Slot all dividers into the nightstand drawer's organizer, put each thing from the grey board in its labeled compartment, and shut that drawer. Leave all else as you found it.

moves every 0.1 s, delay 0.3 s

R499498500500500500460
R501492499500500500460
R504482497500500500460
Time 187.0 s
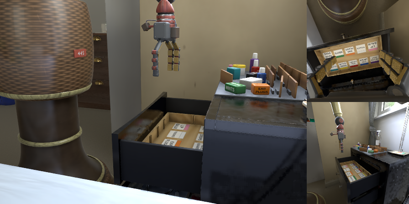C516 R510542484500600500548500588132e479373490

R511473491
R519468486500499500500
R527465481500498500500
R531465478500498500460
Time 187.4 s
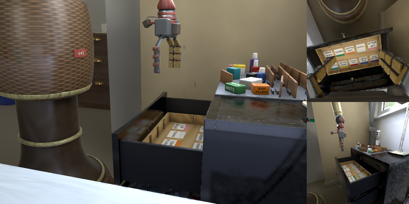C516 R512536483500600500548500588131e477368490

R533464477500499500460
R533464477500499500460
R533464477500498500460
R532465478500498500460
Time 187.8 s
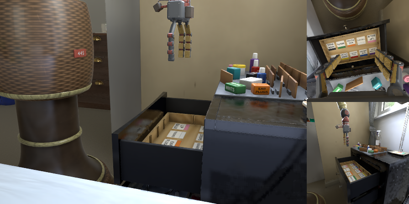C516 R526520473500600500546500589097e473362487

R533465477500498500460
R533465477500499500460
R533465477499499500460
R531466478499498500462
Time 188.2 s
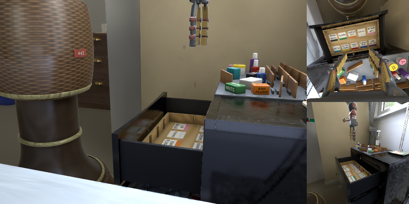C516 R540506463500600501543499590060e472359484

R527476481
R522490485
R513501491
R505501496
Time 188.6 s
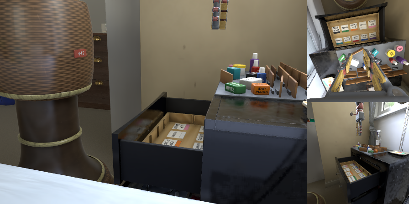C516 R552495456500600500541500591028e474359481

hold
hold
hold
hold
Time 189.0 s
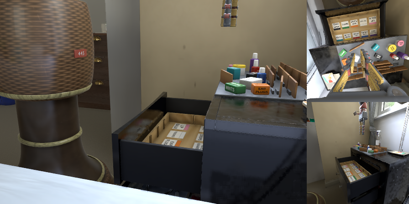C516 R555495453500600500542500591017e476361479

R499499499
R498498499
hold
hold
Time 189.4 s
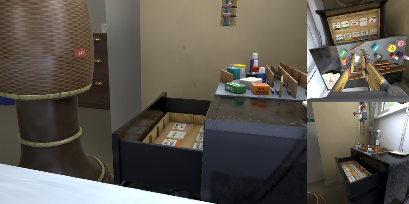C516 R555496453500600500542500591018e476361479

hold
hold
B502500501
B507501504
B515503507
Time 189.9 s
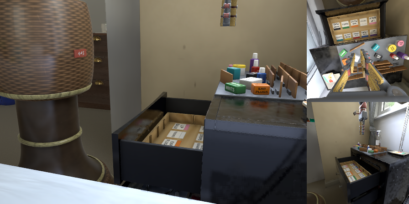C516 R555495453500600500542500591018e476361479

B522505510
B528506513
B531506515
B534506516
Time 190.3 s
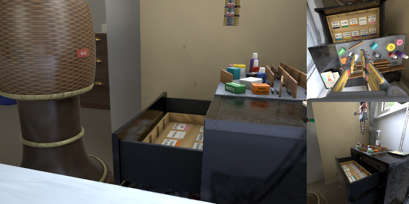C516 R561495454500600500540500592017e482362479

B535507517
B534507516
B530506515
B525505512
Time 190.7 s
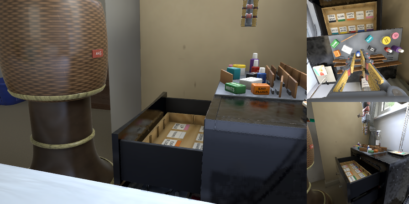C516 R577495458500600500536500593017e496361479

B519503509
B512502505
hold
hold
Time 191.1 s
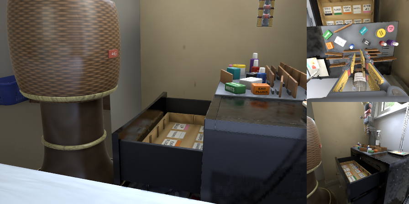C516 R589496462500600500532500595018e507361480

hold
hold
hold
R504497499500504500500
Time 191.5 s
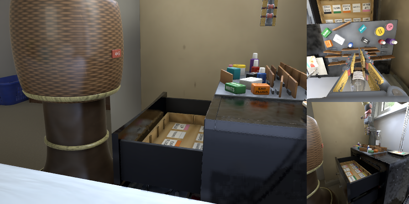C516 R590495462500600500532500595017e508361480

R508495500500508500500
R510494500500513500500
R509496500500516500500
R510496499500519499500
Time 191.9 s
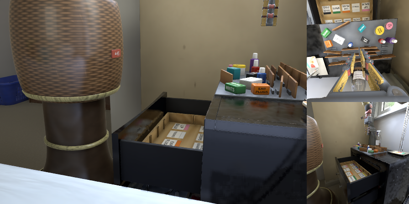C516 R592495462500600500539500592017e509362480

R510496499500520499500
R509497500500520500500
R509497500500519500500
R510496499500519500500
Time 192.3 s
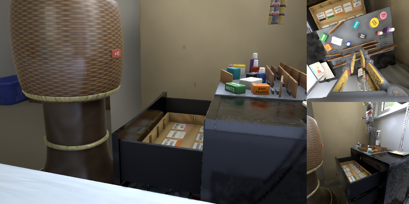C516 R597494462500600500562500578018e512364480

R510497499500520500500
R510497499500520499500
R509499500500519499500
R509500500500519500500
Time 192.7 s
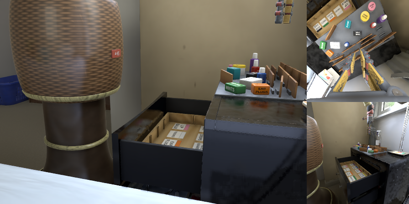C516 R601493462499600500580501561017e514367480

R509502500500519500500
R509504499500520499500
R507506499500520499500
R505506499500520499500
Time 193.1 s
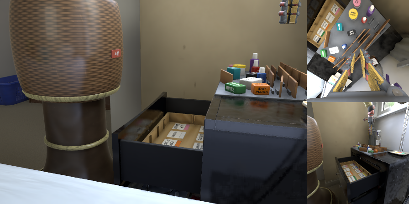C516 R605494462499600500593501536018e517370480

R503508500500519500500
R503508500500519500500
R502509500500519500500
R501511499500520499500
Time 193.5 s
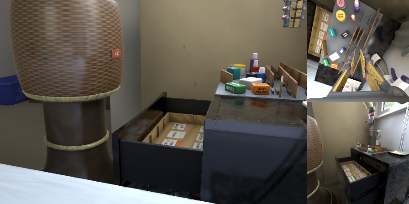C516 R608497461500600500600500509017e519374480

R500515499500518499500
R499527499500512499500
R499539500500505500500
R499539500
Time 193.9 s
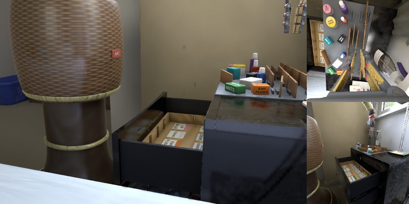C516 R609503461500600500598500481017e521378479

R499529500
R498513500
R497503500
hold
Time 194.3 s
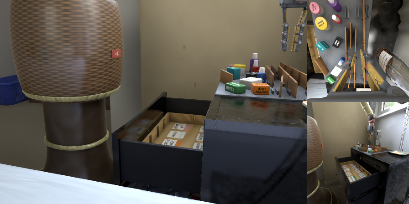C516 R610518461499600500597501477017e525387478

hold
R504502496
R509507492
R511511490
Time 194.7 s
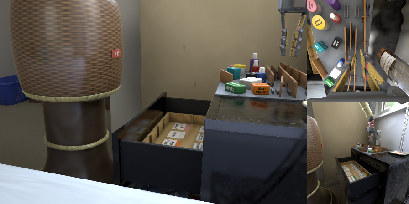C516 R609519462500600500597500477017e525388478

R511511491
R509511493
R506514495
R502517497
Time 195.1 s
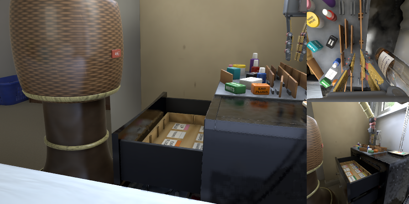C516 R614524458499600500597501477018e528395476

R500517499
R499516500
R499513500
R499507500
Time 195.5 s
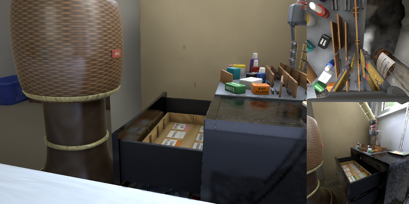C516 R616531457499600500597501477017e530402475

hold
hold
R498498500500500499483
hold
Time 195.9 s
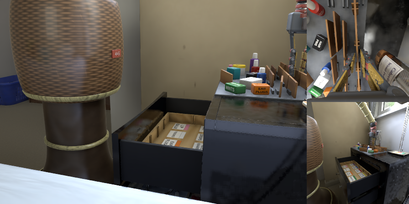C516 R616535457500600500597500477017e531405475

hold
hold
hold
hold
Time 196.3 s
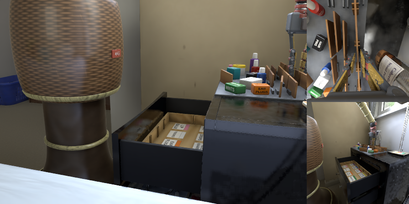C516 R616535457500600500597500477017e531405475

hold
hold
hold
hold
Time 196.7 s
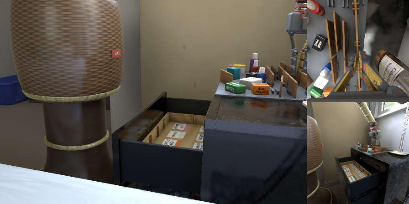C516 R616535457500600500597500477005e531405475

hold
hold
R498497499
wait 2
R499497500
hold
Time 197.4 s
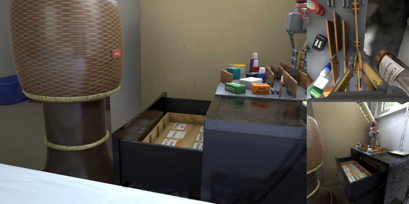C516 R616535457500600500597500477004e531404475

R499496500
R499486500
R499473500
R499457500
R495450500
R485448500
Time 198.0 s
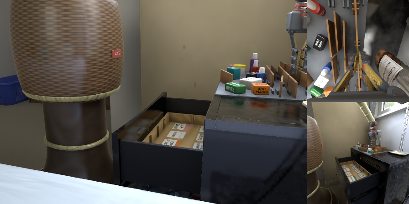C516 R616532457501600500597499477004e530400476

R471455500500501501500
R457472500
R447489500500501501500
R441501500501502501500
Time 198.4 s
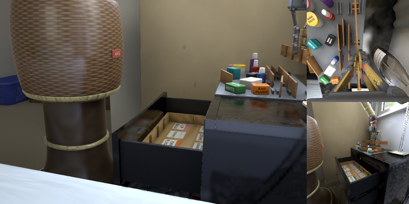C516 R612513457501600500597499477004e523383477

R441503500
R441503500500501501500
R441503501500501501500
R442502501
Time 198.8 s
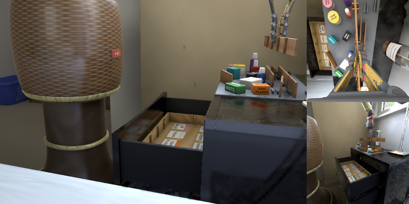C516 R591509458501600500597499475004e512368477

R441502500500501501500
R441504500500502501500
R442506501
R444512501500501501500
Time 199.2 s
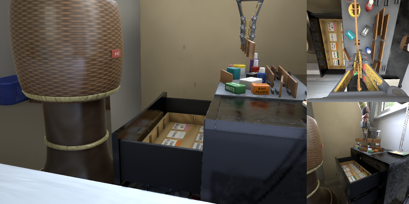C516 R567511459501600500596499474004e501359477

R447519500500501501500
R452528500
R458536500500502500500
R467544501
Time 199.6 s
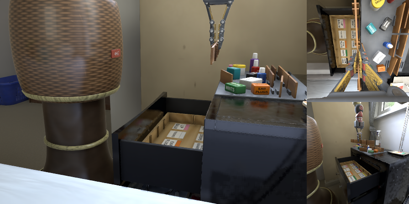C516 R544515459501600500596499472004e494355475

R475550501500501500500
R485553500500501500500
R491555500
R496555500500501500500
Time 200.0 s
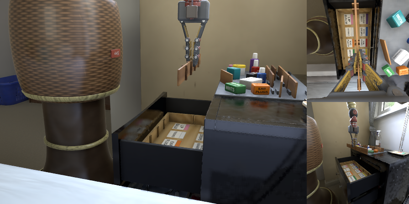C516 R528532460500600500595500470004e499366471

R498555500
R500552500
R499548500
R499539500
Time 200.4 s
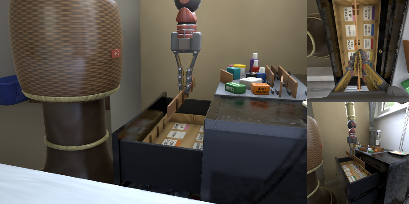C516 R525556460499600500595501468004e509386466

R499528499
R500514500
hold
R500498500
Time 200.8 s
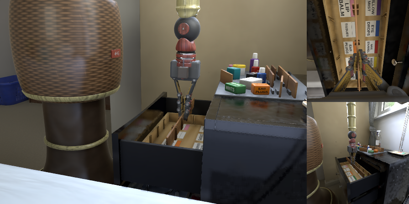C516 R525576460499600500595501468004e514403464

hold
hold
R501502499
R501505499
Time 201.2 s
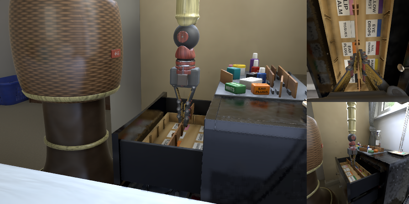C516 R525578460500600500595500468004e514405464

R500506500
R499505500500500499500
R499504500
R499504500
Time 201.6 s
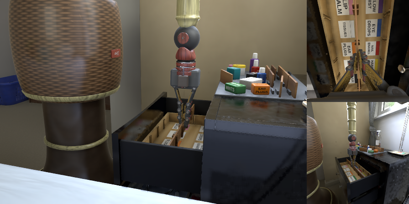C516 R526580460499600500595501468004e515407464

R499506500
R499509500
R499512500
R500513499
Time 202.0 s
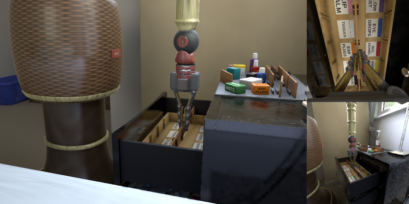C516 R526582460500600500595500468004e514409464

R499514499
R499513500
R499509500
R499504500
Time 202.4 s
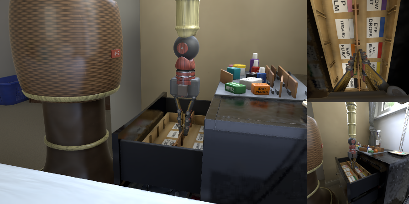C516 R526588460500600500595500468004e514416464

Re524502491
Re525502491
Re526501491
Re526501491
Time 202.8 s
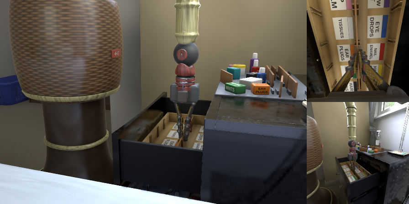C516 R526591460500600500595500468004e513418464

Re507503498
hold
R499501500500500500512
hold
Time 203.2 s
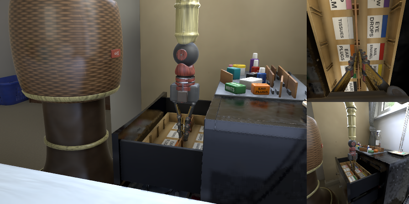C516 R526591460500600500595500468004e514418464

hold
hold
hold
hold
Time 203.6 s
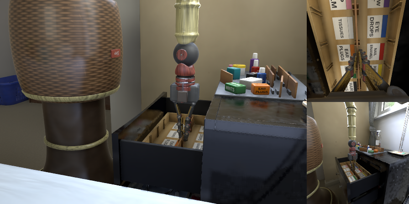C516 R526591460500600500595500468009e514418464

hold
hold
hold
hold
hold
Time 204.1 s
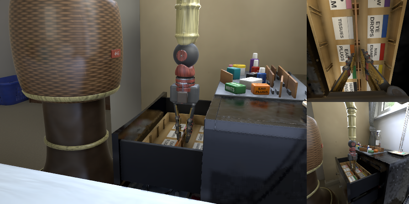C516 R526592460500600500595500468018e514419464

hold
R500499500
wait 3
R499486500
R499472500
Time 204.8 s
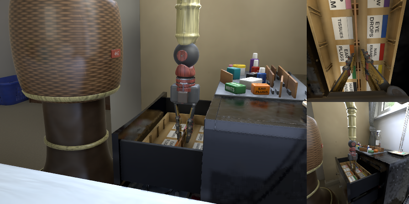C516 R526592460500600500595500468018e515419464

R500457499
R498449500
R500443499
R499442500
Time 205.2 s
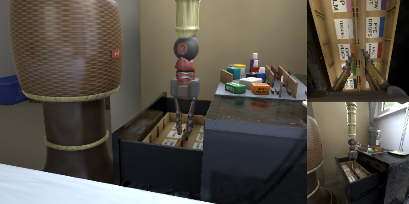C516 R526582460500600500595500468018e514409464

R500442500
R500441500
R503440499
R508440498
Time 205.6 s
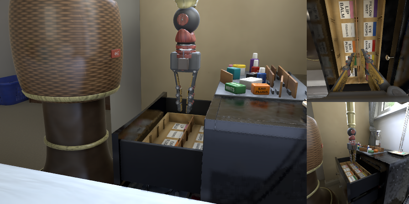C516 R526559460501600500595499468018e509387466

R516443497
R525447496
R535455495
R544463494
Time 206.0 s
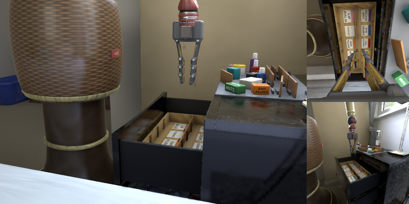C516 R530533459501600500595499468018e499367471

R551473493
R555481493
R557488493
R558492492
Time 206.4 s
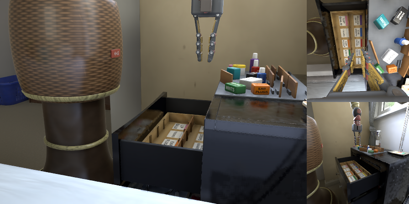C516 R546520457500600500595500468018e498360474

R557495492
R557495492501500499500
R557495493502500498500
R556497493503500498500
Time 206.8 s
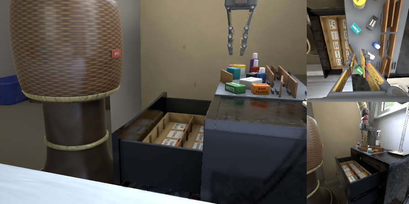C516 R570517454499600500595501468018e507366473

R551506493503499498500
R545515493503500498500
R529523496
R514523498
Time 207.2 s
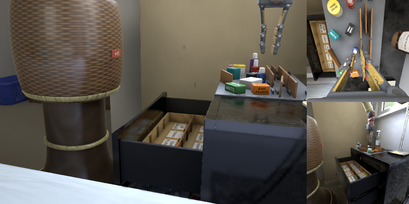C516 R596518450500600504595501469018e517379471

R503515499
R500504499
hold
hold
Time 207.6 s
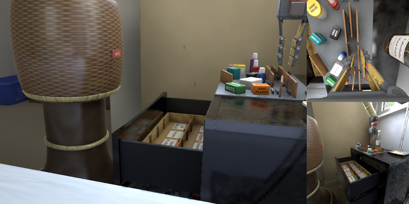C516 R602526449501600505595501468018e523390469

R499504500
R499509500
R498513500
R499513499
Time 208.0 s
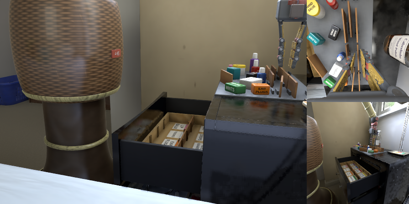C516 R602527449502600505595500468018e523391469

R498513500
R498510500
R499504500
hold
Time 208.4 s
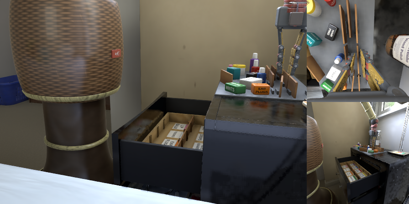C516 R602534449501600505595500468018e525395469

hold
R499498499500500499482
hold
R498499500500500500500
hold
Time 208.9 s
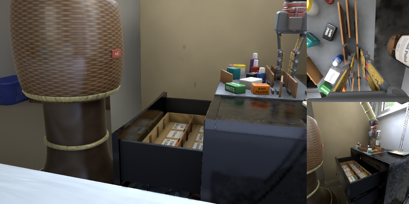C516 R602535449502600505595500468018e525396469

R499498500
hold
hold
hold
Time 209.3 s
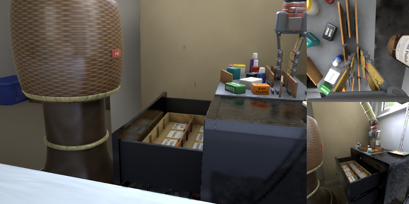C516 R602535449502600505595500468010e525396469

hold
hold
hold
hold
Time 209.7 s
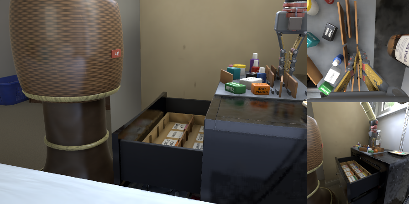C516 R602535449502600505595500468004e525396469

R499487500
R498474500499500500500
R497458500497499501500
R492453503496496502500
R483457510497491501500
R472468517498485501500
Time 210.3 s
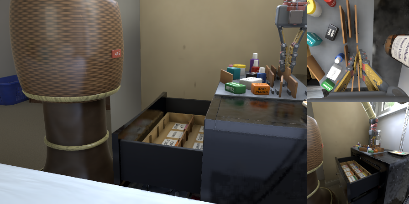C516 R602523449501600502595499469004e523389470

R464482521499482501500
R462492523500481501500
R460499524501481501500
R461500523501481501500
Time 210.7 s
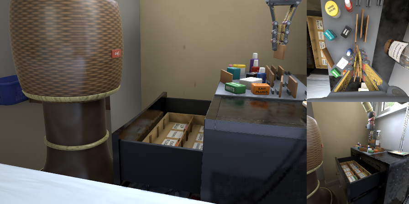C516 R592513456501600499599499487004e515374476

R461499523500481500500
R461500523500481500500
R461499523500481501500
R461500523501481501500
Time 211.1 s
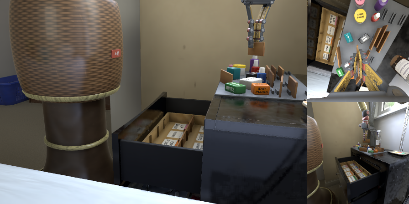C516 R577513466501600500599499514004e508365481

R461502523501481501500
R461505523500481500500
R463509522500481500500
R464513521500481501500
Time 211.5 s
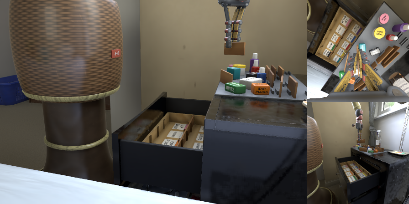C516 R559514477500600500590500544004e501359486

R467520519501481501500
R470526518501481500500
R476532514500481500500
R482536510500481500500
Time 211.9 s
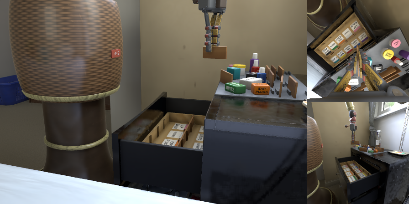C516 R545522486500600500575500567004e499358490

R489541505500481500500
R494543502501481500500
R497544500501481499500
R499545500500482499500
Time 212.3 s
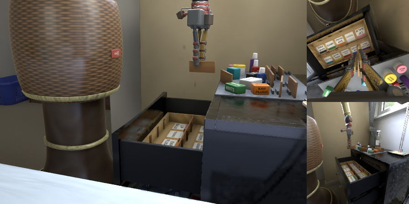C516 R540535490500600499557501582004e505368493

R500549499500487499500
R503551499500492499500
R508549497500496499500
R512544495
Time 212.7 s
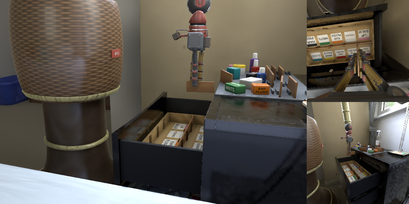C516 R540558490500600500534500594004e515385492

R513534495
R509525496
R506512498
hold
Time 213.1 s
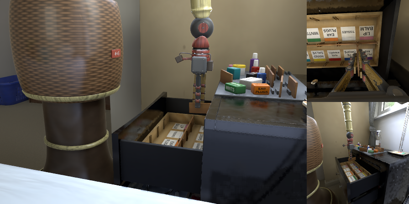C516 R544575488499600500531500595004e522403490

hold
hold
R498501500
R498504501
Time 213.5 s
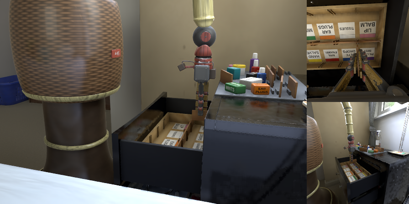C516 R545578488501600500532500595004e523407490

R498506501
R499505500
R498503500
R496500500
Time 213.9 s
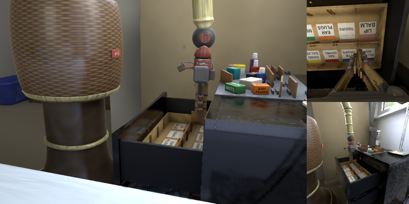C516 R545580488500600500532500595004e523409490

R495499501
R496499501
R498500500
R498502500500500501500
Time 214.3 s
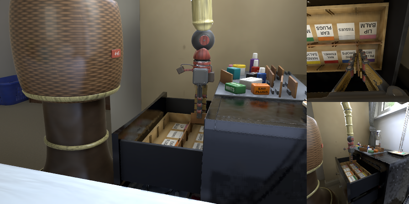C516 R544581488500600500532500595004e523409490

R499506500500500502500
R499510500500500503500
R499513499501500503500
R500515499501500503500
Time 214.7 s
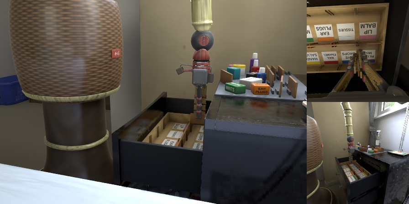C516 R544583489500600500532500595004e523411490

R500513499
R500510500500500501500
R500506500
R501503500
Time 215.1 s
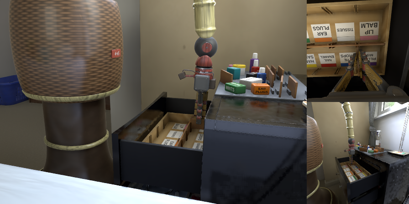C516 R544590488495600501532501595004e525418490

R500501499
hold
Re490507502
hold
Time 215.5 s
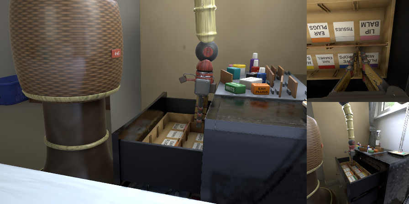C516 R545591488495600501532501595004e526420490

hold
hold
R499499500500500500512
hold
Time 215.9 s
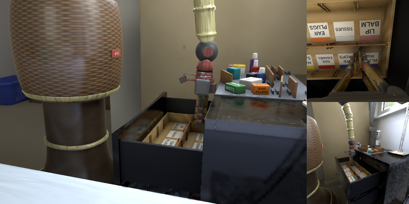C516 R545591488495600501531501595004e524420490

hold
hold
hold
hold
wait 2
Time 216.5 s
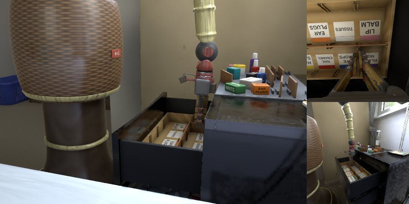C516 R545591488495600501531501595012e524420490

hold
hold
R500487500e493493501
R500474500500500499500
R501459499500500497500
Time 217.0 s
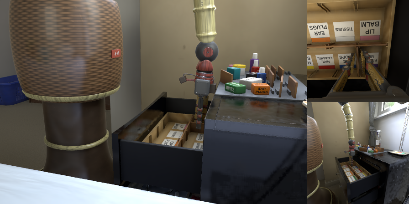C516 R545591488495600501531501595018e524420490

R498452499500501496500
R500447500500506497500
R499448500500511499500
R500453500500515500500
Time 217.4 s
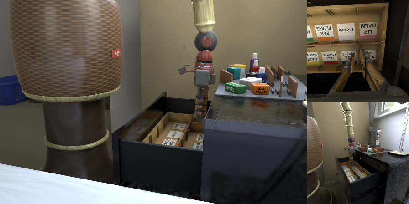C516 R545577488499600500532500595018e519407490

R499458499500518500500
R500461498500519500500
R500461497500520501500
R501461496500520501500
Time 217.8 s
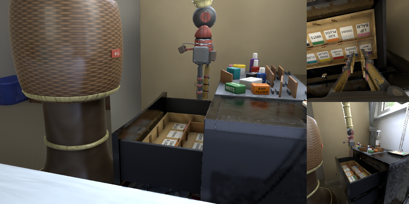C516 R545558488501600500550499587018e513389491

R502461494500519501500
R503462490500519500500
R503464487500519501500
R506467483500519501500
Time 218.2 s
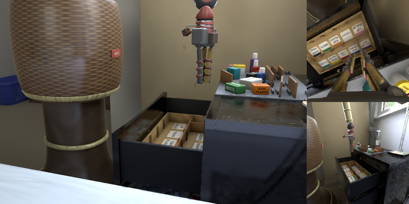C516 R546542487501600500572500570018e507376490

R508470479501519501500
R509475474502519501500
R510480470502519501500
R511487467502519501500
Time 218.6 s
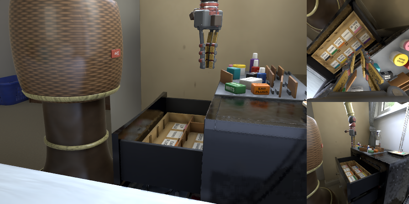C516 R548529480500600501588500548018e501366487

R512491466502519501500
R512495465502518501500
R511497466501516500500
R509504473500512500500
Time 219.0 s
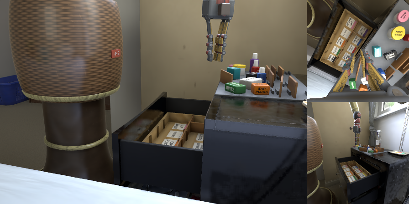C516 R553523465499600505598500519018e500365478

R505510482499506500500
R502509491499502500500
hold
hold
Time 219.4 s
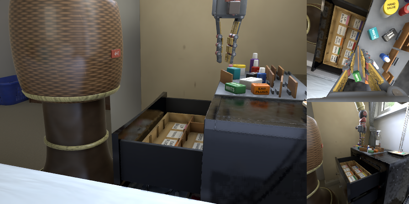C516 R556525456499600506600501505018e502369471

R498498500
hold
hold
R499504500
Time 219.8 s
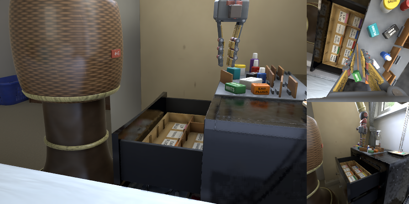C516 R557526455500600505600500504018e503369471

R498509500
R498513500
R499513500
R499513500
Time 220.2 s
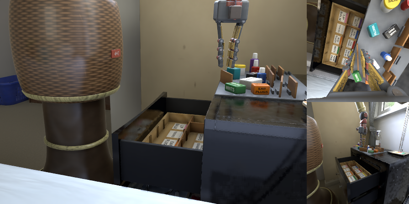C516 R556528455499600505600500505018e504371471

R499510500
R499505499
hold
hold
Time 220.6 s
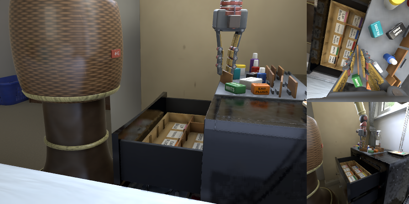C516 R557534455499600505600500504018e506375470

R499498500500500499482
hold
hold
hold
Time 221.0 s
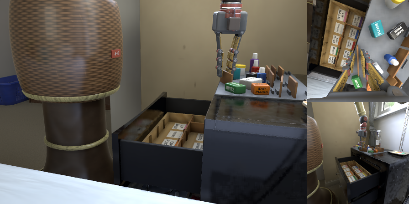C516 R556535455500600505600500504018e506375470

hold
hold
hold
hold
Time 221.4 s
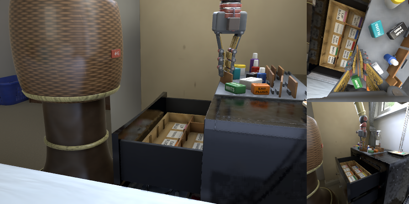C516 R556535455500600505600500504005e506375470

hold
hold
R494491502500497500500
R488484505500494500500
R483483509499489500500
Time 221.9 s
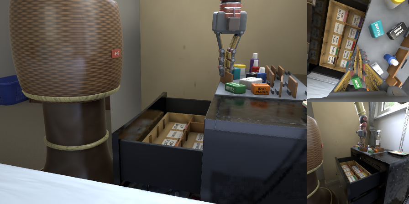C516 R556535455500600505600500505004e506375470

R479489511498485500500
R477495512498483500500
R477498512498482500500
R476500513498481500500
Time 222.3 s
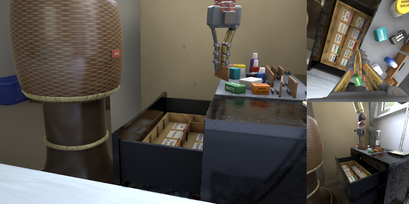C516 R550530458500600503598500519004e502369473

R476501513498481499500
R476505512499481499500
R478510511500481500500
R482516509501482501500
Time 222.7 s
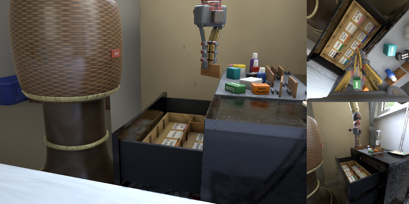C516 R541530464500600500590500544004e498366477

R486520508500482500500
R490523505500481500500
R492524504500481500500
R496524501500481500500
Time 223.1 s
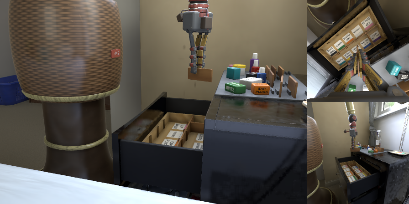C516 R533538469500600500573500569004e499369478

R497525500500481499500
R499525500500481499500
R499527500500482499500
R501532499500484499500
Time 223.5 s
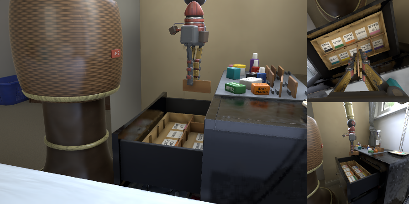C516 R532549469500600500551500586004e504378477

R503540498500488500500
R508543497500493500500
R512542496
R512533496
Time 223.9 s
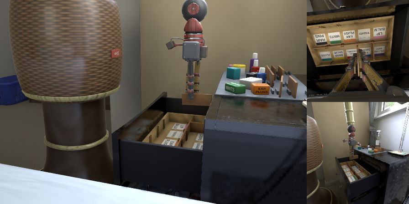C516 R533562469500600500534500594004e510391475

R509524496
R505511498
hold
hold
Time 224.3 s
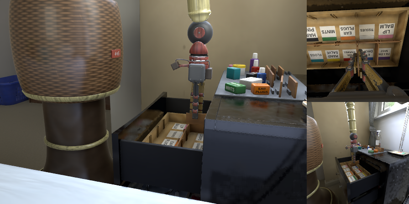C516 R538577467499600500532500595004e516405474

hold
R499503499
R499507499
R498508499
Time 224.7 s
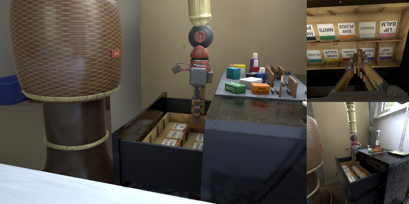C516 R538578467500600500532500595004e516407474

R499505500
R498502500
R497500501
R496499501
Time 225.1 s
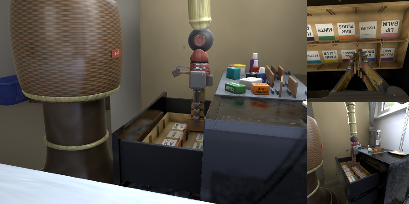C516 R538581467500600500532500595004e517410473

R496499501
R497500500
R499502500
R499506499501500501500
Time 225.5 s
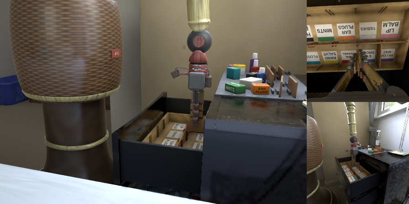C516 R537582468500600500532500595004e517410473

R500510499501500502500
R500513499501500503500
R501514500
R501512500500500501500
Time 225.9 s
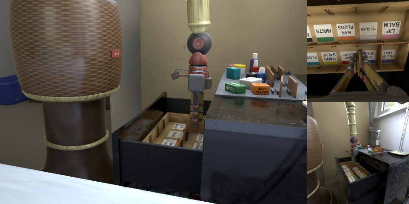C516 R537584467499600501531500595004e517413473

R501510499500500501500
R500506499
R499503499
R499501500
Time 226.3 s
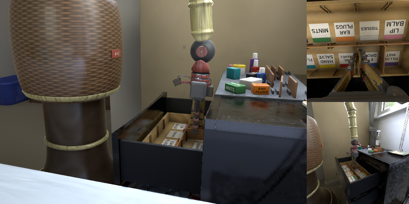C516 R538590467495600501531500595004e519419473

hold
hold
R499501500500500500512
hold
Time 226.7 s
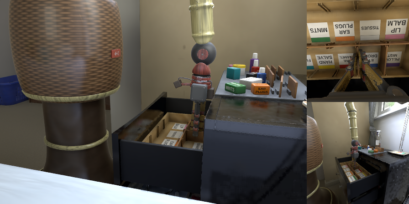C516 R538591467495600501531500595004e519420472

hold
hold
hold
hold
hold
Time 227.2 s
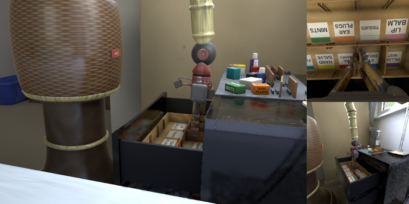C516 R538592467495600501531500595017e519421473

hold
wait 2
R499486500500500499497
R499473500
R500459499500500497500
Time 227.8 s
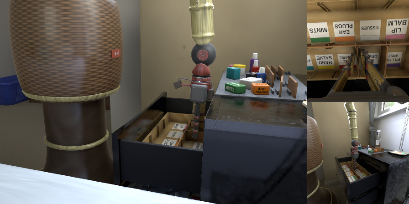C516 R538592467495600501531500595018e519420473

R500453499499500497500
R500447499499496497500
R500446500500492499500
R500448500500487500500
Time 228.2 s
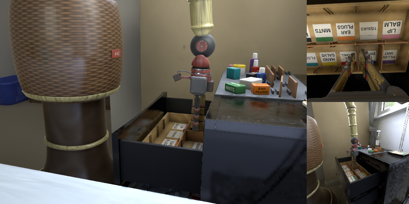C516 R538578467499600500531500595015e516406473

R500453499500483501500
R501456497500481501500
R504457494501480501500
R509459490501480500500
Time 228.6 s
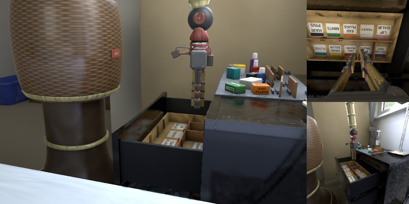C516 R538559467501600500519500598015e510387475

R513462486500481500500
R517467481500481501500
R521471476500481501500
R524478473500481500500
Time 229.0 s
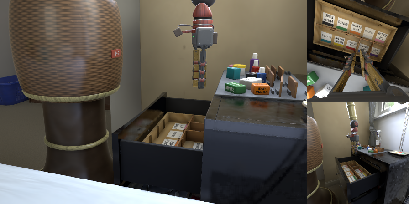C516 R540542464501600500491500600015e504374475

R526483471500481500500
R527487470500481500500
R528489469499481500500
R527490469499481500500
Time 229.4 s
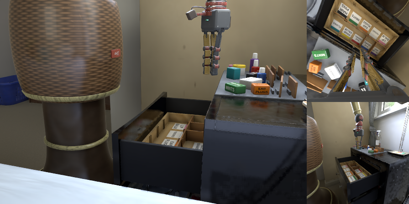C516 R551531453500600500461500592015e502371470

R527491470499481500500
R527491469499481501500
R528490470498481501500
R528490469498481501500
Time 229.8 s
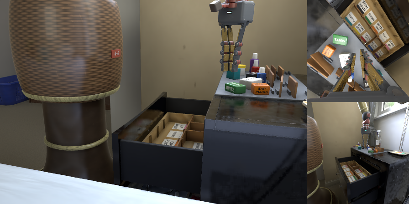C516 R561528442500600500440500580015e505374465

R527490470497482501500
R527492469498483501500
R527495470498486500500
R521503476499491500500
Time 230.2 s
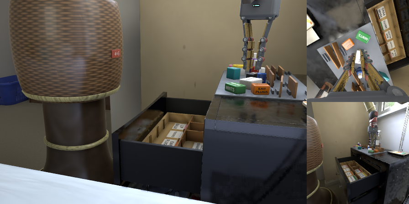C516 R572525429498600498421499561015e509379460

R513510485499495499500
R505508493
hold
R500497500
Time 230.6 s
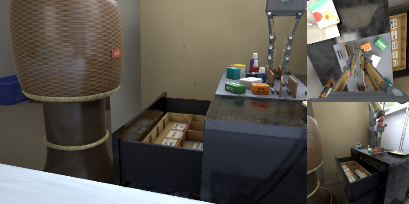C516 R582525418497600496411499546015e513387455

hold
R499500500
R499504499
R498508498
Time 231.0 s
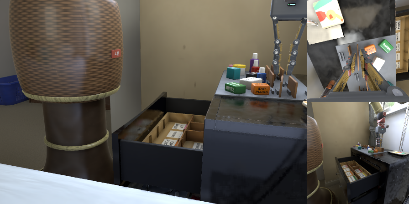C516 R583526417498600495411500545015e514388455

R498512499
R499513499
R499513500
R499511500
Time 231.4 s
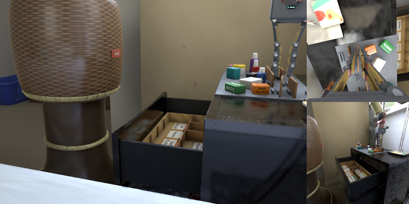C516 R583529416498600495411500545015e514390454

R499505500
hold
hold
R499498501500500500485
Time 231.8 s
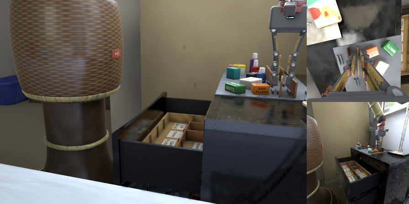C516 R583535416498600495411500545015e516394454

hold
hold
hold
hold
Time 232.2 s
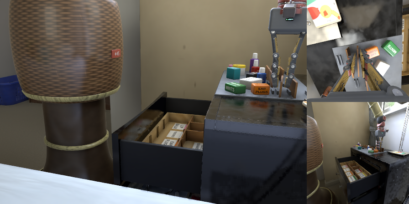C516 R583535416498600495411500545015e516394454

hold
hold
hold
hold
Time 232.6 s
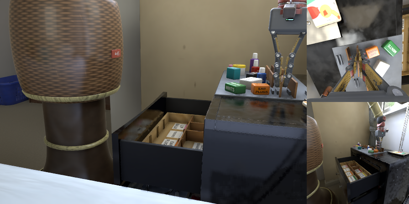C516 R583535416498600495411500545005e516394454

hold
R498486500500501500500
R497474501501502500500
R490462504502507499500
R481462509504512498500
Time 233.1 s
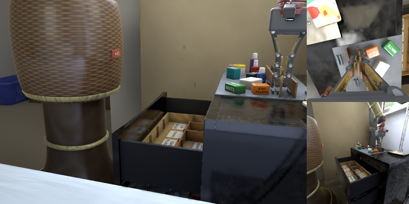C516 R583532416498600495411500546004e515393454

R472470514503516498500
R465483518503518499500
R461494520502519500500
R461499521501519500500
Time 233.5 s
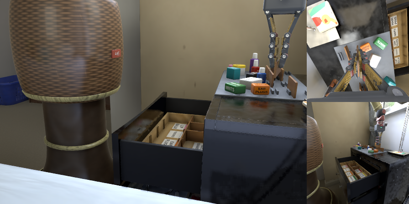C516 R575519421500600499421501561004e508378456

R460502521500520501500
R459502521500520501500
R460502521501519501500
R460503521501519500500
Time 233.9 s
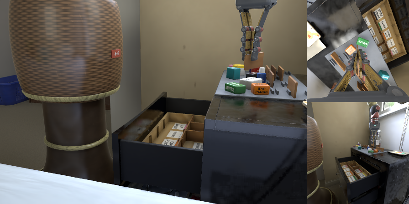C516 R561519428501600499438501578004e501369460

R460505521500519500500
R460507520500519501500
R462512520501519501500
R464517519501519501500
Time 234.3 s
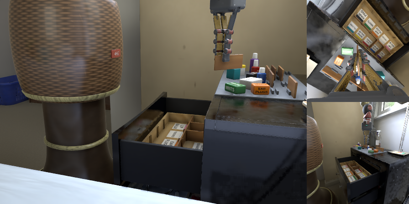C516 R545521437501600500462501592004e494363464

R468524516500519500500
R473529514500519500500
R480535511500519500500
R487539507500519500500
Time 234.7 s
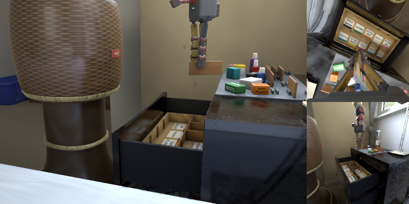C516 R531528445500600500488500599004e492364465

R493542503500520499500
R497545500500519499500
R501548499500515499500
R503551499500509500500
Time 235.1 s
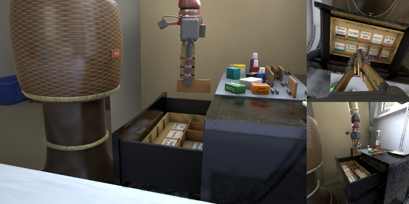C516 R525545449500600500516500599004e498376462

R508550498500504499500
R512545496
R512535495499500499500
R510525496
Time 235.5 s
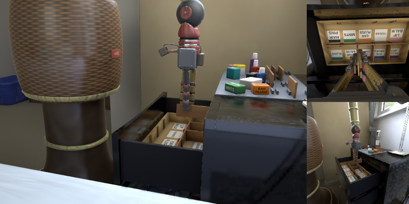C516 R527566448499600501531500595004e506395458

R506512498
R502503500
hold
hold
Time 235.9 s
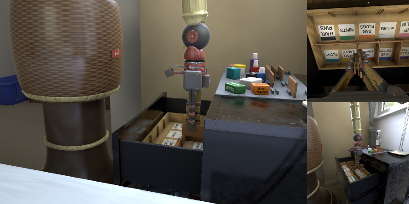C516 R531578447500600500532500595004e510407457

R499502499
R499506498
R499507499
R499506500
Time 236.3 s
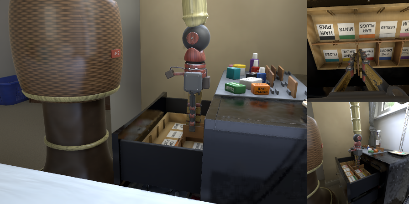C516 R531579446500600500531500595004e511407457

R497503501
R495502501
R494502502
R494502502e496506500
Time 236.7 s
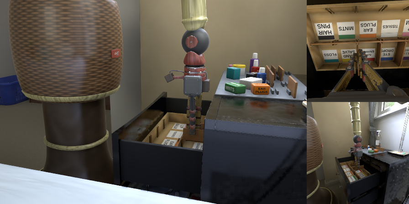C516 R531581446502600499531500595004e511409456

R494503502e498507500
R495505502502500503500
R495509502502500504500
R496514501503501506500
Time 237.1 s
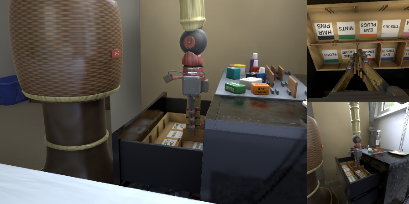C516 R531581446503600499531500595004e510410457

R498518501503500506500
R500519500502500505500
R502515500501500503500
R500514500501500502500
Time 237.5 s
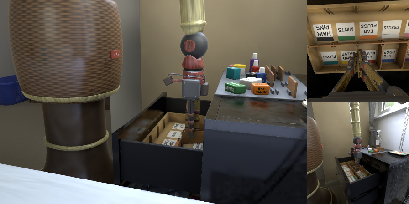C516 R530585447499600501532499595005e511414456

R499513500
R498514500
R498511501
hold
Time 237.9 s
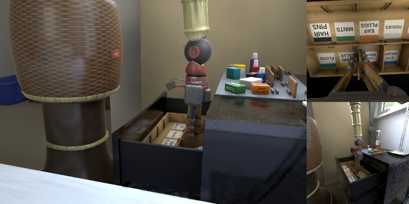C516 R531589446498600502532499595005e512418455

hold
R498502501
R498492501
R499479501
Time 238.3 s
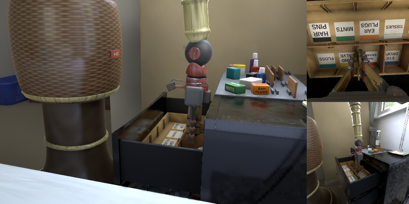C516 R531589446497600502532499595004e512418455

R497467501
R490464503500500502500
R480471506502500505500
R475485508503500511500
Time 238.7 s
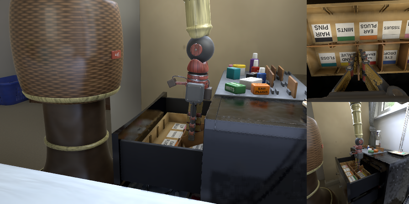C516 R531582446496600502532499595004e511411456

R472497508505500516500
R472503508505500518500
R473503508505500517500
R475502507504500515500
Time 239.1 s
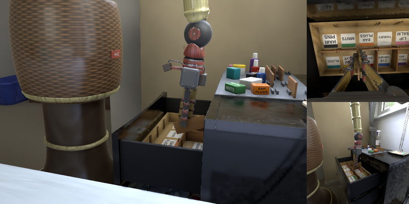C516 R522575449483598506532499595004e511406456

R478502506504500514500
R481502506504500512500
R484501505503500510500
R485501504502500507500
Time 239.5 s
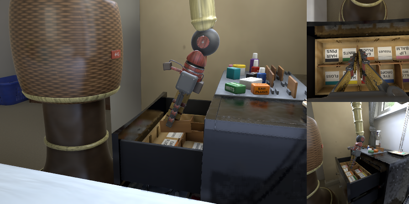C516 R512577453462591513532500595004e514412456

R487501504501500505500
R491500503
hold
R499498499
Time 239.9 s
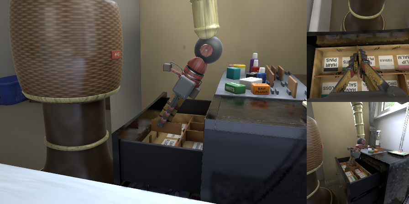C516 R505578455451586516532500595004e515417455

hold
hold
hold
R501503500
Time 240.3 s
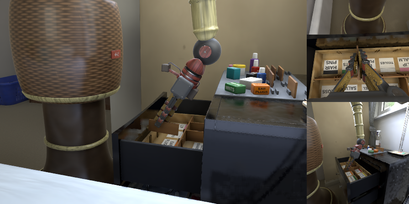C516 R505578455451586516532500595004e515417455

R501506500
R501508500500500499500
R500506500
R500503500
R502500499
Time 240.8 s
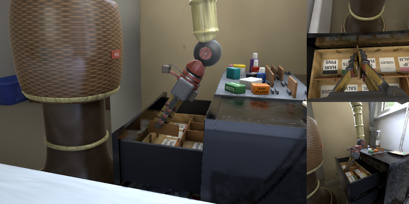C516 R505580455451586516532500595004e515420455

R503499498
R503499499
R501501499
R500503500
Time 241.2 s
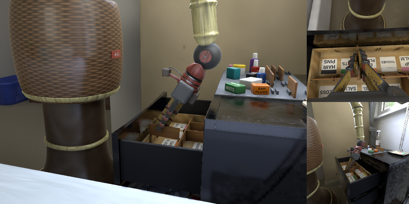C516 R506581455452586516532500595004e516421455

R500507500499500498500
R499510500499500496500
R499514500499499496500
R498516500499500496500
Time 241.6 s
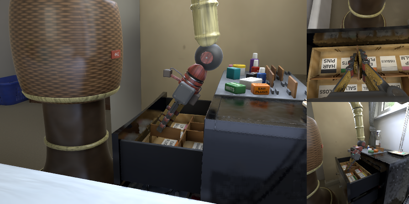C516 R506582455451586516532500595004e516422455

R498514500499500497500
R498511500
R498507500
R499504500
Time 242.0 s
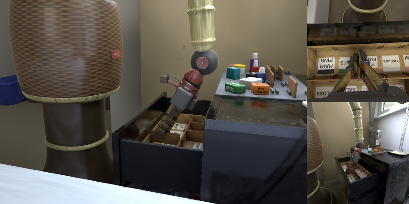C516 R506589455456589515532500595004e515426455

R499501500
hold
hold
R499500500500500500512
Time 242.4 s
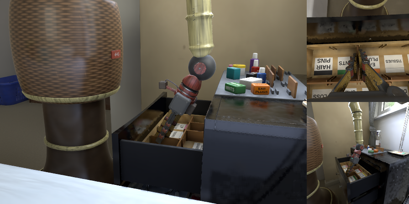C516 R506592455457589514532500595004e515428455

hold
hold
hold
hold
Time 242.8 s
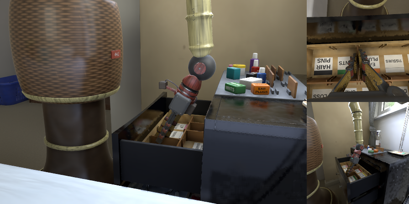C516 R506592455457589515532500595006e515428455

hold
hold
hold
R503488499499500498500
R508479498498500495500
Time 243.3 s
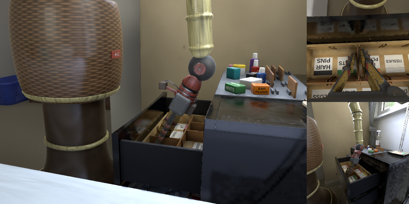C516 R506592455457589514532500595018e515429455

R511475497497500490500
R508478497496500486500
R507480497495500483500
R506480498495500482500
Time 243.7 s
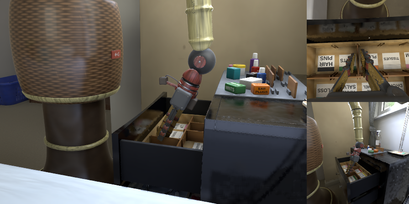C516 R508586454463592512532500595018e514420455

R506479498495500481500
R507475497495499482500
R508464497496496487500
R510453497498491493500
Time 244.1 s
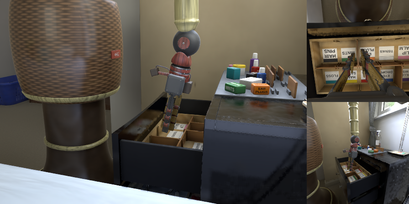C516 R512578453488599504531500595018e508406456

R511449496499486497500
R511452496500483500500e492458505
R512454495501481501500e487462508
R514454495501480501500
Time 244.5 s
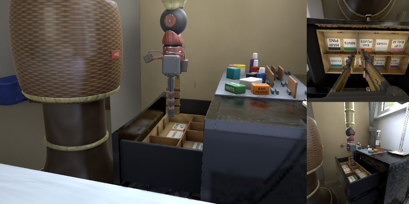C516 R515561452501600499520501598018e502388458

R517456493501480501500
R522459491500480501500
R528463487500481500500
R530466486500481500500
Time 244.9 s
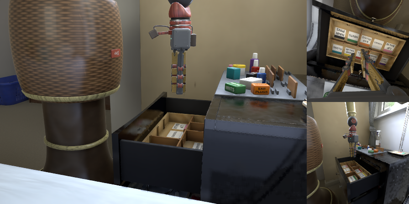C516 R522541449500600500490500599018e496373462

R533471484500481500500
R536475483500480501500
R538481481500481501500
R540484480500481500500
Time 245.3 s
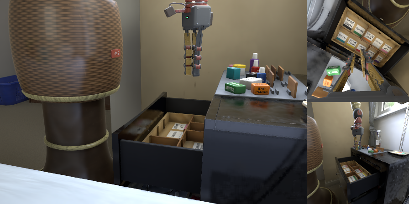C516 R533529443501600500466501594018e494365464

R540487480500481500500
R541489480500481499500
R541490480500481499500
R541491479500481499500
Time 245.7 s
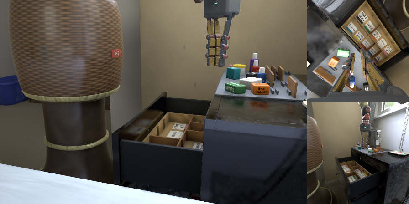C516 R550522435499600500441500581018e498366462

R541491479499481500500
R540492480498481501500
R540492480497481501500
R540494480497481500500
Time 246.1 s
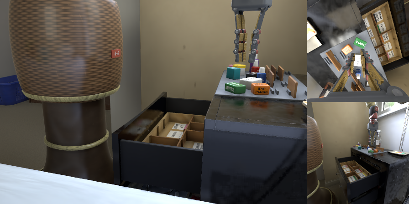C516 R569519425499600500420499559018e504372459

R539503481498483500500
R535513482498486500500
R523521488498492500500
R510521494499496499500
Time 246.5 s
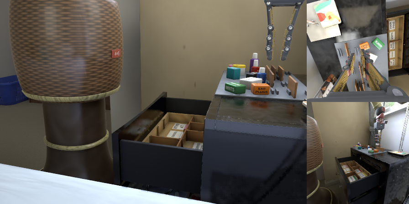C516 R584518418498600496408499539018e512382456

R501513499
hold
hold
hold
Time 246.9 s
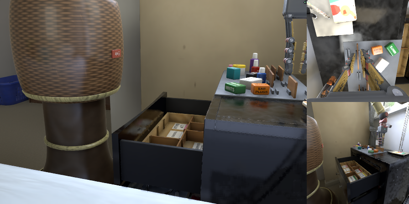C516 R591526414498600495405499531018e517392454

R499504500
R499509500
R499514500
R499514500
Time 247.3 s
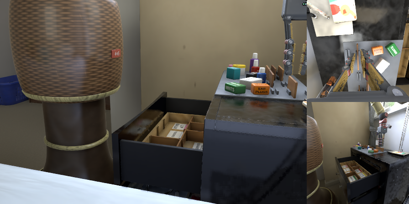C516 R590527415498600495405500531018e517392454

R499513500
R499510500
R499505500
hold
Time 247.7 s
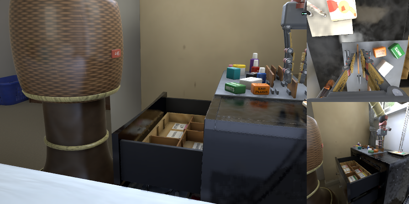C516 R591533414498600495405500531018e518397454

hold
R499498500500500500482
hold
hold
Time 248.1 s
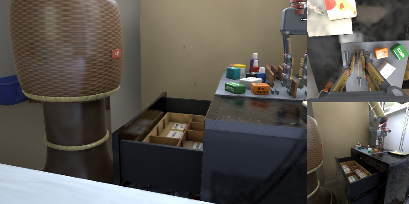C516 R591535415498600495405500532018e519398454

hold
hold
hold
hold
hold
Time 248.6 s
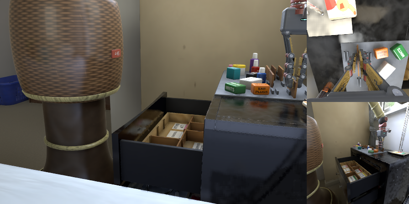C516 R591535414498600495405500532005e519398454

hold
hold
R498486500
R497473501501502499500
R490461504502507498500
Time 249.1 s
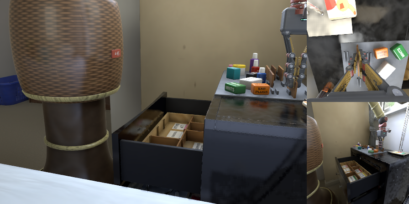C516 R591535414498600495405500532004e519398454

R481461509504512499500
R472470514504516499500
R466483517503518500500
R461495519502519500500
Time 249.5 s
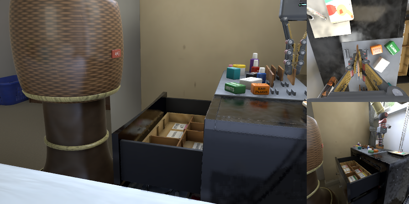C516 R587522416500600497408501540004e514386455

R461498519501520500500
R460501519501520501500
R461501519500519501500
R461501519500519501500
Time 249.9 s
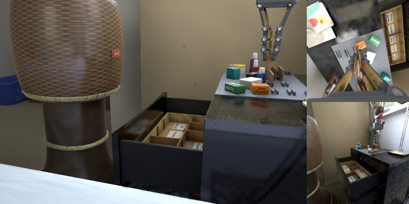C516 R570519425501600500425501566004e506374458

R461501519500519501500
R460502519501520500500
R461503519501520500500
R461505518500519501500
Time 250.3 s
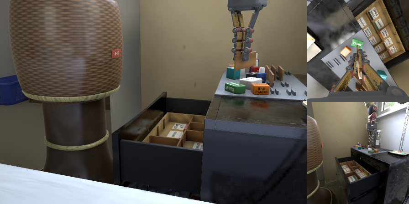C516 R555520433500600499445501584004e499367461

R462508518500519501500
R463513518500519501500
R465517517501519500500
R469523515501519500500
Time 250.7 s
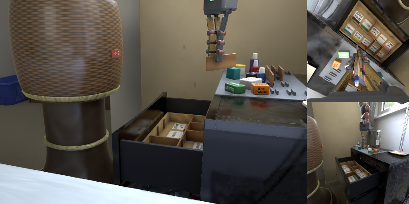C516 R541522440500600500468500595004e494363464

R473529512500520500500
R480535509500519501500
R487538506500519500500
R494541503500519499500
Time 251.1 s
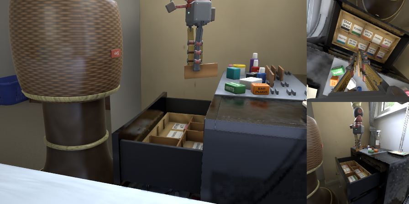C516 R529532446500600500495500600004e494366464

R497543501500519499500
R501548499500515499500
R503551498499510499500
R507551498
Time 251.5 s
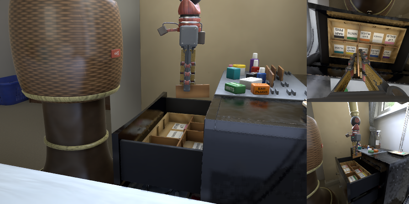C516 R526552448500600501525500597004e501380460

R512546497500501499500
R514536496500500499500
R511525496
R506512498
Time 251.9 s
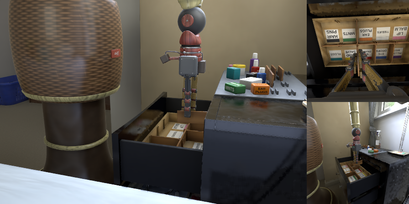C516 R529571447500600500531500595004e509400457

hold
hold
hold
R499502499
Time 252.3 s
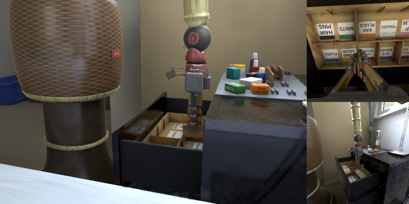C516 R532578446500600500531500595004e511407456

R498505499
R498507500
R499505500
R498503500
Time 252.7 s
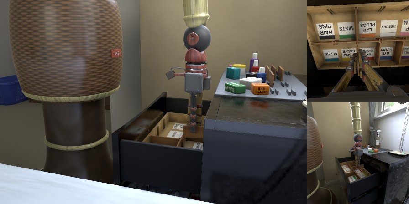C516 R531580446500600500531500595004e511408456

R496500501
R495499501
R496499501
R498500500
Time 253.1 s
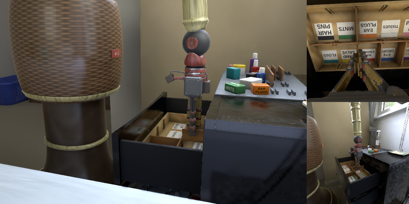C516 R531582446500600500531500595004e512410456

R499502500500500501500
R499506500501500502500
R499511500501500502500
R500514500501500502500
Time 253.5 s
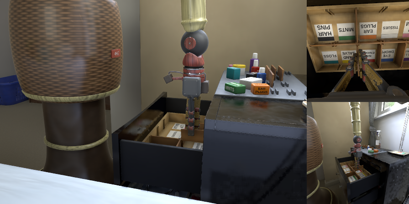C516 R530582446500600500532500595004e512410456

R500515500501500502500
R500513499501500502500
R500510499
R500506499
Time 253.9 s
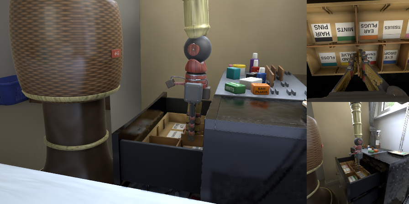C516 R531588446497600502531499595004e513416455

R500503500500500500500
R500501500
hold
R500500500
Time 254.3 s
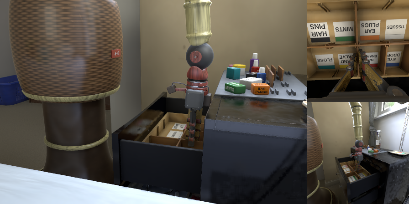C516 R531591446495600502531499595004e514420454

hold
R500500500500500500512
hold
hold
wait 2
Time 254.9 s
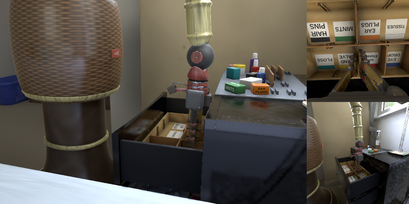C516 R531591446495600502531499595004e514420455

hold
hold
hold
hold
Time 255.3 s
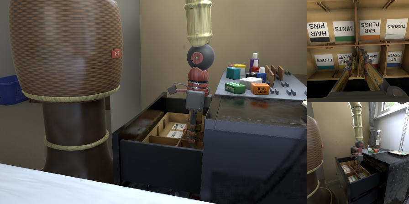C516 R531592446495600502531499595018e514421455

hold
hold
hold
R499486500500500499500
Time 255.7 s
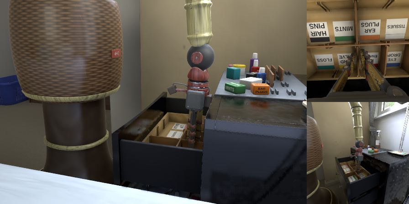C516 R531592446495600502531499595018e514420455

R499472499
R500456499499500497500
R500449500498499496500
R500446500499494497500
R500447500500488499500
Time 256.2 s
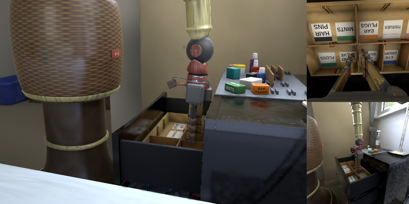C516 R531582446497600502531499595018e512411455

R500453499500483500500
R500459499500481500500
R502462500500480501500
R505462499500479501500
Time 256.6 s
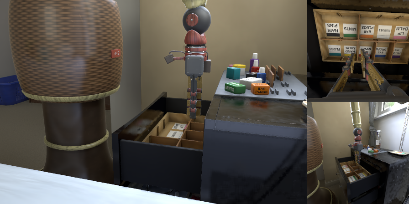C516 R531561446501600500517500598018e506391458

R509463499500479501500
R511466499500480500500
R518468497500480500500
R522471497501480501500
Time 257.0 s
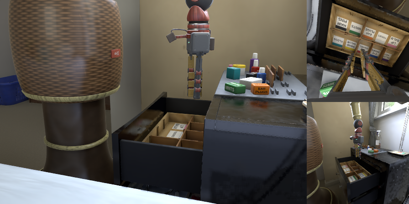C516 R533546446500600500488500599018e502378461

R527475496501480500500
R529479496500480500500
R532483496500480500500
R534486496500480500500
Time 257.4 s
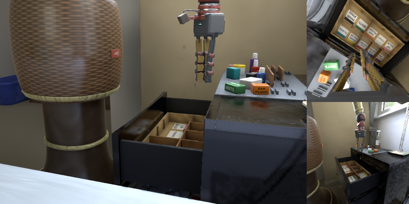C516 R543533444500600500457500590018e500371464

R535489496500480500500
R534490496500480500500
R534490496500480499500
R534490496500480499500
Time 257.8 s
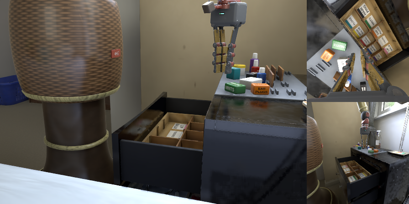C516 R558528442499600500433500574018e504371465

R534490496500480499500
R536490495500480499500
R536492495500481500500
R536494495500483500500
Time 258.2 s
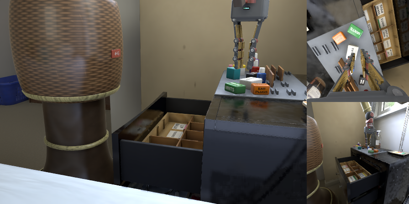C516 R570525441500600500417500555018e508375466

R529502496500488499500
R520508497500493499500
R509508499
hold
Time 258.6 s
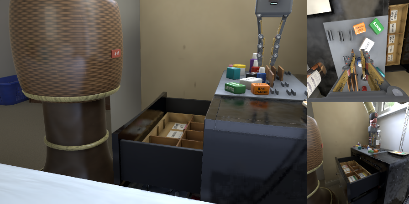C516 R585524439499600500406499534018e514381465

hold
hold
hold
R499499499
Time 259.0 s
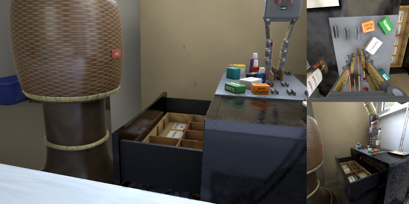C516 R588526439500600500405500532018e516384465

hold
R499499499
hold
R499498499
hold
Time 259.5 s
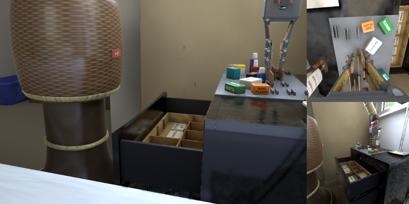C516 R588526438500600500405500532018e516384465

hold
R498503500
R498508501
R498513501
R499514500
R499513500
R499510500
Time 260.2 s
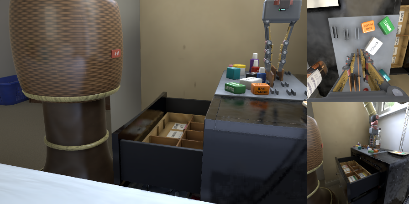C516 R588530439500600500405500532018e517387465

R499504500
hold
hold
R498498499500500500482
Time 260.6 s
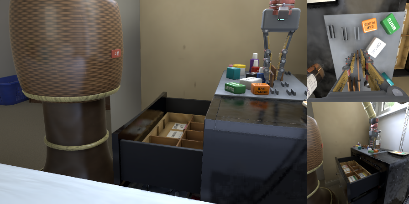C516 R588535439500600500405500532018e518390464

hold
hold
hold
hold
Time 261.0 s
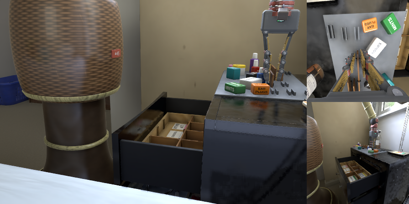C516 R587535439500600500405500532018e518390464

hold
hold
hold
hold
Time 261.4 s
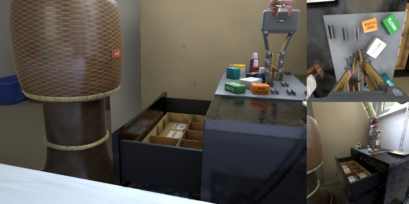C516 R587535439500600500405500532005e518390464

hold
hold
R499498500
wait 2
R499485499
R500473495
R503470482
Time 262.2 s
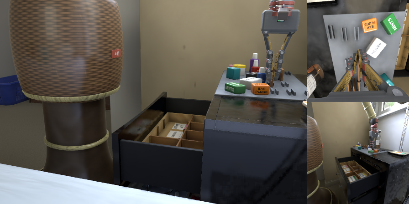C516 R588535439500600500405500532004e518390464

R503481470
R504499471
R503514480
R500519492
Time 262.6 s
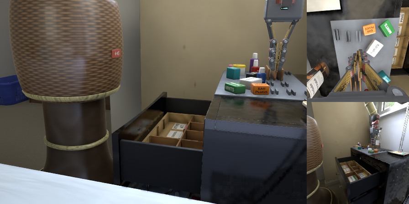C516 R588525432500600500405500532004e516386462

R500513498
R499507500
R498507500
R499505500
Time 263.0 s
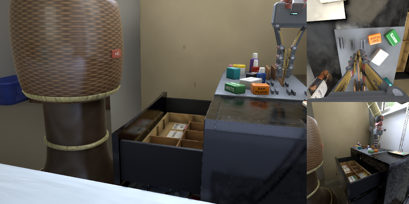C516 R590532427499600500405499532004e518392459

R499503500
hold
hold
hold
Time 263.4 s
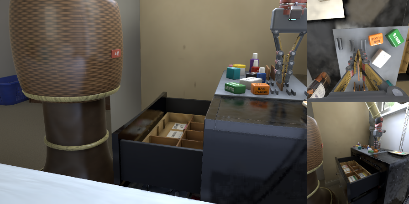C516 R589534427500600500405500532004e518394458

R499499500500500500510
R499499500500500500507
hold
hold
hold
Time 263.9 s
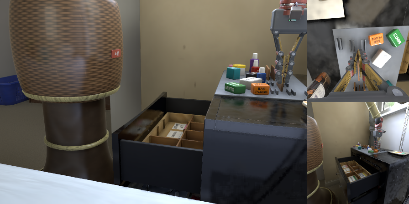C516 R589535427500600500405500532007e518394458

hold
hold
hold
R501498505499500500500
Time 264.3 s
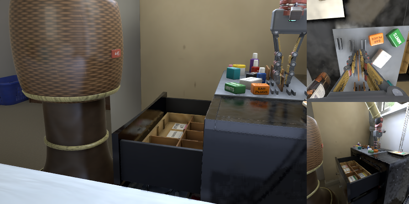C516 R589535427500600500405500532013e518394458

R502498511497500500500
R503497515496500501500
R503497513497500501500
R502498507
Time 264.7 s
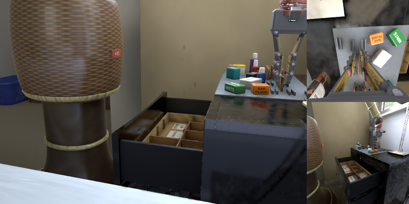C516 R590535429499600498405500532013e519394460

R500499502
hold
R499498500500500500487
hold
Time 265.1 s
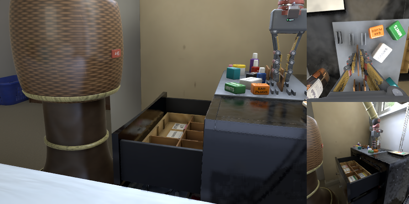C516 R591535433498600495405500532013e520393463

R499498500
hold
hold
hold
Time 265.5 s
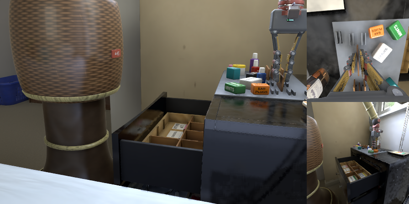C516 R591534433498600495405500532009e520393463

hold
hold
hold
hold
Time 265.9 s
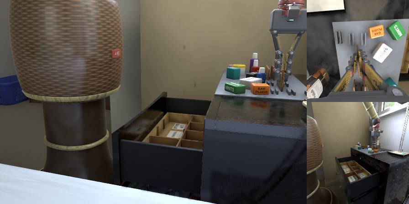C516 R591534433498600495405500532004e520393463

R498486500
R496473499501502499500
R489461499502507498500
R479460498504511499500
R469467497504515499500
R461478496503518500500
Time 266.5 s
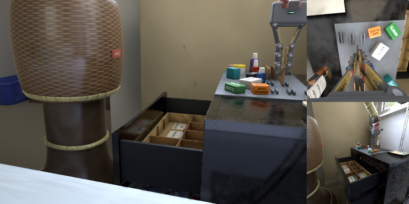C516 R590526433499600496407501536004e517386464

R455489496501520500500
R454494496501520501500
R454496496500520501500
R454497495500519501500
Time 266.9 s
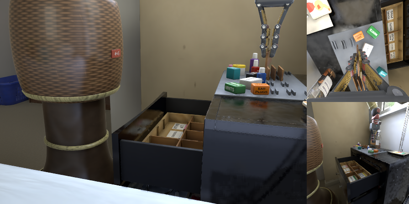C516 R575516432501600500418501557004e507372462

R453497495500519501500
R454497496500520500500
R454498496500520500500
R454500496500519501500
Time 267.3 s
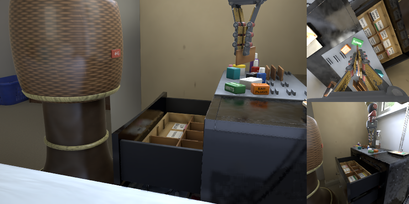C516 R556516430500600500437500578004e497364461

R454504496500519501500
R456508496500519501500
R458515496500520500500
R462521496500520500500
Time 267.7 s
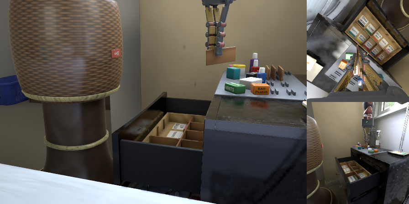C516 R537516429501600500461500592004e489359459

R468530498500519501500
R476536499500519501500
R485541500500519500500
R493543500500520500500
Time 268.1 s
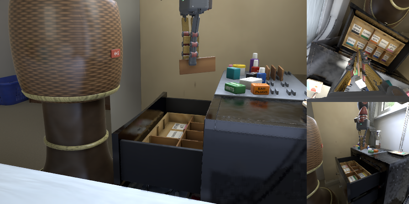C516 R522525427501600500488500599004e485362455

R497544500499520500500
R499546500499518500500
R501549500499514499500
R503552500500509499500
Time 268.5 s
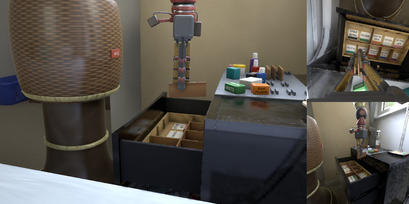C516 R518544427499600501517500599004e491376448

R508551498500505499500
R513546496
R513536496
R510525498
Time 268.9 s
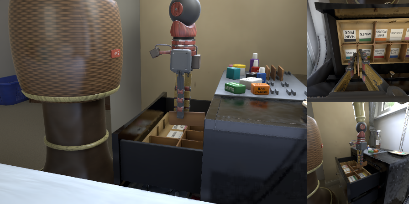C516 R520565427499600501531499595004e499395443

R506512499
hold
hold
hold
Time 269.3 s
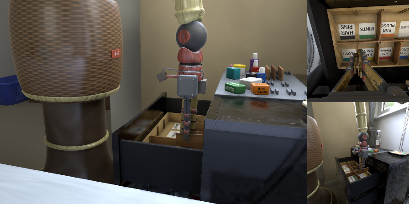C516 R524578425500600500532500595004e503407441

hold
hold
R500499500
R501499501
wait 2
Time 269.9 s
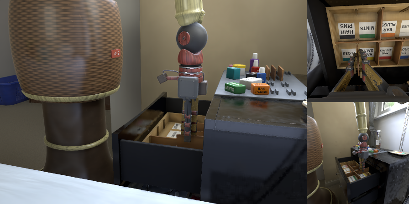C516 R524577425500600500532500595004e503407441

R499498500
hold
R499500500
R498504500
R498507499
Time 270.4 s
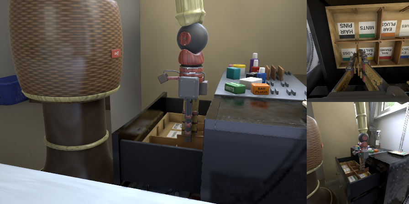C516 R525578425500600500531500595004e503407441

R499507500
R498504501
R497501501
R496499501
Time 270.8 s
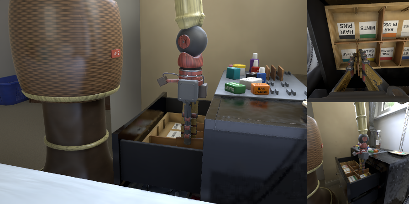C516 R524580425500600500532500595004e503410441

R497499501
R497500501
R498501501
R499504501500500501500
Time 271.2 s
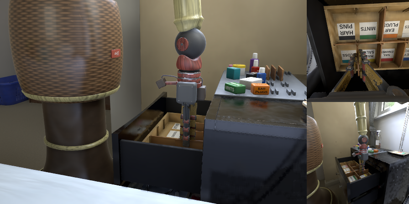C516 R523581425500600500532500595004e503410440

R499508501501500502500
R500512500502500503500
R500515499502500503500
R500515500
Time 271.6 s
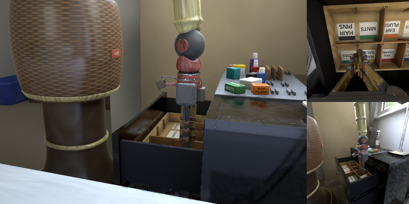C516 R523583425499600501532500595004e503412440

R500511500501500501500
R500508500
R500505499
R500502500
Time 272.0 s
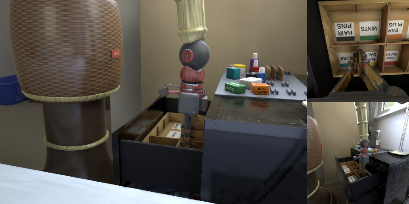C516 R524589425496600503532498595004e505419439

hold
hold
R500499500500500500512
hold
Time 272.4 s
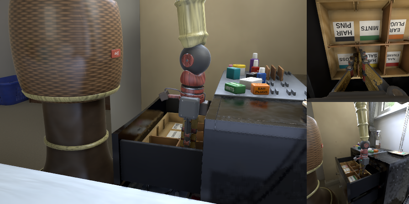C516 R524591425496600504532498595004e505421439

hold
hold
R500499500
hold
hold
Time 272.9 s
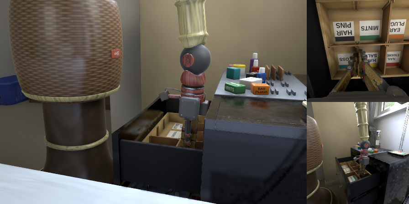C516 R524591425496600504532498595012e505421439

hold
hold
hold
hold
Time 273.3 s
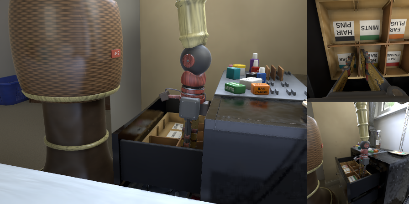C516 R524591425496600504532498595018e505421439

hold
hold
hold
hold
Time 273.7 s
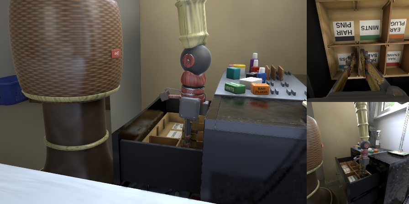C516 R524591425496600504532498595018e505421439

R499486500499500499491
R499472500
R500457500498500497500
R500450501498500497500
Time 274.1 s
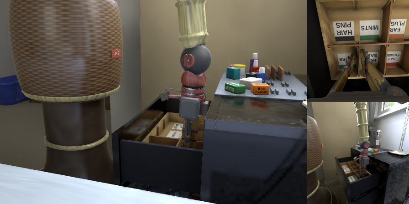C516 R524591425496600504532498595018e505420439

R500443500498503498500
R500441500499507499500
R500442500500512500500
R501442500501517500500
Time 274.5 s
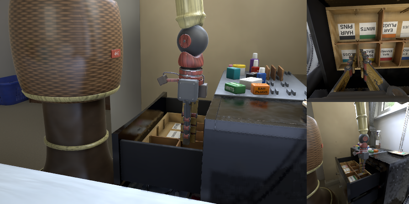C516 R524573425500600500532500595008e501400442

R503443502501520501500
R506443504501520501500
R513446508500520501500
R521450513500520501500
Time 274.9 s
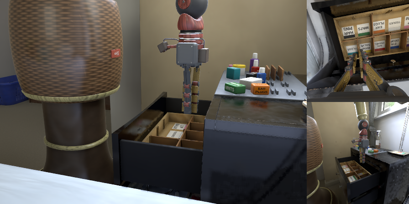C516 R524547425501600500552500585008e494380447

R530458519500521501500
R538465522501521500500
R543476526501520500500
R546485527501520500500
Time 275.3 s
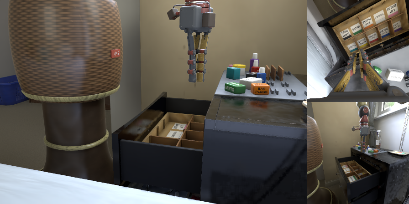C516 R530529429500600499571500570008e491365457

R547493529500520500500
R548497529500520500500
R548499529501520499500
R547499529501520499500
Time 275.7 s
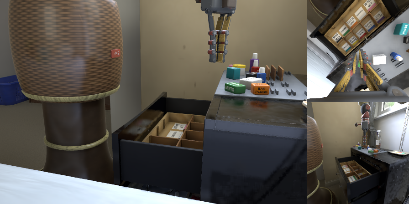C516 R549520439500600500589500547008e498364466

R547499528500520499500
R547499528500520499500
R547499528500520499500
R547499528499520499500
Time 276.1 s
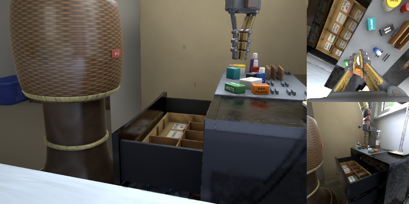C516 R571520452499600499599501516008e508370473

R546500528498520499500
R546500528497519499500
R545501527497516499500
R542503525498513499500
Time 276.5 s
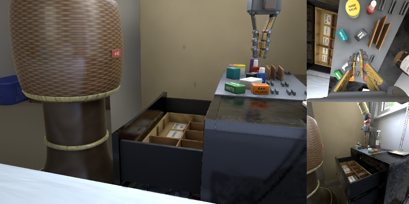C516 R591521464499600498599501487008e517379480

R530509519499508499500
R517513511500504499500
R506510504
hold
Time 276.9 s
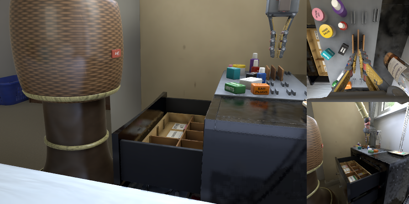C516 R608522473498600495595501470008e526391487

hold
hold
hold
hold
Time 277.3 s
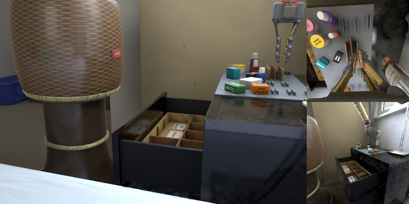C516 R611526475498600495595500468008e527394488

hold
hold
R498498499
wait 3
R498505497
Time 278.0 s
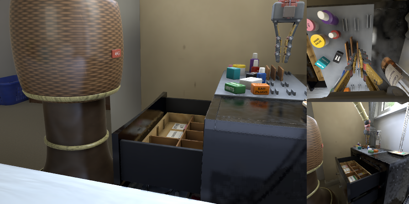C516 R611526475498600495595500468008e527394487

R498511495
R498516496
R499514499
R498508500500499500500
hold
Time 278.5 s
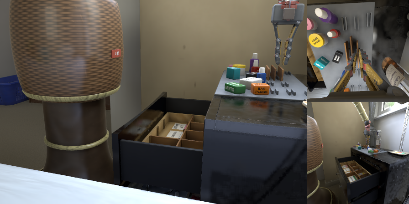C516 R610531473498600495595500468008e528397487

hold
R499497500500500499492
R499498500
hold
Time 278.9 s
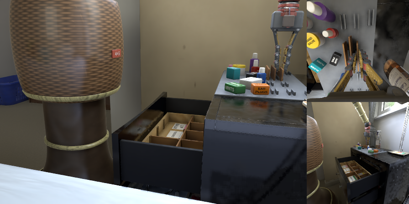C516 R610533474498600495595500469008e529399487

hold
hold
hold
hold
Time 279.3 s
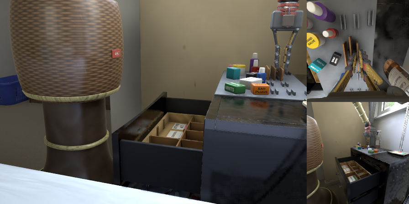C516 R610533474499600495595500469008e529398487

hold
hold
hold
hold
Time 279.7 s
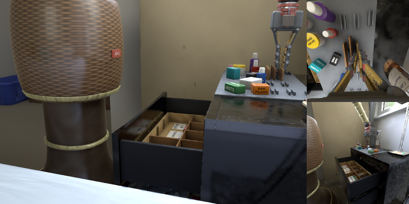C516 R610533474499600495595500469004e529398487

hold
hold
hold
hold
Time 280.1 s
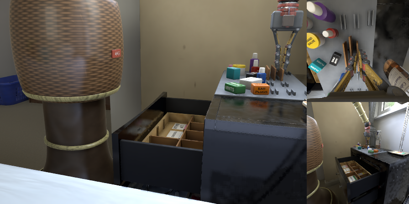C516 R610533474499600495595500469004e529398487

hold
hold
hold
hold
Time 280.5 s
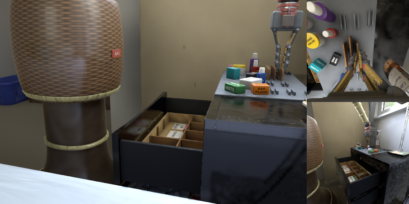C516 R610533474499600495595500469004e529398487

R499486499
R498473500501500500500
R497458500503499499500
R491453502504497499500
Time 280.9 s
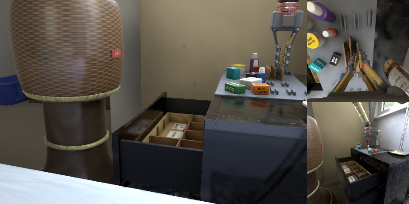C516 R610533474499600495595500469004e528397487

R478458504504491500500
R463470508502486501500
R454486510501483501500
R453496511500481500500
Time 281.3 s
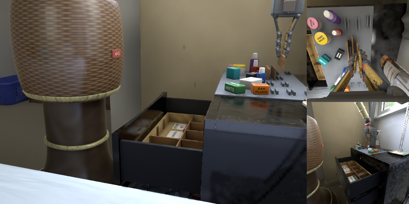C516 R608517474501600499596499472004e522383486

R452503510500480501500
R452504510500481501500
R452503510501481501500
R452503510501481501500
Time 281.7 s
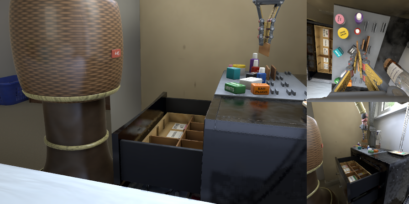C516 R588513479501600499600499500004e512370488

R452502510500481501500
R452503510500481501500
R452503510500480500500
R452503510500480500500
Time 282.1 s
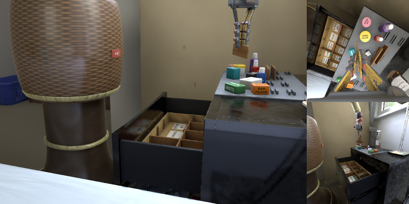C516 R571515483501600500597499524004e504363491

R453504511500481501500
R453507511500481501500
R455512510500481501500
R456517509501481500500
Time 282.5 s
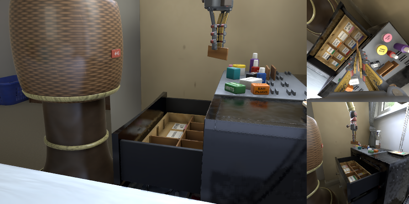C516 R552516488501600500587499550004e496357493

R460523508501481501500
R463529507500481501500
R470535506500481500500
R476540505500481500500
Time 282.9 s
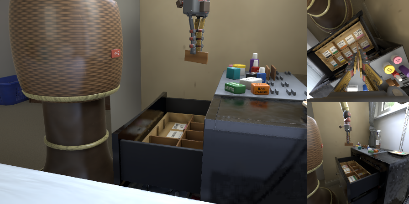C516 R532524493500600500567500574004e493358495

R483544503500481500500
R488547502501482500500
R493551501501487499500
R497552500500492499500
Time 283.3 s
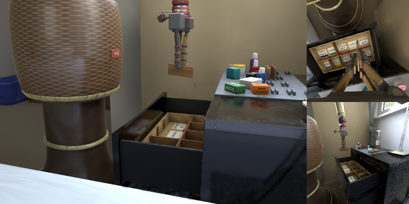C516 R522541496499600500544501590004e501370496

R499551500500496499500
R499547500e524548500
R499538500
R499527500
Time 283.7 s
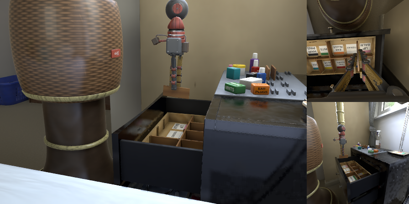C516 R520563496499600500531500595004e511390496

R500513499
hold
R499498500
R499498500
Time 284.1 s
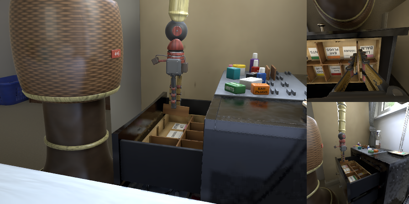C516 R520576496500600500531500595004e517402496

R499499500
R500502500
R499506501
R499507501
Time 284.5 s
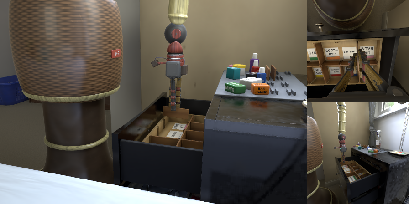C516 R520576496500600500532500595004e517403496

R500506500
R502503499
R502500499
R502498499
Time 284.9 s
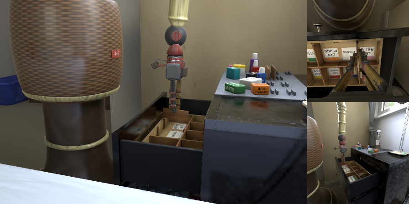C516 R520579496500600500532500595004e518406496

R502499499
R501500499
R500502500500500499500
R499506500500500498500
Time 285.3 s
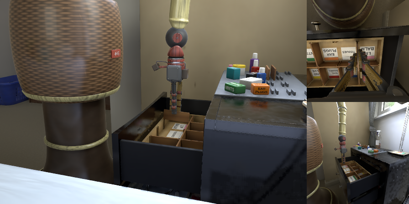C516 R521579496500600500532500595004e518406496

R498510500500500497500
R498514499500500496500
R498515500500500496500
R498513500
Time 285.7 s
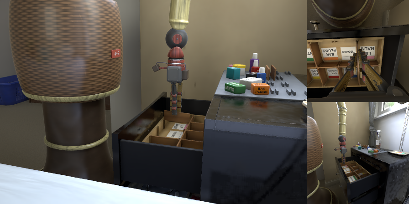C516 R521582496501600500532500595004e518409496

R498510500500500498500
R497507500
R498504500
hold
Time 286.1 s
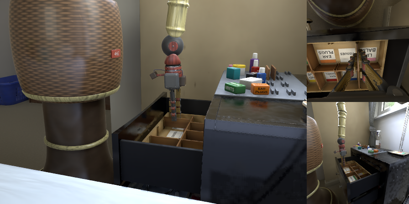C516 R521588496505600500532499595004e519415496

hold
hold
hold
R499500499500500500512
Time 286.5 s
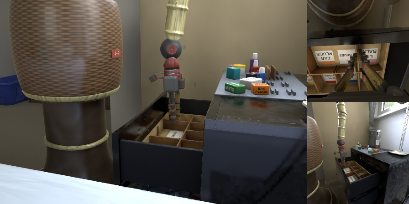C516 R521590496506600500532498595004e519416496

hold
hold
hold
R499499500
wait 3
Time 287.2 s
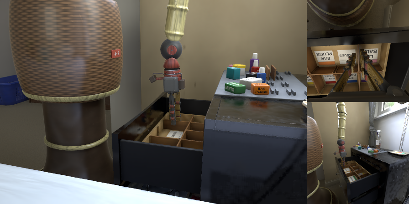C516 R521590496506600500532498595018e519417496

R499487500500500500491
R499473500500500501500
R500459499500500503500
R499451499500501505500
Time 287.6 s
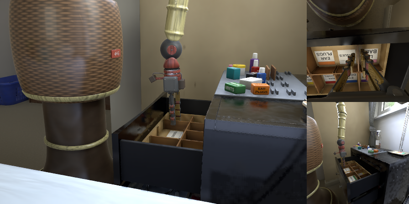C516 R521587496506600500532498595018e518415496

R500446500500504504500
R500444500500508503500
R500447499500513502500
R501450499500517501500
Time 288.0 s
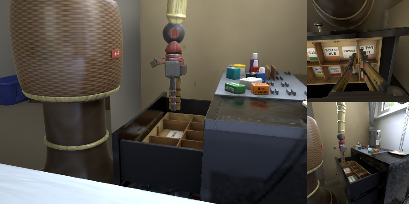C516 R521570496502600500534500594008e515397496

R505453498500519500500
R510455497500520500500
R515458496500520501500
R519462495500520501500
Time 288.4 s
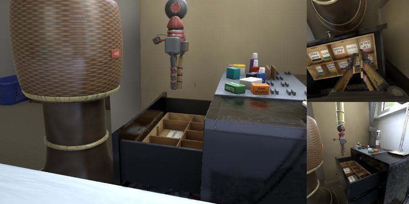C516 R522549496501600500553500585008e509377496

R526466492500520501500
R530470491500520501500
R536475490500520500500
R539480489500519500500
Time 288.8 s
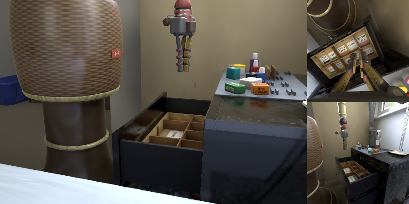C516 R529534494500600500575500567008e509362494

R541486489500519500500
R542490489500519500500
R542494489499519500500
R542495488499519499500
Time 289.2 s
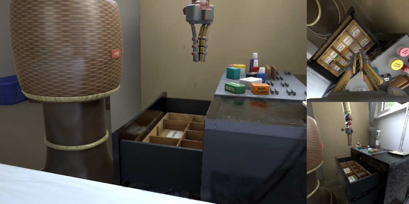C516 R545526489500600500590500543008e508359492

R542495488500519499500
R542495489500519499500
R542495489499520499500
R541495489497520499500
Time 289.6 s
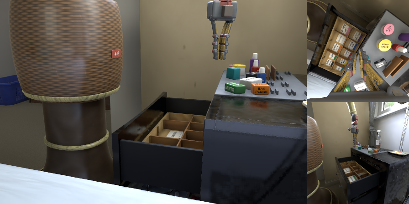C516 R563524484499600500598500517008e513363489

R542495488497519499500
R541496489497518500500
R542497488498517500500
R541499489498514499500
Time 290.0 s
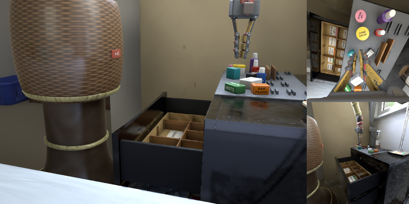C516 R581523480499600498599500489008e518369488

R532506491499509499500
R520512494499504499500
R508510497
R501502499500500499500
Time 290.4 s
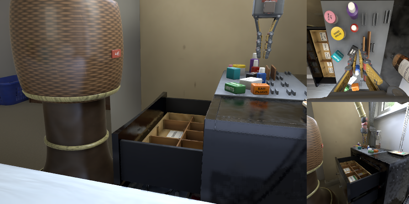C516 R597523475498600496595501469008e525379487

hold
hold
R499499500
hold
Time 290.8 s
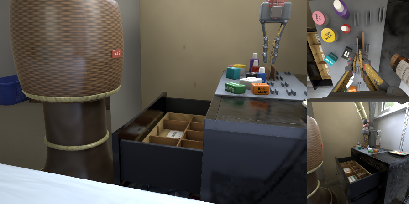C516 R599526474498600495595500468008e526383486

R499501500
R499505499
R499509499
R499511499
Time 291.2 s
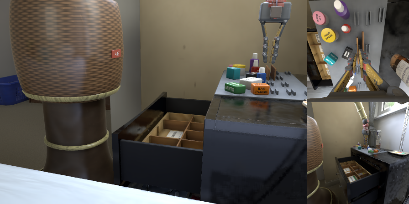C516 R600527474498600495595500468008e526383486

R499511500
R498509500
R499504500
hold
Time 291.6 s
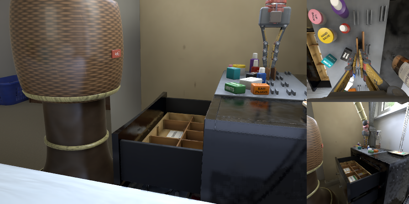C516 R600532474498600495595500468008e528387486

hold
R498498500500500500492
hold
hold
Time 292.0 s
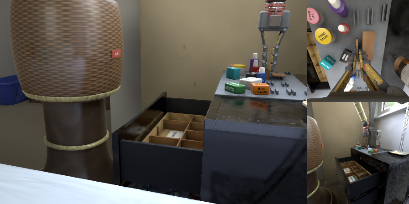C516 R600533474498600495595500468008e528388486

hold
hold
hold
hold
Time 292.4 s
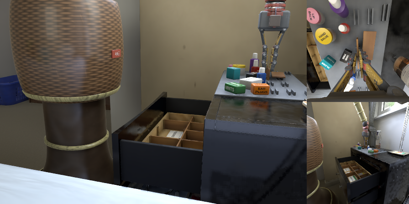C516 R599533474498600495595500468005e528388486

hold
hold
R499498499
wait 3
R498486500
R496474500501498499500
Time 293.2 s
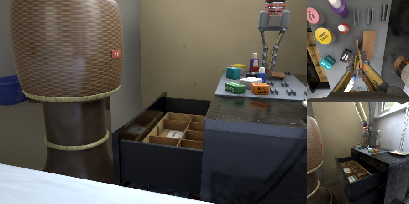C516 R599533474498600495595500468004e528388486

R489462500502493499500
R478460499504489499500
R467469499504485500500
R459482499503482500500
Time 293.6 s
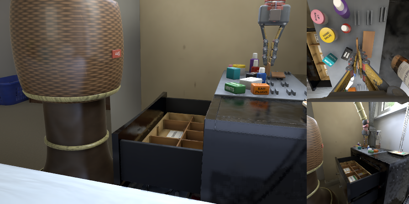C516 R598525474499600496596500472004e525380486

R454495499501480501500
R454498499500480501500
R453501499500480501500
R454500499500481501500
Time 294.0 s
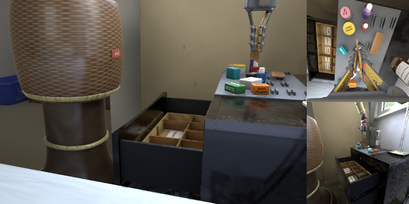C516 R583517474501600500600499496004e515366485

R453500499500481501500
R453501499500481500500
R453501499500480500500
R454501499500480501500
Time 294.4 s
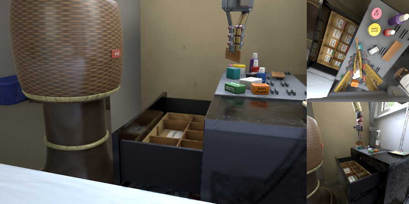C516 R564517474500600500597500524004e508359484

R454503499500480501500
R454506499500481501500
R455510499500481501500
R457514499500481501500
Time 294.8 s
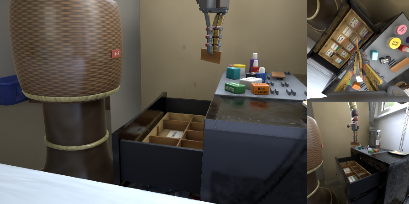C516 R545519475501600500586500551004e502354483

R461521500500480501500
R464527500500480500500
R471533500500481500500
R476538499500481500500
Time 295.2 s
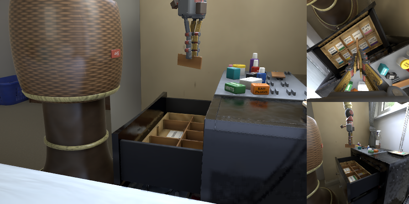C516 R526527475500600500566500575004e501355481

R483542499500481500500
R488544500500481499500
R493548500500485499500
R496552500500491499500
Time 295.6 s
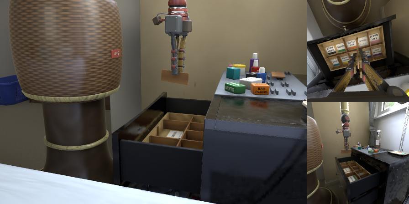C516 R518541475499600500546500589004e507369477

R499552499500496499500
R499548499
R499538500
R499528500
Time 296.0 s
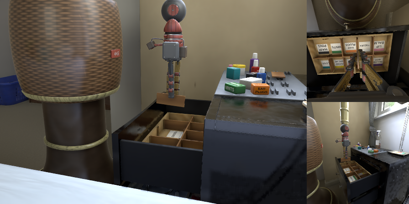C516 R516566475500600500532500595004e511390476

R499514500
Re531507494
hold
Re539503492
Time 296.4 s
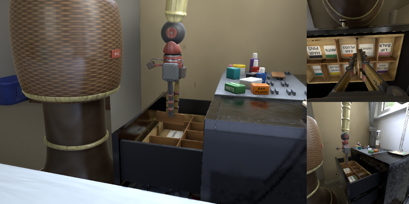C516 R516576475500600500532500595004e514403475

hold
hold
R500503499
R500507498
R500508498
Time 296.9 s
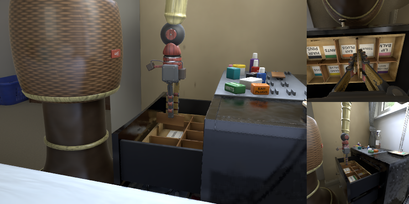C516 R516576475500600500532500595004e514403475

R500506499
R501503499
R502500499
R503498499
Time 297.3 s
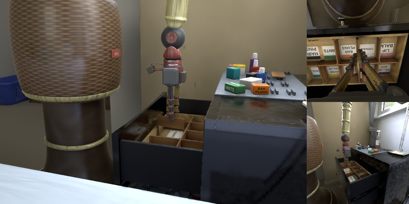C516 R517579474500600500532500595004e515406474

R502499499
R501500499
R500502499
R500506500499500498500
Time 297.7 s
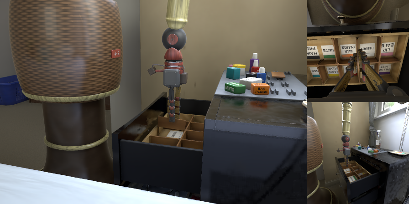C516 R517580474500600500532500595004e515407474

R499510500499500497500
R499513500499500497500
R498515500499500497500
R498514500
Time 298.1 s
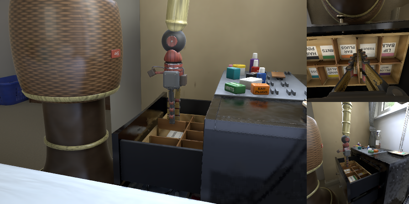C516 R517583474502600499532500595004e515409474

R498510500500500498500
R498506500
R498503500
R498501500
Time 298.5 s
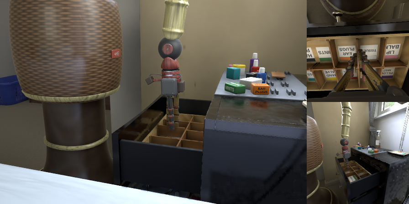C516 R517589474505600499532500595004e516416474

hold
hold
R499500500500500500512
hold
hold
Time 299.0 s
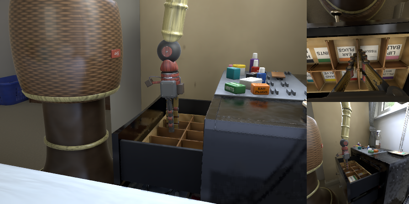C516 R517590474505600499532500595004e516417474

hold
hold
hold
hold
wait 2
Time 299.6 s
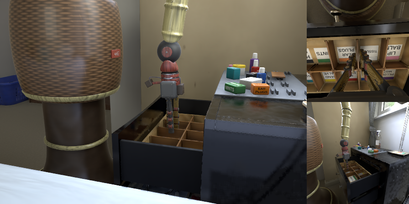C516 R517590474505600499532500595018e516417474

hold
R499487499
R499474499500500501500
R499459500501500503500
R499451500501501504500
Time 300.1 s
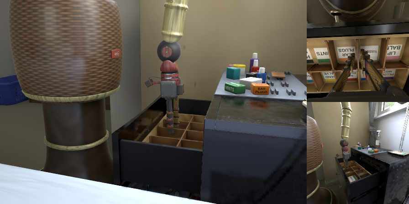C516 R517587474505600499532500595018e516415474

R500445499501503504500
R500443500501507503500
R501445500501513501500
R503447500500517501500
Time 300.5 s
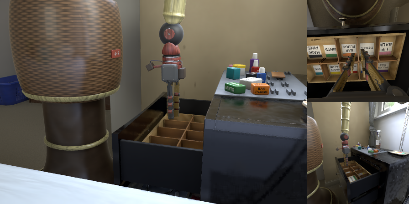C516 R516570474501600499533500594018e512397475

R506450500500519501500
R512452500500520500500
R519456501500520500500
R525459501500520501500
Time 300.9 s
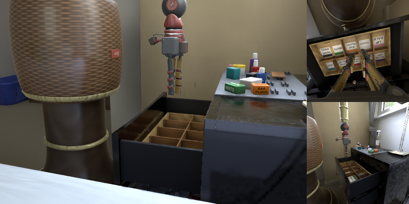C516 R518546474501600500556500583018e504376478

R532465502500520501500
R538471502500520500500
R543478502501520500500
R545484502501520500500
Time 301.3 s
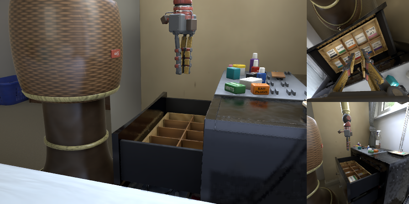C516 R528532475500600499574500567018e499363482

R546490503500519500500
R546493503500519500500
R547494503500519499500
R547495503500519499500
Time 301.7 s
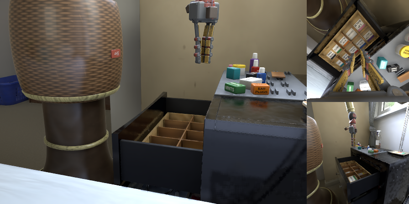C516 R546526476500600500590500543018e502362484

R547495502500520499500
R547495502500520499500
R546495503499519499500
R546495503498519499500
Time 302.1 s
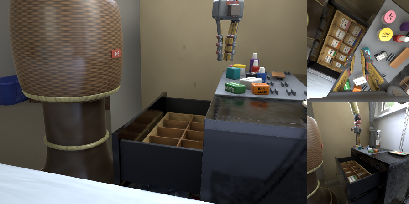C516 R566524477499600500599501517018e509367486

R547495502497519499500
R546496502497519499500
R546497503498516499500
R544500503498513499500
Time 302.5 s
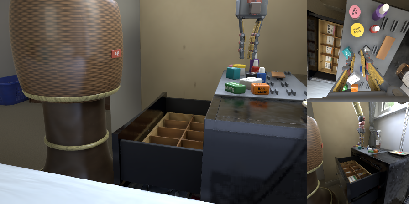C516 R586523477499600498599501489018e517375487

R534506501499509499500
R521512501
R508509500500501499500
hold
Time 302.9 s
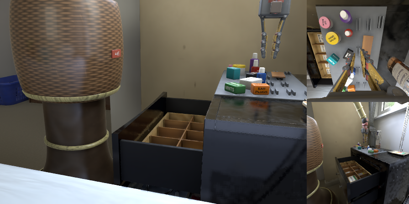C516 R605525478498600495595501469018e525386489

hold
R498498500
hold
hold
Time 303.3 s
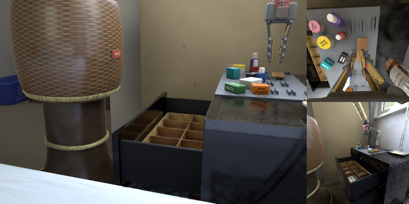C516 R606526478498600495595500469018e526390489

R501499499501496500540
R502499498501492500540
R502499498501487500540
R501500499501484499540
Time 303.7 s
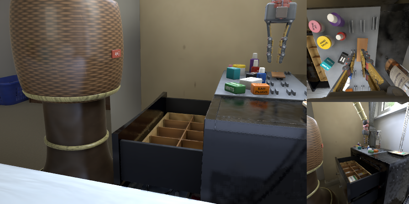C516 R607526478499600495596500471018e526390489

R501500499502482499540
R500500499502481500540
R501500498502481500540
R501501498502481500540
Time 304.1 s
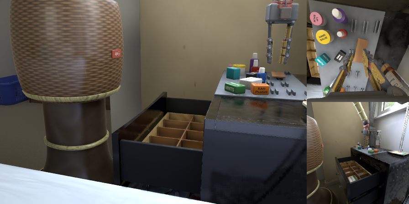C516 R608527478500600497600500495043e527391488

R501500498502481500540
R501500499502481500540
R501500499502481500540
R501500499502481501533
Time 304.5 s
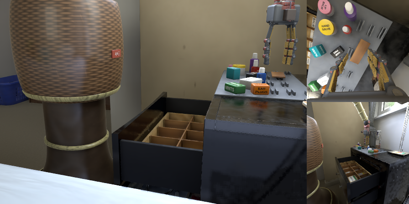C516 R609528477500600500597500522079e527392487

R502500499502481501500
R502500499501481501500
R501500499501481501500
R500500499502481501500
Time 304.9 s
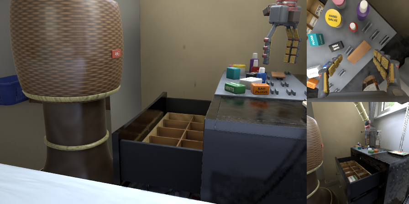C516 R610529477499600502589500545110e528394486

R500501499502481501500
R501500498501481501500
R502500498501481501500
R501500499501481501500
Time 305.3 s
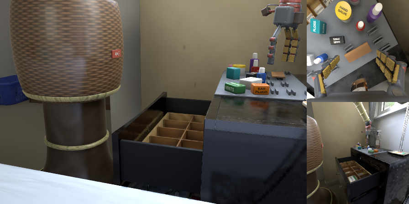C516 R610530477496600504573500568117e529397485

R500501499501482501500
R501500499501484501500
R500501499501487501500
R501501499501490500500
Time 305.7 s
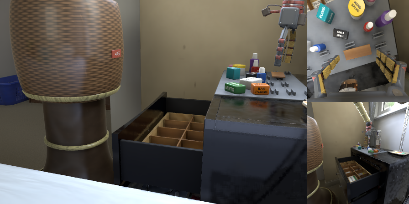C516 R612531476493600503549500587117e530400485

R500500499500495500500
hold
hold
hold
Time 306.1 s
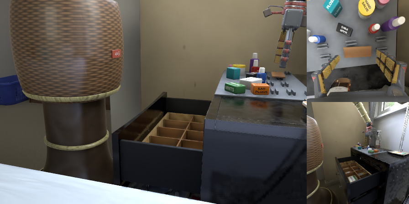C516 R612532476492600503539500592117e531402485

hold
hold
R498498500
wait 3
R499503499
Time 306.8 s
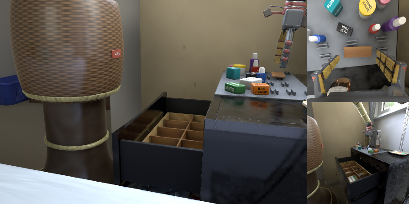C516 R612532476492600503539500592117e531402485

R498508499
R498512499
R499511499
R499510499
R498508499
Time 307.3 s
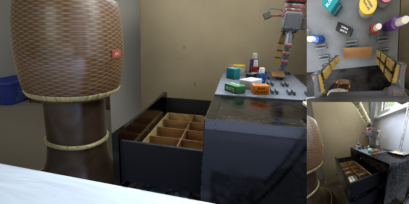C516 R612535476492600503539500592117e532405485

R499505500
R499504500
R499501500500499500500
hold
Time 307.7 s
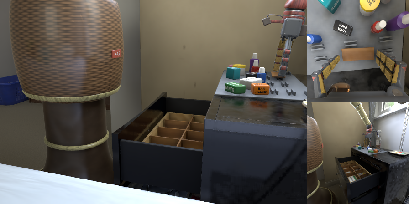C516 R612539476492600503539500592117e533408485

hold
R498498499500500500481
hold
hold
R499498500
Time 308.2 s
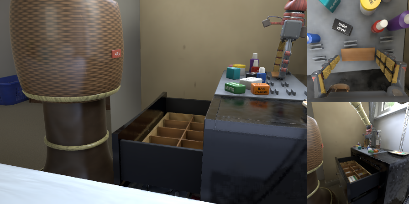C516 R612540476492600503538500592117e533409485

hold
hold
hold
hold
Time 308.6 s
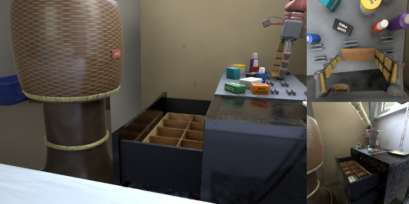C516 R612540476492600503538500592104e533409485

R498498500500500499492
hold
hold
hold
hold
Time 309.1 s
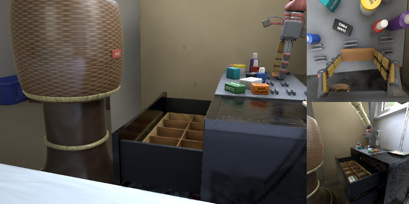C516 R612540476492600503538500592104e533408485

hold
hold
R499486499
R499473499
R498457496500500498500
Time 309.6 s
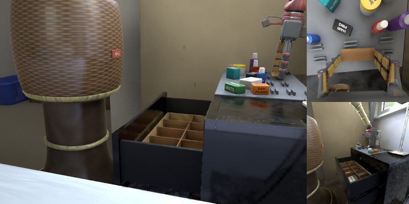C516 R612540476492600503538500592103e533408485

R492451492499500496500
R487451484497497491500
R481459477495495487500
R476471471494494484500
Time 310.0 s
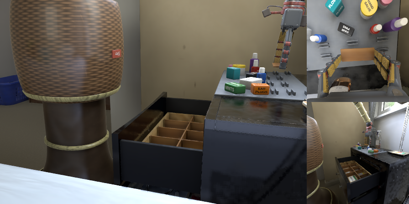C516 R610524474497600502538499593103e529395484

R474481468494494483500
R472490466494494483500
R472494465495496483500
R472496465495500482500
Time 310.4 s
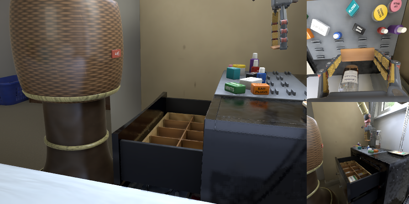C516 R602514463517598495531500595103e515373481

R472495465495503482500
R472495466494505482500e482493486
R472495465494507482500e485498485
R472495463494507483500e487503483
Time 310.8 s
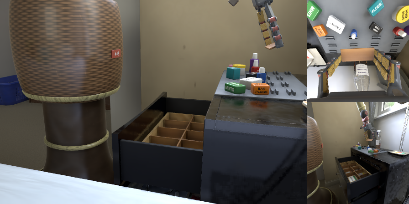C516 R590512449541590488529500596103e503365476

R472496464493507483500e490507483
R473495464493508483500
R472496465492508483500
R473495465492508483500
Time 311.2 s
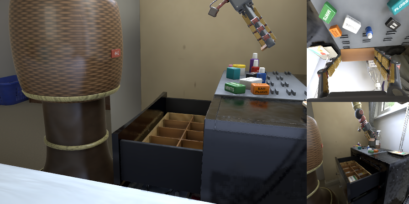C516 R579511435560576476538500593103e496364470

R473495466491508483500
R473495466491508484500
R472496466490508484500
R472495465490508484500
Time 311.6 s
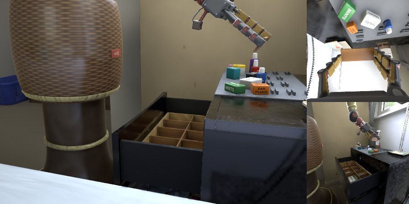C516 R568509421573556461548499588103e492370462

R472496466490509484500
R473499465489509485500
R473506466489509486500
R474520469490508487500
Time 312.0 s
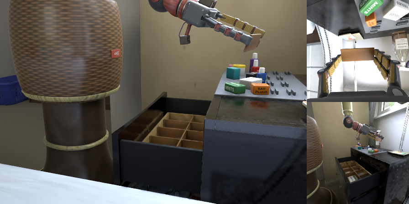C516 R556508408577534446557499582103e490381453

R477535473491507490500
R485545483494504494500
R493547492
R498541499500501500500
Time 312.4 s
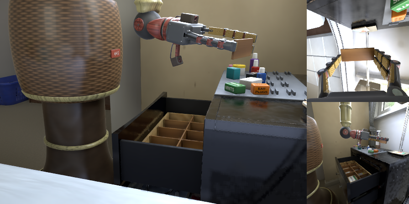C516 R545518394575510434566500575103e490403443

R499531501500501500500
R500516502
hold
hold
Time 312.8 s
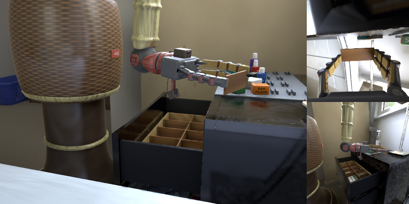C516 R544532393574508433567500574103e491422440

hold
hold
hold
R500499500
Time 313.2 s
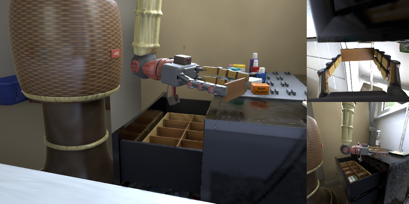C516 R544534393574508433567500574103e492424440

R501499501
hold
R500498501
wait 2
R499502500
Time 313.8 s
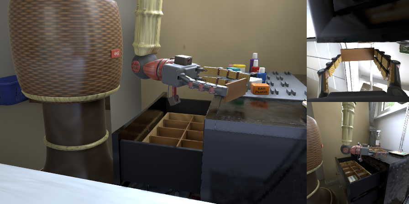C516 R544534393574508433567500574103e492424440

R499506500
R499509501
R499508501
R500506501
R500504501
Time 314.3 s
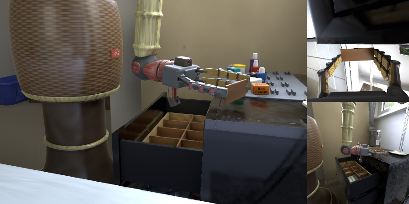C516 R544537393574508433567500574103e492427440

R499503501
R499501500
hold
hold
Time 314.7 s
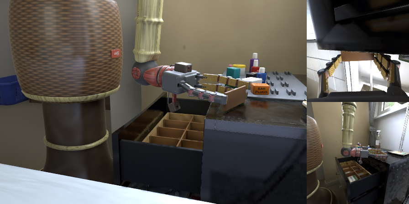C516 R544539393574508433567500574103e492429440

hold
R500499501500500500516
hold
hold
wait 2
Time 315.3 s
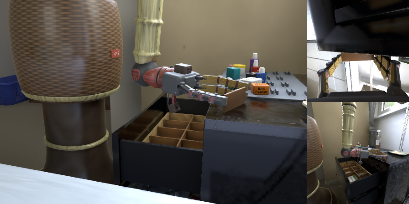C516 R544540393574508433567500574103e492430440

hold
hold
hold
hold
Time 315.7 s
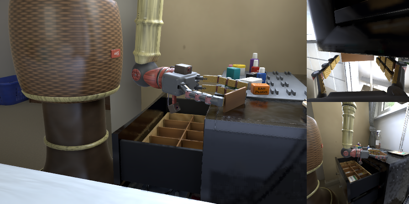C516 R544540393574508433567500574120e492430440

hold
hold
hold
hold
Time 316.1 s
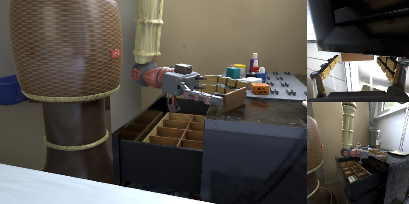C516 R544540393574508433567500574119e492430440

hold
hold
hold
hold
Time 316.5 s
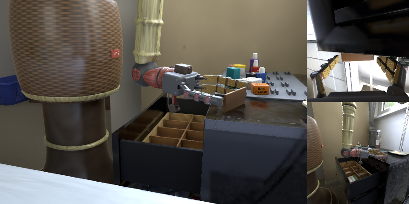C516 R544540393574508433567500574120e492430440

hold
hold
hold
hold
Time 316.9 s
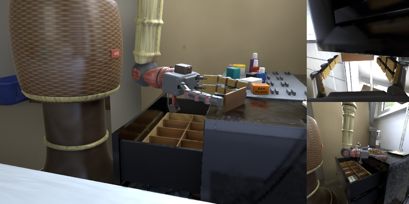C516 R544540393574508433567500574120e492430440

R498487501
R497475502500500501500
R497466502502500503500
R497468503505500506500
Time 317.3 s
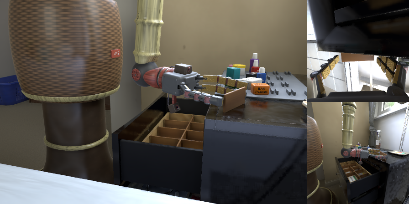C516 R544539393574509433567500574120e492428440

R499476501508500510500
R499486501510500513460
R499491501509499516460
R499492501506498517460
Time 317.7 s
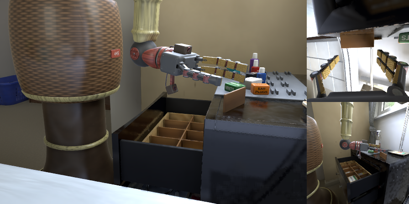C516 R543527394573519434567501574120e490410441

R499493501503496518500
R499494501502495518500
R498494501501493519460
R498494501500493518460
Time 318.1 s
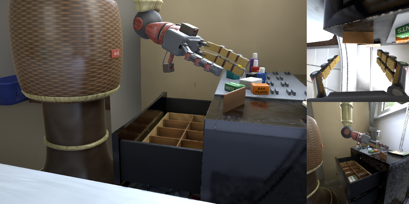C516 R543524394567541439564509577116e488392443

R499493501499492517460
R500493501500492517460
R499494501501491517460
R499493500501491517460
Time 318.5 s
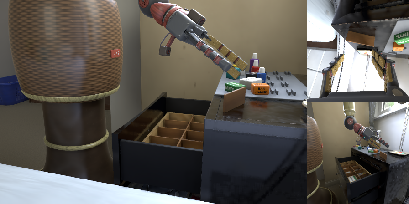C516 R542522395561558446551524582082e486380445

R499494500501490517460
R500493500501490516463
R500494500501489515500
R500494500502489515500
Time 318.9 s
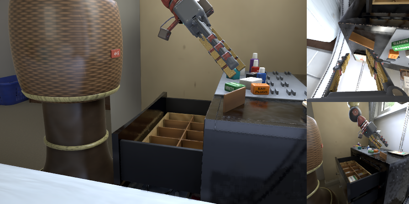C516 R542520395551573454533533589046e484371447

R500494499503489515500
R501494499503488515500
R501495499503488514500
R502496498503488514500
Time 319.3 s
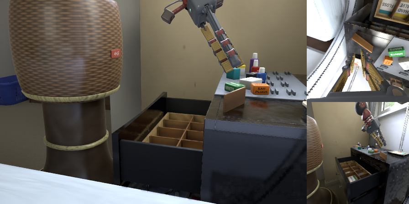C516 R543519394541584464511535593018e483365448

R502498498504487514500
R503499497504487513500
R502501498505487512500
R501501498506487512500
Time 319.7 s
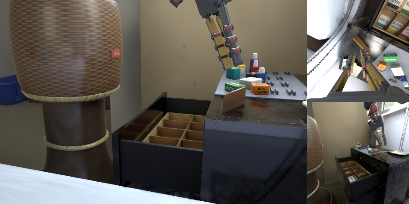C516 R543518394528593475487530595018e484364447

R501502499506486512500
R501502499506486511500
R500504500506486511500
R500504500506485510500
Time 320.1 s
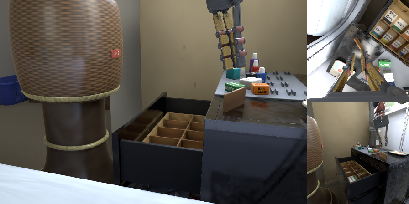C516 R545519393515598487465518592018e488366443

R500505500505484507500
R500505501505483505500
R499505501503483502500
R500506500502484500500
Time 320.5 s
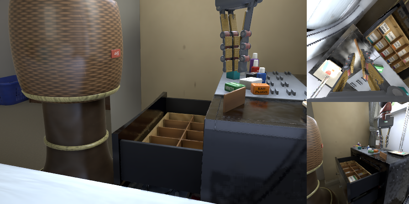C516 R545522392503600498442503581018e492372439

R499511501502489498500
R500513501502494497500
R499510501502497498500
hold
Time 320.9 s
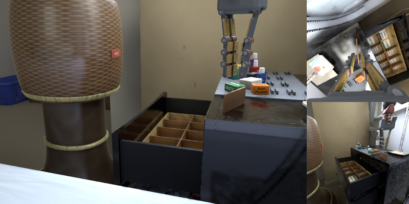C516 R545525392502600502428500569018e493376437

hold
hold
hold
hold
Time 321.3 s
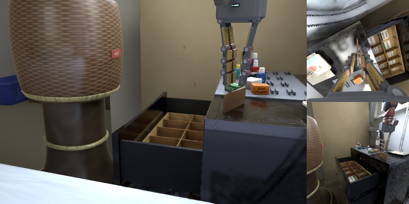C516 R545528392504600504426500567018e493378435

hold
R499499502
hold
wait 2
R500502501499501500500
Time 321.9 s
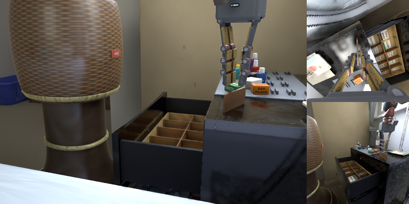C516 R545528392504600504426500567018e493378435

R501507500
R501513500
R500514500
R499513501
R500509501
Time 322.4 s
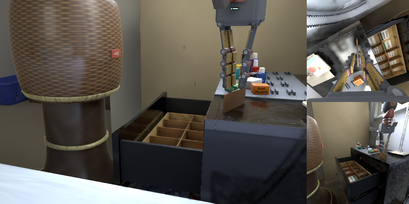C516 R545531392503600503427500568018e495380435

R499505501
hold
R500498501
R500498501500500500482
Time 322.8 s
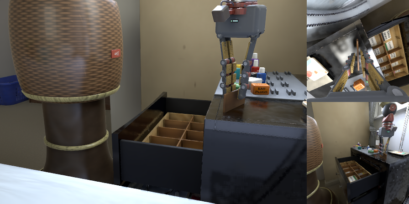C516 R545536392503600504426500568018e496384434

R500498501
hold
hold
hold
hold
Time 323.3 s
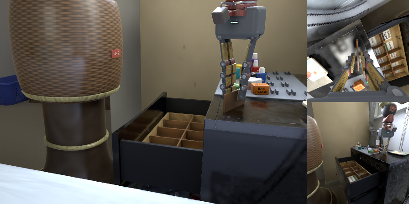C516 R545536392503600504426500568018e496384434

hold
hold
hold
hold
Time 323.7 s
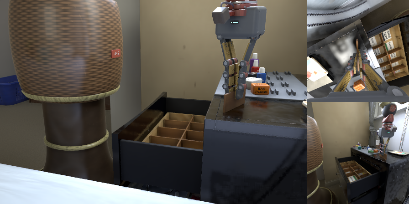C516 R545536392503600504426500568005e496384434

R497487503500502500500
R494476506499504500500
R486471513498509501500
R477476521498513503500
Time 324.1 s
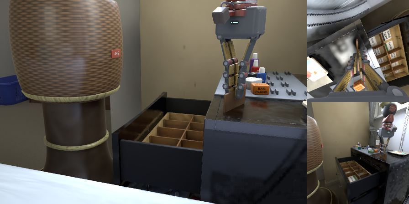C516 R545535392503600504427500568004e495383434

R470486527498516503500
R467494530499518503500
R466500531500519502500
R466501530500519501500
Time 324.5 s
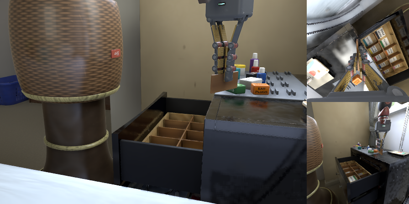C516 R537526400502600500439501580004e491371440

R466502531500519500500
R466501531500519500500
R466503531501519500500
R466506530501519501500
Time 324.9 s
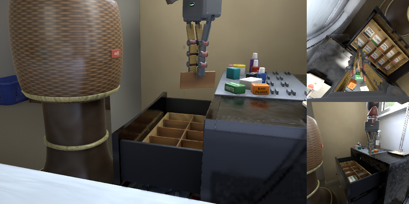C516 R523527412501600499463501593005e486365446

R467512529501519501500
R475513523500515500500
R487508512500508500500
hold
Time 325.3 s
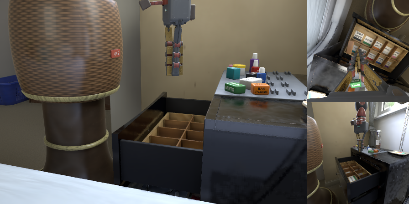C516 R510530425500600500490500599000e483363449

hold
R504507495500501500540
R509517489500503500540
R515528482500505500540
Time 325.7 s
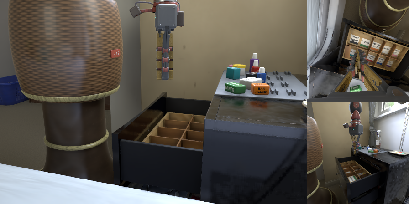C516 R507532428500600500497500600000e483364449

R518534478500507500540
R518539476500508500540
R517543477500509499540
R515546480499508499540
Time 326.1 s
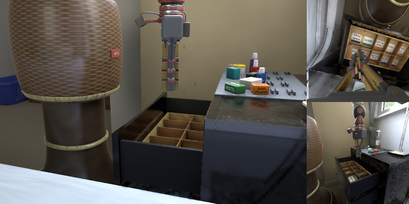C516 R512543421500600500504500600003e489375443

R512548484499507499500
R508546488
R505542491
R503534494
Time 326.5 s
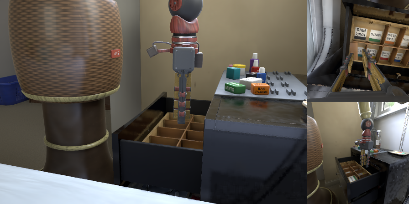C516 R519563412499600500515500599037e495394434

R501524497
R500512499
hold
hold
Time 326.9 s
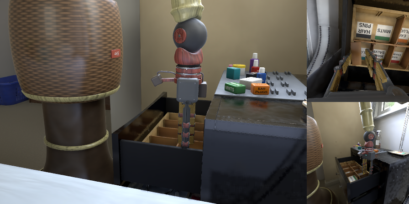C516 R520578410500600500516500599049e498408431

R500498500
R500498500500500500497
R503498502499500498500
R506498504497499496500
R507499505494499494500
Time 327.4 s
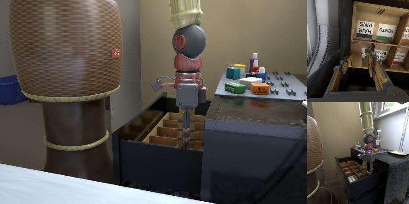C516 R520579410500600500516500599049e498410430

R508501504493500492500
R510503502491501490500
R510504498489501490500
R507504497488500493500
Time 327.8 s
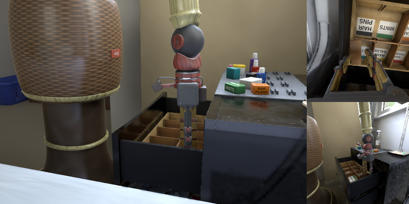C516 R523579411506600494516505599048e499409433

R505502498488499497500
R504501498490499499500
R504501498493499501500
R502501499
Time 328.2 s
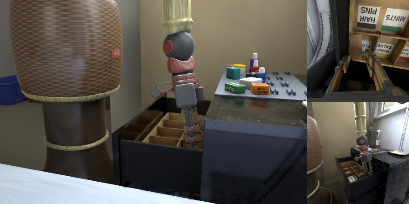C516 R527581410517596479517518597048e502412436

hold
hold
hold
R500500499499500500500
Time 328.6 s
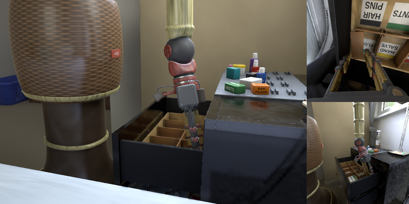C516 R528582409516595472516526595048e505413438

R501502498
R500503498
R500504499
R499504500
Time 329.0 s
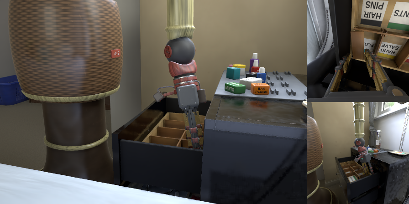C516 R528583409516594471516527595048e505414438

R499505501
R499504501
R499503501
hold
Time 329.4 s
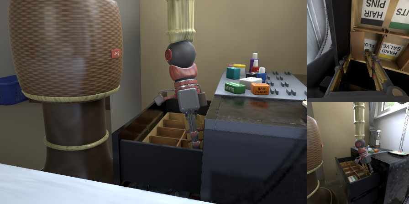C516 R529585408516594471516527595048e505417437

hold
R500499500500500500487
hold
hold
hold
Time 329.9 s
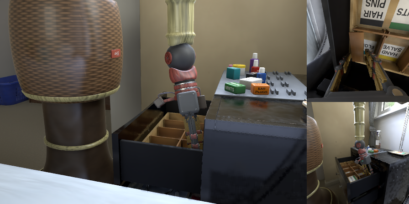C516 R529587408516594471516527595048e506418437

hold
R499498501
hold
R499498500500500499492
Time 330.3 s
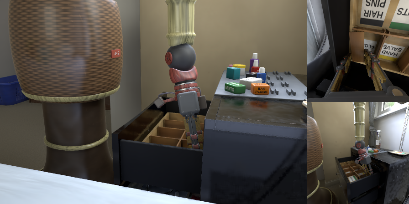C516 R529587408516594471516527595041e506418437

hold
R499498500500500500500
hold
hold
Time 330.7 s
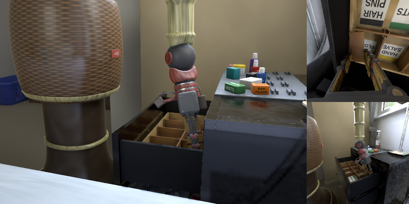C516 R529587408516594471516526595040e505418437

R499493502
R499487503
R498479504
R496475507
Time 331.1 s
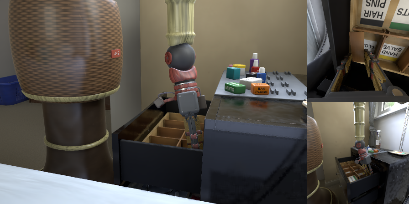C516 R528586408516594471516526595040e505417437

R493471510
R488469514
R486468516
R485469516
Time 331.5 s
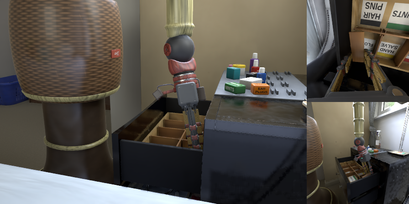C516 R527577411516594471516526595040e504408440

R487473513
R489478511
R493487507
hold
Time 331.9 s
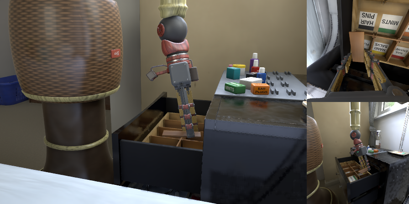C516 R522566417517594471516527595040e501395444

hold
hold
hold
hold
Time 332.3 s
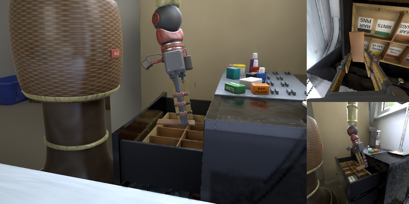C516 R520562419516594471516526595040e501392445

R499498500
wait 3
R499491500500496500500
R499484499500492500500
R499480499501488500500
R499482500501485501500
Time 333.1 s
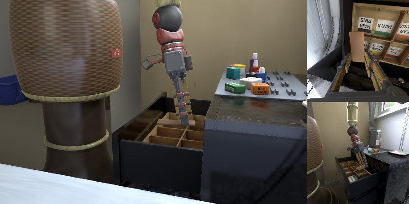C516 R520561419517594471514526595040e500392445

R500483500501482501500
R500484500501481501500
R500484500502481501500
R500483500502481500500
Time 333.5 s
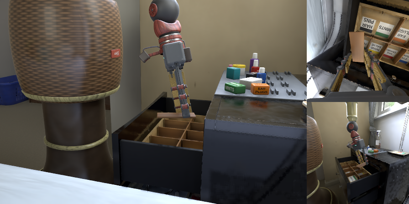C516 R520554419520595475498526597040e495384444

R500483500501481500500
R499483500501481501500
R499484500501481501500
R500484500501481501500
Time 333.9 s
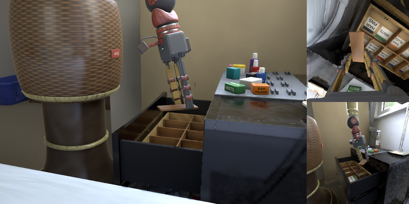C516 R520548419525595484471524593040e489378441

R500484500501481501500
R501483500501480501500
R502484499502480500500
R503485498502481500500
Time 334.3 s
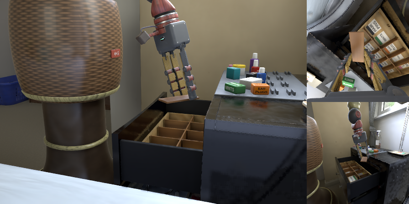C516 R520541418527596493444522580040e487372437

R504486497501481501500
R505486496501480501500
R507488495501480501500
R509491493501481500500
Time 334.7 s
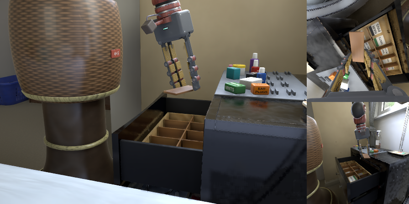C516 R521536417527596501426520565040e488366432

R515494489501482500500
R520498484501485500500
R524503481500491501500
R523507481
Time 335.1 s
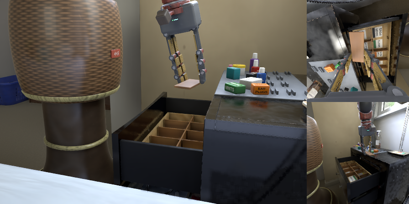C516 R525532414525596510411518542040e488365429

R517510487
R509512493
R503508498
hold
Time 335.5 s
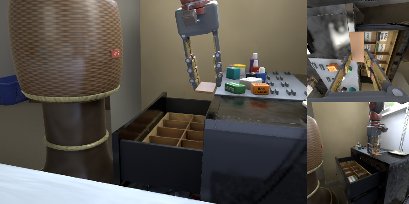C516 R534534406522597513407517532040e492371427

hold
hold
hold
hold
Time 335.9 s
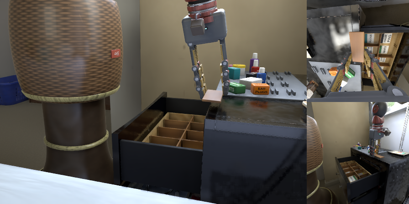C516 R536537405522597513407517532040e493374426

R500503501
R500507501
R499509502
R499508502
R499505502
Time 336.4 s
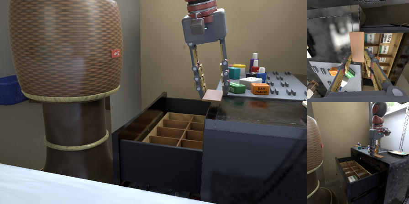C516 R536539405522597513407517533040e493375425

R499503501
hold
hold
hold
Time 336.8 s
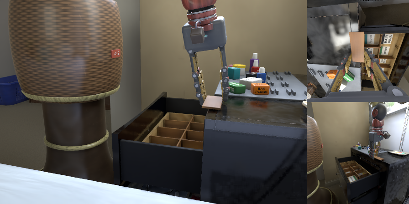C516 R536542405522597513407517533040e494378424

hold
hold
R500499502
hold
hold
R499499502
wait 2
R499499502500500500510
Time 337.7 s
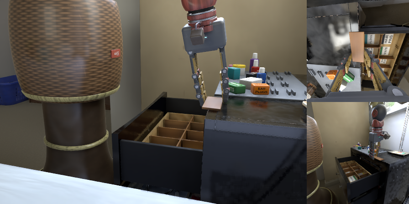C516 R536542405523597513407517533040e494378424

R499499502500500500509
hold
hold
hold
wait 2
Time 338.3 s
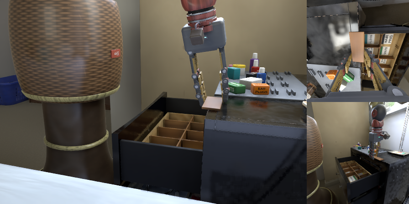C516 R536542405523597513407517533042e494378425

hold
R496489500
R494482500499500498467
R492482500498500494500
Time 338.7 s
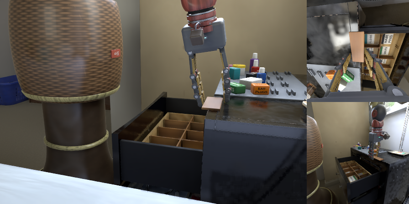C516 R536542405522597513407517533049e494378425

R491491502497500491500
R492496501496501489500
R493498500495501487500
R494499501494501486500
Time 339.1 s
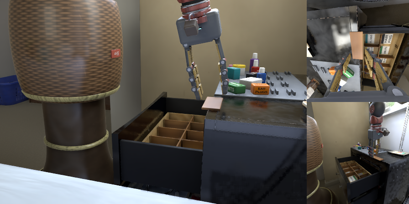C516 R533537405529595511409525532047e490372425

R493500500493502484500
R493501500492502483500
R492501499492502482500
R493500499492501482500
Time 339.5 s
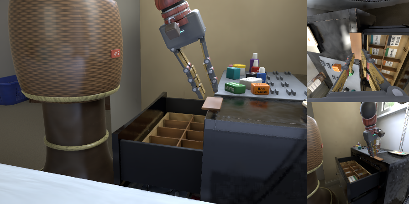C516 R530537405550587501417547531016e484374422

R493500499492501481500
R493501499493502481500
R493501500493502482500
R493501501493502482500
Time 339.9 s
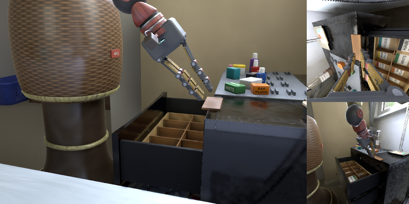C516 R528538404568573492431567526016e477383415

R493502501492502481500
R493503501492502481500
R494503501493502481500
R495503501493501481500
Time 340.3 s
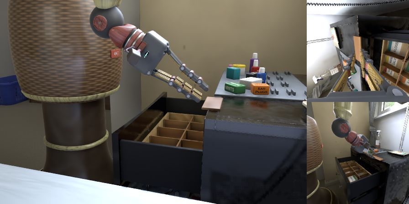C516 R525539404583553483451585520016e471399407

R496504501493501482500
R496505501493502482500
R497505501493502482500
R497506501493502484500
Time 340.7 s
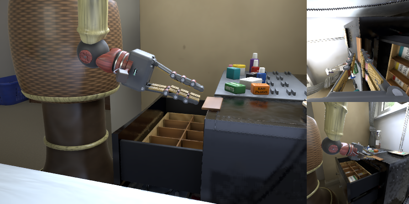C516 R523541403593528477474596511016e465420402

R498507501495501488500
R499509501496501491500
R499506501
R500503502
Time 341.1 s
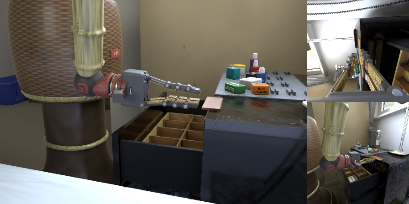C516 R522544403596505473496600502016e463439402

R500499501
hold
hold
hold
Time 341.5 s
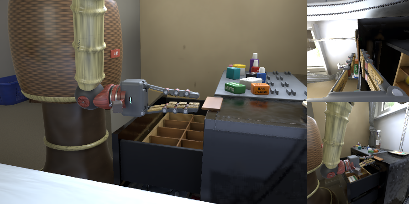C516 R522546404596500472500600500016e463445402

hold
R500498500
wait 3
R504498500
R509498498499500500500
R512498497
R511499497
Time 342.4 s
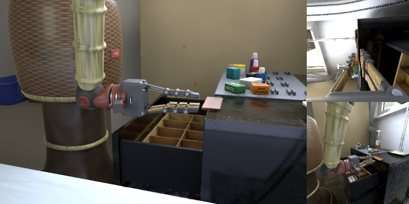C516 R523546403596500472500600500016e463444402

R508499499
R505499499
hold
hold
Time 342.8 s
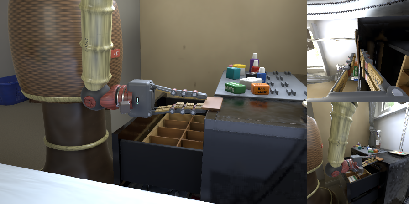C516 R527546402596500472500600499016e467444404

R500498501
R500498501500500500484
hold
hold
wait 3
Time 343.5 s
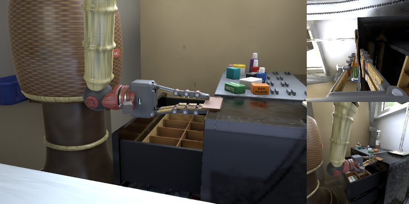C516 R528546401596500472500600499016e468444404

hold
hold
hold
hold
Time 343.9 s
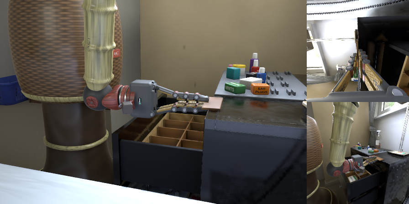C516 R528546401596500472500600499005e468444404

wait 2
R498489502
R496481503501501500500
R492480508505503502500
R490486512510505503500
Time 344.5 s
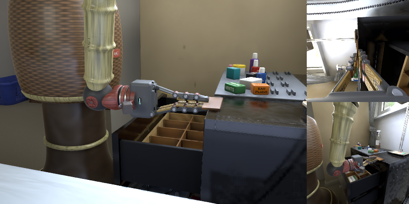C516 R528546401596500472500600499004e468443404

R490493513514507504500
R491498511517508504500
R492500509518508504500
R493501509517508504500
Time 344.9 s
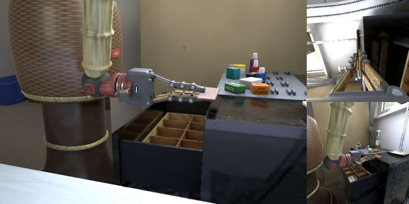C516 R524540405594506468497599509004e470434405

R493501509517509504500
R493501510517509505500
R493500510517509506500
R493500510516510506500
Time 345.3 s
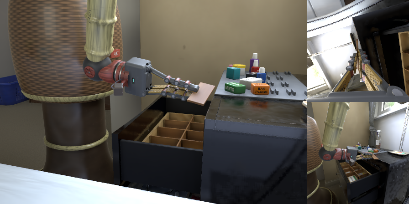C516 R521541408589521460494594534004e475427408

R492501510516510507500
R492501510515510508500
R492501510515510509500
R491502510514510509500
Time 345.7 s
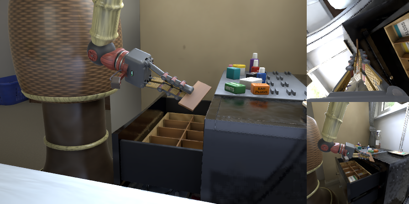C516 R518541412581537456494582557004e483417413

R491502511514510510500
R491502511513511511500
R491502512513511512500
R490504512512510513500
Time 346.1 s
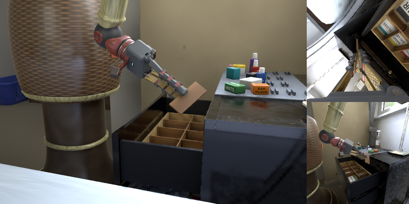C516 R515543416570556455494567574004e490406420

R490505512513510512500
R491506512513510511500
R491506511514510510500
R492507510515511510500
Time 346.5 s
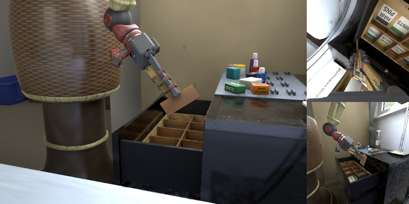C516 R511545422550576459497549587004e497393429

R492508510515511509500
R492509509514511508500
R492510508514511508500
R493510507514511509500
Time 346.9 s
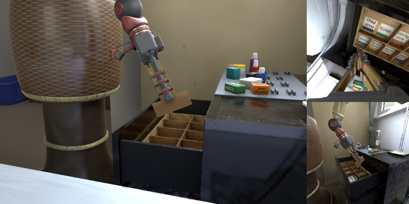C516 R508548426536588468505533594004e499385434

R494511507513512510500
R494512507512512510500
R494514506512511511500
R494518506512509512500
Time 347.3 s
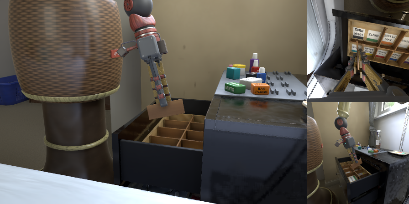C516 R505553429521596482518515597004e500383434

R494530505509506509500
R494540506505503506500
R494539505
R496529503
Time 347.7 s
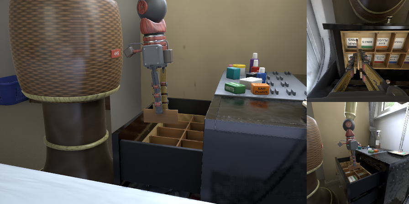C516 R503560431504600497531502595004e503389432

R497514502
hold
R500498500
hold
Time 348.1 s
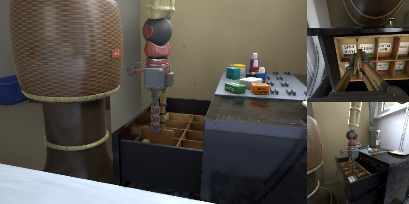C516 R501575433500600500532500595004e506402429

hold
hold
R500502500501500500500
R499505500
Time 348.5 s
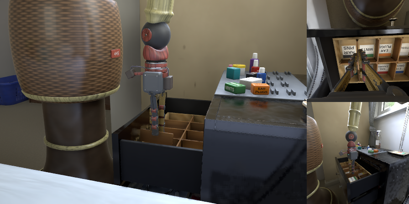C516 R501576433500600499532500595004e506402429

R499507500
R499506500
R501503500
R503500499
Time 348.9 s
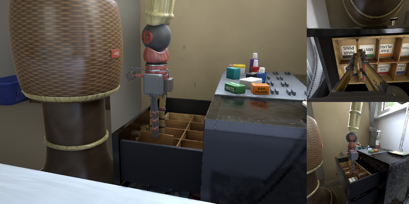C516 R501578433500600501532499595004e505405428

R504499499
hold
R501500500
R500502500
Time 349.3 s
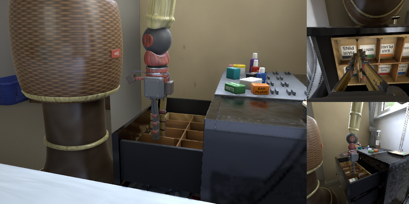C516 R502579432500600500532500595004e506406428

R500506501499499499500
R499510501498500498500
R499514502497500497500
R498515501
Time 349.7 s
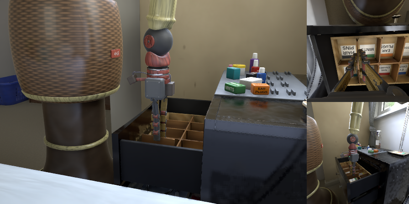C516 R502581432500600500532500595004e506407428

R498513501498500498500
R498510501
R498507502
R499504501
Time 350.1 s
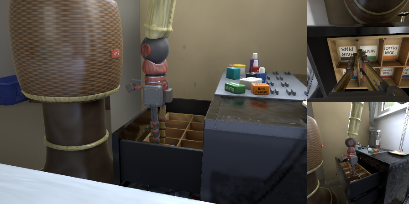C516 R502587433503600497532502595004e507414428

hold
hold
Re503503497
hold
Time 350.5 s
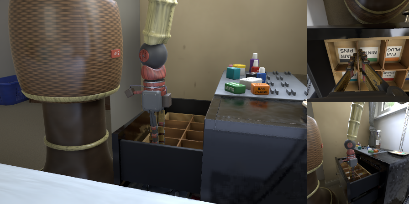C516 R501589433504600496532502595004e507417428

hold
R499499501500500500512
hold
hold
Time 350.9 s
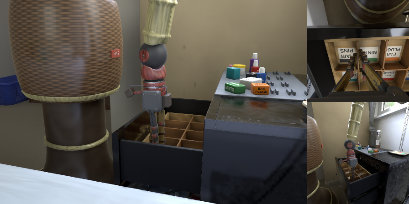C516 R501589433504600497532502595004e507417427

hold
hold
hold
hold
hold
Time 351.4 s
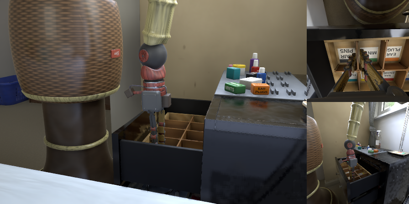C516 R501589433504600497532502595018e507417427

R500486500
R500473500501500500539
R500458500502500502500
R499450500503500504500
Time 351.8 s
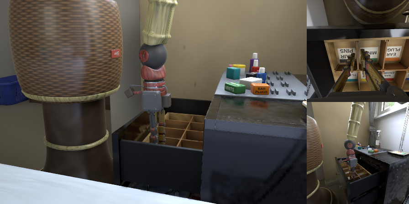C516 R501588433504600497532502595018e507415427

R500444500502501503500
R500442501501503502500
R501442502501506501500
R504442504501508500500
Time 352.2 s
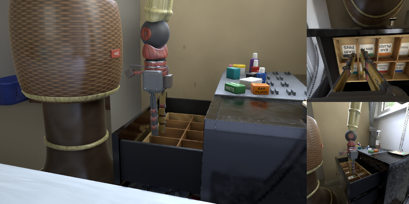C516 R501569433501600500532500595021e504396430

R508443509500509500500
R514446515500510501500
R521452523500510501500
R528460529501510501500
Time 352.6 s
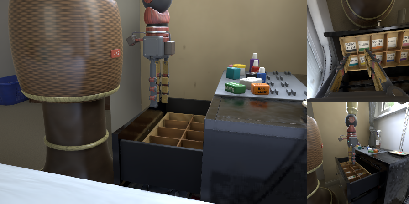C516 R504543435501600500543500590057e498372438

R534470535501510500500
R537479539500510500500
R539487541500510500500
R540492541501510500500
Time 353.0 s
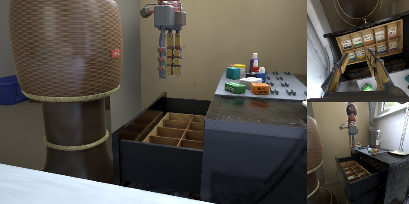C516 R514529445500600500554500584057e498357455

R541496542501510500500
R540497542501510500500
R540497542501510500500
R540497542501510499500
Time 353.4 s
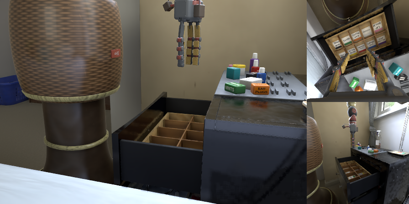C516 R530526462500600500566501575057e504356471

R540497542500510499500
R540497541500510499500
R540497541501511499500
R540497541501511499500
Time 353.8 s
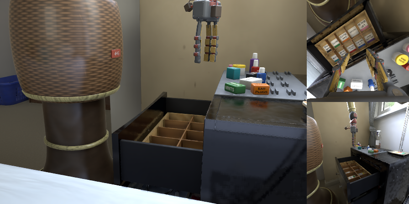C516 R547525479499600499576501565057e510358485

R540497541501510499500
R539497541501509499500
R538499540501508499500
R535501537501507499500
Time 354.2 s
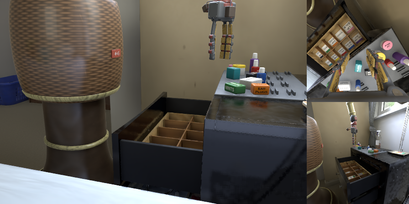C516 R565524495500600499585501553057e515363497

R526507528
R516513517
R507510507
hold
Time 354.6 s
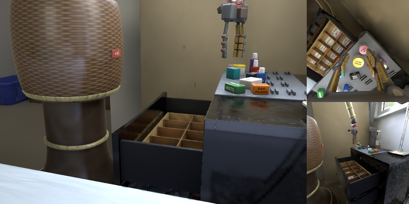C516 R579526510500600500589501545057e520370506

hold
R498498499500501500500
hold
R500499500500500500500
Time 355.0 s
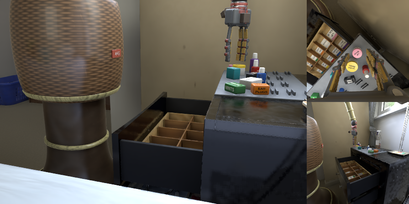C516 R581529512500600500589500545057e522372507

R499499500
R498503499
R498508498
R498513498
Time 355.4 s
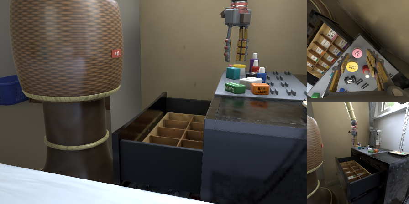C516 R582529512500600500590500545057e522373507

R499515499
R499514500
R499511500
R498506500
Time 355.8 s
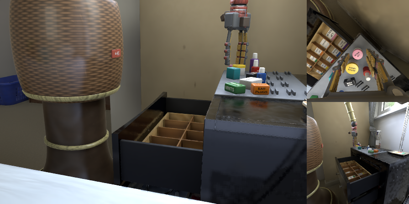C516 R581535512500600500589500545057e524377507

hold
hold
R499498499500500499475
R499498499
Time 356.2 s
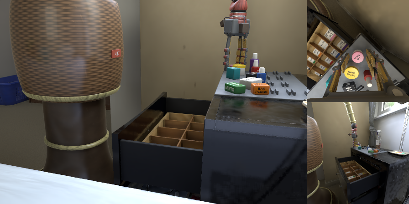C516 R581538512500600500589500545057e526379507

R499498500500500500500
hold
hold
R499498499
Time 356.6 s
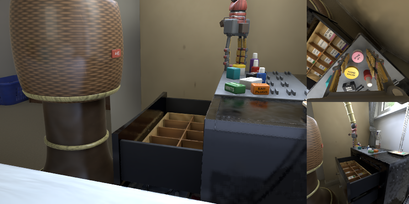C516 R581538512500600500590500545051e526379507

hold
R499498499500500500494
hold
hold
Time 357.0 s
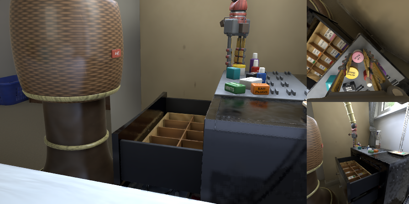C516 R581538512500600500589500545035e526379507

hold
hold
R498498499
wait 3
R499486499
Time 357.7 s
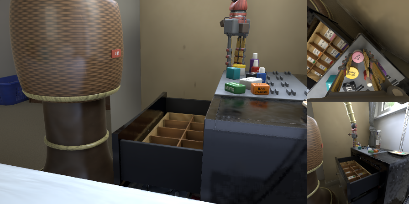C516 R581538512500600500589500545035e526379507

R499472499
R497457499500501499500
R490454499500504500500
R474464497500509501500
R458482494500513501500
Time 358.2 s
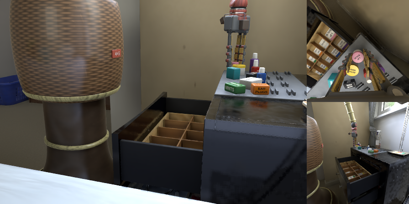C516 R581531512500600500590500545035e522372507

R447500492500515501500
R445510492500516500500
R444516493500517501500
R445517493500517501500
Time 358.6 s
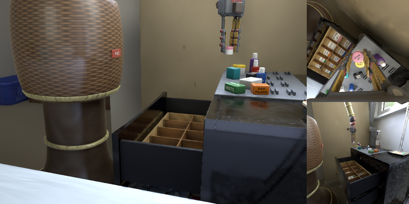C516 R569519510501600500595499532035e513360506

R447519493500516501500
R449523493500516500500
R454532494500516500500
R461539495500516500500
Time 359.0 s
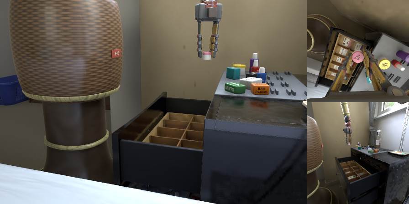C516 R544528507500600500600500506035e511359505

R472546496500516501500
R482551498500516500500
R490554499500513499500
R495554500500509499500
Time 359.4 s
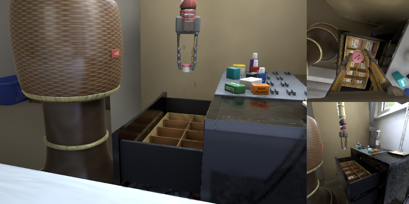C516 R528544506500600500598500482035e517371505

R498552500501505499500
R500549500
R499541499
R499531499
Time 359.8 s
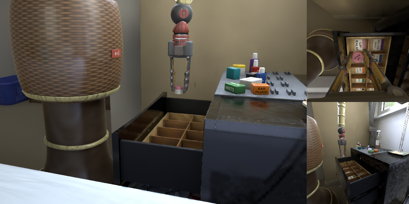C516 R526564506499600500595501469035e527393506

R499516500
Re515508504
hold
Re514502503
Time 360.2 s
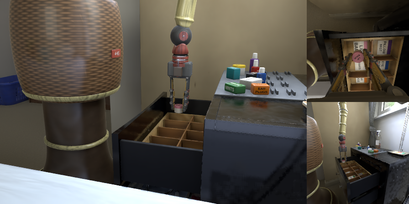C516 R526581505500600501595500468035e530408505

hold
hold
R500506501
R501514503
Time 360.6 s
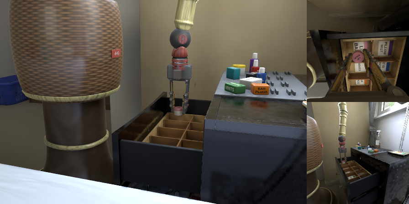C516 R526581506500600501595500468035e530407506

R500520502
R500521501
R498519499
R499515499
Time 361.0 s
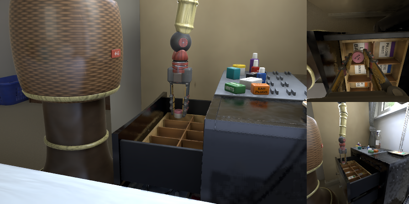C516 R527586506500600500595500468035e531413506

R500510500
R499507500
hold
hold
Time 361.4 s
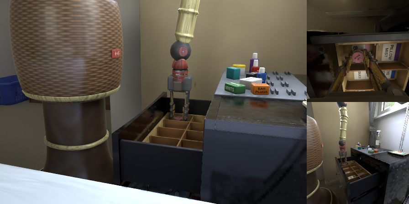C516 R526594506500600501595500468035e532420506

hold
hold
R499499500500500500512
hold
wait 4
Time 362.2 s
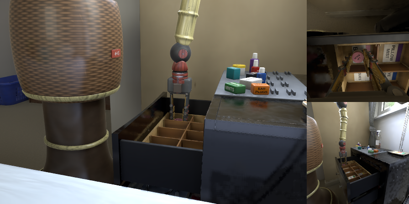C516 R526594506500600500595500468035e532421507

hold
hold
hold
hold
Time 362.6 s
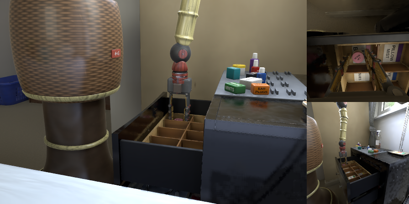C516 R526594506500600500595500468047e532421507

R500487499
R500474499500500500513
R500460500
R498453500
R500447500500499500500
R500445500500498500500
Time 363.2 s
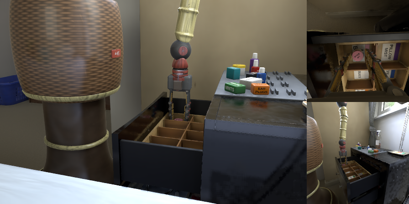C516 R527588506500600500595500468047e531412506

R500443500500497500500
R500443499500496501500
R504444498499495501500
R509445498499495501500
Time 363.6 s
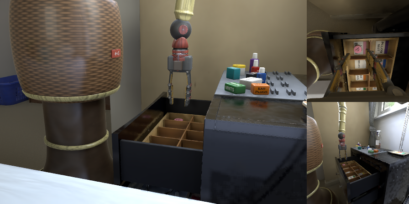C516 R527567506501600500595499470059e525390506

R519448498500495500500
R528453496500495500500
R538462495500495501500
R546470494500495501500
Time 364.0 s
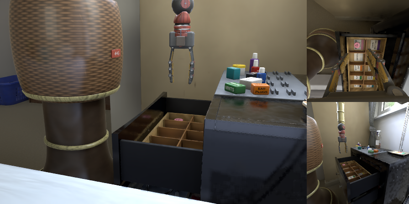C516 R529544506501600500597499476060e515369505

R551478493500495501500
R552483492500495500500
R552485493500494500500
R552486493500495499500
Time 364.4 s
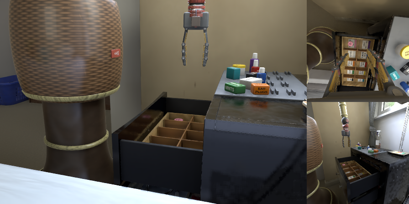C516 R548529503500600500599500484060e512362502

R551487493500496499500
R547490493500496499500
R536499495
R523508497
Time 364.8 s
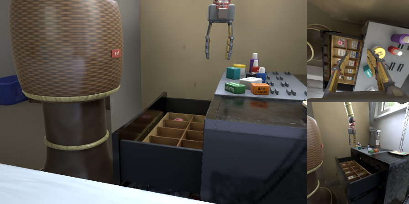C516 R570524500499600500600501491060e515365499

R510509498
hold
hold
hold
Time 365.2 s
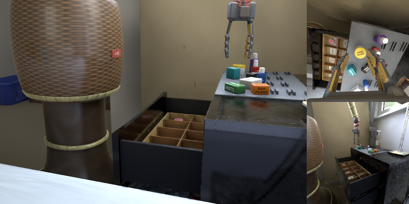C516 R581526498499600500600501493060e520371498

R499498500500499500500
hold
R500502500
R500508500
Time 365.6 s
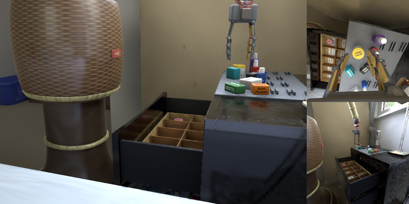C516 R581526498500600500600500493060e520371498

R500514500
R500516499
R500512499
hold
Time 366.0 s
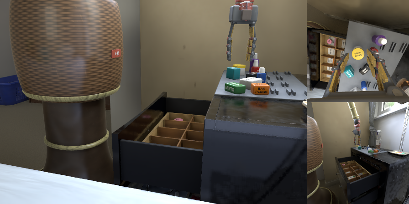C516 R582530498500600500600500494060e522374498

R498499500
hold
R499498500500500500480
hold
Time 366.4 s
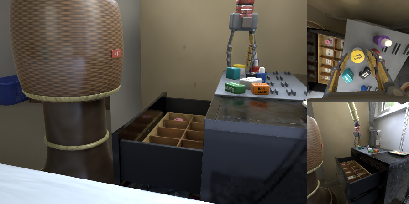C516 R582533498500600500600500494060e523377498

hold
hold
hold
hold
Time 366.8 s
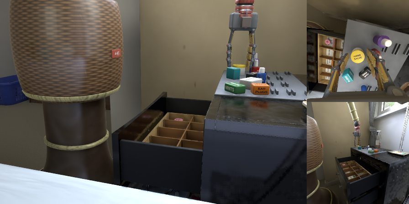C516 R582533498500600500600500494059e523377498

hold
hold
hold
R499498499500500499490
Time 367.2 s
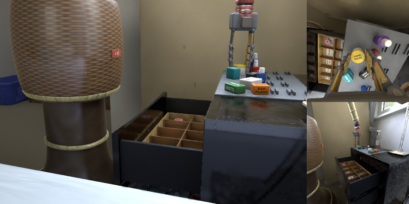C516 R582533498500600500600500494046e523377498

hold
hold
hold
hold
hold
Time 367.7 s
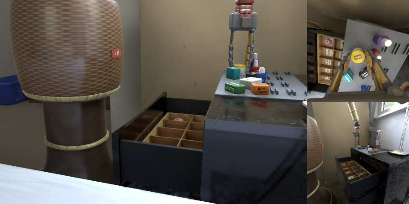C516 R582533498500600500600500494046e523377498

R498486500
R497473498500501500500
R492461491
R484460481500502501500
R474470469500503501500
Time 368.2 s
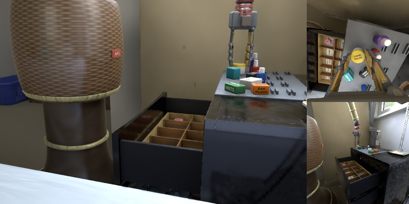C516 R582528498501600500600499494046e521373498

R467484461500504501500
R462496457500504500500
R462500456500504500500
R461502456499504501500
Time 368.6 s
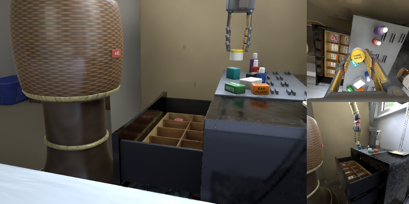C516 R572517487500600500599500490045e512361491

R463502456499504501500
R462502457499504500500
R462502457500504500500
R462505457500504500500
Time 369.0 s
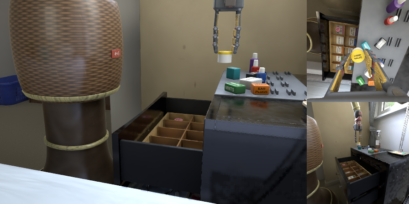C516 R555518467500600500599500483045e506357480

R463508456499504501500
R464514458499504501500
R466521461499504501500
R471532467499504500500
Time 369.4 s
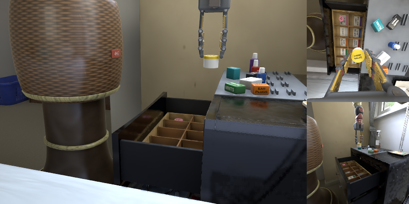C516 R541520452500600501598500478045e500356468

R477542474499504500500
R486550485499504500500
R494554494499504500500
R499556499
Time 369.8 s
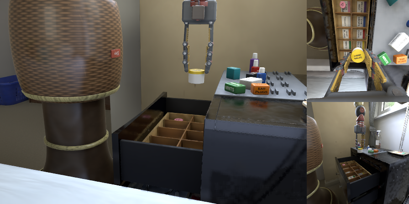C516 R529533438500600501596500473045e500365455

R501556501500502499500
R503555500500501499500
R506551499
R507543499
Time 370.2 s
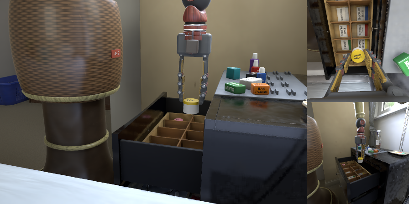C516 R528559436499600501595501468045e509385448

R506532499
R504517500
hold
R500498500
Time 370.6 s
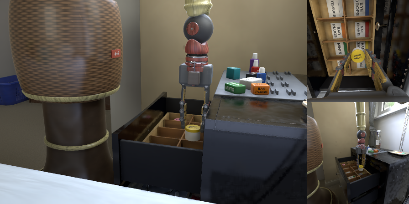C516 R530575435499600501595501468045e514403445

hold
R499500500
R500506499
R499513499
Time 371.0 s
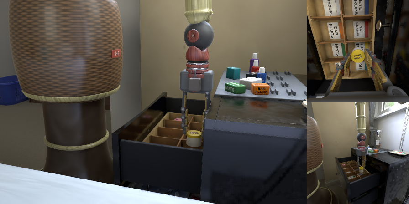C516 R531576435500600500595500468045e514404445

R499518499
R499519500
R499517500
R499514500
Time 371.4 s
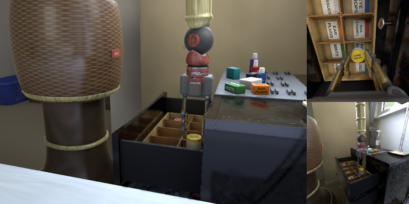C516 R531581435500600500595500468045e515409444

R499509500
R500505500
R500502500
hold
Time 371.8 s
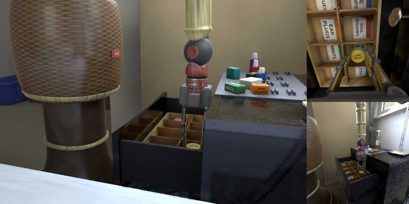C516 R531588435500600500595500468045e516416443

hold
R499499500500500500510
hold
hold
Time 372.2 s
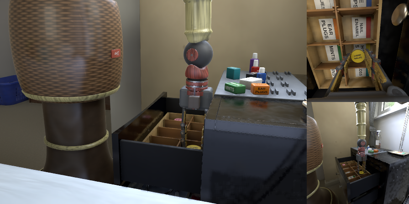C516 R531589435500600500595500468045e516416443

hold
hold
hold
hold
hold
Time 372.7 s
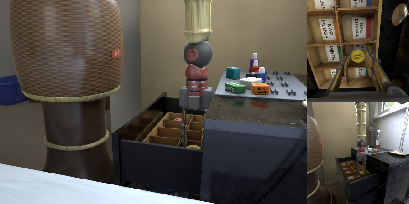C516 R531589435500600500595500468048e516416443

hold
hold
hold
R500499501
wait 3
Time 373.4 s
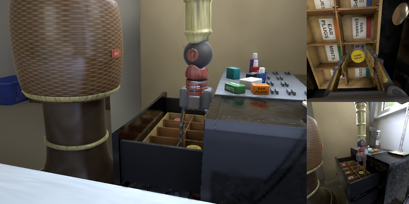C516 R531589435500600500595500468055e516417443

R499487500
R499474500
R497460501
R493454503
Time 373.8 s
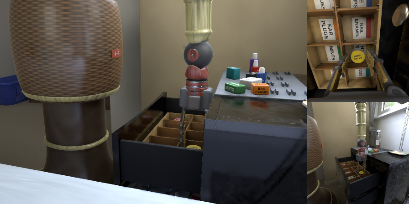C516 R530588435500600500595500468055e516415444

R492448503500502500500
R493445502500505501500
R496444501500509501500
R498444500501512501500
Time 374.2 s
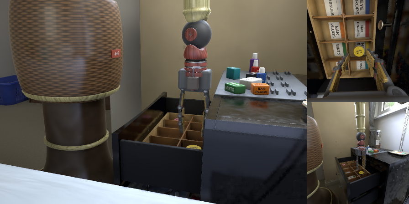C516 R529570436501600500595499467055e512398446

R501444500501513500500
R506444500500513500500
R516448502500513501500
R527454502501513501500
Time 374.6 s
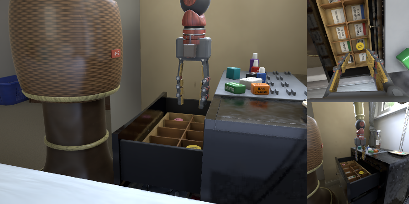C516 R528547436501600500589499454055e505377450

R540465502501513501500
R548475503500513501500
R553485504500513500500
R554492505500512500500
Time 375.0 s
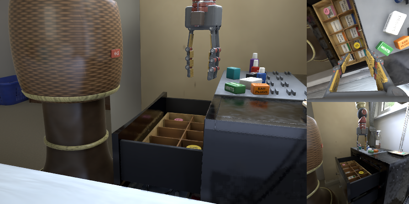C516 R538529436500600500578500438055e501364457

R552497504500512500500
R548499503500510499500
R536506502500507499500
R522512502500504499500
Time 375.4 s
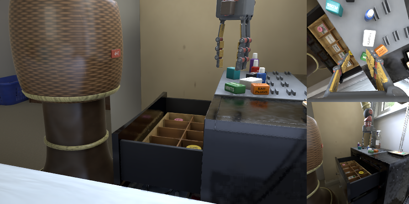C516 R563525438499600500564501424055e508368462

R509510501
hold
R499498499
hold
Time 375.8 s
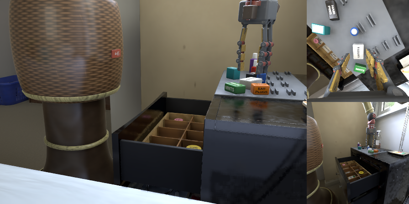C516 R572529438499600500560501420055e514375462

hold
hold
hold
R499498499
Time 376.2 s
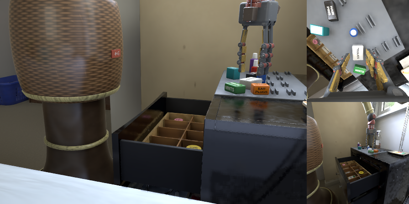C516 R572529438500600500561500420055e514375462

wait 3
R499503500500500500505
R499508500500501500500
R499513501
R499515500
R499514500
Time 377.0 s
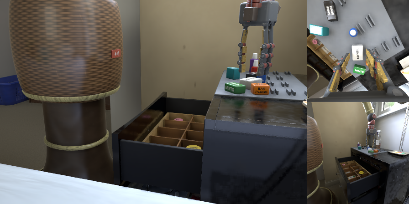C516 R572530438500600500561500420055e515377462

R499511499
hold
R498501500
hold
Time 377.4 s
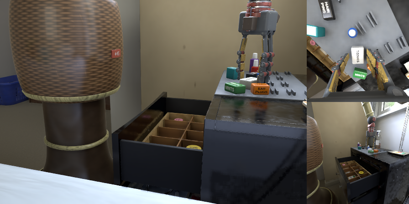C516 R572537438500600500560500420060e517381461

R499499500500500500481
Re506501496
R499498500
hold
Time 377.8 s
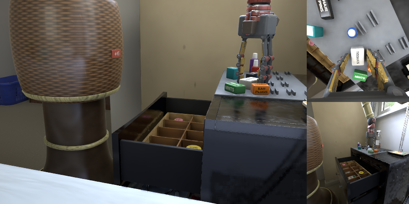C516 R572538438500600500560500420060e517382461

hold
hold
hold
hold
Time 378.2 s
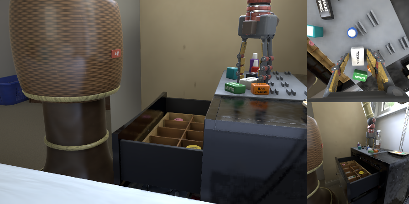C516 R572538438500600500560500420055e518381461

R499499499500500499494
hold
hold
R499498500
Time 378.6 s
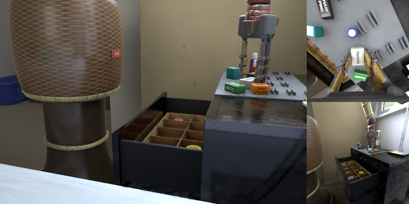C516 R572538438500600500560500420040e518381461

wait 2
R499491500
R499484500
R499479499
R499481500
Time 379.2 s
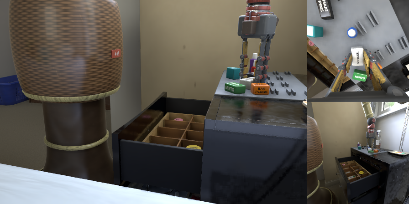C516 R572538438500600500560500420036e517380461

R499487500
R499495500
hold
hold
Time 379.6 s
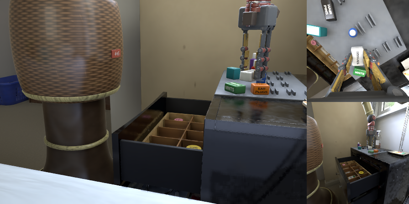C516 R572531438501600499560499420036e515375462

R493491504501499500500
R486484511500498500500
R475486520500495500500
R465495529500493500500
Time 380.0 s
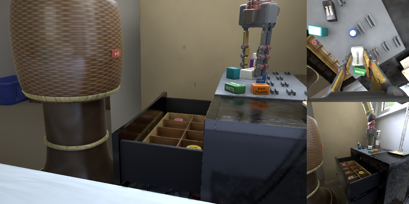C516 R572530438500600500560500420036e514375462

R460502533500490500500
R459504535500489501500
R457505535501489501500
R457504535501489500500
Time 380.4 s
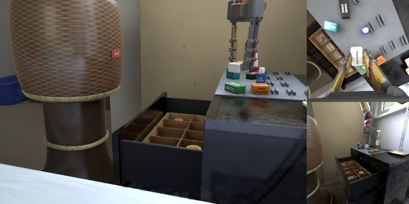C516 R561527448501600500566499425036e510366468

R456504535501488500500
R457505535501488501500
R458509535500489501500
R460514533500489500500
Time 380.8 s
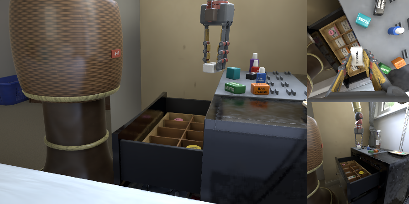C516 R542529465501600500579499439036e507362475

R463523530501488500500
R468533525501488501500
R477543518501489501500
R486549511500490500500
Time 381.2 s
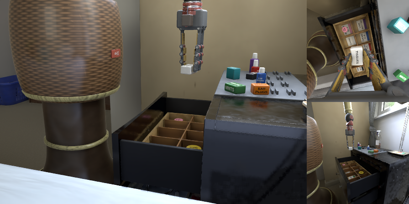C516 R526536479501600500588499453036e508364483

R493552505500492499500
R496552502500494499500
R498551500
R499548499
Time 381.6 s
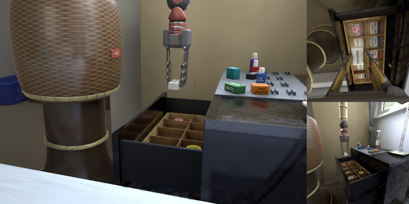C516 R520553485499600500594500465036e518383485

R499539499
R500529500
R499515500
Re516508496
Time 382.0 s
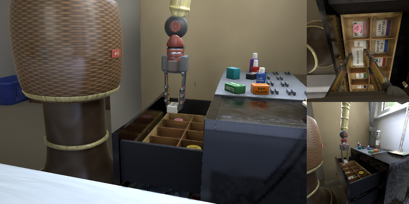C516 R519575485500600500595500468036e524403484

Re514502496
Re512503497
Re511502497
Re511502497
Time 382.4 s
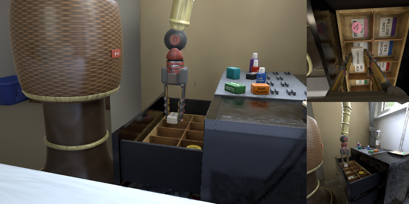C516 R519581485500600500595500468036e526407484

R499500500
R499506500
R499514501
R500520501
R499522500
R499519500
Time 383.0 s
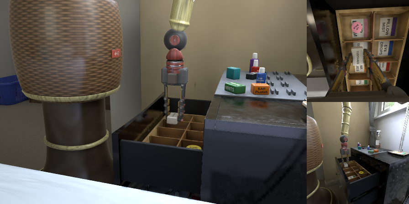C516 R519583485500600500595500468036e527411484

R499515500
R500510500
R499507499
hold
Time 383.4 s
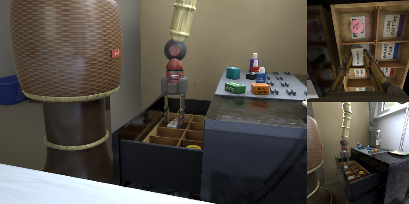C516 R519592485500600500595500468036e528419484

hold
hold
R499499500500500500514
hold
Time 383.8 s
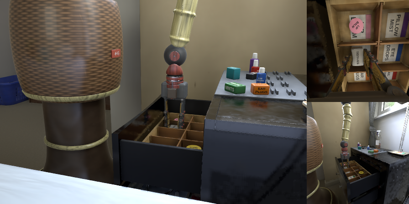C516 R519594485500600500595500468036e528421484

hold
hold
hold
hold
hold
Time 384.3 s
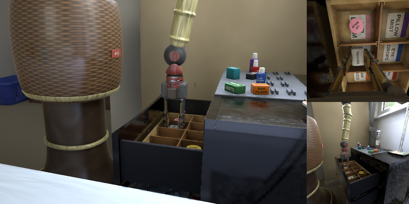C516 R519595485500600500595500468044e528422484

hold
R500486500
R500472500
R500457500
R498450500
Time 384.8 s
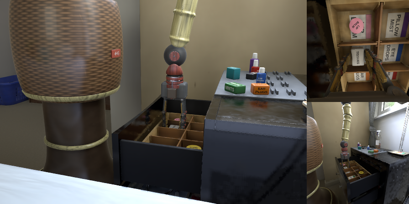C516 R519594485500600500595500468050e528420484

R500444499501497500500
R500442499501494501500
R500441499500491501500
R501441499500489501500
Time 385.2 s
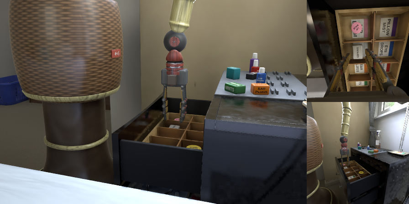C516 R519577485501600500595499468050e524401484

R506441497500487500500
R513443493500487500500
R523449488500487501500
R532456484500487501500
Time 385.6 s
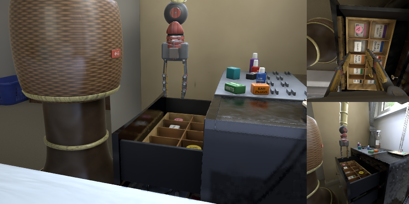C516 R520553485501600500598500481050e515377485

R541466480500486501500
R547474476500486501500
R550481475500487500500
R551484475500487500500
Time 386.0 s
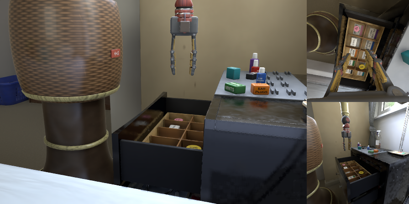C516 R530533480501600500600499500050e507362483

R550485475500487500500
R550485475500487500500
R549485475500487499500
R550486475500487499500
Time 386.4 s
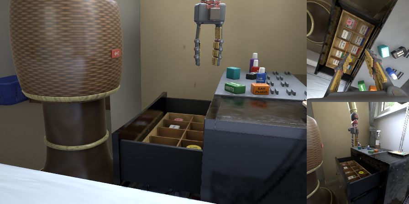C516 R551526469499600500598501520050e509362479

R549486475500489499500
R545490477500490499500
R535499482499493499500
R523508488
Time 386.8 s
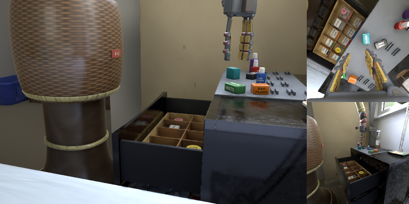C516 R571521459499600501593500537050e513367474

R510508494
R502502498500500499500
hold
hold
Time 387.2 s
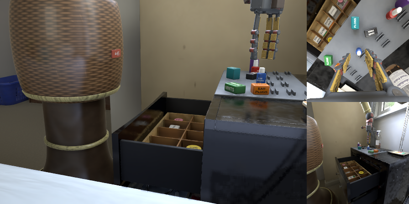C516 R585522452499600500590501545050e518374472

hold
hold
R499505500
R499512500
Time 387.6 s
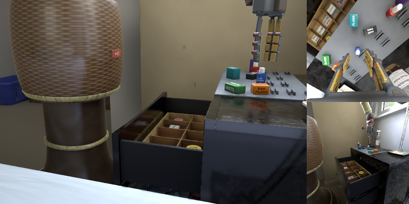C516 R585522452500600500589500545050e518374471

R499519500
R499521500
R498521500
R499516500
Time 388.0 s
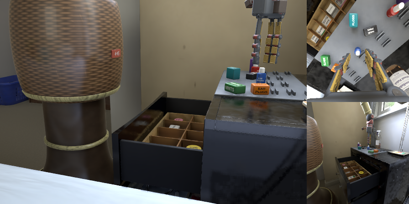C516 R585526452500600500589500545050e519378471

R498508500
R499501500
R499498499
R499498499500500500473
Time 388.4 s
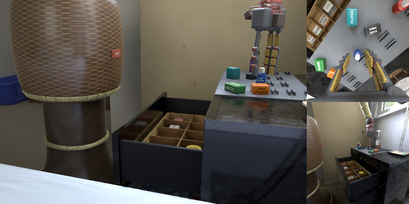C516 R585534452499600500589500545050e522383470

hold
hold
hold
hold
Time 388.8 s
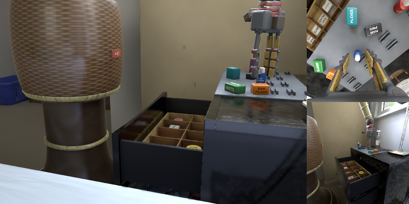C516 R585534452500600500589500545050e522383470

hold
hold
hold
hold
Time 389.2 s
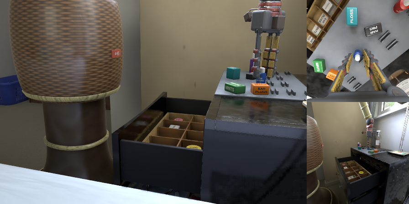C516 R585534452500600500589500545028e522383470

R499498500500500499496
hold
R498499500500500500500
hold
hold
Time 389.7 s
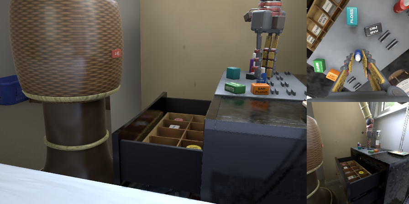C516 R585534452500600500589500545026e522383470

hold
hold
R493489503500499500500
R485481508500496500500
R472477516500491499500
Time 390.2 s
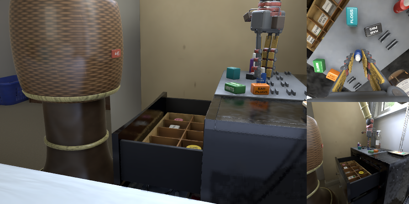C516 R585534452500600500589500545026e522383470

R460483523500486500500
R452487527500482501500
R451490528501481501500
R450497528501481501500
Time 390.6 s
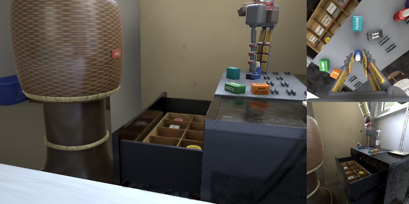C516 R577528457501600500585500552026e516372474

R451507527501481501500
R457522524500481501500
R465535520500481500500
R475547514501481501500
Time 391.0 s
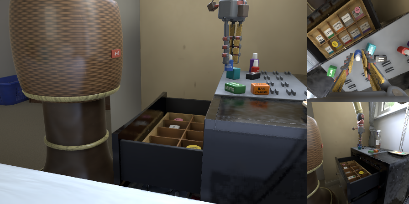C516 R557526469501600500568500573026e509364480

R484552508501481500500
R491555503500484500500
R496555501500487499500
R498554501
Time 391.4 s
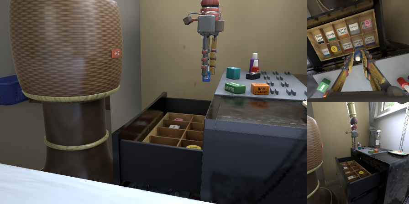C516 R545542476499600500546500589026e516376482

R499551500
R499542500500500499500
R499532500
R500516500
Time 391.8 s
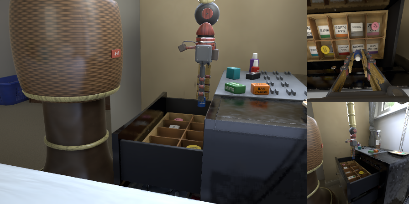C516 R544566477499600500532500595026e524396481

R499504499
hold
hold
R499506500
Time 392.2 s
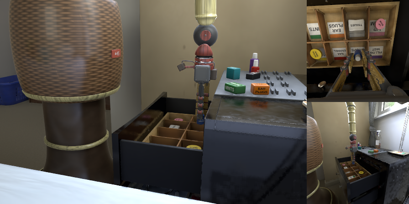C516 R543577477500600500532500595026e527405480

R499514500
R498521500
R499521500
R499519500
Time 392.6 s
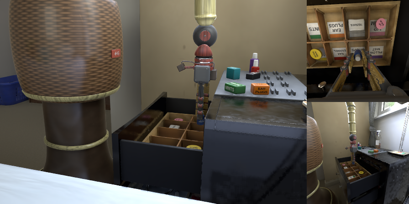C516 R543579477500600500532500595026e527408480

R500514499
R499510499
R499506500
R499502500
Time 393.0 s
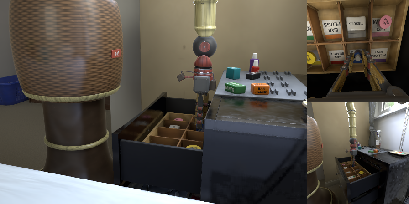C516 R543588477499600500532500595026e528416480

hold
hold
R499499500500500500513
hold
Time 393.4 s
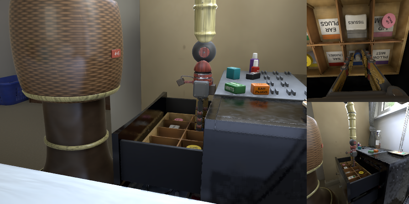C516 R543591477500600500532500595026e529418480

hold
hold
hold
hold
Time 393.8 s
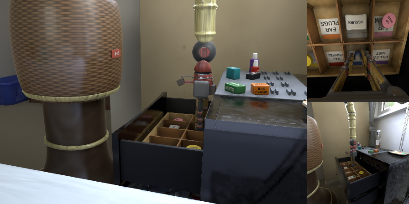C516 R543591477500600500532500595029e529418480

hold
hold
R499486500
R500473500500500500513
R501459499
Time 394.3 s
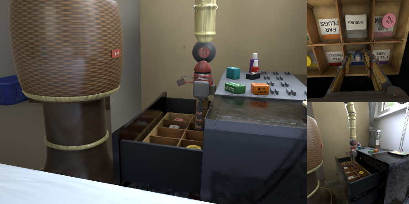C516 R543591477500600500532500595039e529418480

R499452499500500500500
R500445499
R499443500500499500500
R499442499500498500500
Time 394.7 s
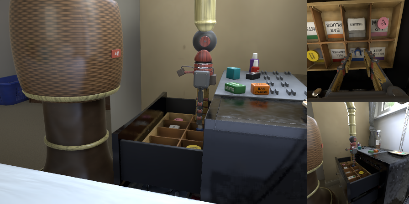C516 R543574477500600500532500595049e526404480

R501443497500497501500
R504444490500497501500
R508447483500497501500
R513454472501497501500
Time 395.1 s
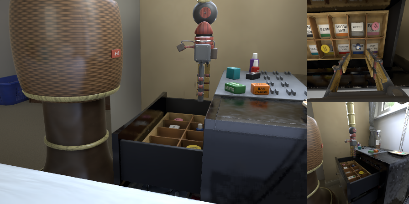C516 R543553477501600500530500596052e518383481

R519463463501497501500
R522473456500497500500
R524481452499497500500
R524487451
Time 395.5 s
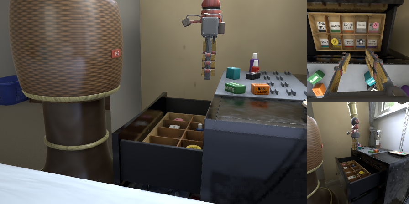C516 R548535466500600501525499597052e510369476

R525489450500498500500
R524490450500497500500
R524490450499497500500
R524491452499497500500
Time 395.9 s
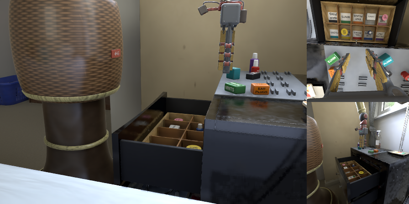C516 R558529446500600501522499598052e509369466

R522494455
R516503465499499499500
R510510478499499499500
R504509490
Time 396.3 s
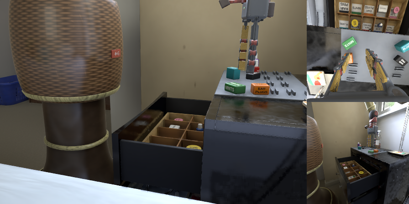C516 R568526426499600501518499598052e510375456

hold
hold
hold
hold
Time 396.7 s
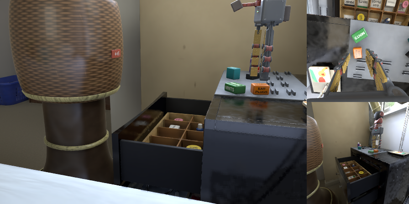C516 R571529420500600500517500599052e511379452

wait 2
R499499501
hold
R499498501
hold
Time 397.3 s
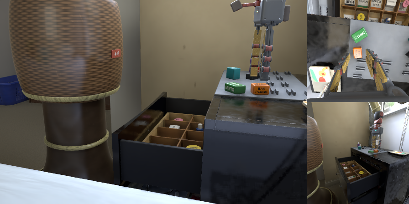C516 R571529420500600500517500599052e511379452

hold
R499502499500498500500
R500506499500497500500
R500511499500497500500
R499514500500498500500
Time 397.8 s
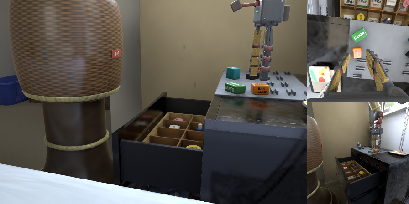C516 R571529420500600500517500599052e512380452

R498515500
R499512500
R499507500
hold
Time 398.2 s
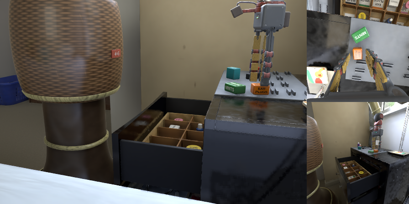C516 R571535420499600500513500599052e513384451

hold
R499497500500499499475
hold
R500498500500500500500
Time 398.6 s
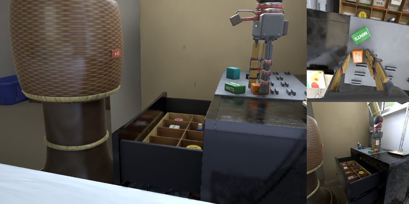C516 R571538420500600500513500599052e514386451

hold
hold
hold
hold
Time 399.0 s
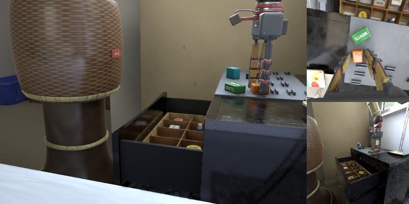C516 R571538420500600500513500599046e514386451

hold
hold
R499498500500500500490
hold
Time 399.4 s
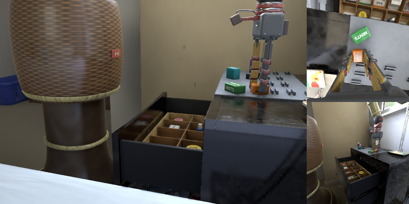C516 R571538420500600500513500599033e514386451

hold
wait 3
R499487500
R497474502
R490463507500501500500
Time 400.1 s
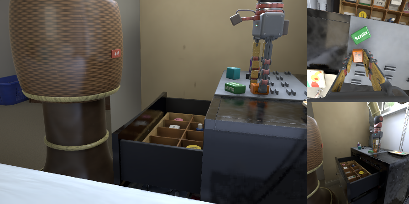C516 R571538420500600500513500599033e514386451

R479463514500502500500
R468474522500503500500
R459489529501503501500
R454502533501503501500
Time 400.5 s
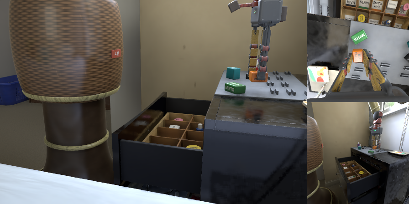C516 R567526423501600499514501599033e509374454

R455506532501503500500
R454508532501503500500
R454508533500504501500
R454508533500504501500
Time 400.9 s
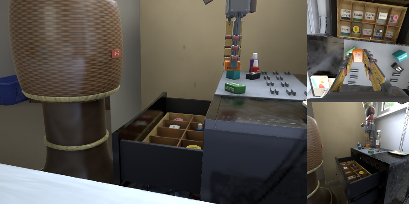C516 R550525436501600500518500598033e502365460

R454509533501503501500
R455512531501503500500
R456516530501503500500
R461525527500503500500
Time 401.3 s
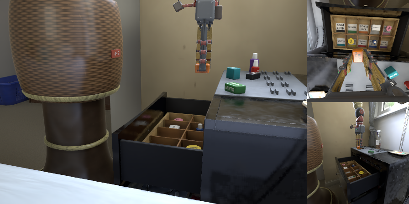C516 R532529450500600500523500597033e499361465

R467534523500503501500
R476544517500504501500
R484549511500504500500
R490553505
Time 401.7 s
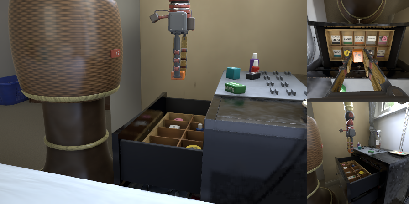C516 R516539461500600500528500596033e502367467

R496553501500501499500
R499552500
R499549500
R499540500
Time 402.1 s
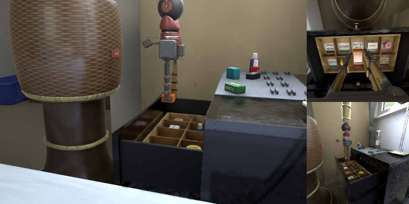C516 R512561464499600500531500595033e511388465

R499530500
R499515500
R499504500
R500498499
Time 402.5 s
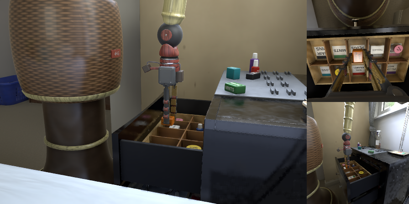C516 R512579464500600500532500595033e516406463

hold
hold
hold
R500506499
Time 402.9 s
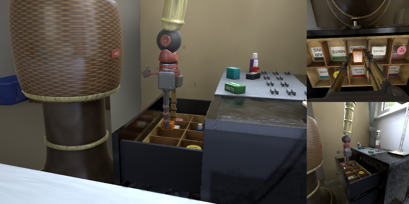C516 R512581464500600500532500595033e517407463

R500514498
R499521499
R499522499
R498520500
R499515500
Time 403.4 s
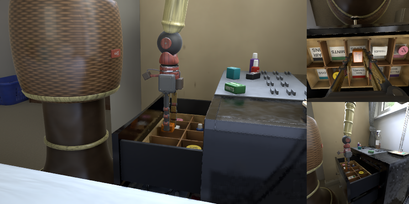C516 R513585464500600500532500595033e517413462

R500510500
R499506500
R500502499
hold
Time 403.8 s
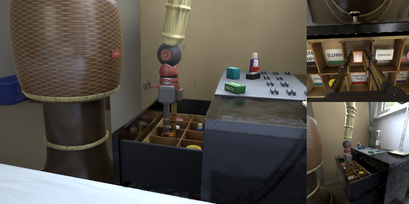C516 R512593464500600500532500595033e518420462

hold
hold
R499499500500500500510
R499499500500500500506
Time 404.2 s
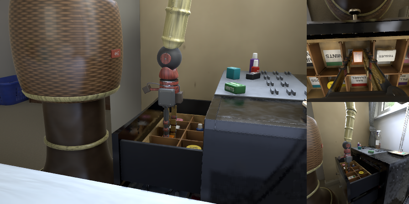C516 R512594464500600500532500595033e518421461

hold
hold
hold
hold
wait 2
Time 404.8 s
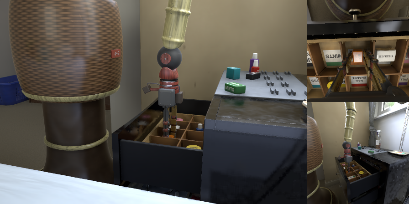C516 R512594464500600500532500595039e518421462

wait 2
R500487500
R500474500500500500515
R500459500
R499452500500501500500
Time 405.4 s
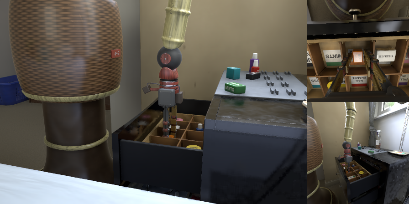C516 R512593464500600500532500595039e518420462

R500446499500503500500
R499444499500507500500
R499443499501512500500
R500443499501515501500
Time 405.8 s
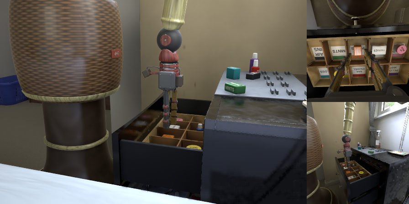C516 R513575464500600500533500594050e515401463

R504443496500517501500
R508445492500518501500e474451507
R516450485500518501500e473459503
R524457478500518501500e479469499
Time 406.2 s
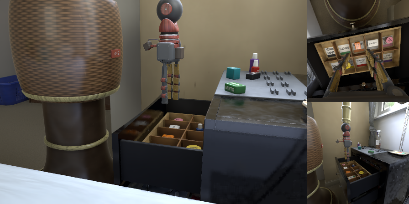C516 R513552463500600500551500586054e507378466

R532467471500518500500e488481493
R538476466500518500500
R540484464500518500500
R541488463500517500500
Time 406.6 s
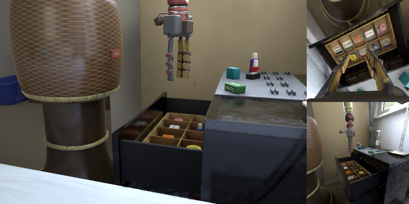C516 R524533453501600500573500568054e497364466

R541490463500517500500
R540491464500517500500
R539492465500516500500
R536495467499514500500
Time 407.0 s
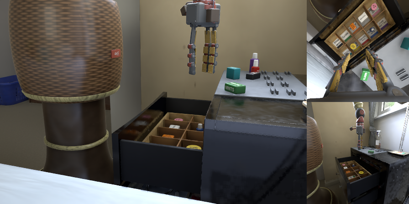C516 R539529440500600500586500551054e499365461

R528503474499509499500
R518510484499505499500
R507509493
R502503498
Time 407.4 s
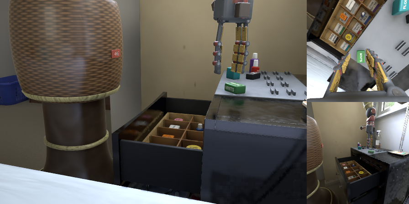C516 R554528426499600500594501533054e503371455

hold
hold
hold
R499505501500498500500
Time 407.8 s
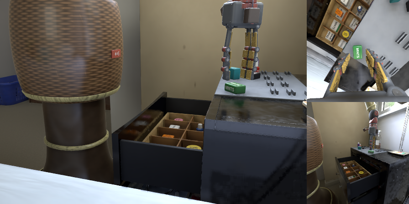C516 R556531424500600500595500531054e505374454

R499511502500497500500
R499516502
R499515501
R498509500
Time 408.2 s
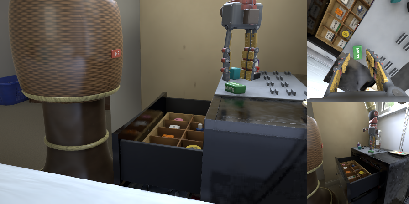C516 R556533425500600500594500534054e506376453

R499502500
hold
R499498500500500499475
hold
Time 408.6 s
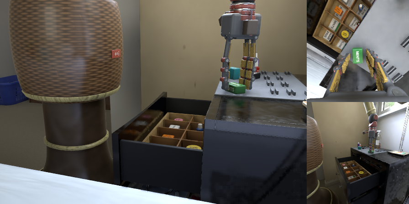C516 R556538425500600500594500534054e507380453

hold
hold
hold
hold
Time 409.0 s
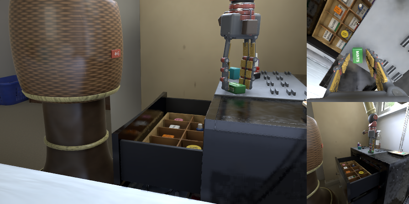C516 R556538425500600500594500534052e507379452

hold
hold
hold
R499499500500500500492
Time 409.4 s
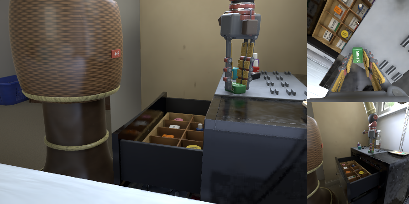C516 R556538425500600500594500534034e507379452

hold
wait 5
R492490503500501500500
R483483506500503500500
R468483511500508500500
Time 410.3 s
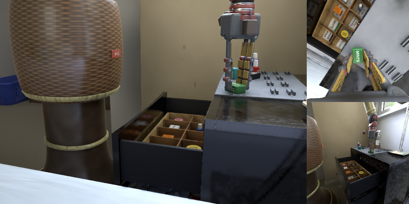C516 R556538425500600500594500534033e507379452

R454490515501512500500
R446496518501515501500
R445498519500516501500
R445501519500516501500
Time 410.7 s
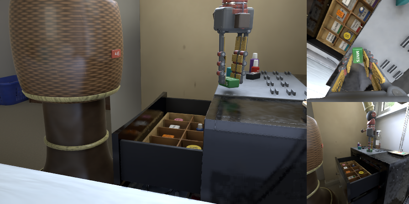C516 R547533428500600500596500527033e501371454

R445504519500516501500
R448513518500517501500
R453524516500517500500
R464537512501516500500
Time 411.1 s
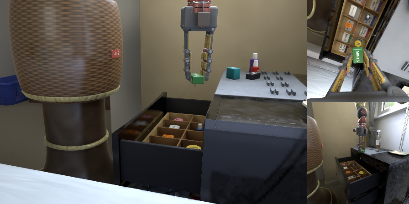C516 R525533436501600500600499504033e493365455

R476546508500515500500
R487552504500513500500e526550481
R494555503500511500500e529554481
R498555501
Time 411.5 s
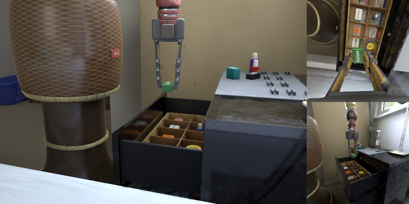C516 R507548443500600500598500478033e495376451

R499553501500502499500
R500542500
R499533501
R500518500
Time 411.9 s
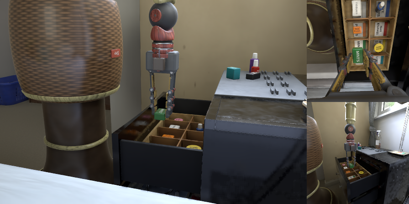C516 R505569443499600501595501469033e504398444

hold
R500498500
hold
hold
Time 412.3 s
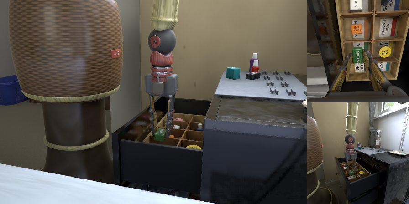C516 R505581443500600500595500468033e506407442

hold
R500506500
R500514500
R500521500
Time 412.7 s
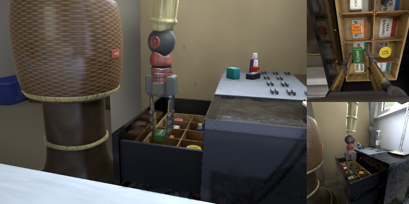C516 R505581443500600500595500469033e506407443

R500521500
R499519501
R499515501
R500511500
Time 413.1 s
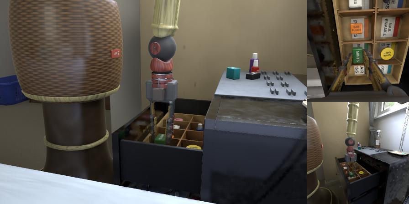C516 R506587443500600500595500469033e507415442

R499507500
hold
hold
hold
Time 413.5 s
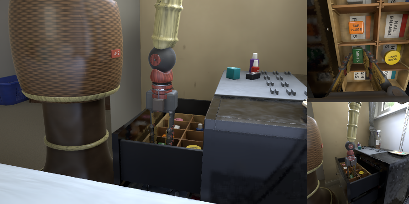C516 R506594443500600500595500469033e507421441

R499500500500500500510
hold
hold
hold
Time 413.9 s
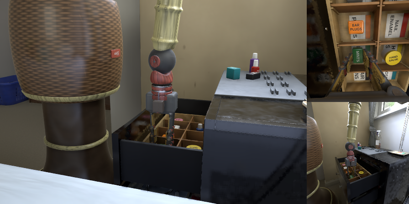C516 R506594443500600500595500469033e508421442

hold
hold
hold
hold
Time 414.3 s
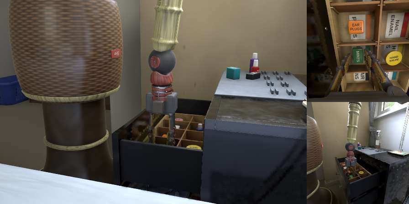C516 R505595443500600500595500468044e507421441

R500486501
R500473501
R501458500
R499451500
R500444499500498500500
R499443500501495501500
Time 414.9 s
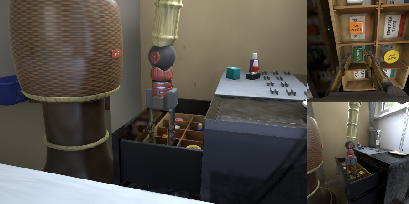C516 R506588443500600500595500468044e506412442

R500442500500492501500
R501442500500490501500e479446516
R505442503500488500500e477448522
R511444506501488500500
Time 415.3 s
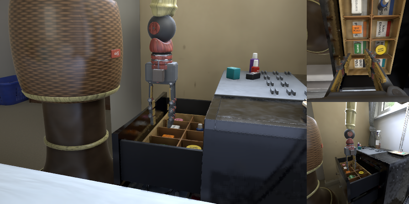C516 R506565443500600500596500473044e501389446

R521450512501488501500
R532457517501487501500
R540467521500487501500
R546476524500488500500
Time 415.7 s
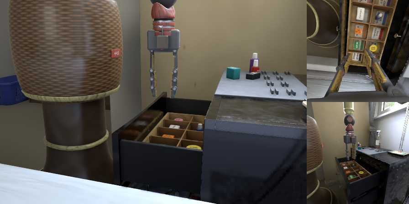C516 R509542445501600500599499488044e493369456

R548484527501488500500
R550487527501488500500
R550489527501487500500
R550489526501487500500
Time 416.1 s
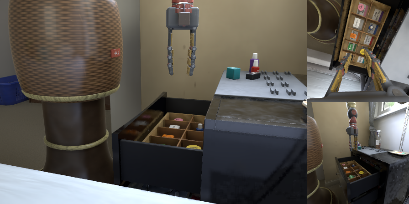C516 R526530453500600499600500506044e496362468

R549489526501488499500
R549489526500488499500
R548490526500489499500
R544493524501491499500
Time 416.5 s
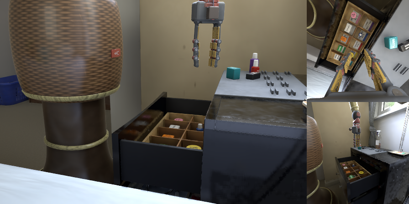C516 R549526465499600500597501526044e503363478

R533502518501494499500
R522509512
R510509505
hold
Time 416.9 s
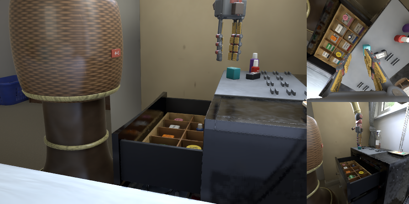C516 R567524475499600500592501538044e510367485

hold
hold
hold
R499499500500499500500
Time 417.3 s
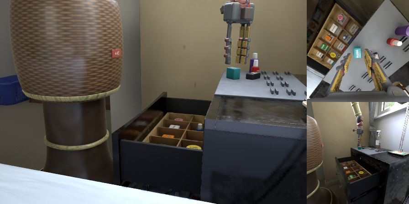C516 R570527476500600500592500539044e512370485

R499501500
R499506499
R499511499
R499515499
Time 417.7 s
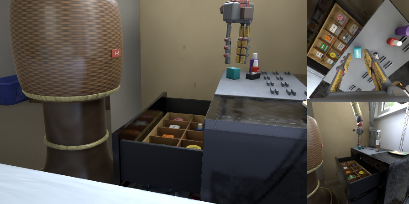C516 R570527476500600500592500539044e512370485

R498515500
R498513500
R499508500
hold
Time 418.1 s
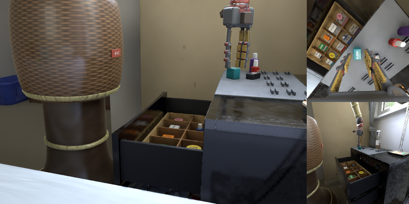C516 R570532476500600500592500540044e515375485

hold
R499498499
R499499499500500500480
hold
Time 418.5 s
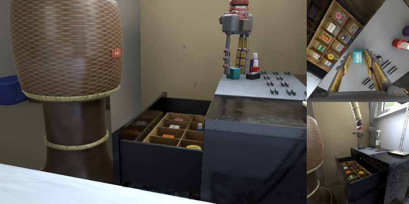C516 R570536476500600500592500540044e516377485

R499498500
hold
hold
hold
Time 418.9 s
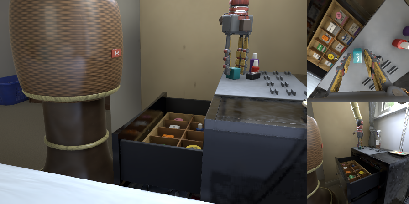C516 R570536476500600500592500540040e516377485

hold
hold
R499498500500500500492
hold
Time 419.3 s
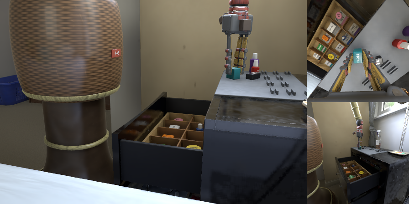C516 R570536476500600500592500540029e516377485

hold
hold
R499498499
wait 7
R494489493500499499500
R488482485500497499500
R479483472501493500500
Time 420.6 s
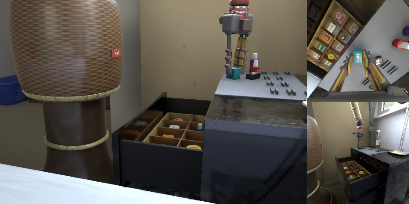C516 R570536476500600500592500540029e516377485

R470491462501489501500
R466497455500487501500
R465498453499485500500
R464498453499484500500
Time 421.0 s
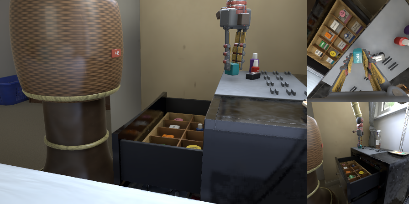C516 R564531468500600500589500546029e510371478

R464498453499484500500
R464499453500485501500
R464499452500485501500
R465500452499484500500
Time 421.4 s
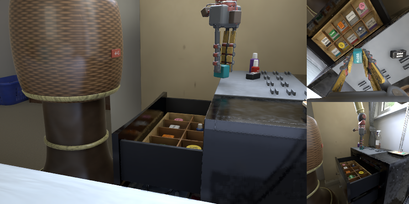C516 R550530449501600501577499564029e503368466

R465503453499484500500
R466513457499484500500
R469525461499485501500
R477539470499485501500
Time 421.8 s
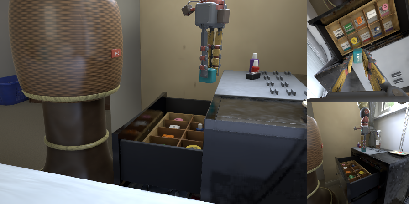C516 R535531430501600501561499579029e495368452

R485548479499485500500
R492555490499487500500
R497557497499491499500
R499557501499495499500
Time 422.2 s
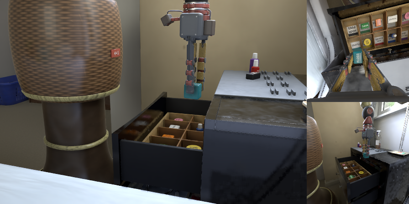C516 R523543416500600501542499591029e494380440

R499553502
R500544502
R500533502
R500518501
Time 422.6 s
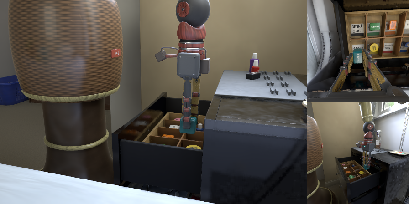C516 R522567413500600501532499595029e499400434

hold
hold
hold
hold
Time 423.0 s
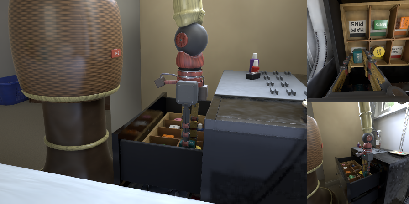C516 R522579414500600500532500595029e501409432

hold
R501499501
R501499502
hold
hold
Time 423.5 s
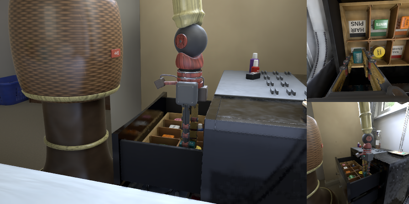C516 R522579414500600500532500595029e501409432

hold
R499506500
R499514500
R499520501
R499520501
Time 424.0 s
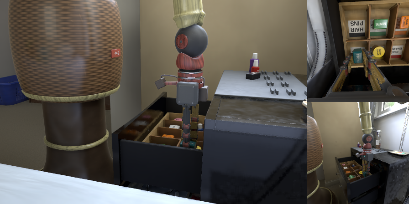C516 R522579414500600500532500595029e501410432

R499518501
R499515500
R500510500
R500506501
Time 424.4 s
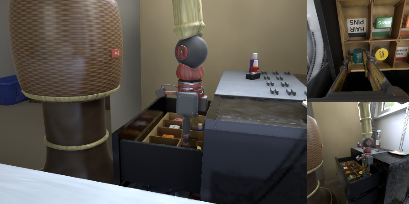C516 R522589414500600501532499595029e502418431

hold
hold
R499499500
hold
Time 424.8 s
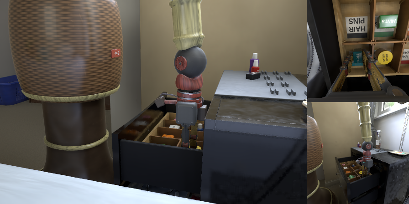C516 R522592414500600500532500595029e502422431

R499499500500500500511
hold
hold
hold
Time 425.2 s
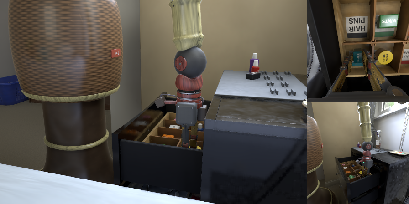C516 R522592414500600500532500595029e502422431

R500498501
hold
hold
hold
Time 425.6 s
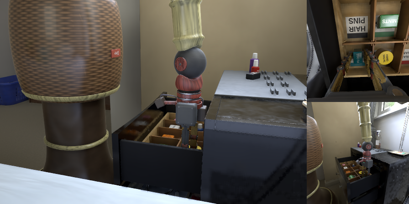C516 R522592414500600500532500595040e502422431

R500486500
R500472500500500500509
R500457499
R498450501
R500444501500497501500
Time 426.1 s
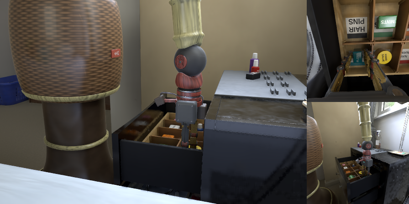C516 R523587414501600500532500595040e502417432

R500442501500494501500
R501441501500490501500
R501441503501487500500
R507442507501484500500
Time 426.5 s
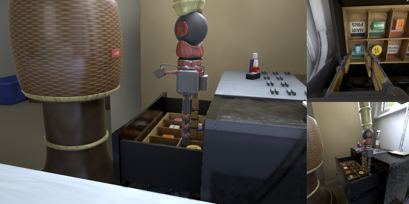C516 R522566414500600500528500596048e498397435

R514445514500484501500
R524454523500484501500
R531464531500484501500
R536476537501484501500
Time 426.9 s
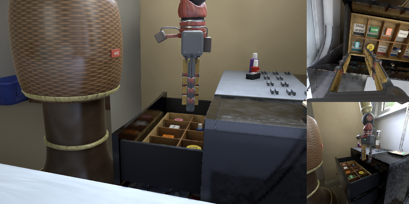C516 R526540418501600499505501600049e494377443

R540484539501484500500
R541490540501483500500
R541493540500484500500
R541493541500484499500
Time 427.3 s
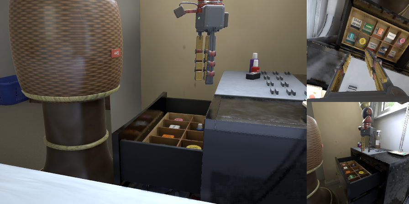C516 R542531432500600500483500599049e498370455

R541493541501484499500
R541493540501484500500
R541493539501484500500
R541492540501484499500
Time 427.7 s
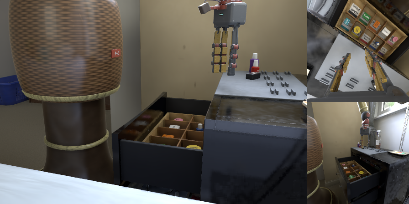C516 R559529449499600499461500592049e506371467

R540493540501485499500
R539494538501486499500
R536497535501488499500
R528505527501493499500
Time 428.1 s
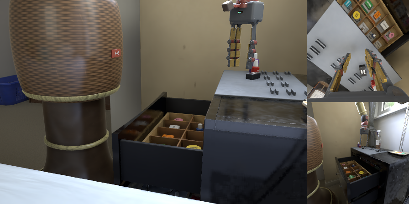C516 R577527465499600499441500581049e513374478

R518512518500497499500
R507510508
hold
R499497499501500499500
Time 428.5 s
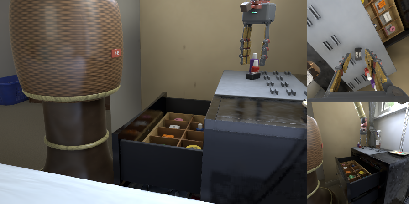C516 R587529475499600500434500575049e520380485

hold
hold
hold
hold
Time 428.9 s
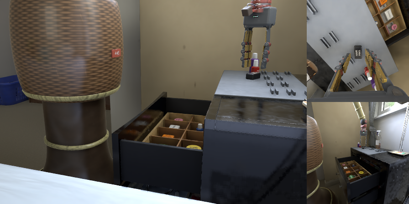C516 R588530475500600500434500575049e520381485

R498498499
hold
R498498499
hold
hold
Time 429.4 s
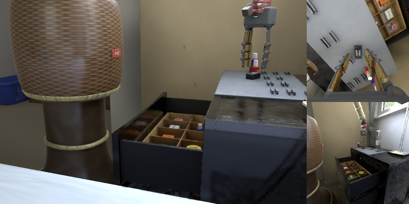C516 R588530475500600500434500575049e520381485

R498505499500500500495
R497512499
R497517500
R499516500
R499510500
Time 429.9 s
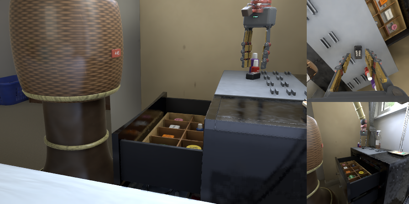C516 R588532475500600500434500575049e521383485

hold
hold
R498498500500500500479
hold
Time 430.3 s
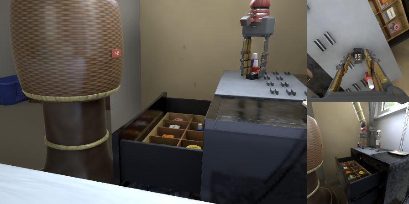C516 R587538475500600500434500575044e522386484

hold
hold
hold
hold
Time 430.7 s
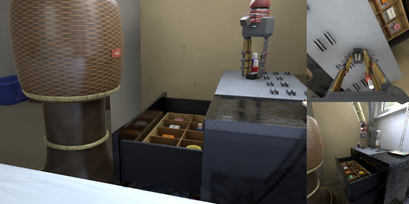C516 R587538475500600500434500575030e522386484

hold
R499498499500500500490
hold
hold
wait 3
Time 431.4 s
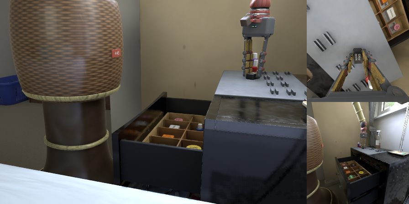C516 R587538475500600500434500575029e522386484

R492489496500501500500
R483482490500502500500
R470482481500506499500
R458491475500510500500
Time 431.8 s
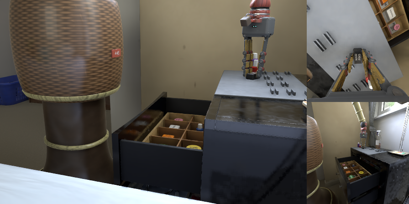C516 R586537474500600500434500575029e522385484

R451497470500513500500
R450498469500514501500
R449498469500515501500
R449498469500516501500
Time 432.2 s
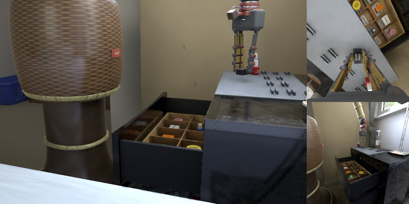C516 R571533465501600500444501583029e514376478

R449499469500516501500
R449498469500516500500
R449498469499516500500
R449498469499516501500
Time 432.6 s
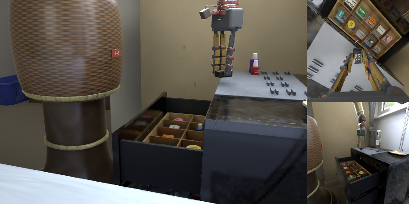C516 R550533453500600501464500593029e505370469

R449499469500515501500
R449499468500515501500
R449500468500516501500
R450503469499516501500
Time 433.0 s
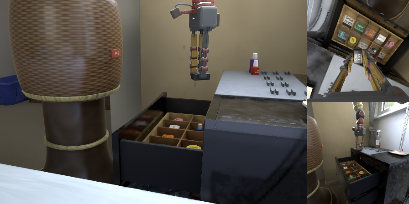C516 R529533440501600500486500599029e495366459

R452513471499516501500
R457524474499515501500
R467538480500515501500
R478548487499515500500
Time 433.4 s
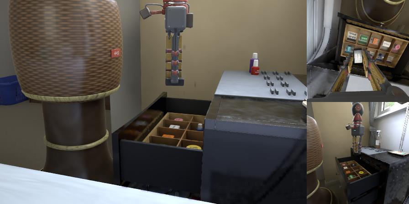C516 R506536427500600501511499599029e485366448

R488554493499512500500
R495555498499508500500
R499555500
R499553502
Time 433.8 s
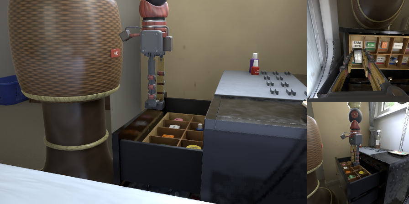C516 R498554422500600501529499596029e485382435

R500545501
R501535501
R501519501
hold
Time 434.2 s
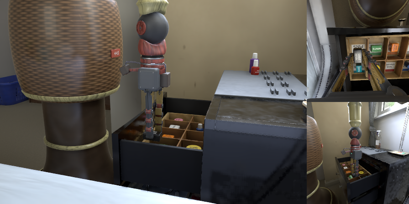C516 R498577421499600500532500595029e490403430

R500498500
hold
hold
hold
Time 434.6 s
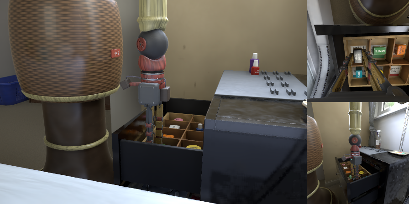C516 R498581422500600500531500595029e491408429

R500499501
R501499502
hold
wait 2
R499506500
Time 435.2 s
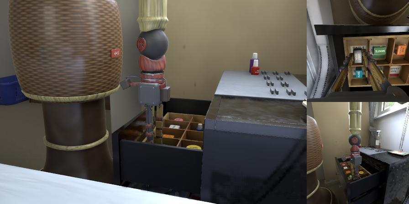C516 R498581422500600500531500595029e491408429

R499514500
R499520501e506523494
R500521501
R499519501
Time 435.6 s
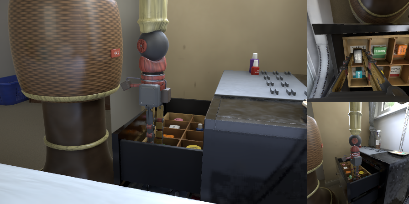C516 R498584422500600500531500595029e492411429

R499514501
R499509501e504512497
R500506501e505509496
hold
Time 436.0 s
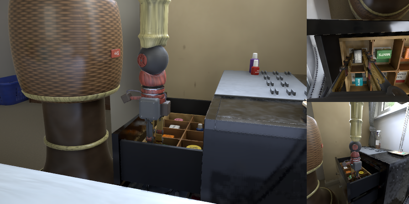C516 R498592422500600500531500595029e493419427

hold
hold
R500502501500501500510
hold
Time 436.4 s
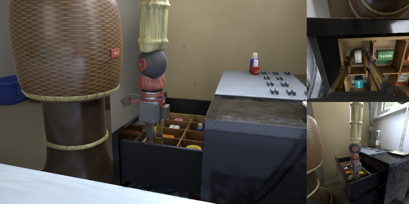C516 R498594422500600500531500595029e494420426

hold
hold
hold
hold
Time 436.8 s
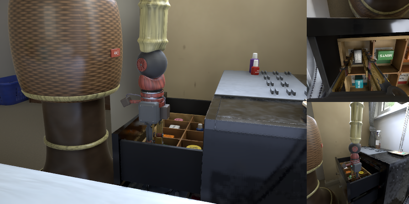C516 R498594422501600500532500595029e494421426

R499497500
hold
hold
hold
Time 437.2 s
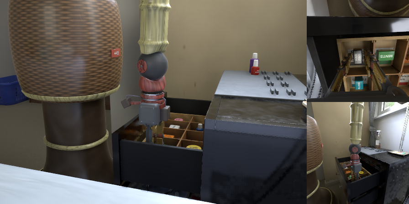C516 R498595422500600500532500595039e494421426

R500486500
R500472501500500500512
R500457500
R500449501
R501443500500499500500
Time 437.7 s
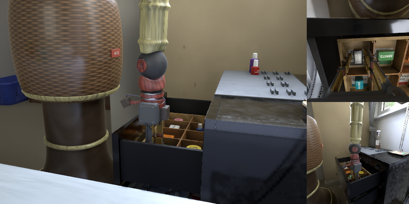C516 R498591422500600500532500595039e494416426

R500442500500497501500
R499442501501495501500e484448518
R501442501501494500500
R505443505500493500500
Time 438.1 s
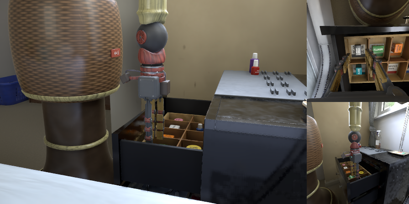C516 R498571422501600499531500595051e490395430

R511444510500492500500
R520450518500491501500
R528456524501491501500
R535468532501491501500
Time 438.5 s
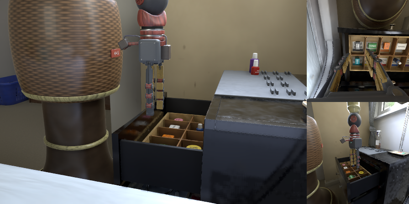C516 R499548423501600499523500597051e484374440

R540477536501491500500
R542485539501491500500
R544487538500491499500
R544489539500491499500
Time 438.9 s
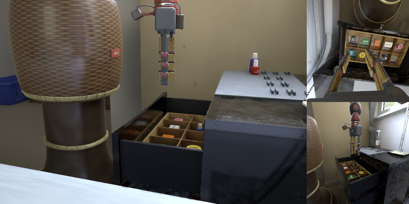C516 R512532433500600500510500599051e488363454

R543489539501491500500
R543489539501491500500
R544489538501492499500
R543490539501492499500
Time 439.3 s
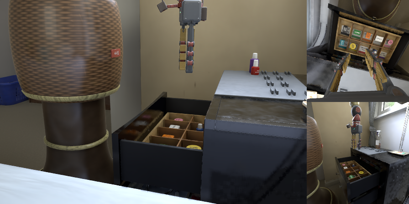C516 R529527449500600499498501600051e496361467

R543489538501491499500
R543489538501491500500
R543489538501491500500
R543489538501491499500
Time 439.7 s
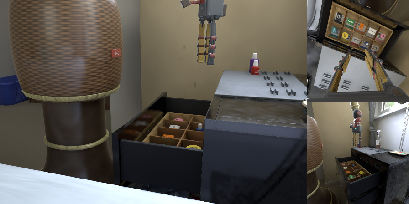C516 R550523466500600499484501599051e502362479

R543489538501491499500
R542489538501492499500
R542489538501492499500
R542489537501491499500
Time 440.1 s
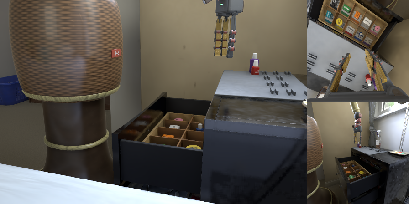C516 R566520480499600499473500596051e508364489

R542489537501491499500
R541490536500493499500
R538493534500495499500
R530501527
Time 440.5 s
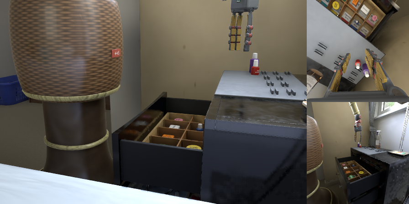C516 R584516495500600500461500592051e514369498

R520509518
R509509508
hold
R498498500
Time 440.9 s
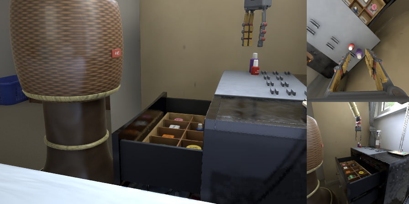C516 R599515508499600499456500590051e521377504

hold
hold
hold
R499499499
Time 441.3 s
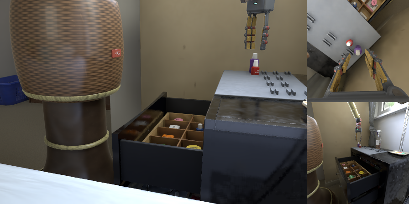C516 R601517509500600500456500590051e521378504

hold
R498498498
hold
hold
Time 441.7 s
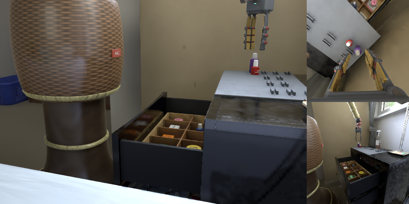C516 R601517509500600500456500590051e521378504

R499498500
R499501500
R500505500500499500500
R500511500
R500516500
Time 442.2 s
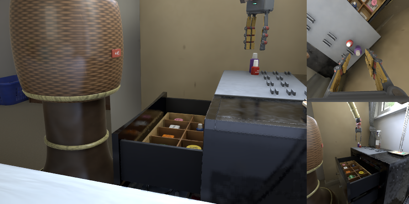C516 R601517509500600500456500590051e521378504

R499519500
R499520500
R499518500
R498515500
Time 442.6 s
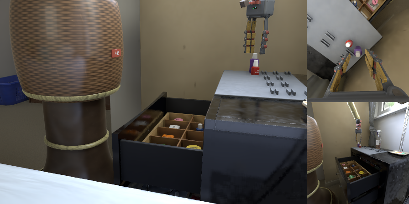C516 R601523509500600500455500589051e524383504

R499510500
R499504499
hold
hold
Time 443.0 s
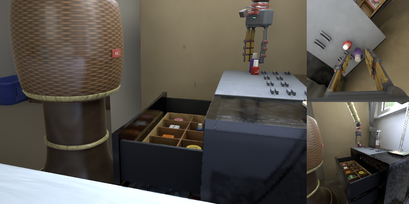C516 R601531509500600500455500589051e526388505

R498498500500500500475
hold
R499498500
hold
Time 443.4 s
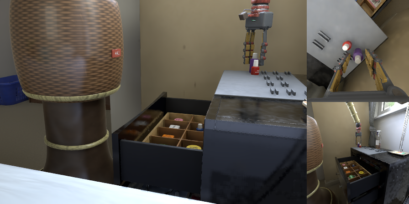C516 R601532509500600500455500589051e526389505

hold
hold
hold
hold
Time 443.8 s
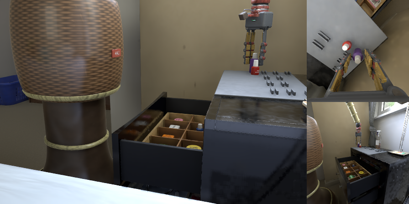C516 R601532509500600500455500589034e526389505

hold
R499498500500500500492
hold
hold
hold
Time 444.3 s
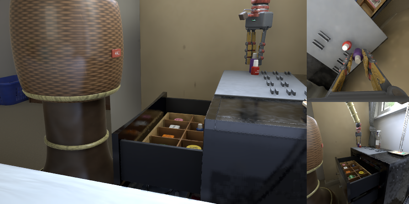C516 R601532509500600500455500589031e526389505

R498498499
hold
hold
hold
hold
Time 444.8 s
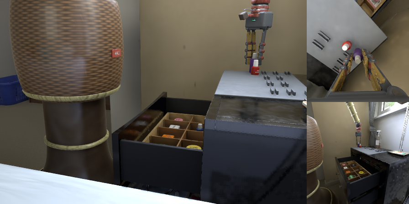C516 R601532509500600500455500589031e526389505

R499486500
R499473500
R498459499500502500500
R492455498500504500500
R477463494500508500500
R460479490500513500500
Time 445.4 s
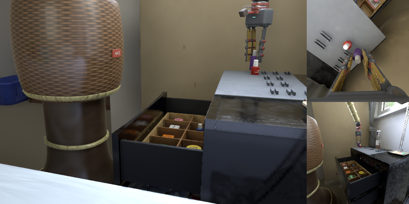C516 R601523509500600500456500590031e523382504

R449499487501516501500
R448509487501516501500
R448516487500516501500
R449517488499516500500
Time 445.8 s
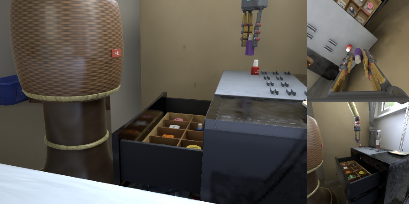C516 R590514507501600500468501595031e514369502

R450520488500517501500
R452525488500517501500
R458534489500517501500
R466541492500516500500
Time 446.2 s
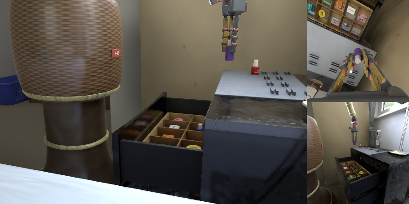C516 R569521502501600500491500600031e508365500

R476547495500516500500
R484550497500516500500
R491552498500513500500
R496552499500509499500
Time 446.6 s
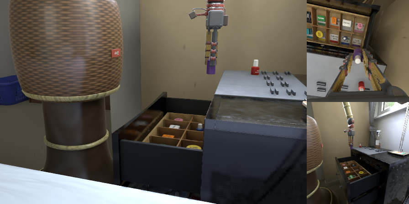C516 R553536498500600500515500599031e512373498

R498551499
R499548500500501499500
R500540500
R499529500
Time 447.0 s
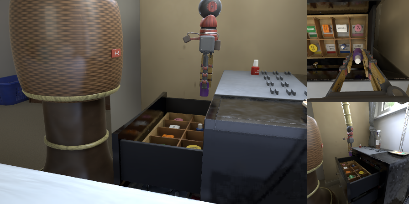C516 R550559498499600500532500595031e520392498

R500515499
hold
hold
R499497500
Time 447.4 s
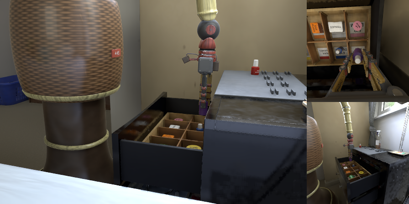C516 R550575498499600500532500595031e524405498

hold
hold
R500506501
R500514502
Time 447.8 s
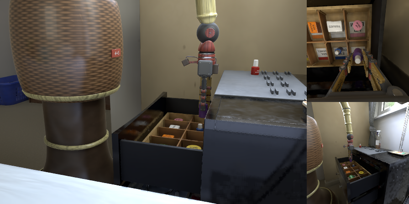C516 R550575498500600500532500595031e524405498

R499520502
R499520501
R499518500
R499514500
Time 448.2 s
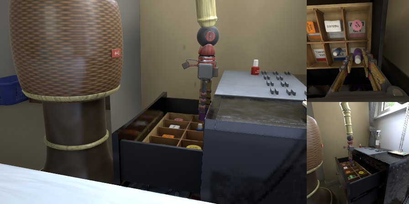C516 R550582498499600500532500595031e525410498

R499510500
R499506500
R499502499
hold
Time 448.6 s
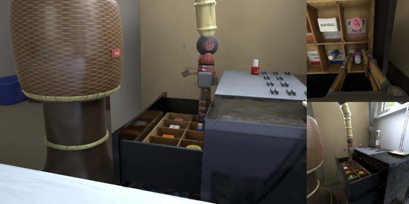C516 R550587499500600500532500595031e526416498

hold
R499499500500500500504
R499499500500500500511
hold
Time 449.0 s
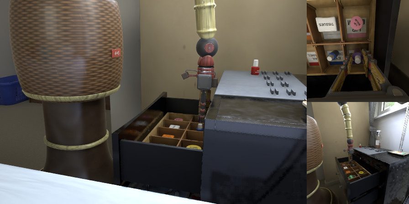C516 R550588498500600500532500595031e526417498

hold
hold
hold
hold
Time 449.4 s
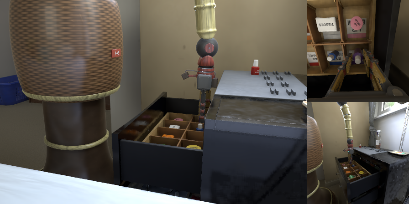C516 R550589498500600500532500595042e526418498

R499486500
R500473500500500499505
R501459500
R499453499
R500447499500499501500
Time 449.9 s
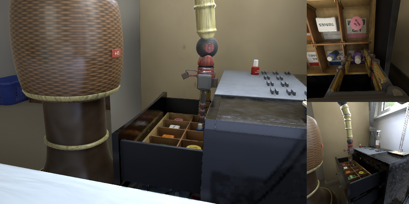C516 R550586499500600500532500595042e526413498

R500444500500498501500
R501443500500496500500
R503443500500495500500
R509445499500494501500
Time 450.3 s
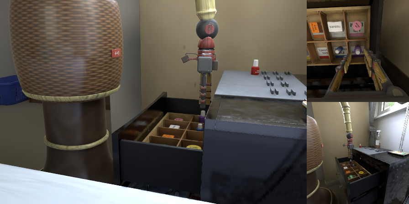C516 R550566498500600500531500595047e520394498

R518447499500494501500
R528452499500495501500
R535457500500495501500
R543464500500494501500
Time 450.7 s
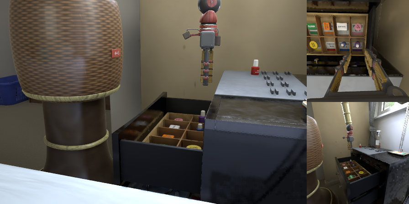C516 R553544498501600500524500597047e513376498

R548470500500494500500
R550476499500495500500
R550478499500495500500
R549480499500495499500
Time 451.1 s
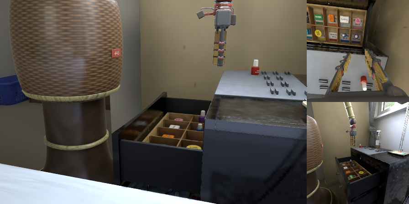C516 R568528498500600500516500599047e512370498

R545483500500495499500
R535494500
R524504500500498499500
R511507499
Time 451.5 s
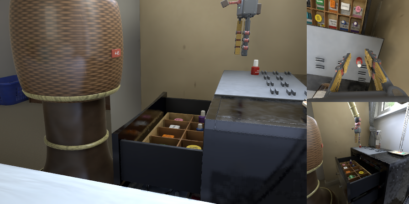C516 R591519498499600500508500600047e518374498

hold
hold
hold
hold
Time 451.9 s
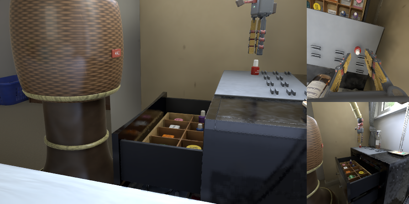C516 R598521497500600500506500600047e521379498

hold
R499505500
R498511500
R498517499
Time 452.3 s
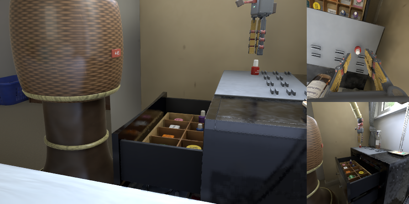C516 R598521497500600500506500600047e521379498

R499520499
R498523499
R498523500
R498519500
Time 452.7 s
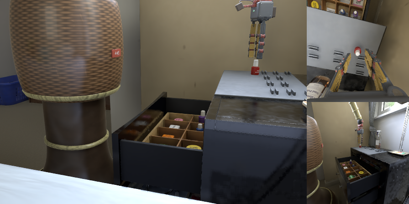C516 R598526497500600500506500600047e523384498

R499515500
R499507500
hold
hold
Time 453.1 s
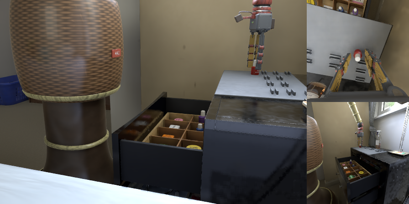C516 R598537497500600500506500600047e526390498

R499498499500500500475
hold
hold
hold
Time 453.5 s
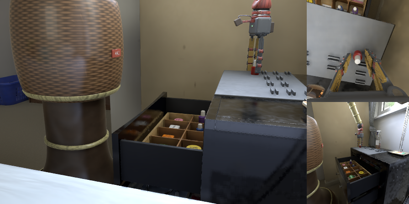C516 R598537498500600500506500600047e526391498

hold
hold
hold
hold
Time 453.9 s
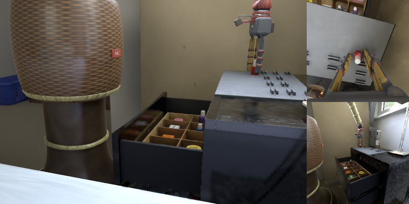C516 R598537497500600500506500600037e526391498

hold
hold
R493490496500500500490
R484482491500501500500
R472482482500502500500
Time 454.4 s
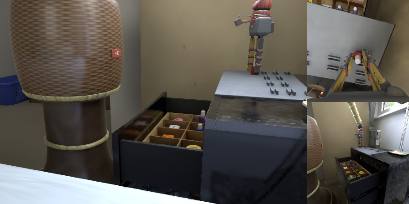C516 R598537497500600500506500600028e526391498

R460490474500504500500
R453497470500504500500
R451498469500505500500
R450498469500505501500
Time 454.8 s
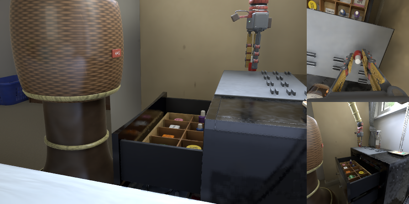C516 R588532491500600500509500600028e520382494

R450498469500505501500
R451498469500505501500
R451499469500505501500
R451500469500505501500
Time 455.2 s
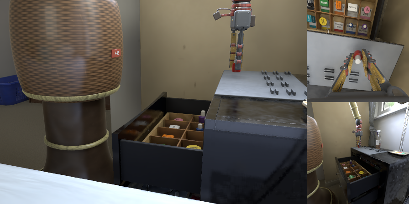C516 R570532480501600500515500599027e513373486

R451504469499504501500
R454514471499505501500
R459526475499505500500
R469539481500505500500
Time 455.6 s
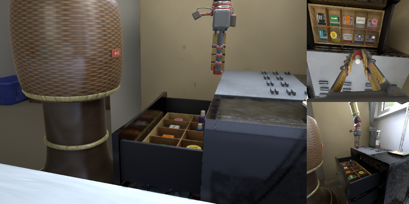C516 R550533468501600501522499598027e505369477

R480548487500504500500
R490554494500504500500
R495555498499503500500
R498553500
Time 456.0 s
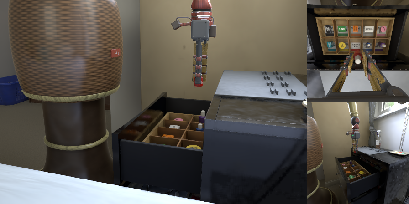C516 R535545459500600501529499596027e507379468

R499550501
R499542501
R499532500
R500517500
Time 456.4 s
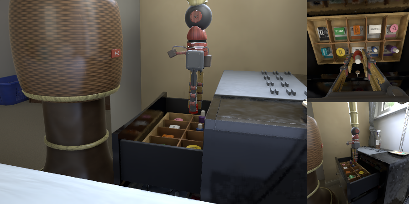C516 R533568457499600500532500595027e514399465

hold
R500498500
hold
R499500499
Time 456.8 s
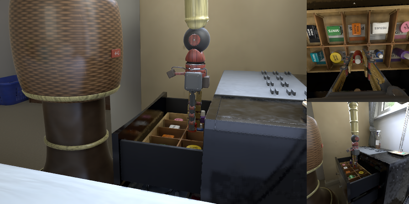C516 R533580458500600500532500595027e516408464

R499506498
R499514498
R499519499
R499521500
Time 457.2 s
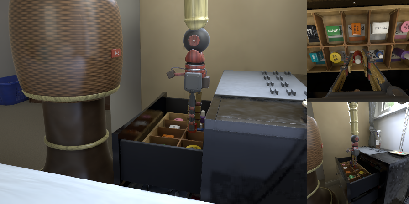C516 R533581458500600500532500595027e516409464

R500519500
R499515500
R499510500
R499506500
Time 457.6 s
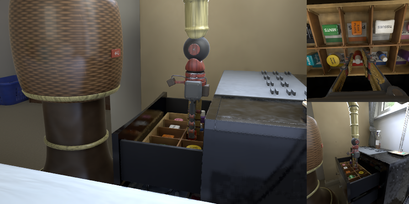C516 R533589457500600500532500595027e518418463

hold
hold
hold
hold
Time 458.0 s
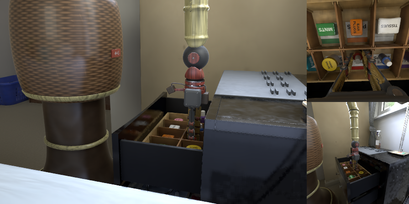C516 R533594457500600500532500595027e518421463

R500499499500500500510
hold
hold
R499498500
hold
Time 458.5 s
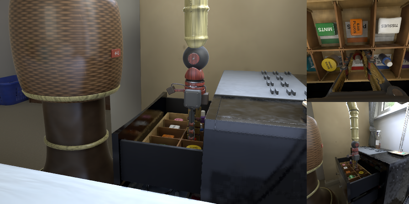C516 R533594457500600500532500595027e518421463

hold
hold
hold
R499487500
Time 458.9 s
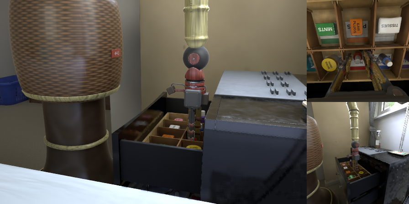C516 R533594457500600500532500595037e518421463

R499473500500500500470
R500458500
R499450500
R500444499
R496443498
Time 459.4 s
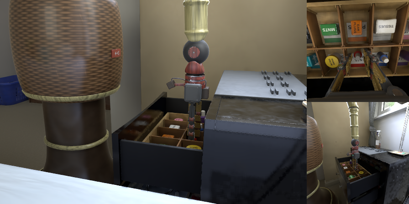C516 R533585457500600500532500595037e517412464

R485448496
R471456494
R456472491
R447487488
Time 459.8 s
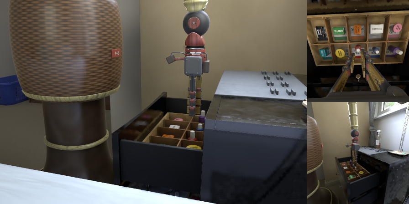C516 R531562457501600499532500595009e511391465

R442497488
R443499488
R443499488
R443499488
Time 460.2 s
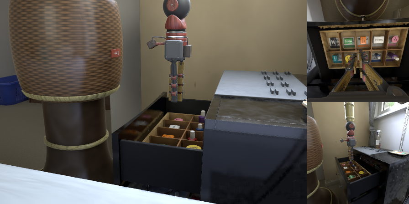C516 R511555453500600500532500595005e501382458

R443499487
R445501488
R455513490500500500500
R467527493
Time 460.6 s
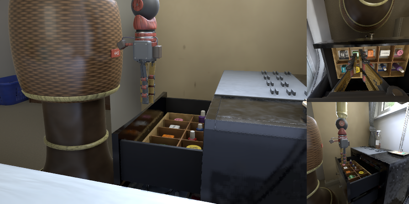C516 R485555448500600500532500595005e485382450

R482532497
R493527500
R500514500
R500504501
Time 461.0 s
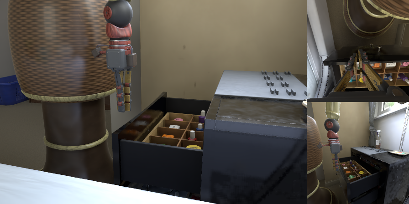C516 R473566445501600501531499595005e478392439

Re528506475
hold
R500499500
R503499499
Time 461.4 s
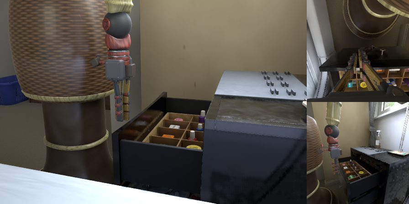C516 R473568445500600500532500595005e479396438

R506499498
R507499498
R506499499
R505498499
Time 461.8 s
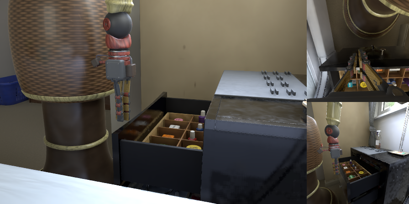C516 R475568445500600500532500595005e480396438

R505498499
R508498497
R512498495
R518498492498500498500
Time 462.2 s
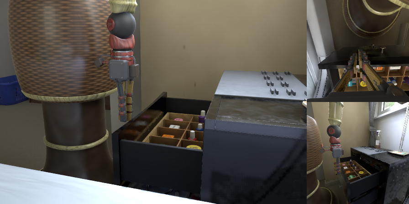C516 R476569445500600501532499595005e481396439

R524498489498500496500
R528498487497500495500
R530498487497500495500
R535498485497500494500
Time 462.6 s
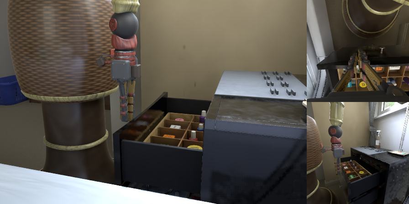C516 R479569444500600501532499595004e483396440

R539497484497500493500
R542497483497500492500
R542497483497500492500
R542497483497500492500
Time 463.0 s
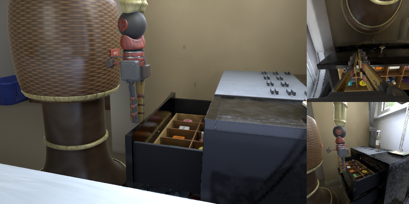C516 R488569441503600500532499595004e486396441

R543496483497500492500
R543496484497500492500
R543496484497500492500
R542495484497501492500
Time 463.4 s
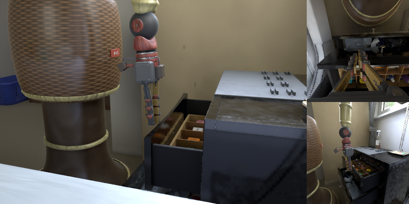C516 R501569437509600498531499595005e491396441

R542495484497501491500
R543495483497500491500
R543494484497500491500
R540494485497500492500
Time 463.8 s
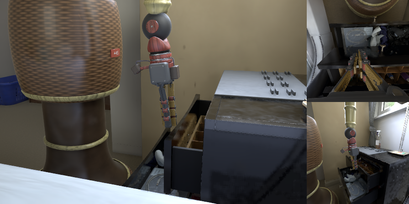C516 R513569433515599496532499595005e496397442

R537494486497500492500
R533493487
R530493488
R526493490
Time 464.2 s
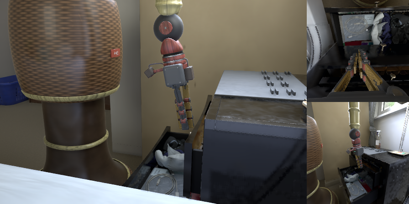C516 R525570429520598494531500595005e499399442

R524493490
R521493491
R520493491
R519493492
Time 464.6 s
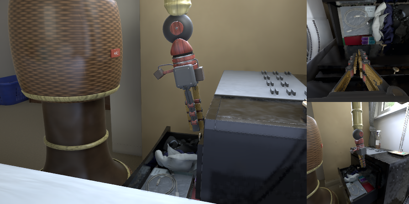C516 R531570426521598493531500595005e502400442

R519493492
R518493492
R518493492
R517493493
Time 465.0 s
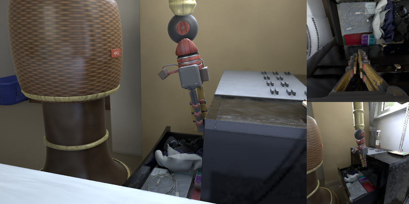C516 R534570426521598493531500595005e504400442

R516493493
hold
hold
hold
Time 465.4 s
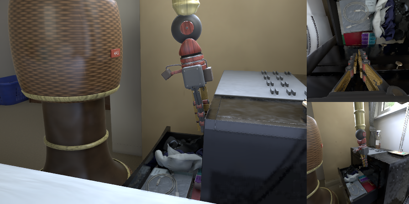C516 R536570425521598493531500595005e505400442

R501489498499501496540
R489484502499501496540
R475476507499501497540
R463473512499500498540
R466467510499500499540
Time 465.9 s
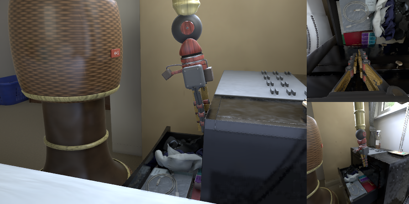C516 R536568425523597493531500595005e502397442

R471465509500500500540
R480468506501500500538
R485476505
R492486503
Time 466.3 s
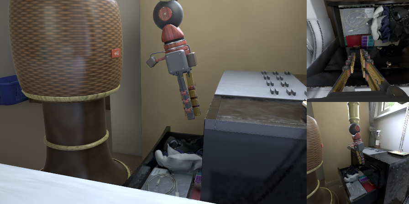C516 R523556429525596491532500595026e493385445

hold
hold
hold
hold
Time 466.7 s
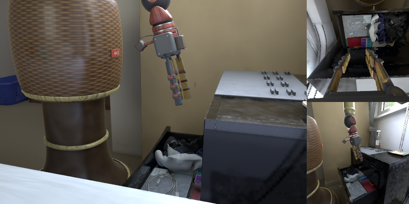C516 R518548430525597492531500595060e489378445

hold
hold
hold
hold
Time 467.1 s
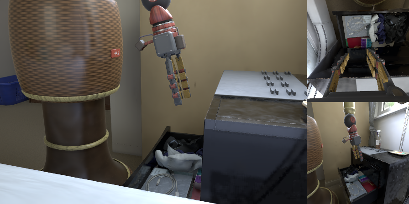C516 R518548430525597492531499595060e489378445

R499498501
hold
hold
hold
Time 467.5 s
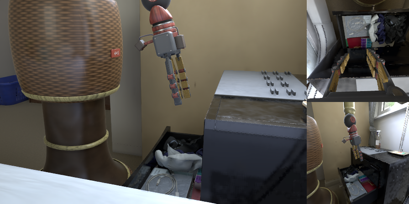C516 R518548430525597492531499595060e489378445

hold
hold
hold
hold
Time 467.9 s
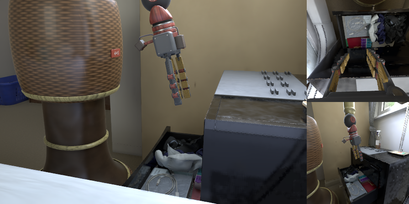C516 R518548431525597492531499595060e489378445

done
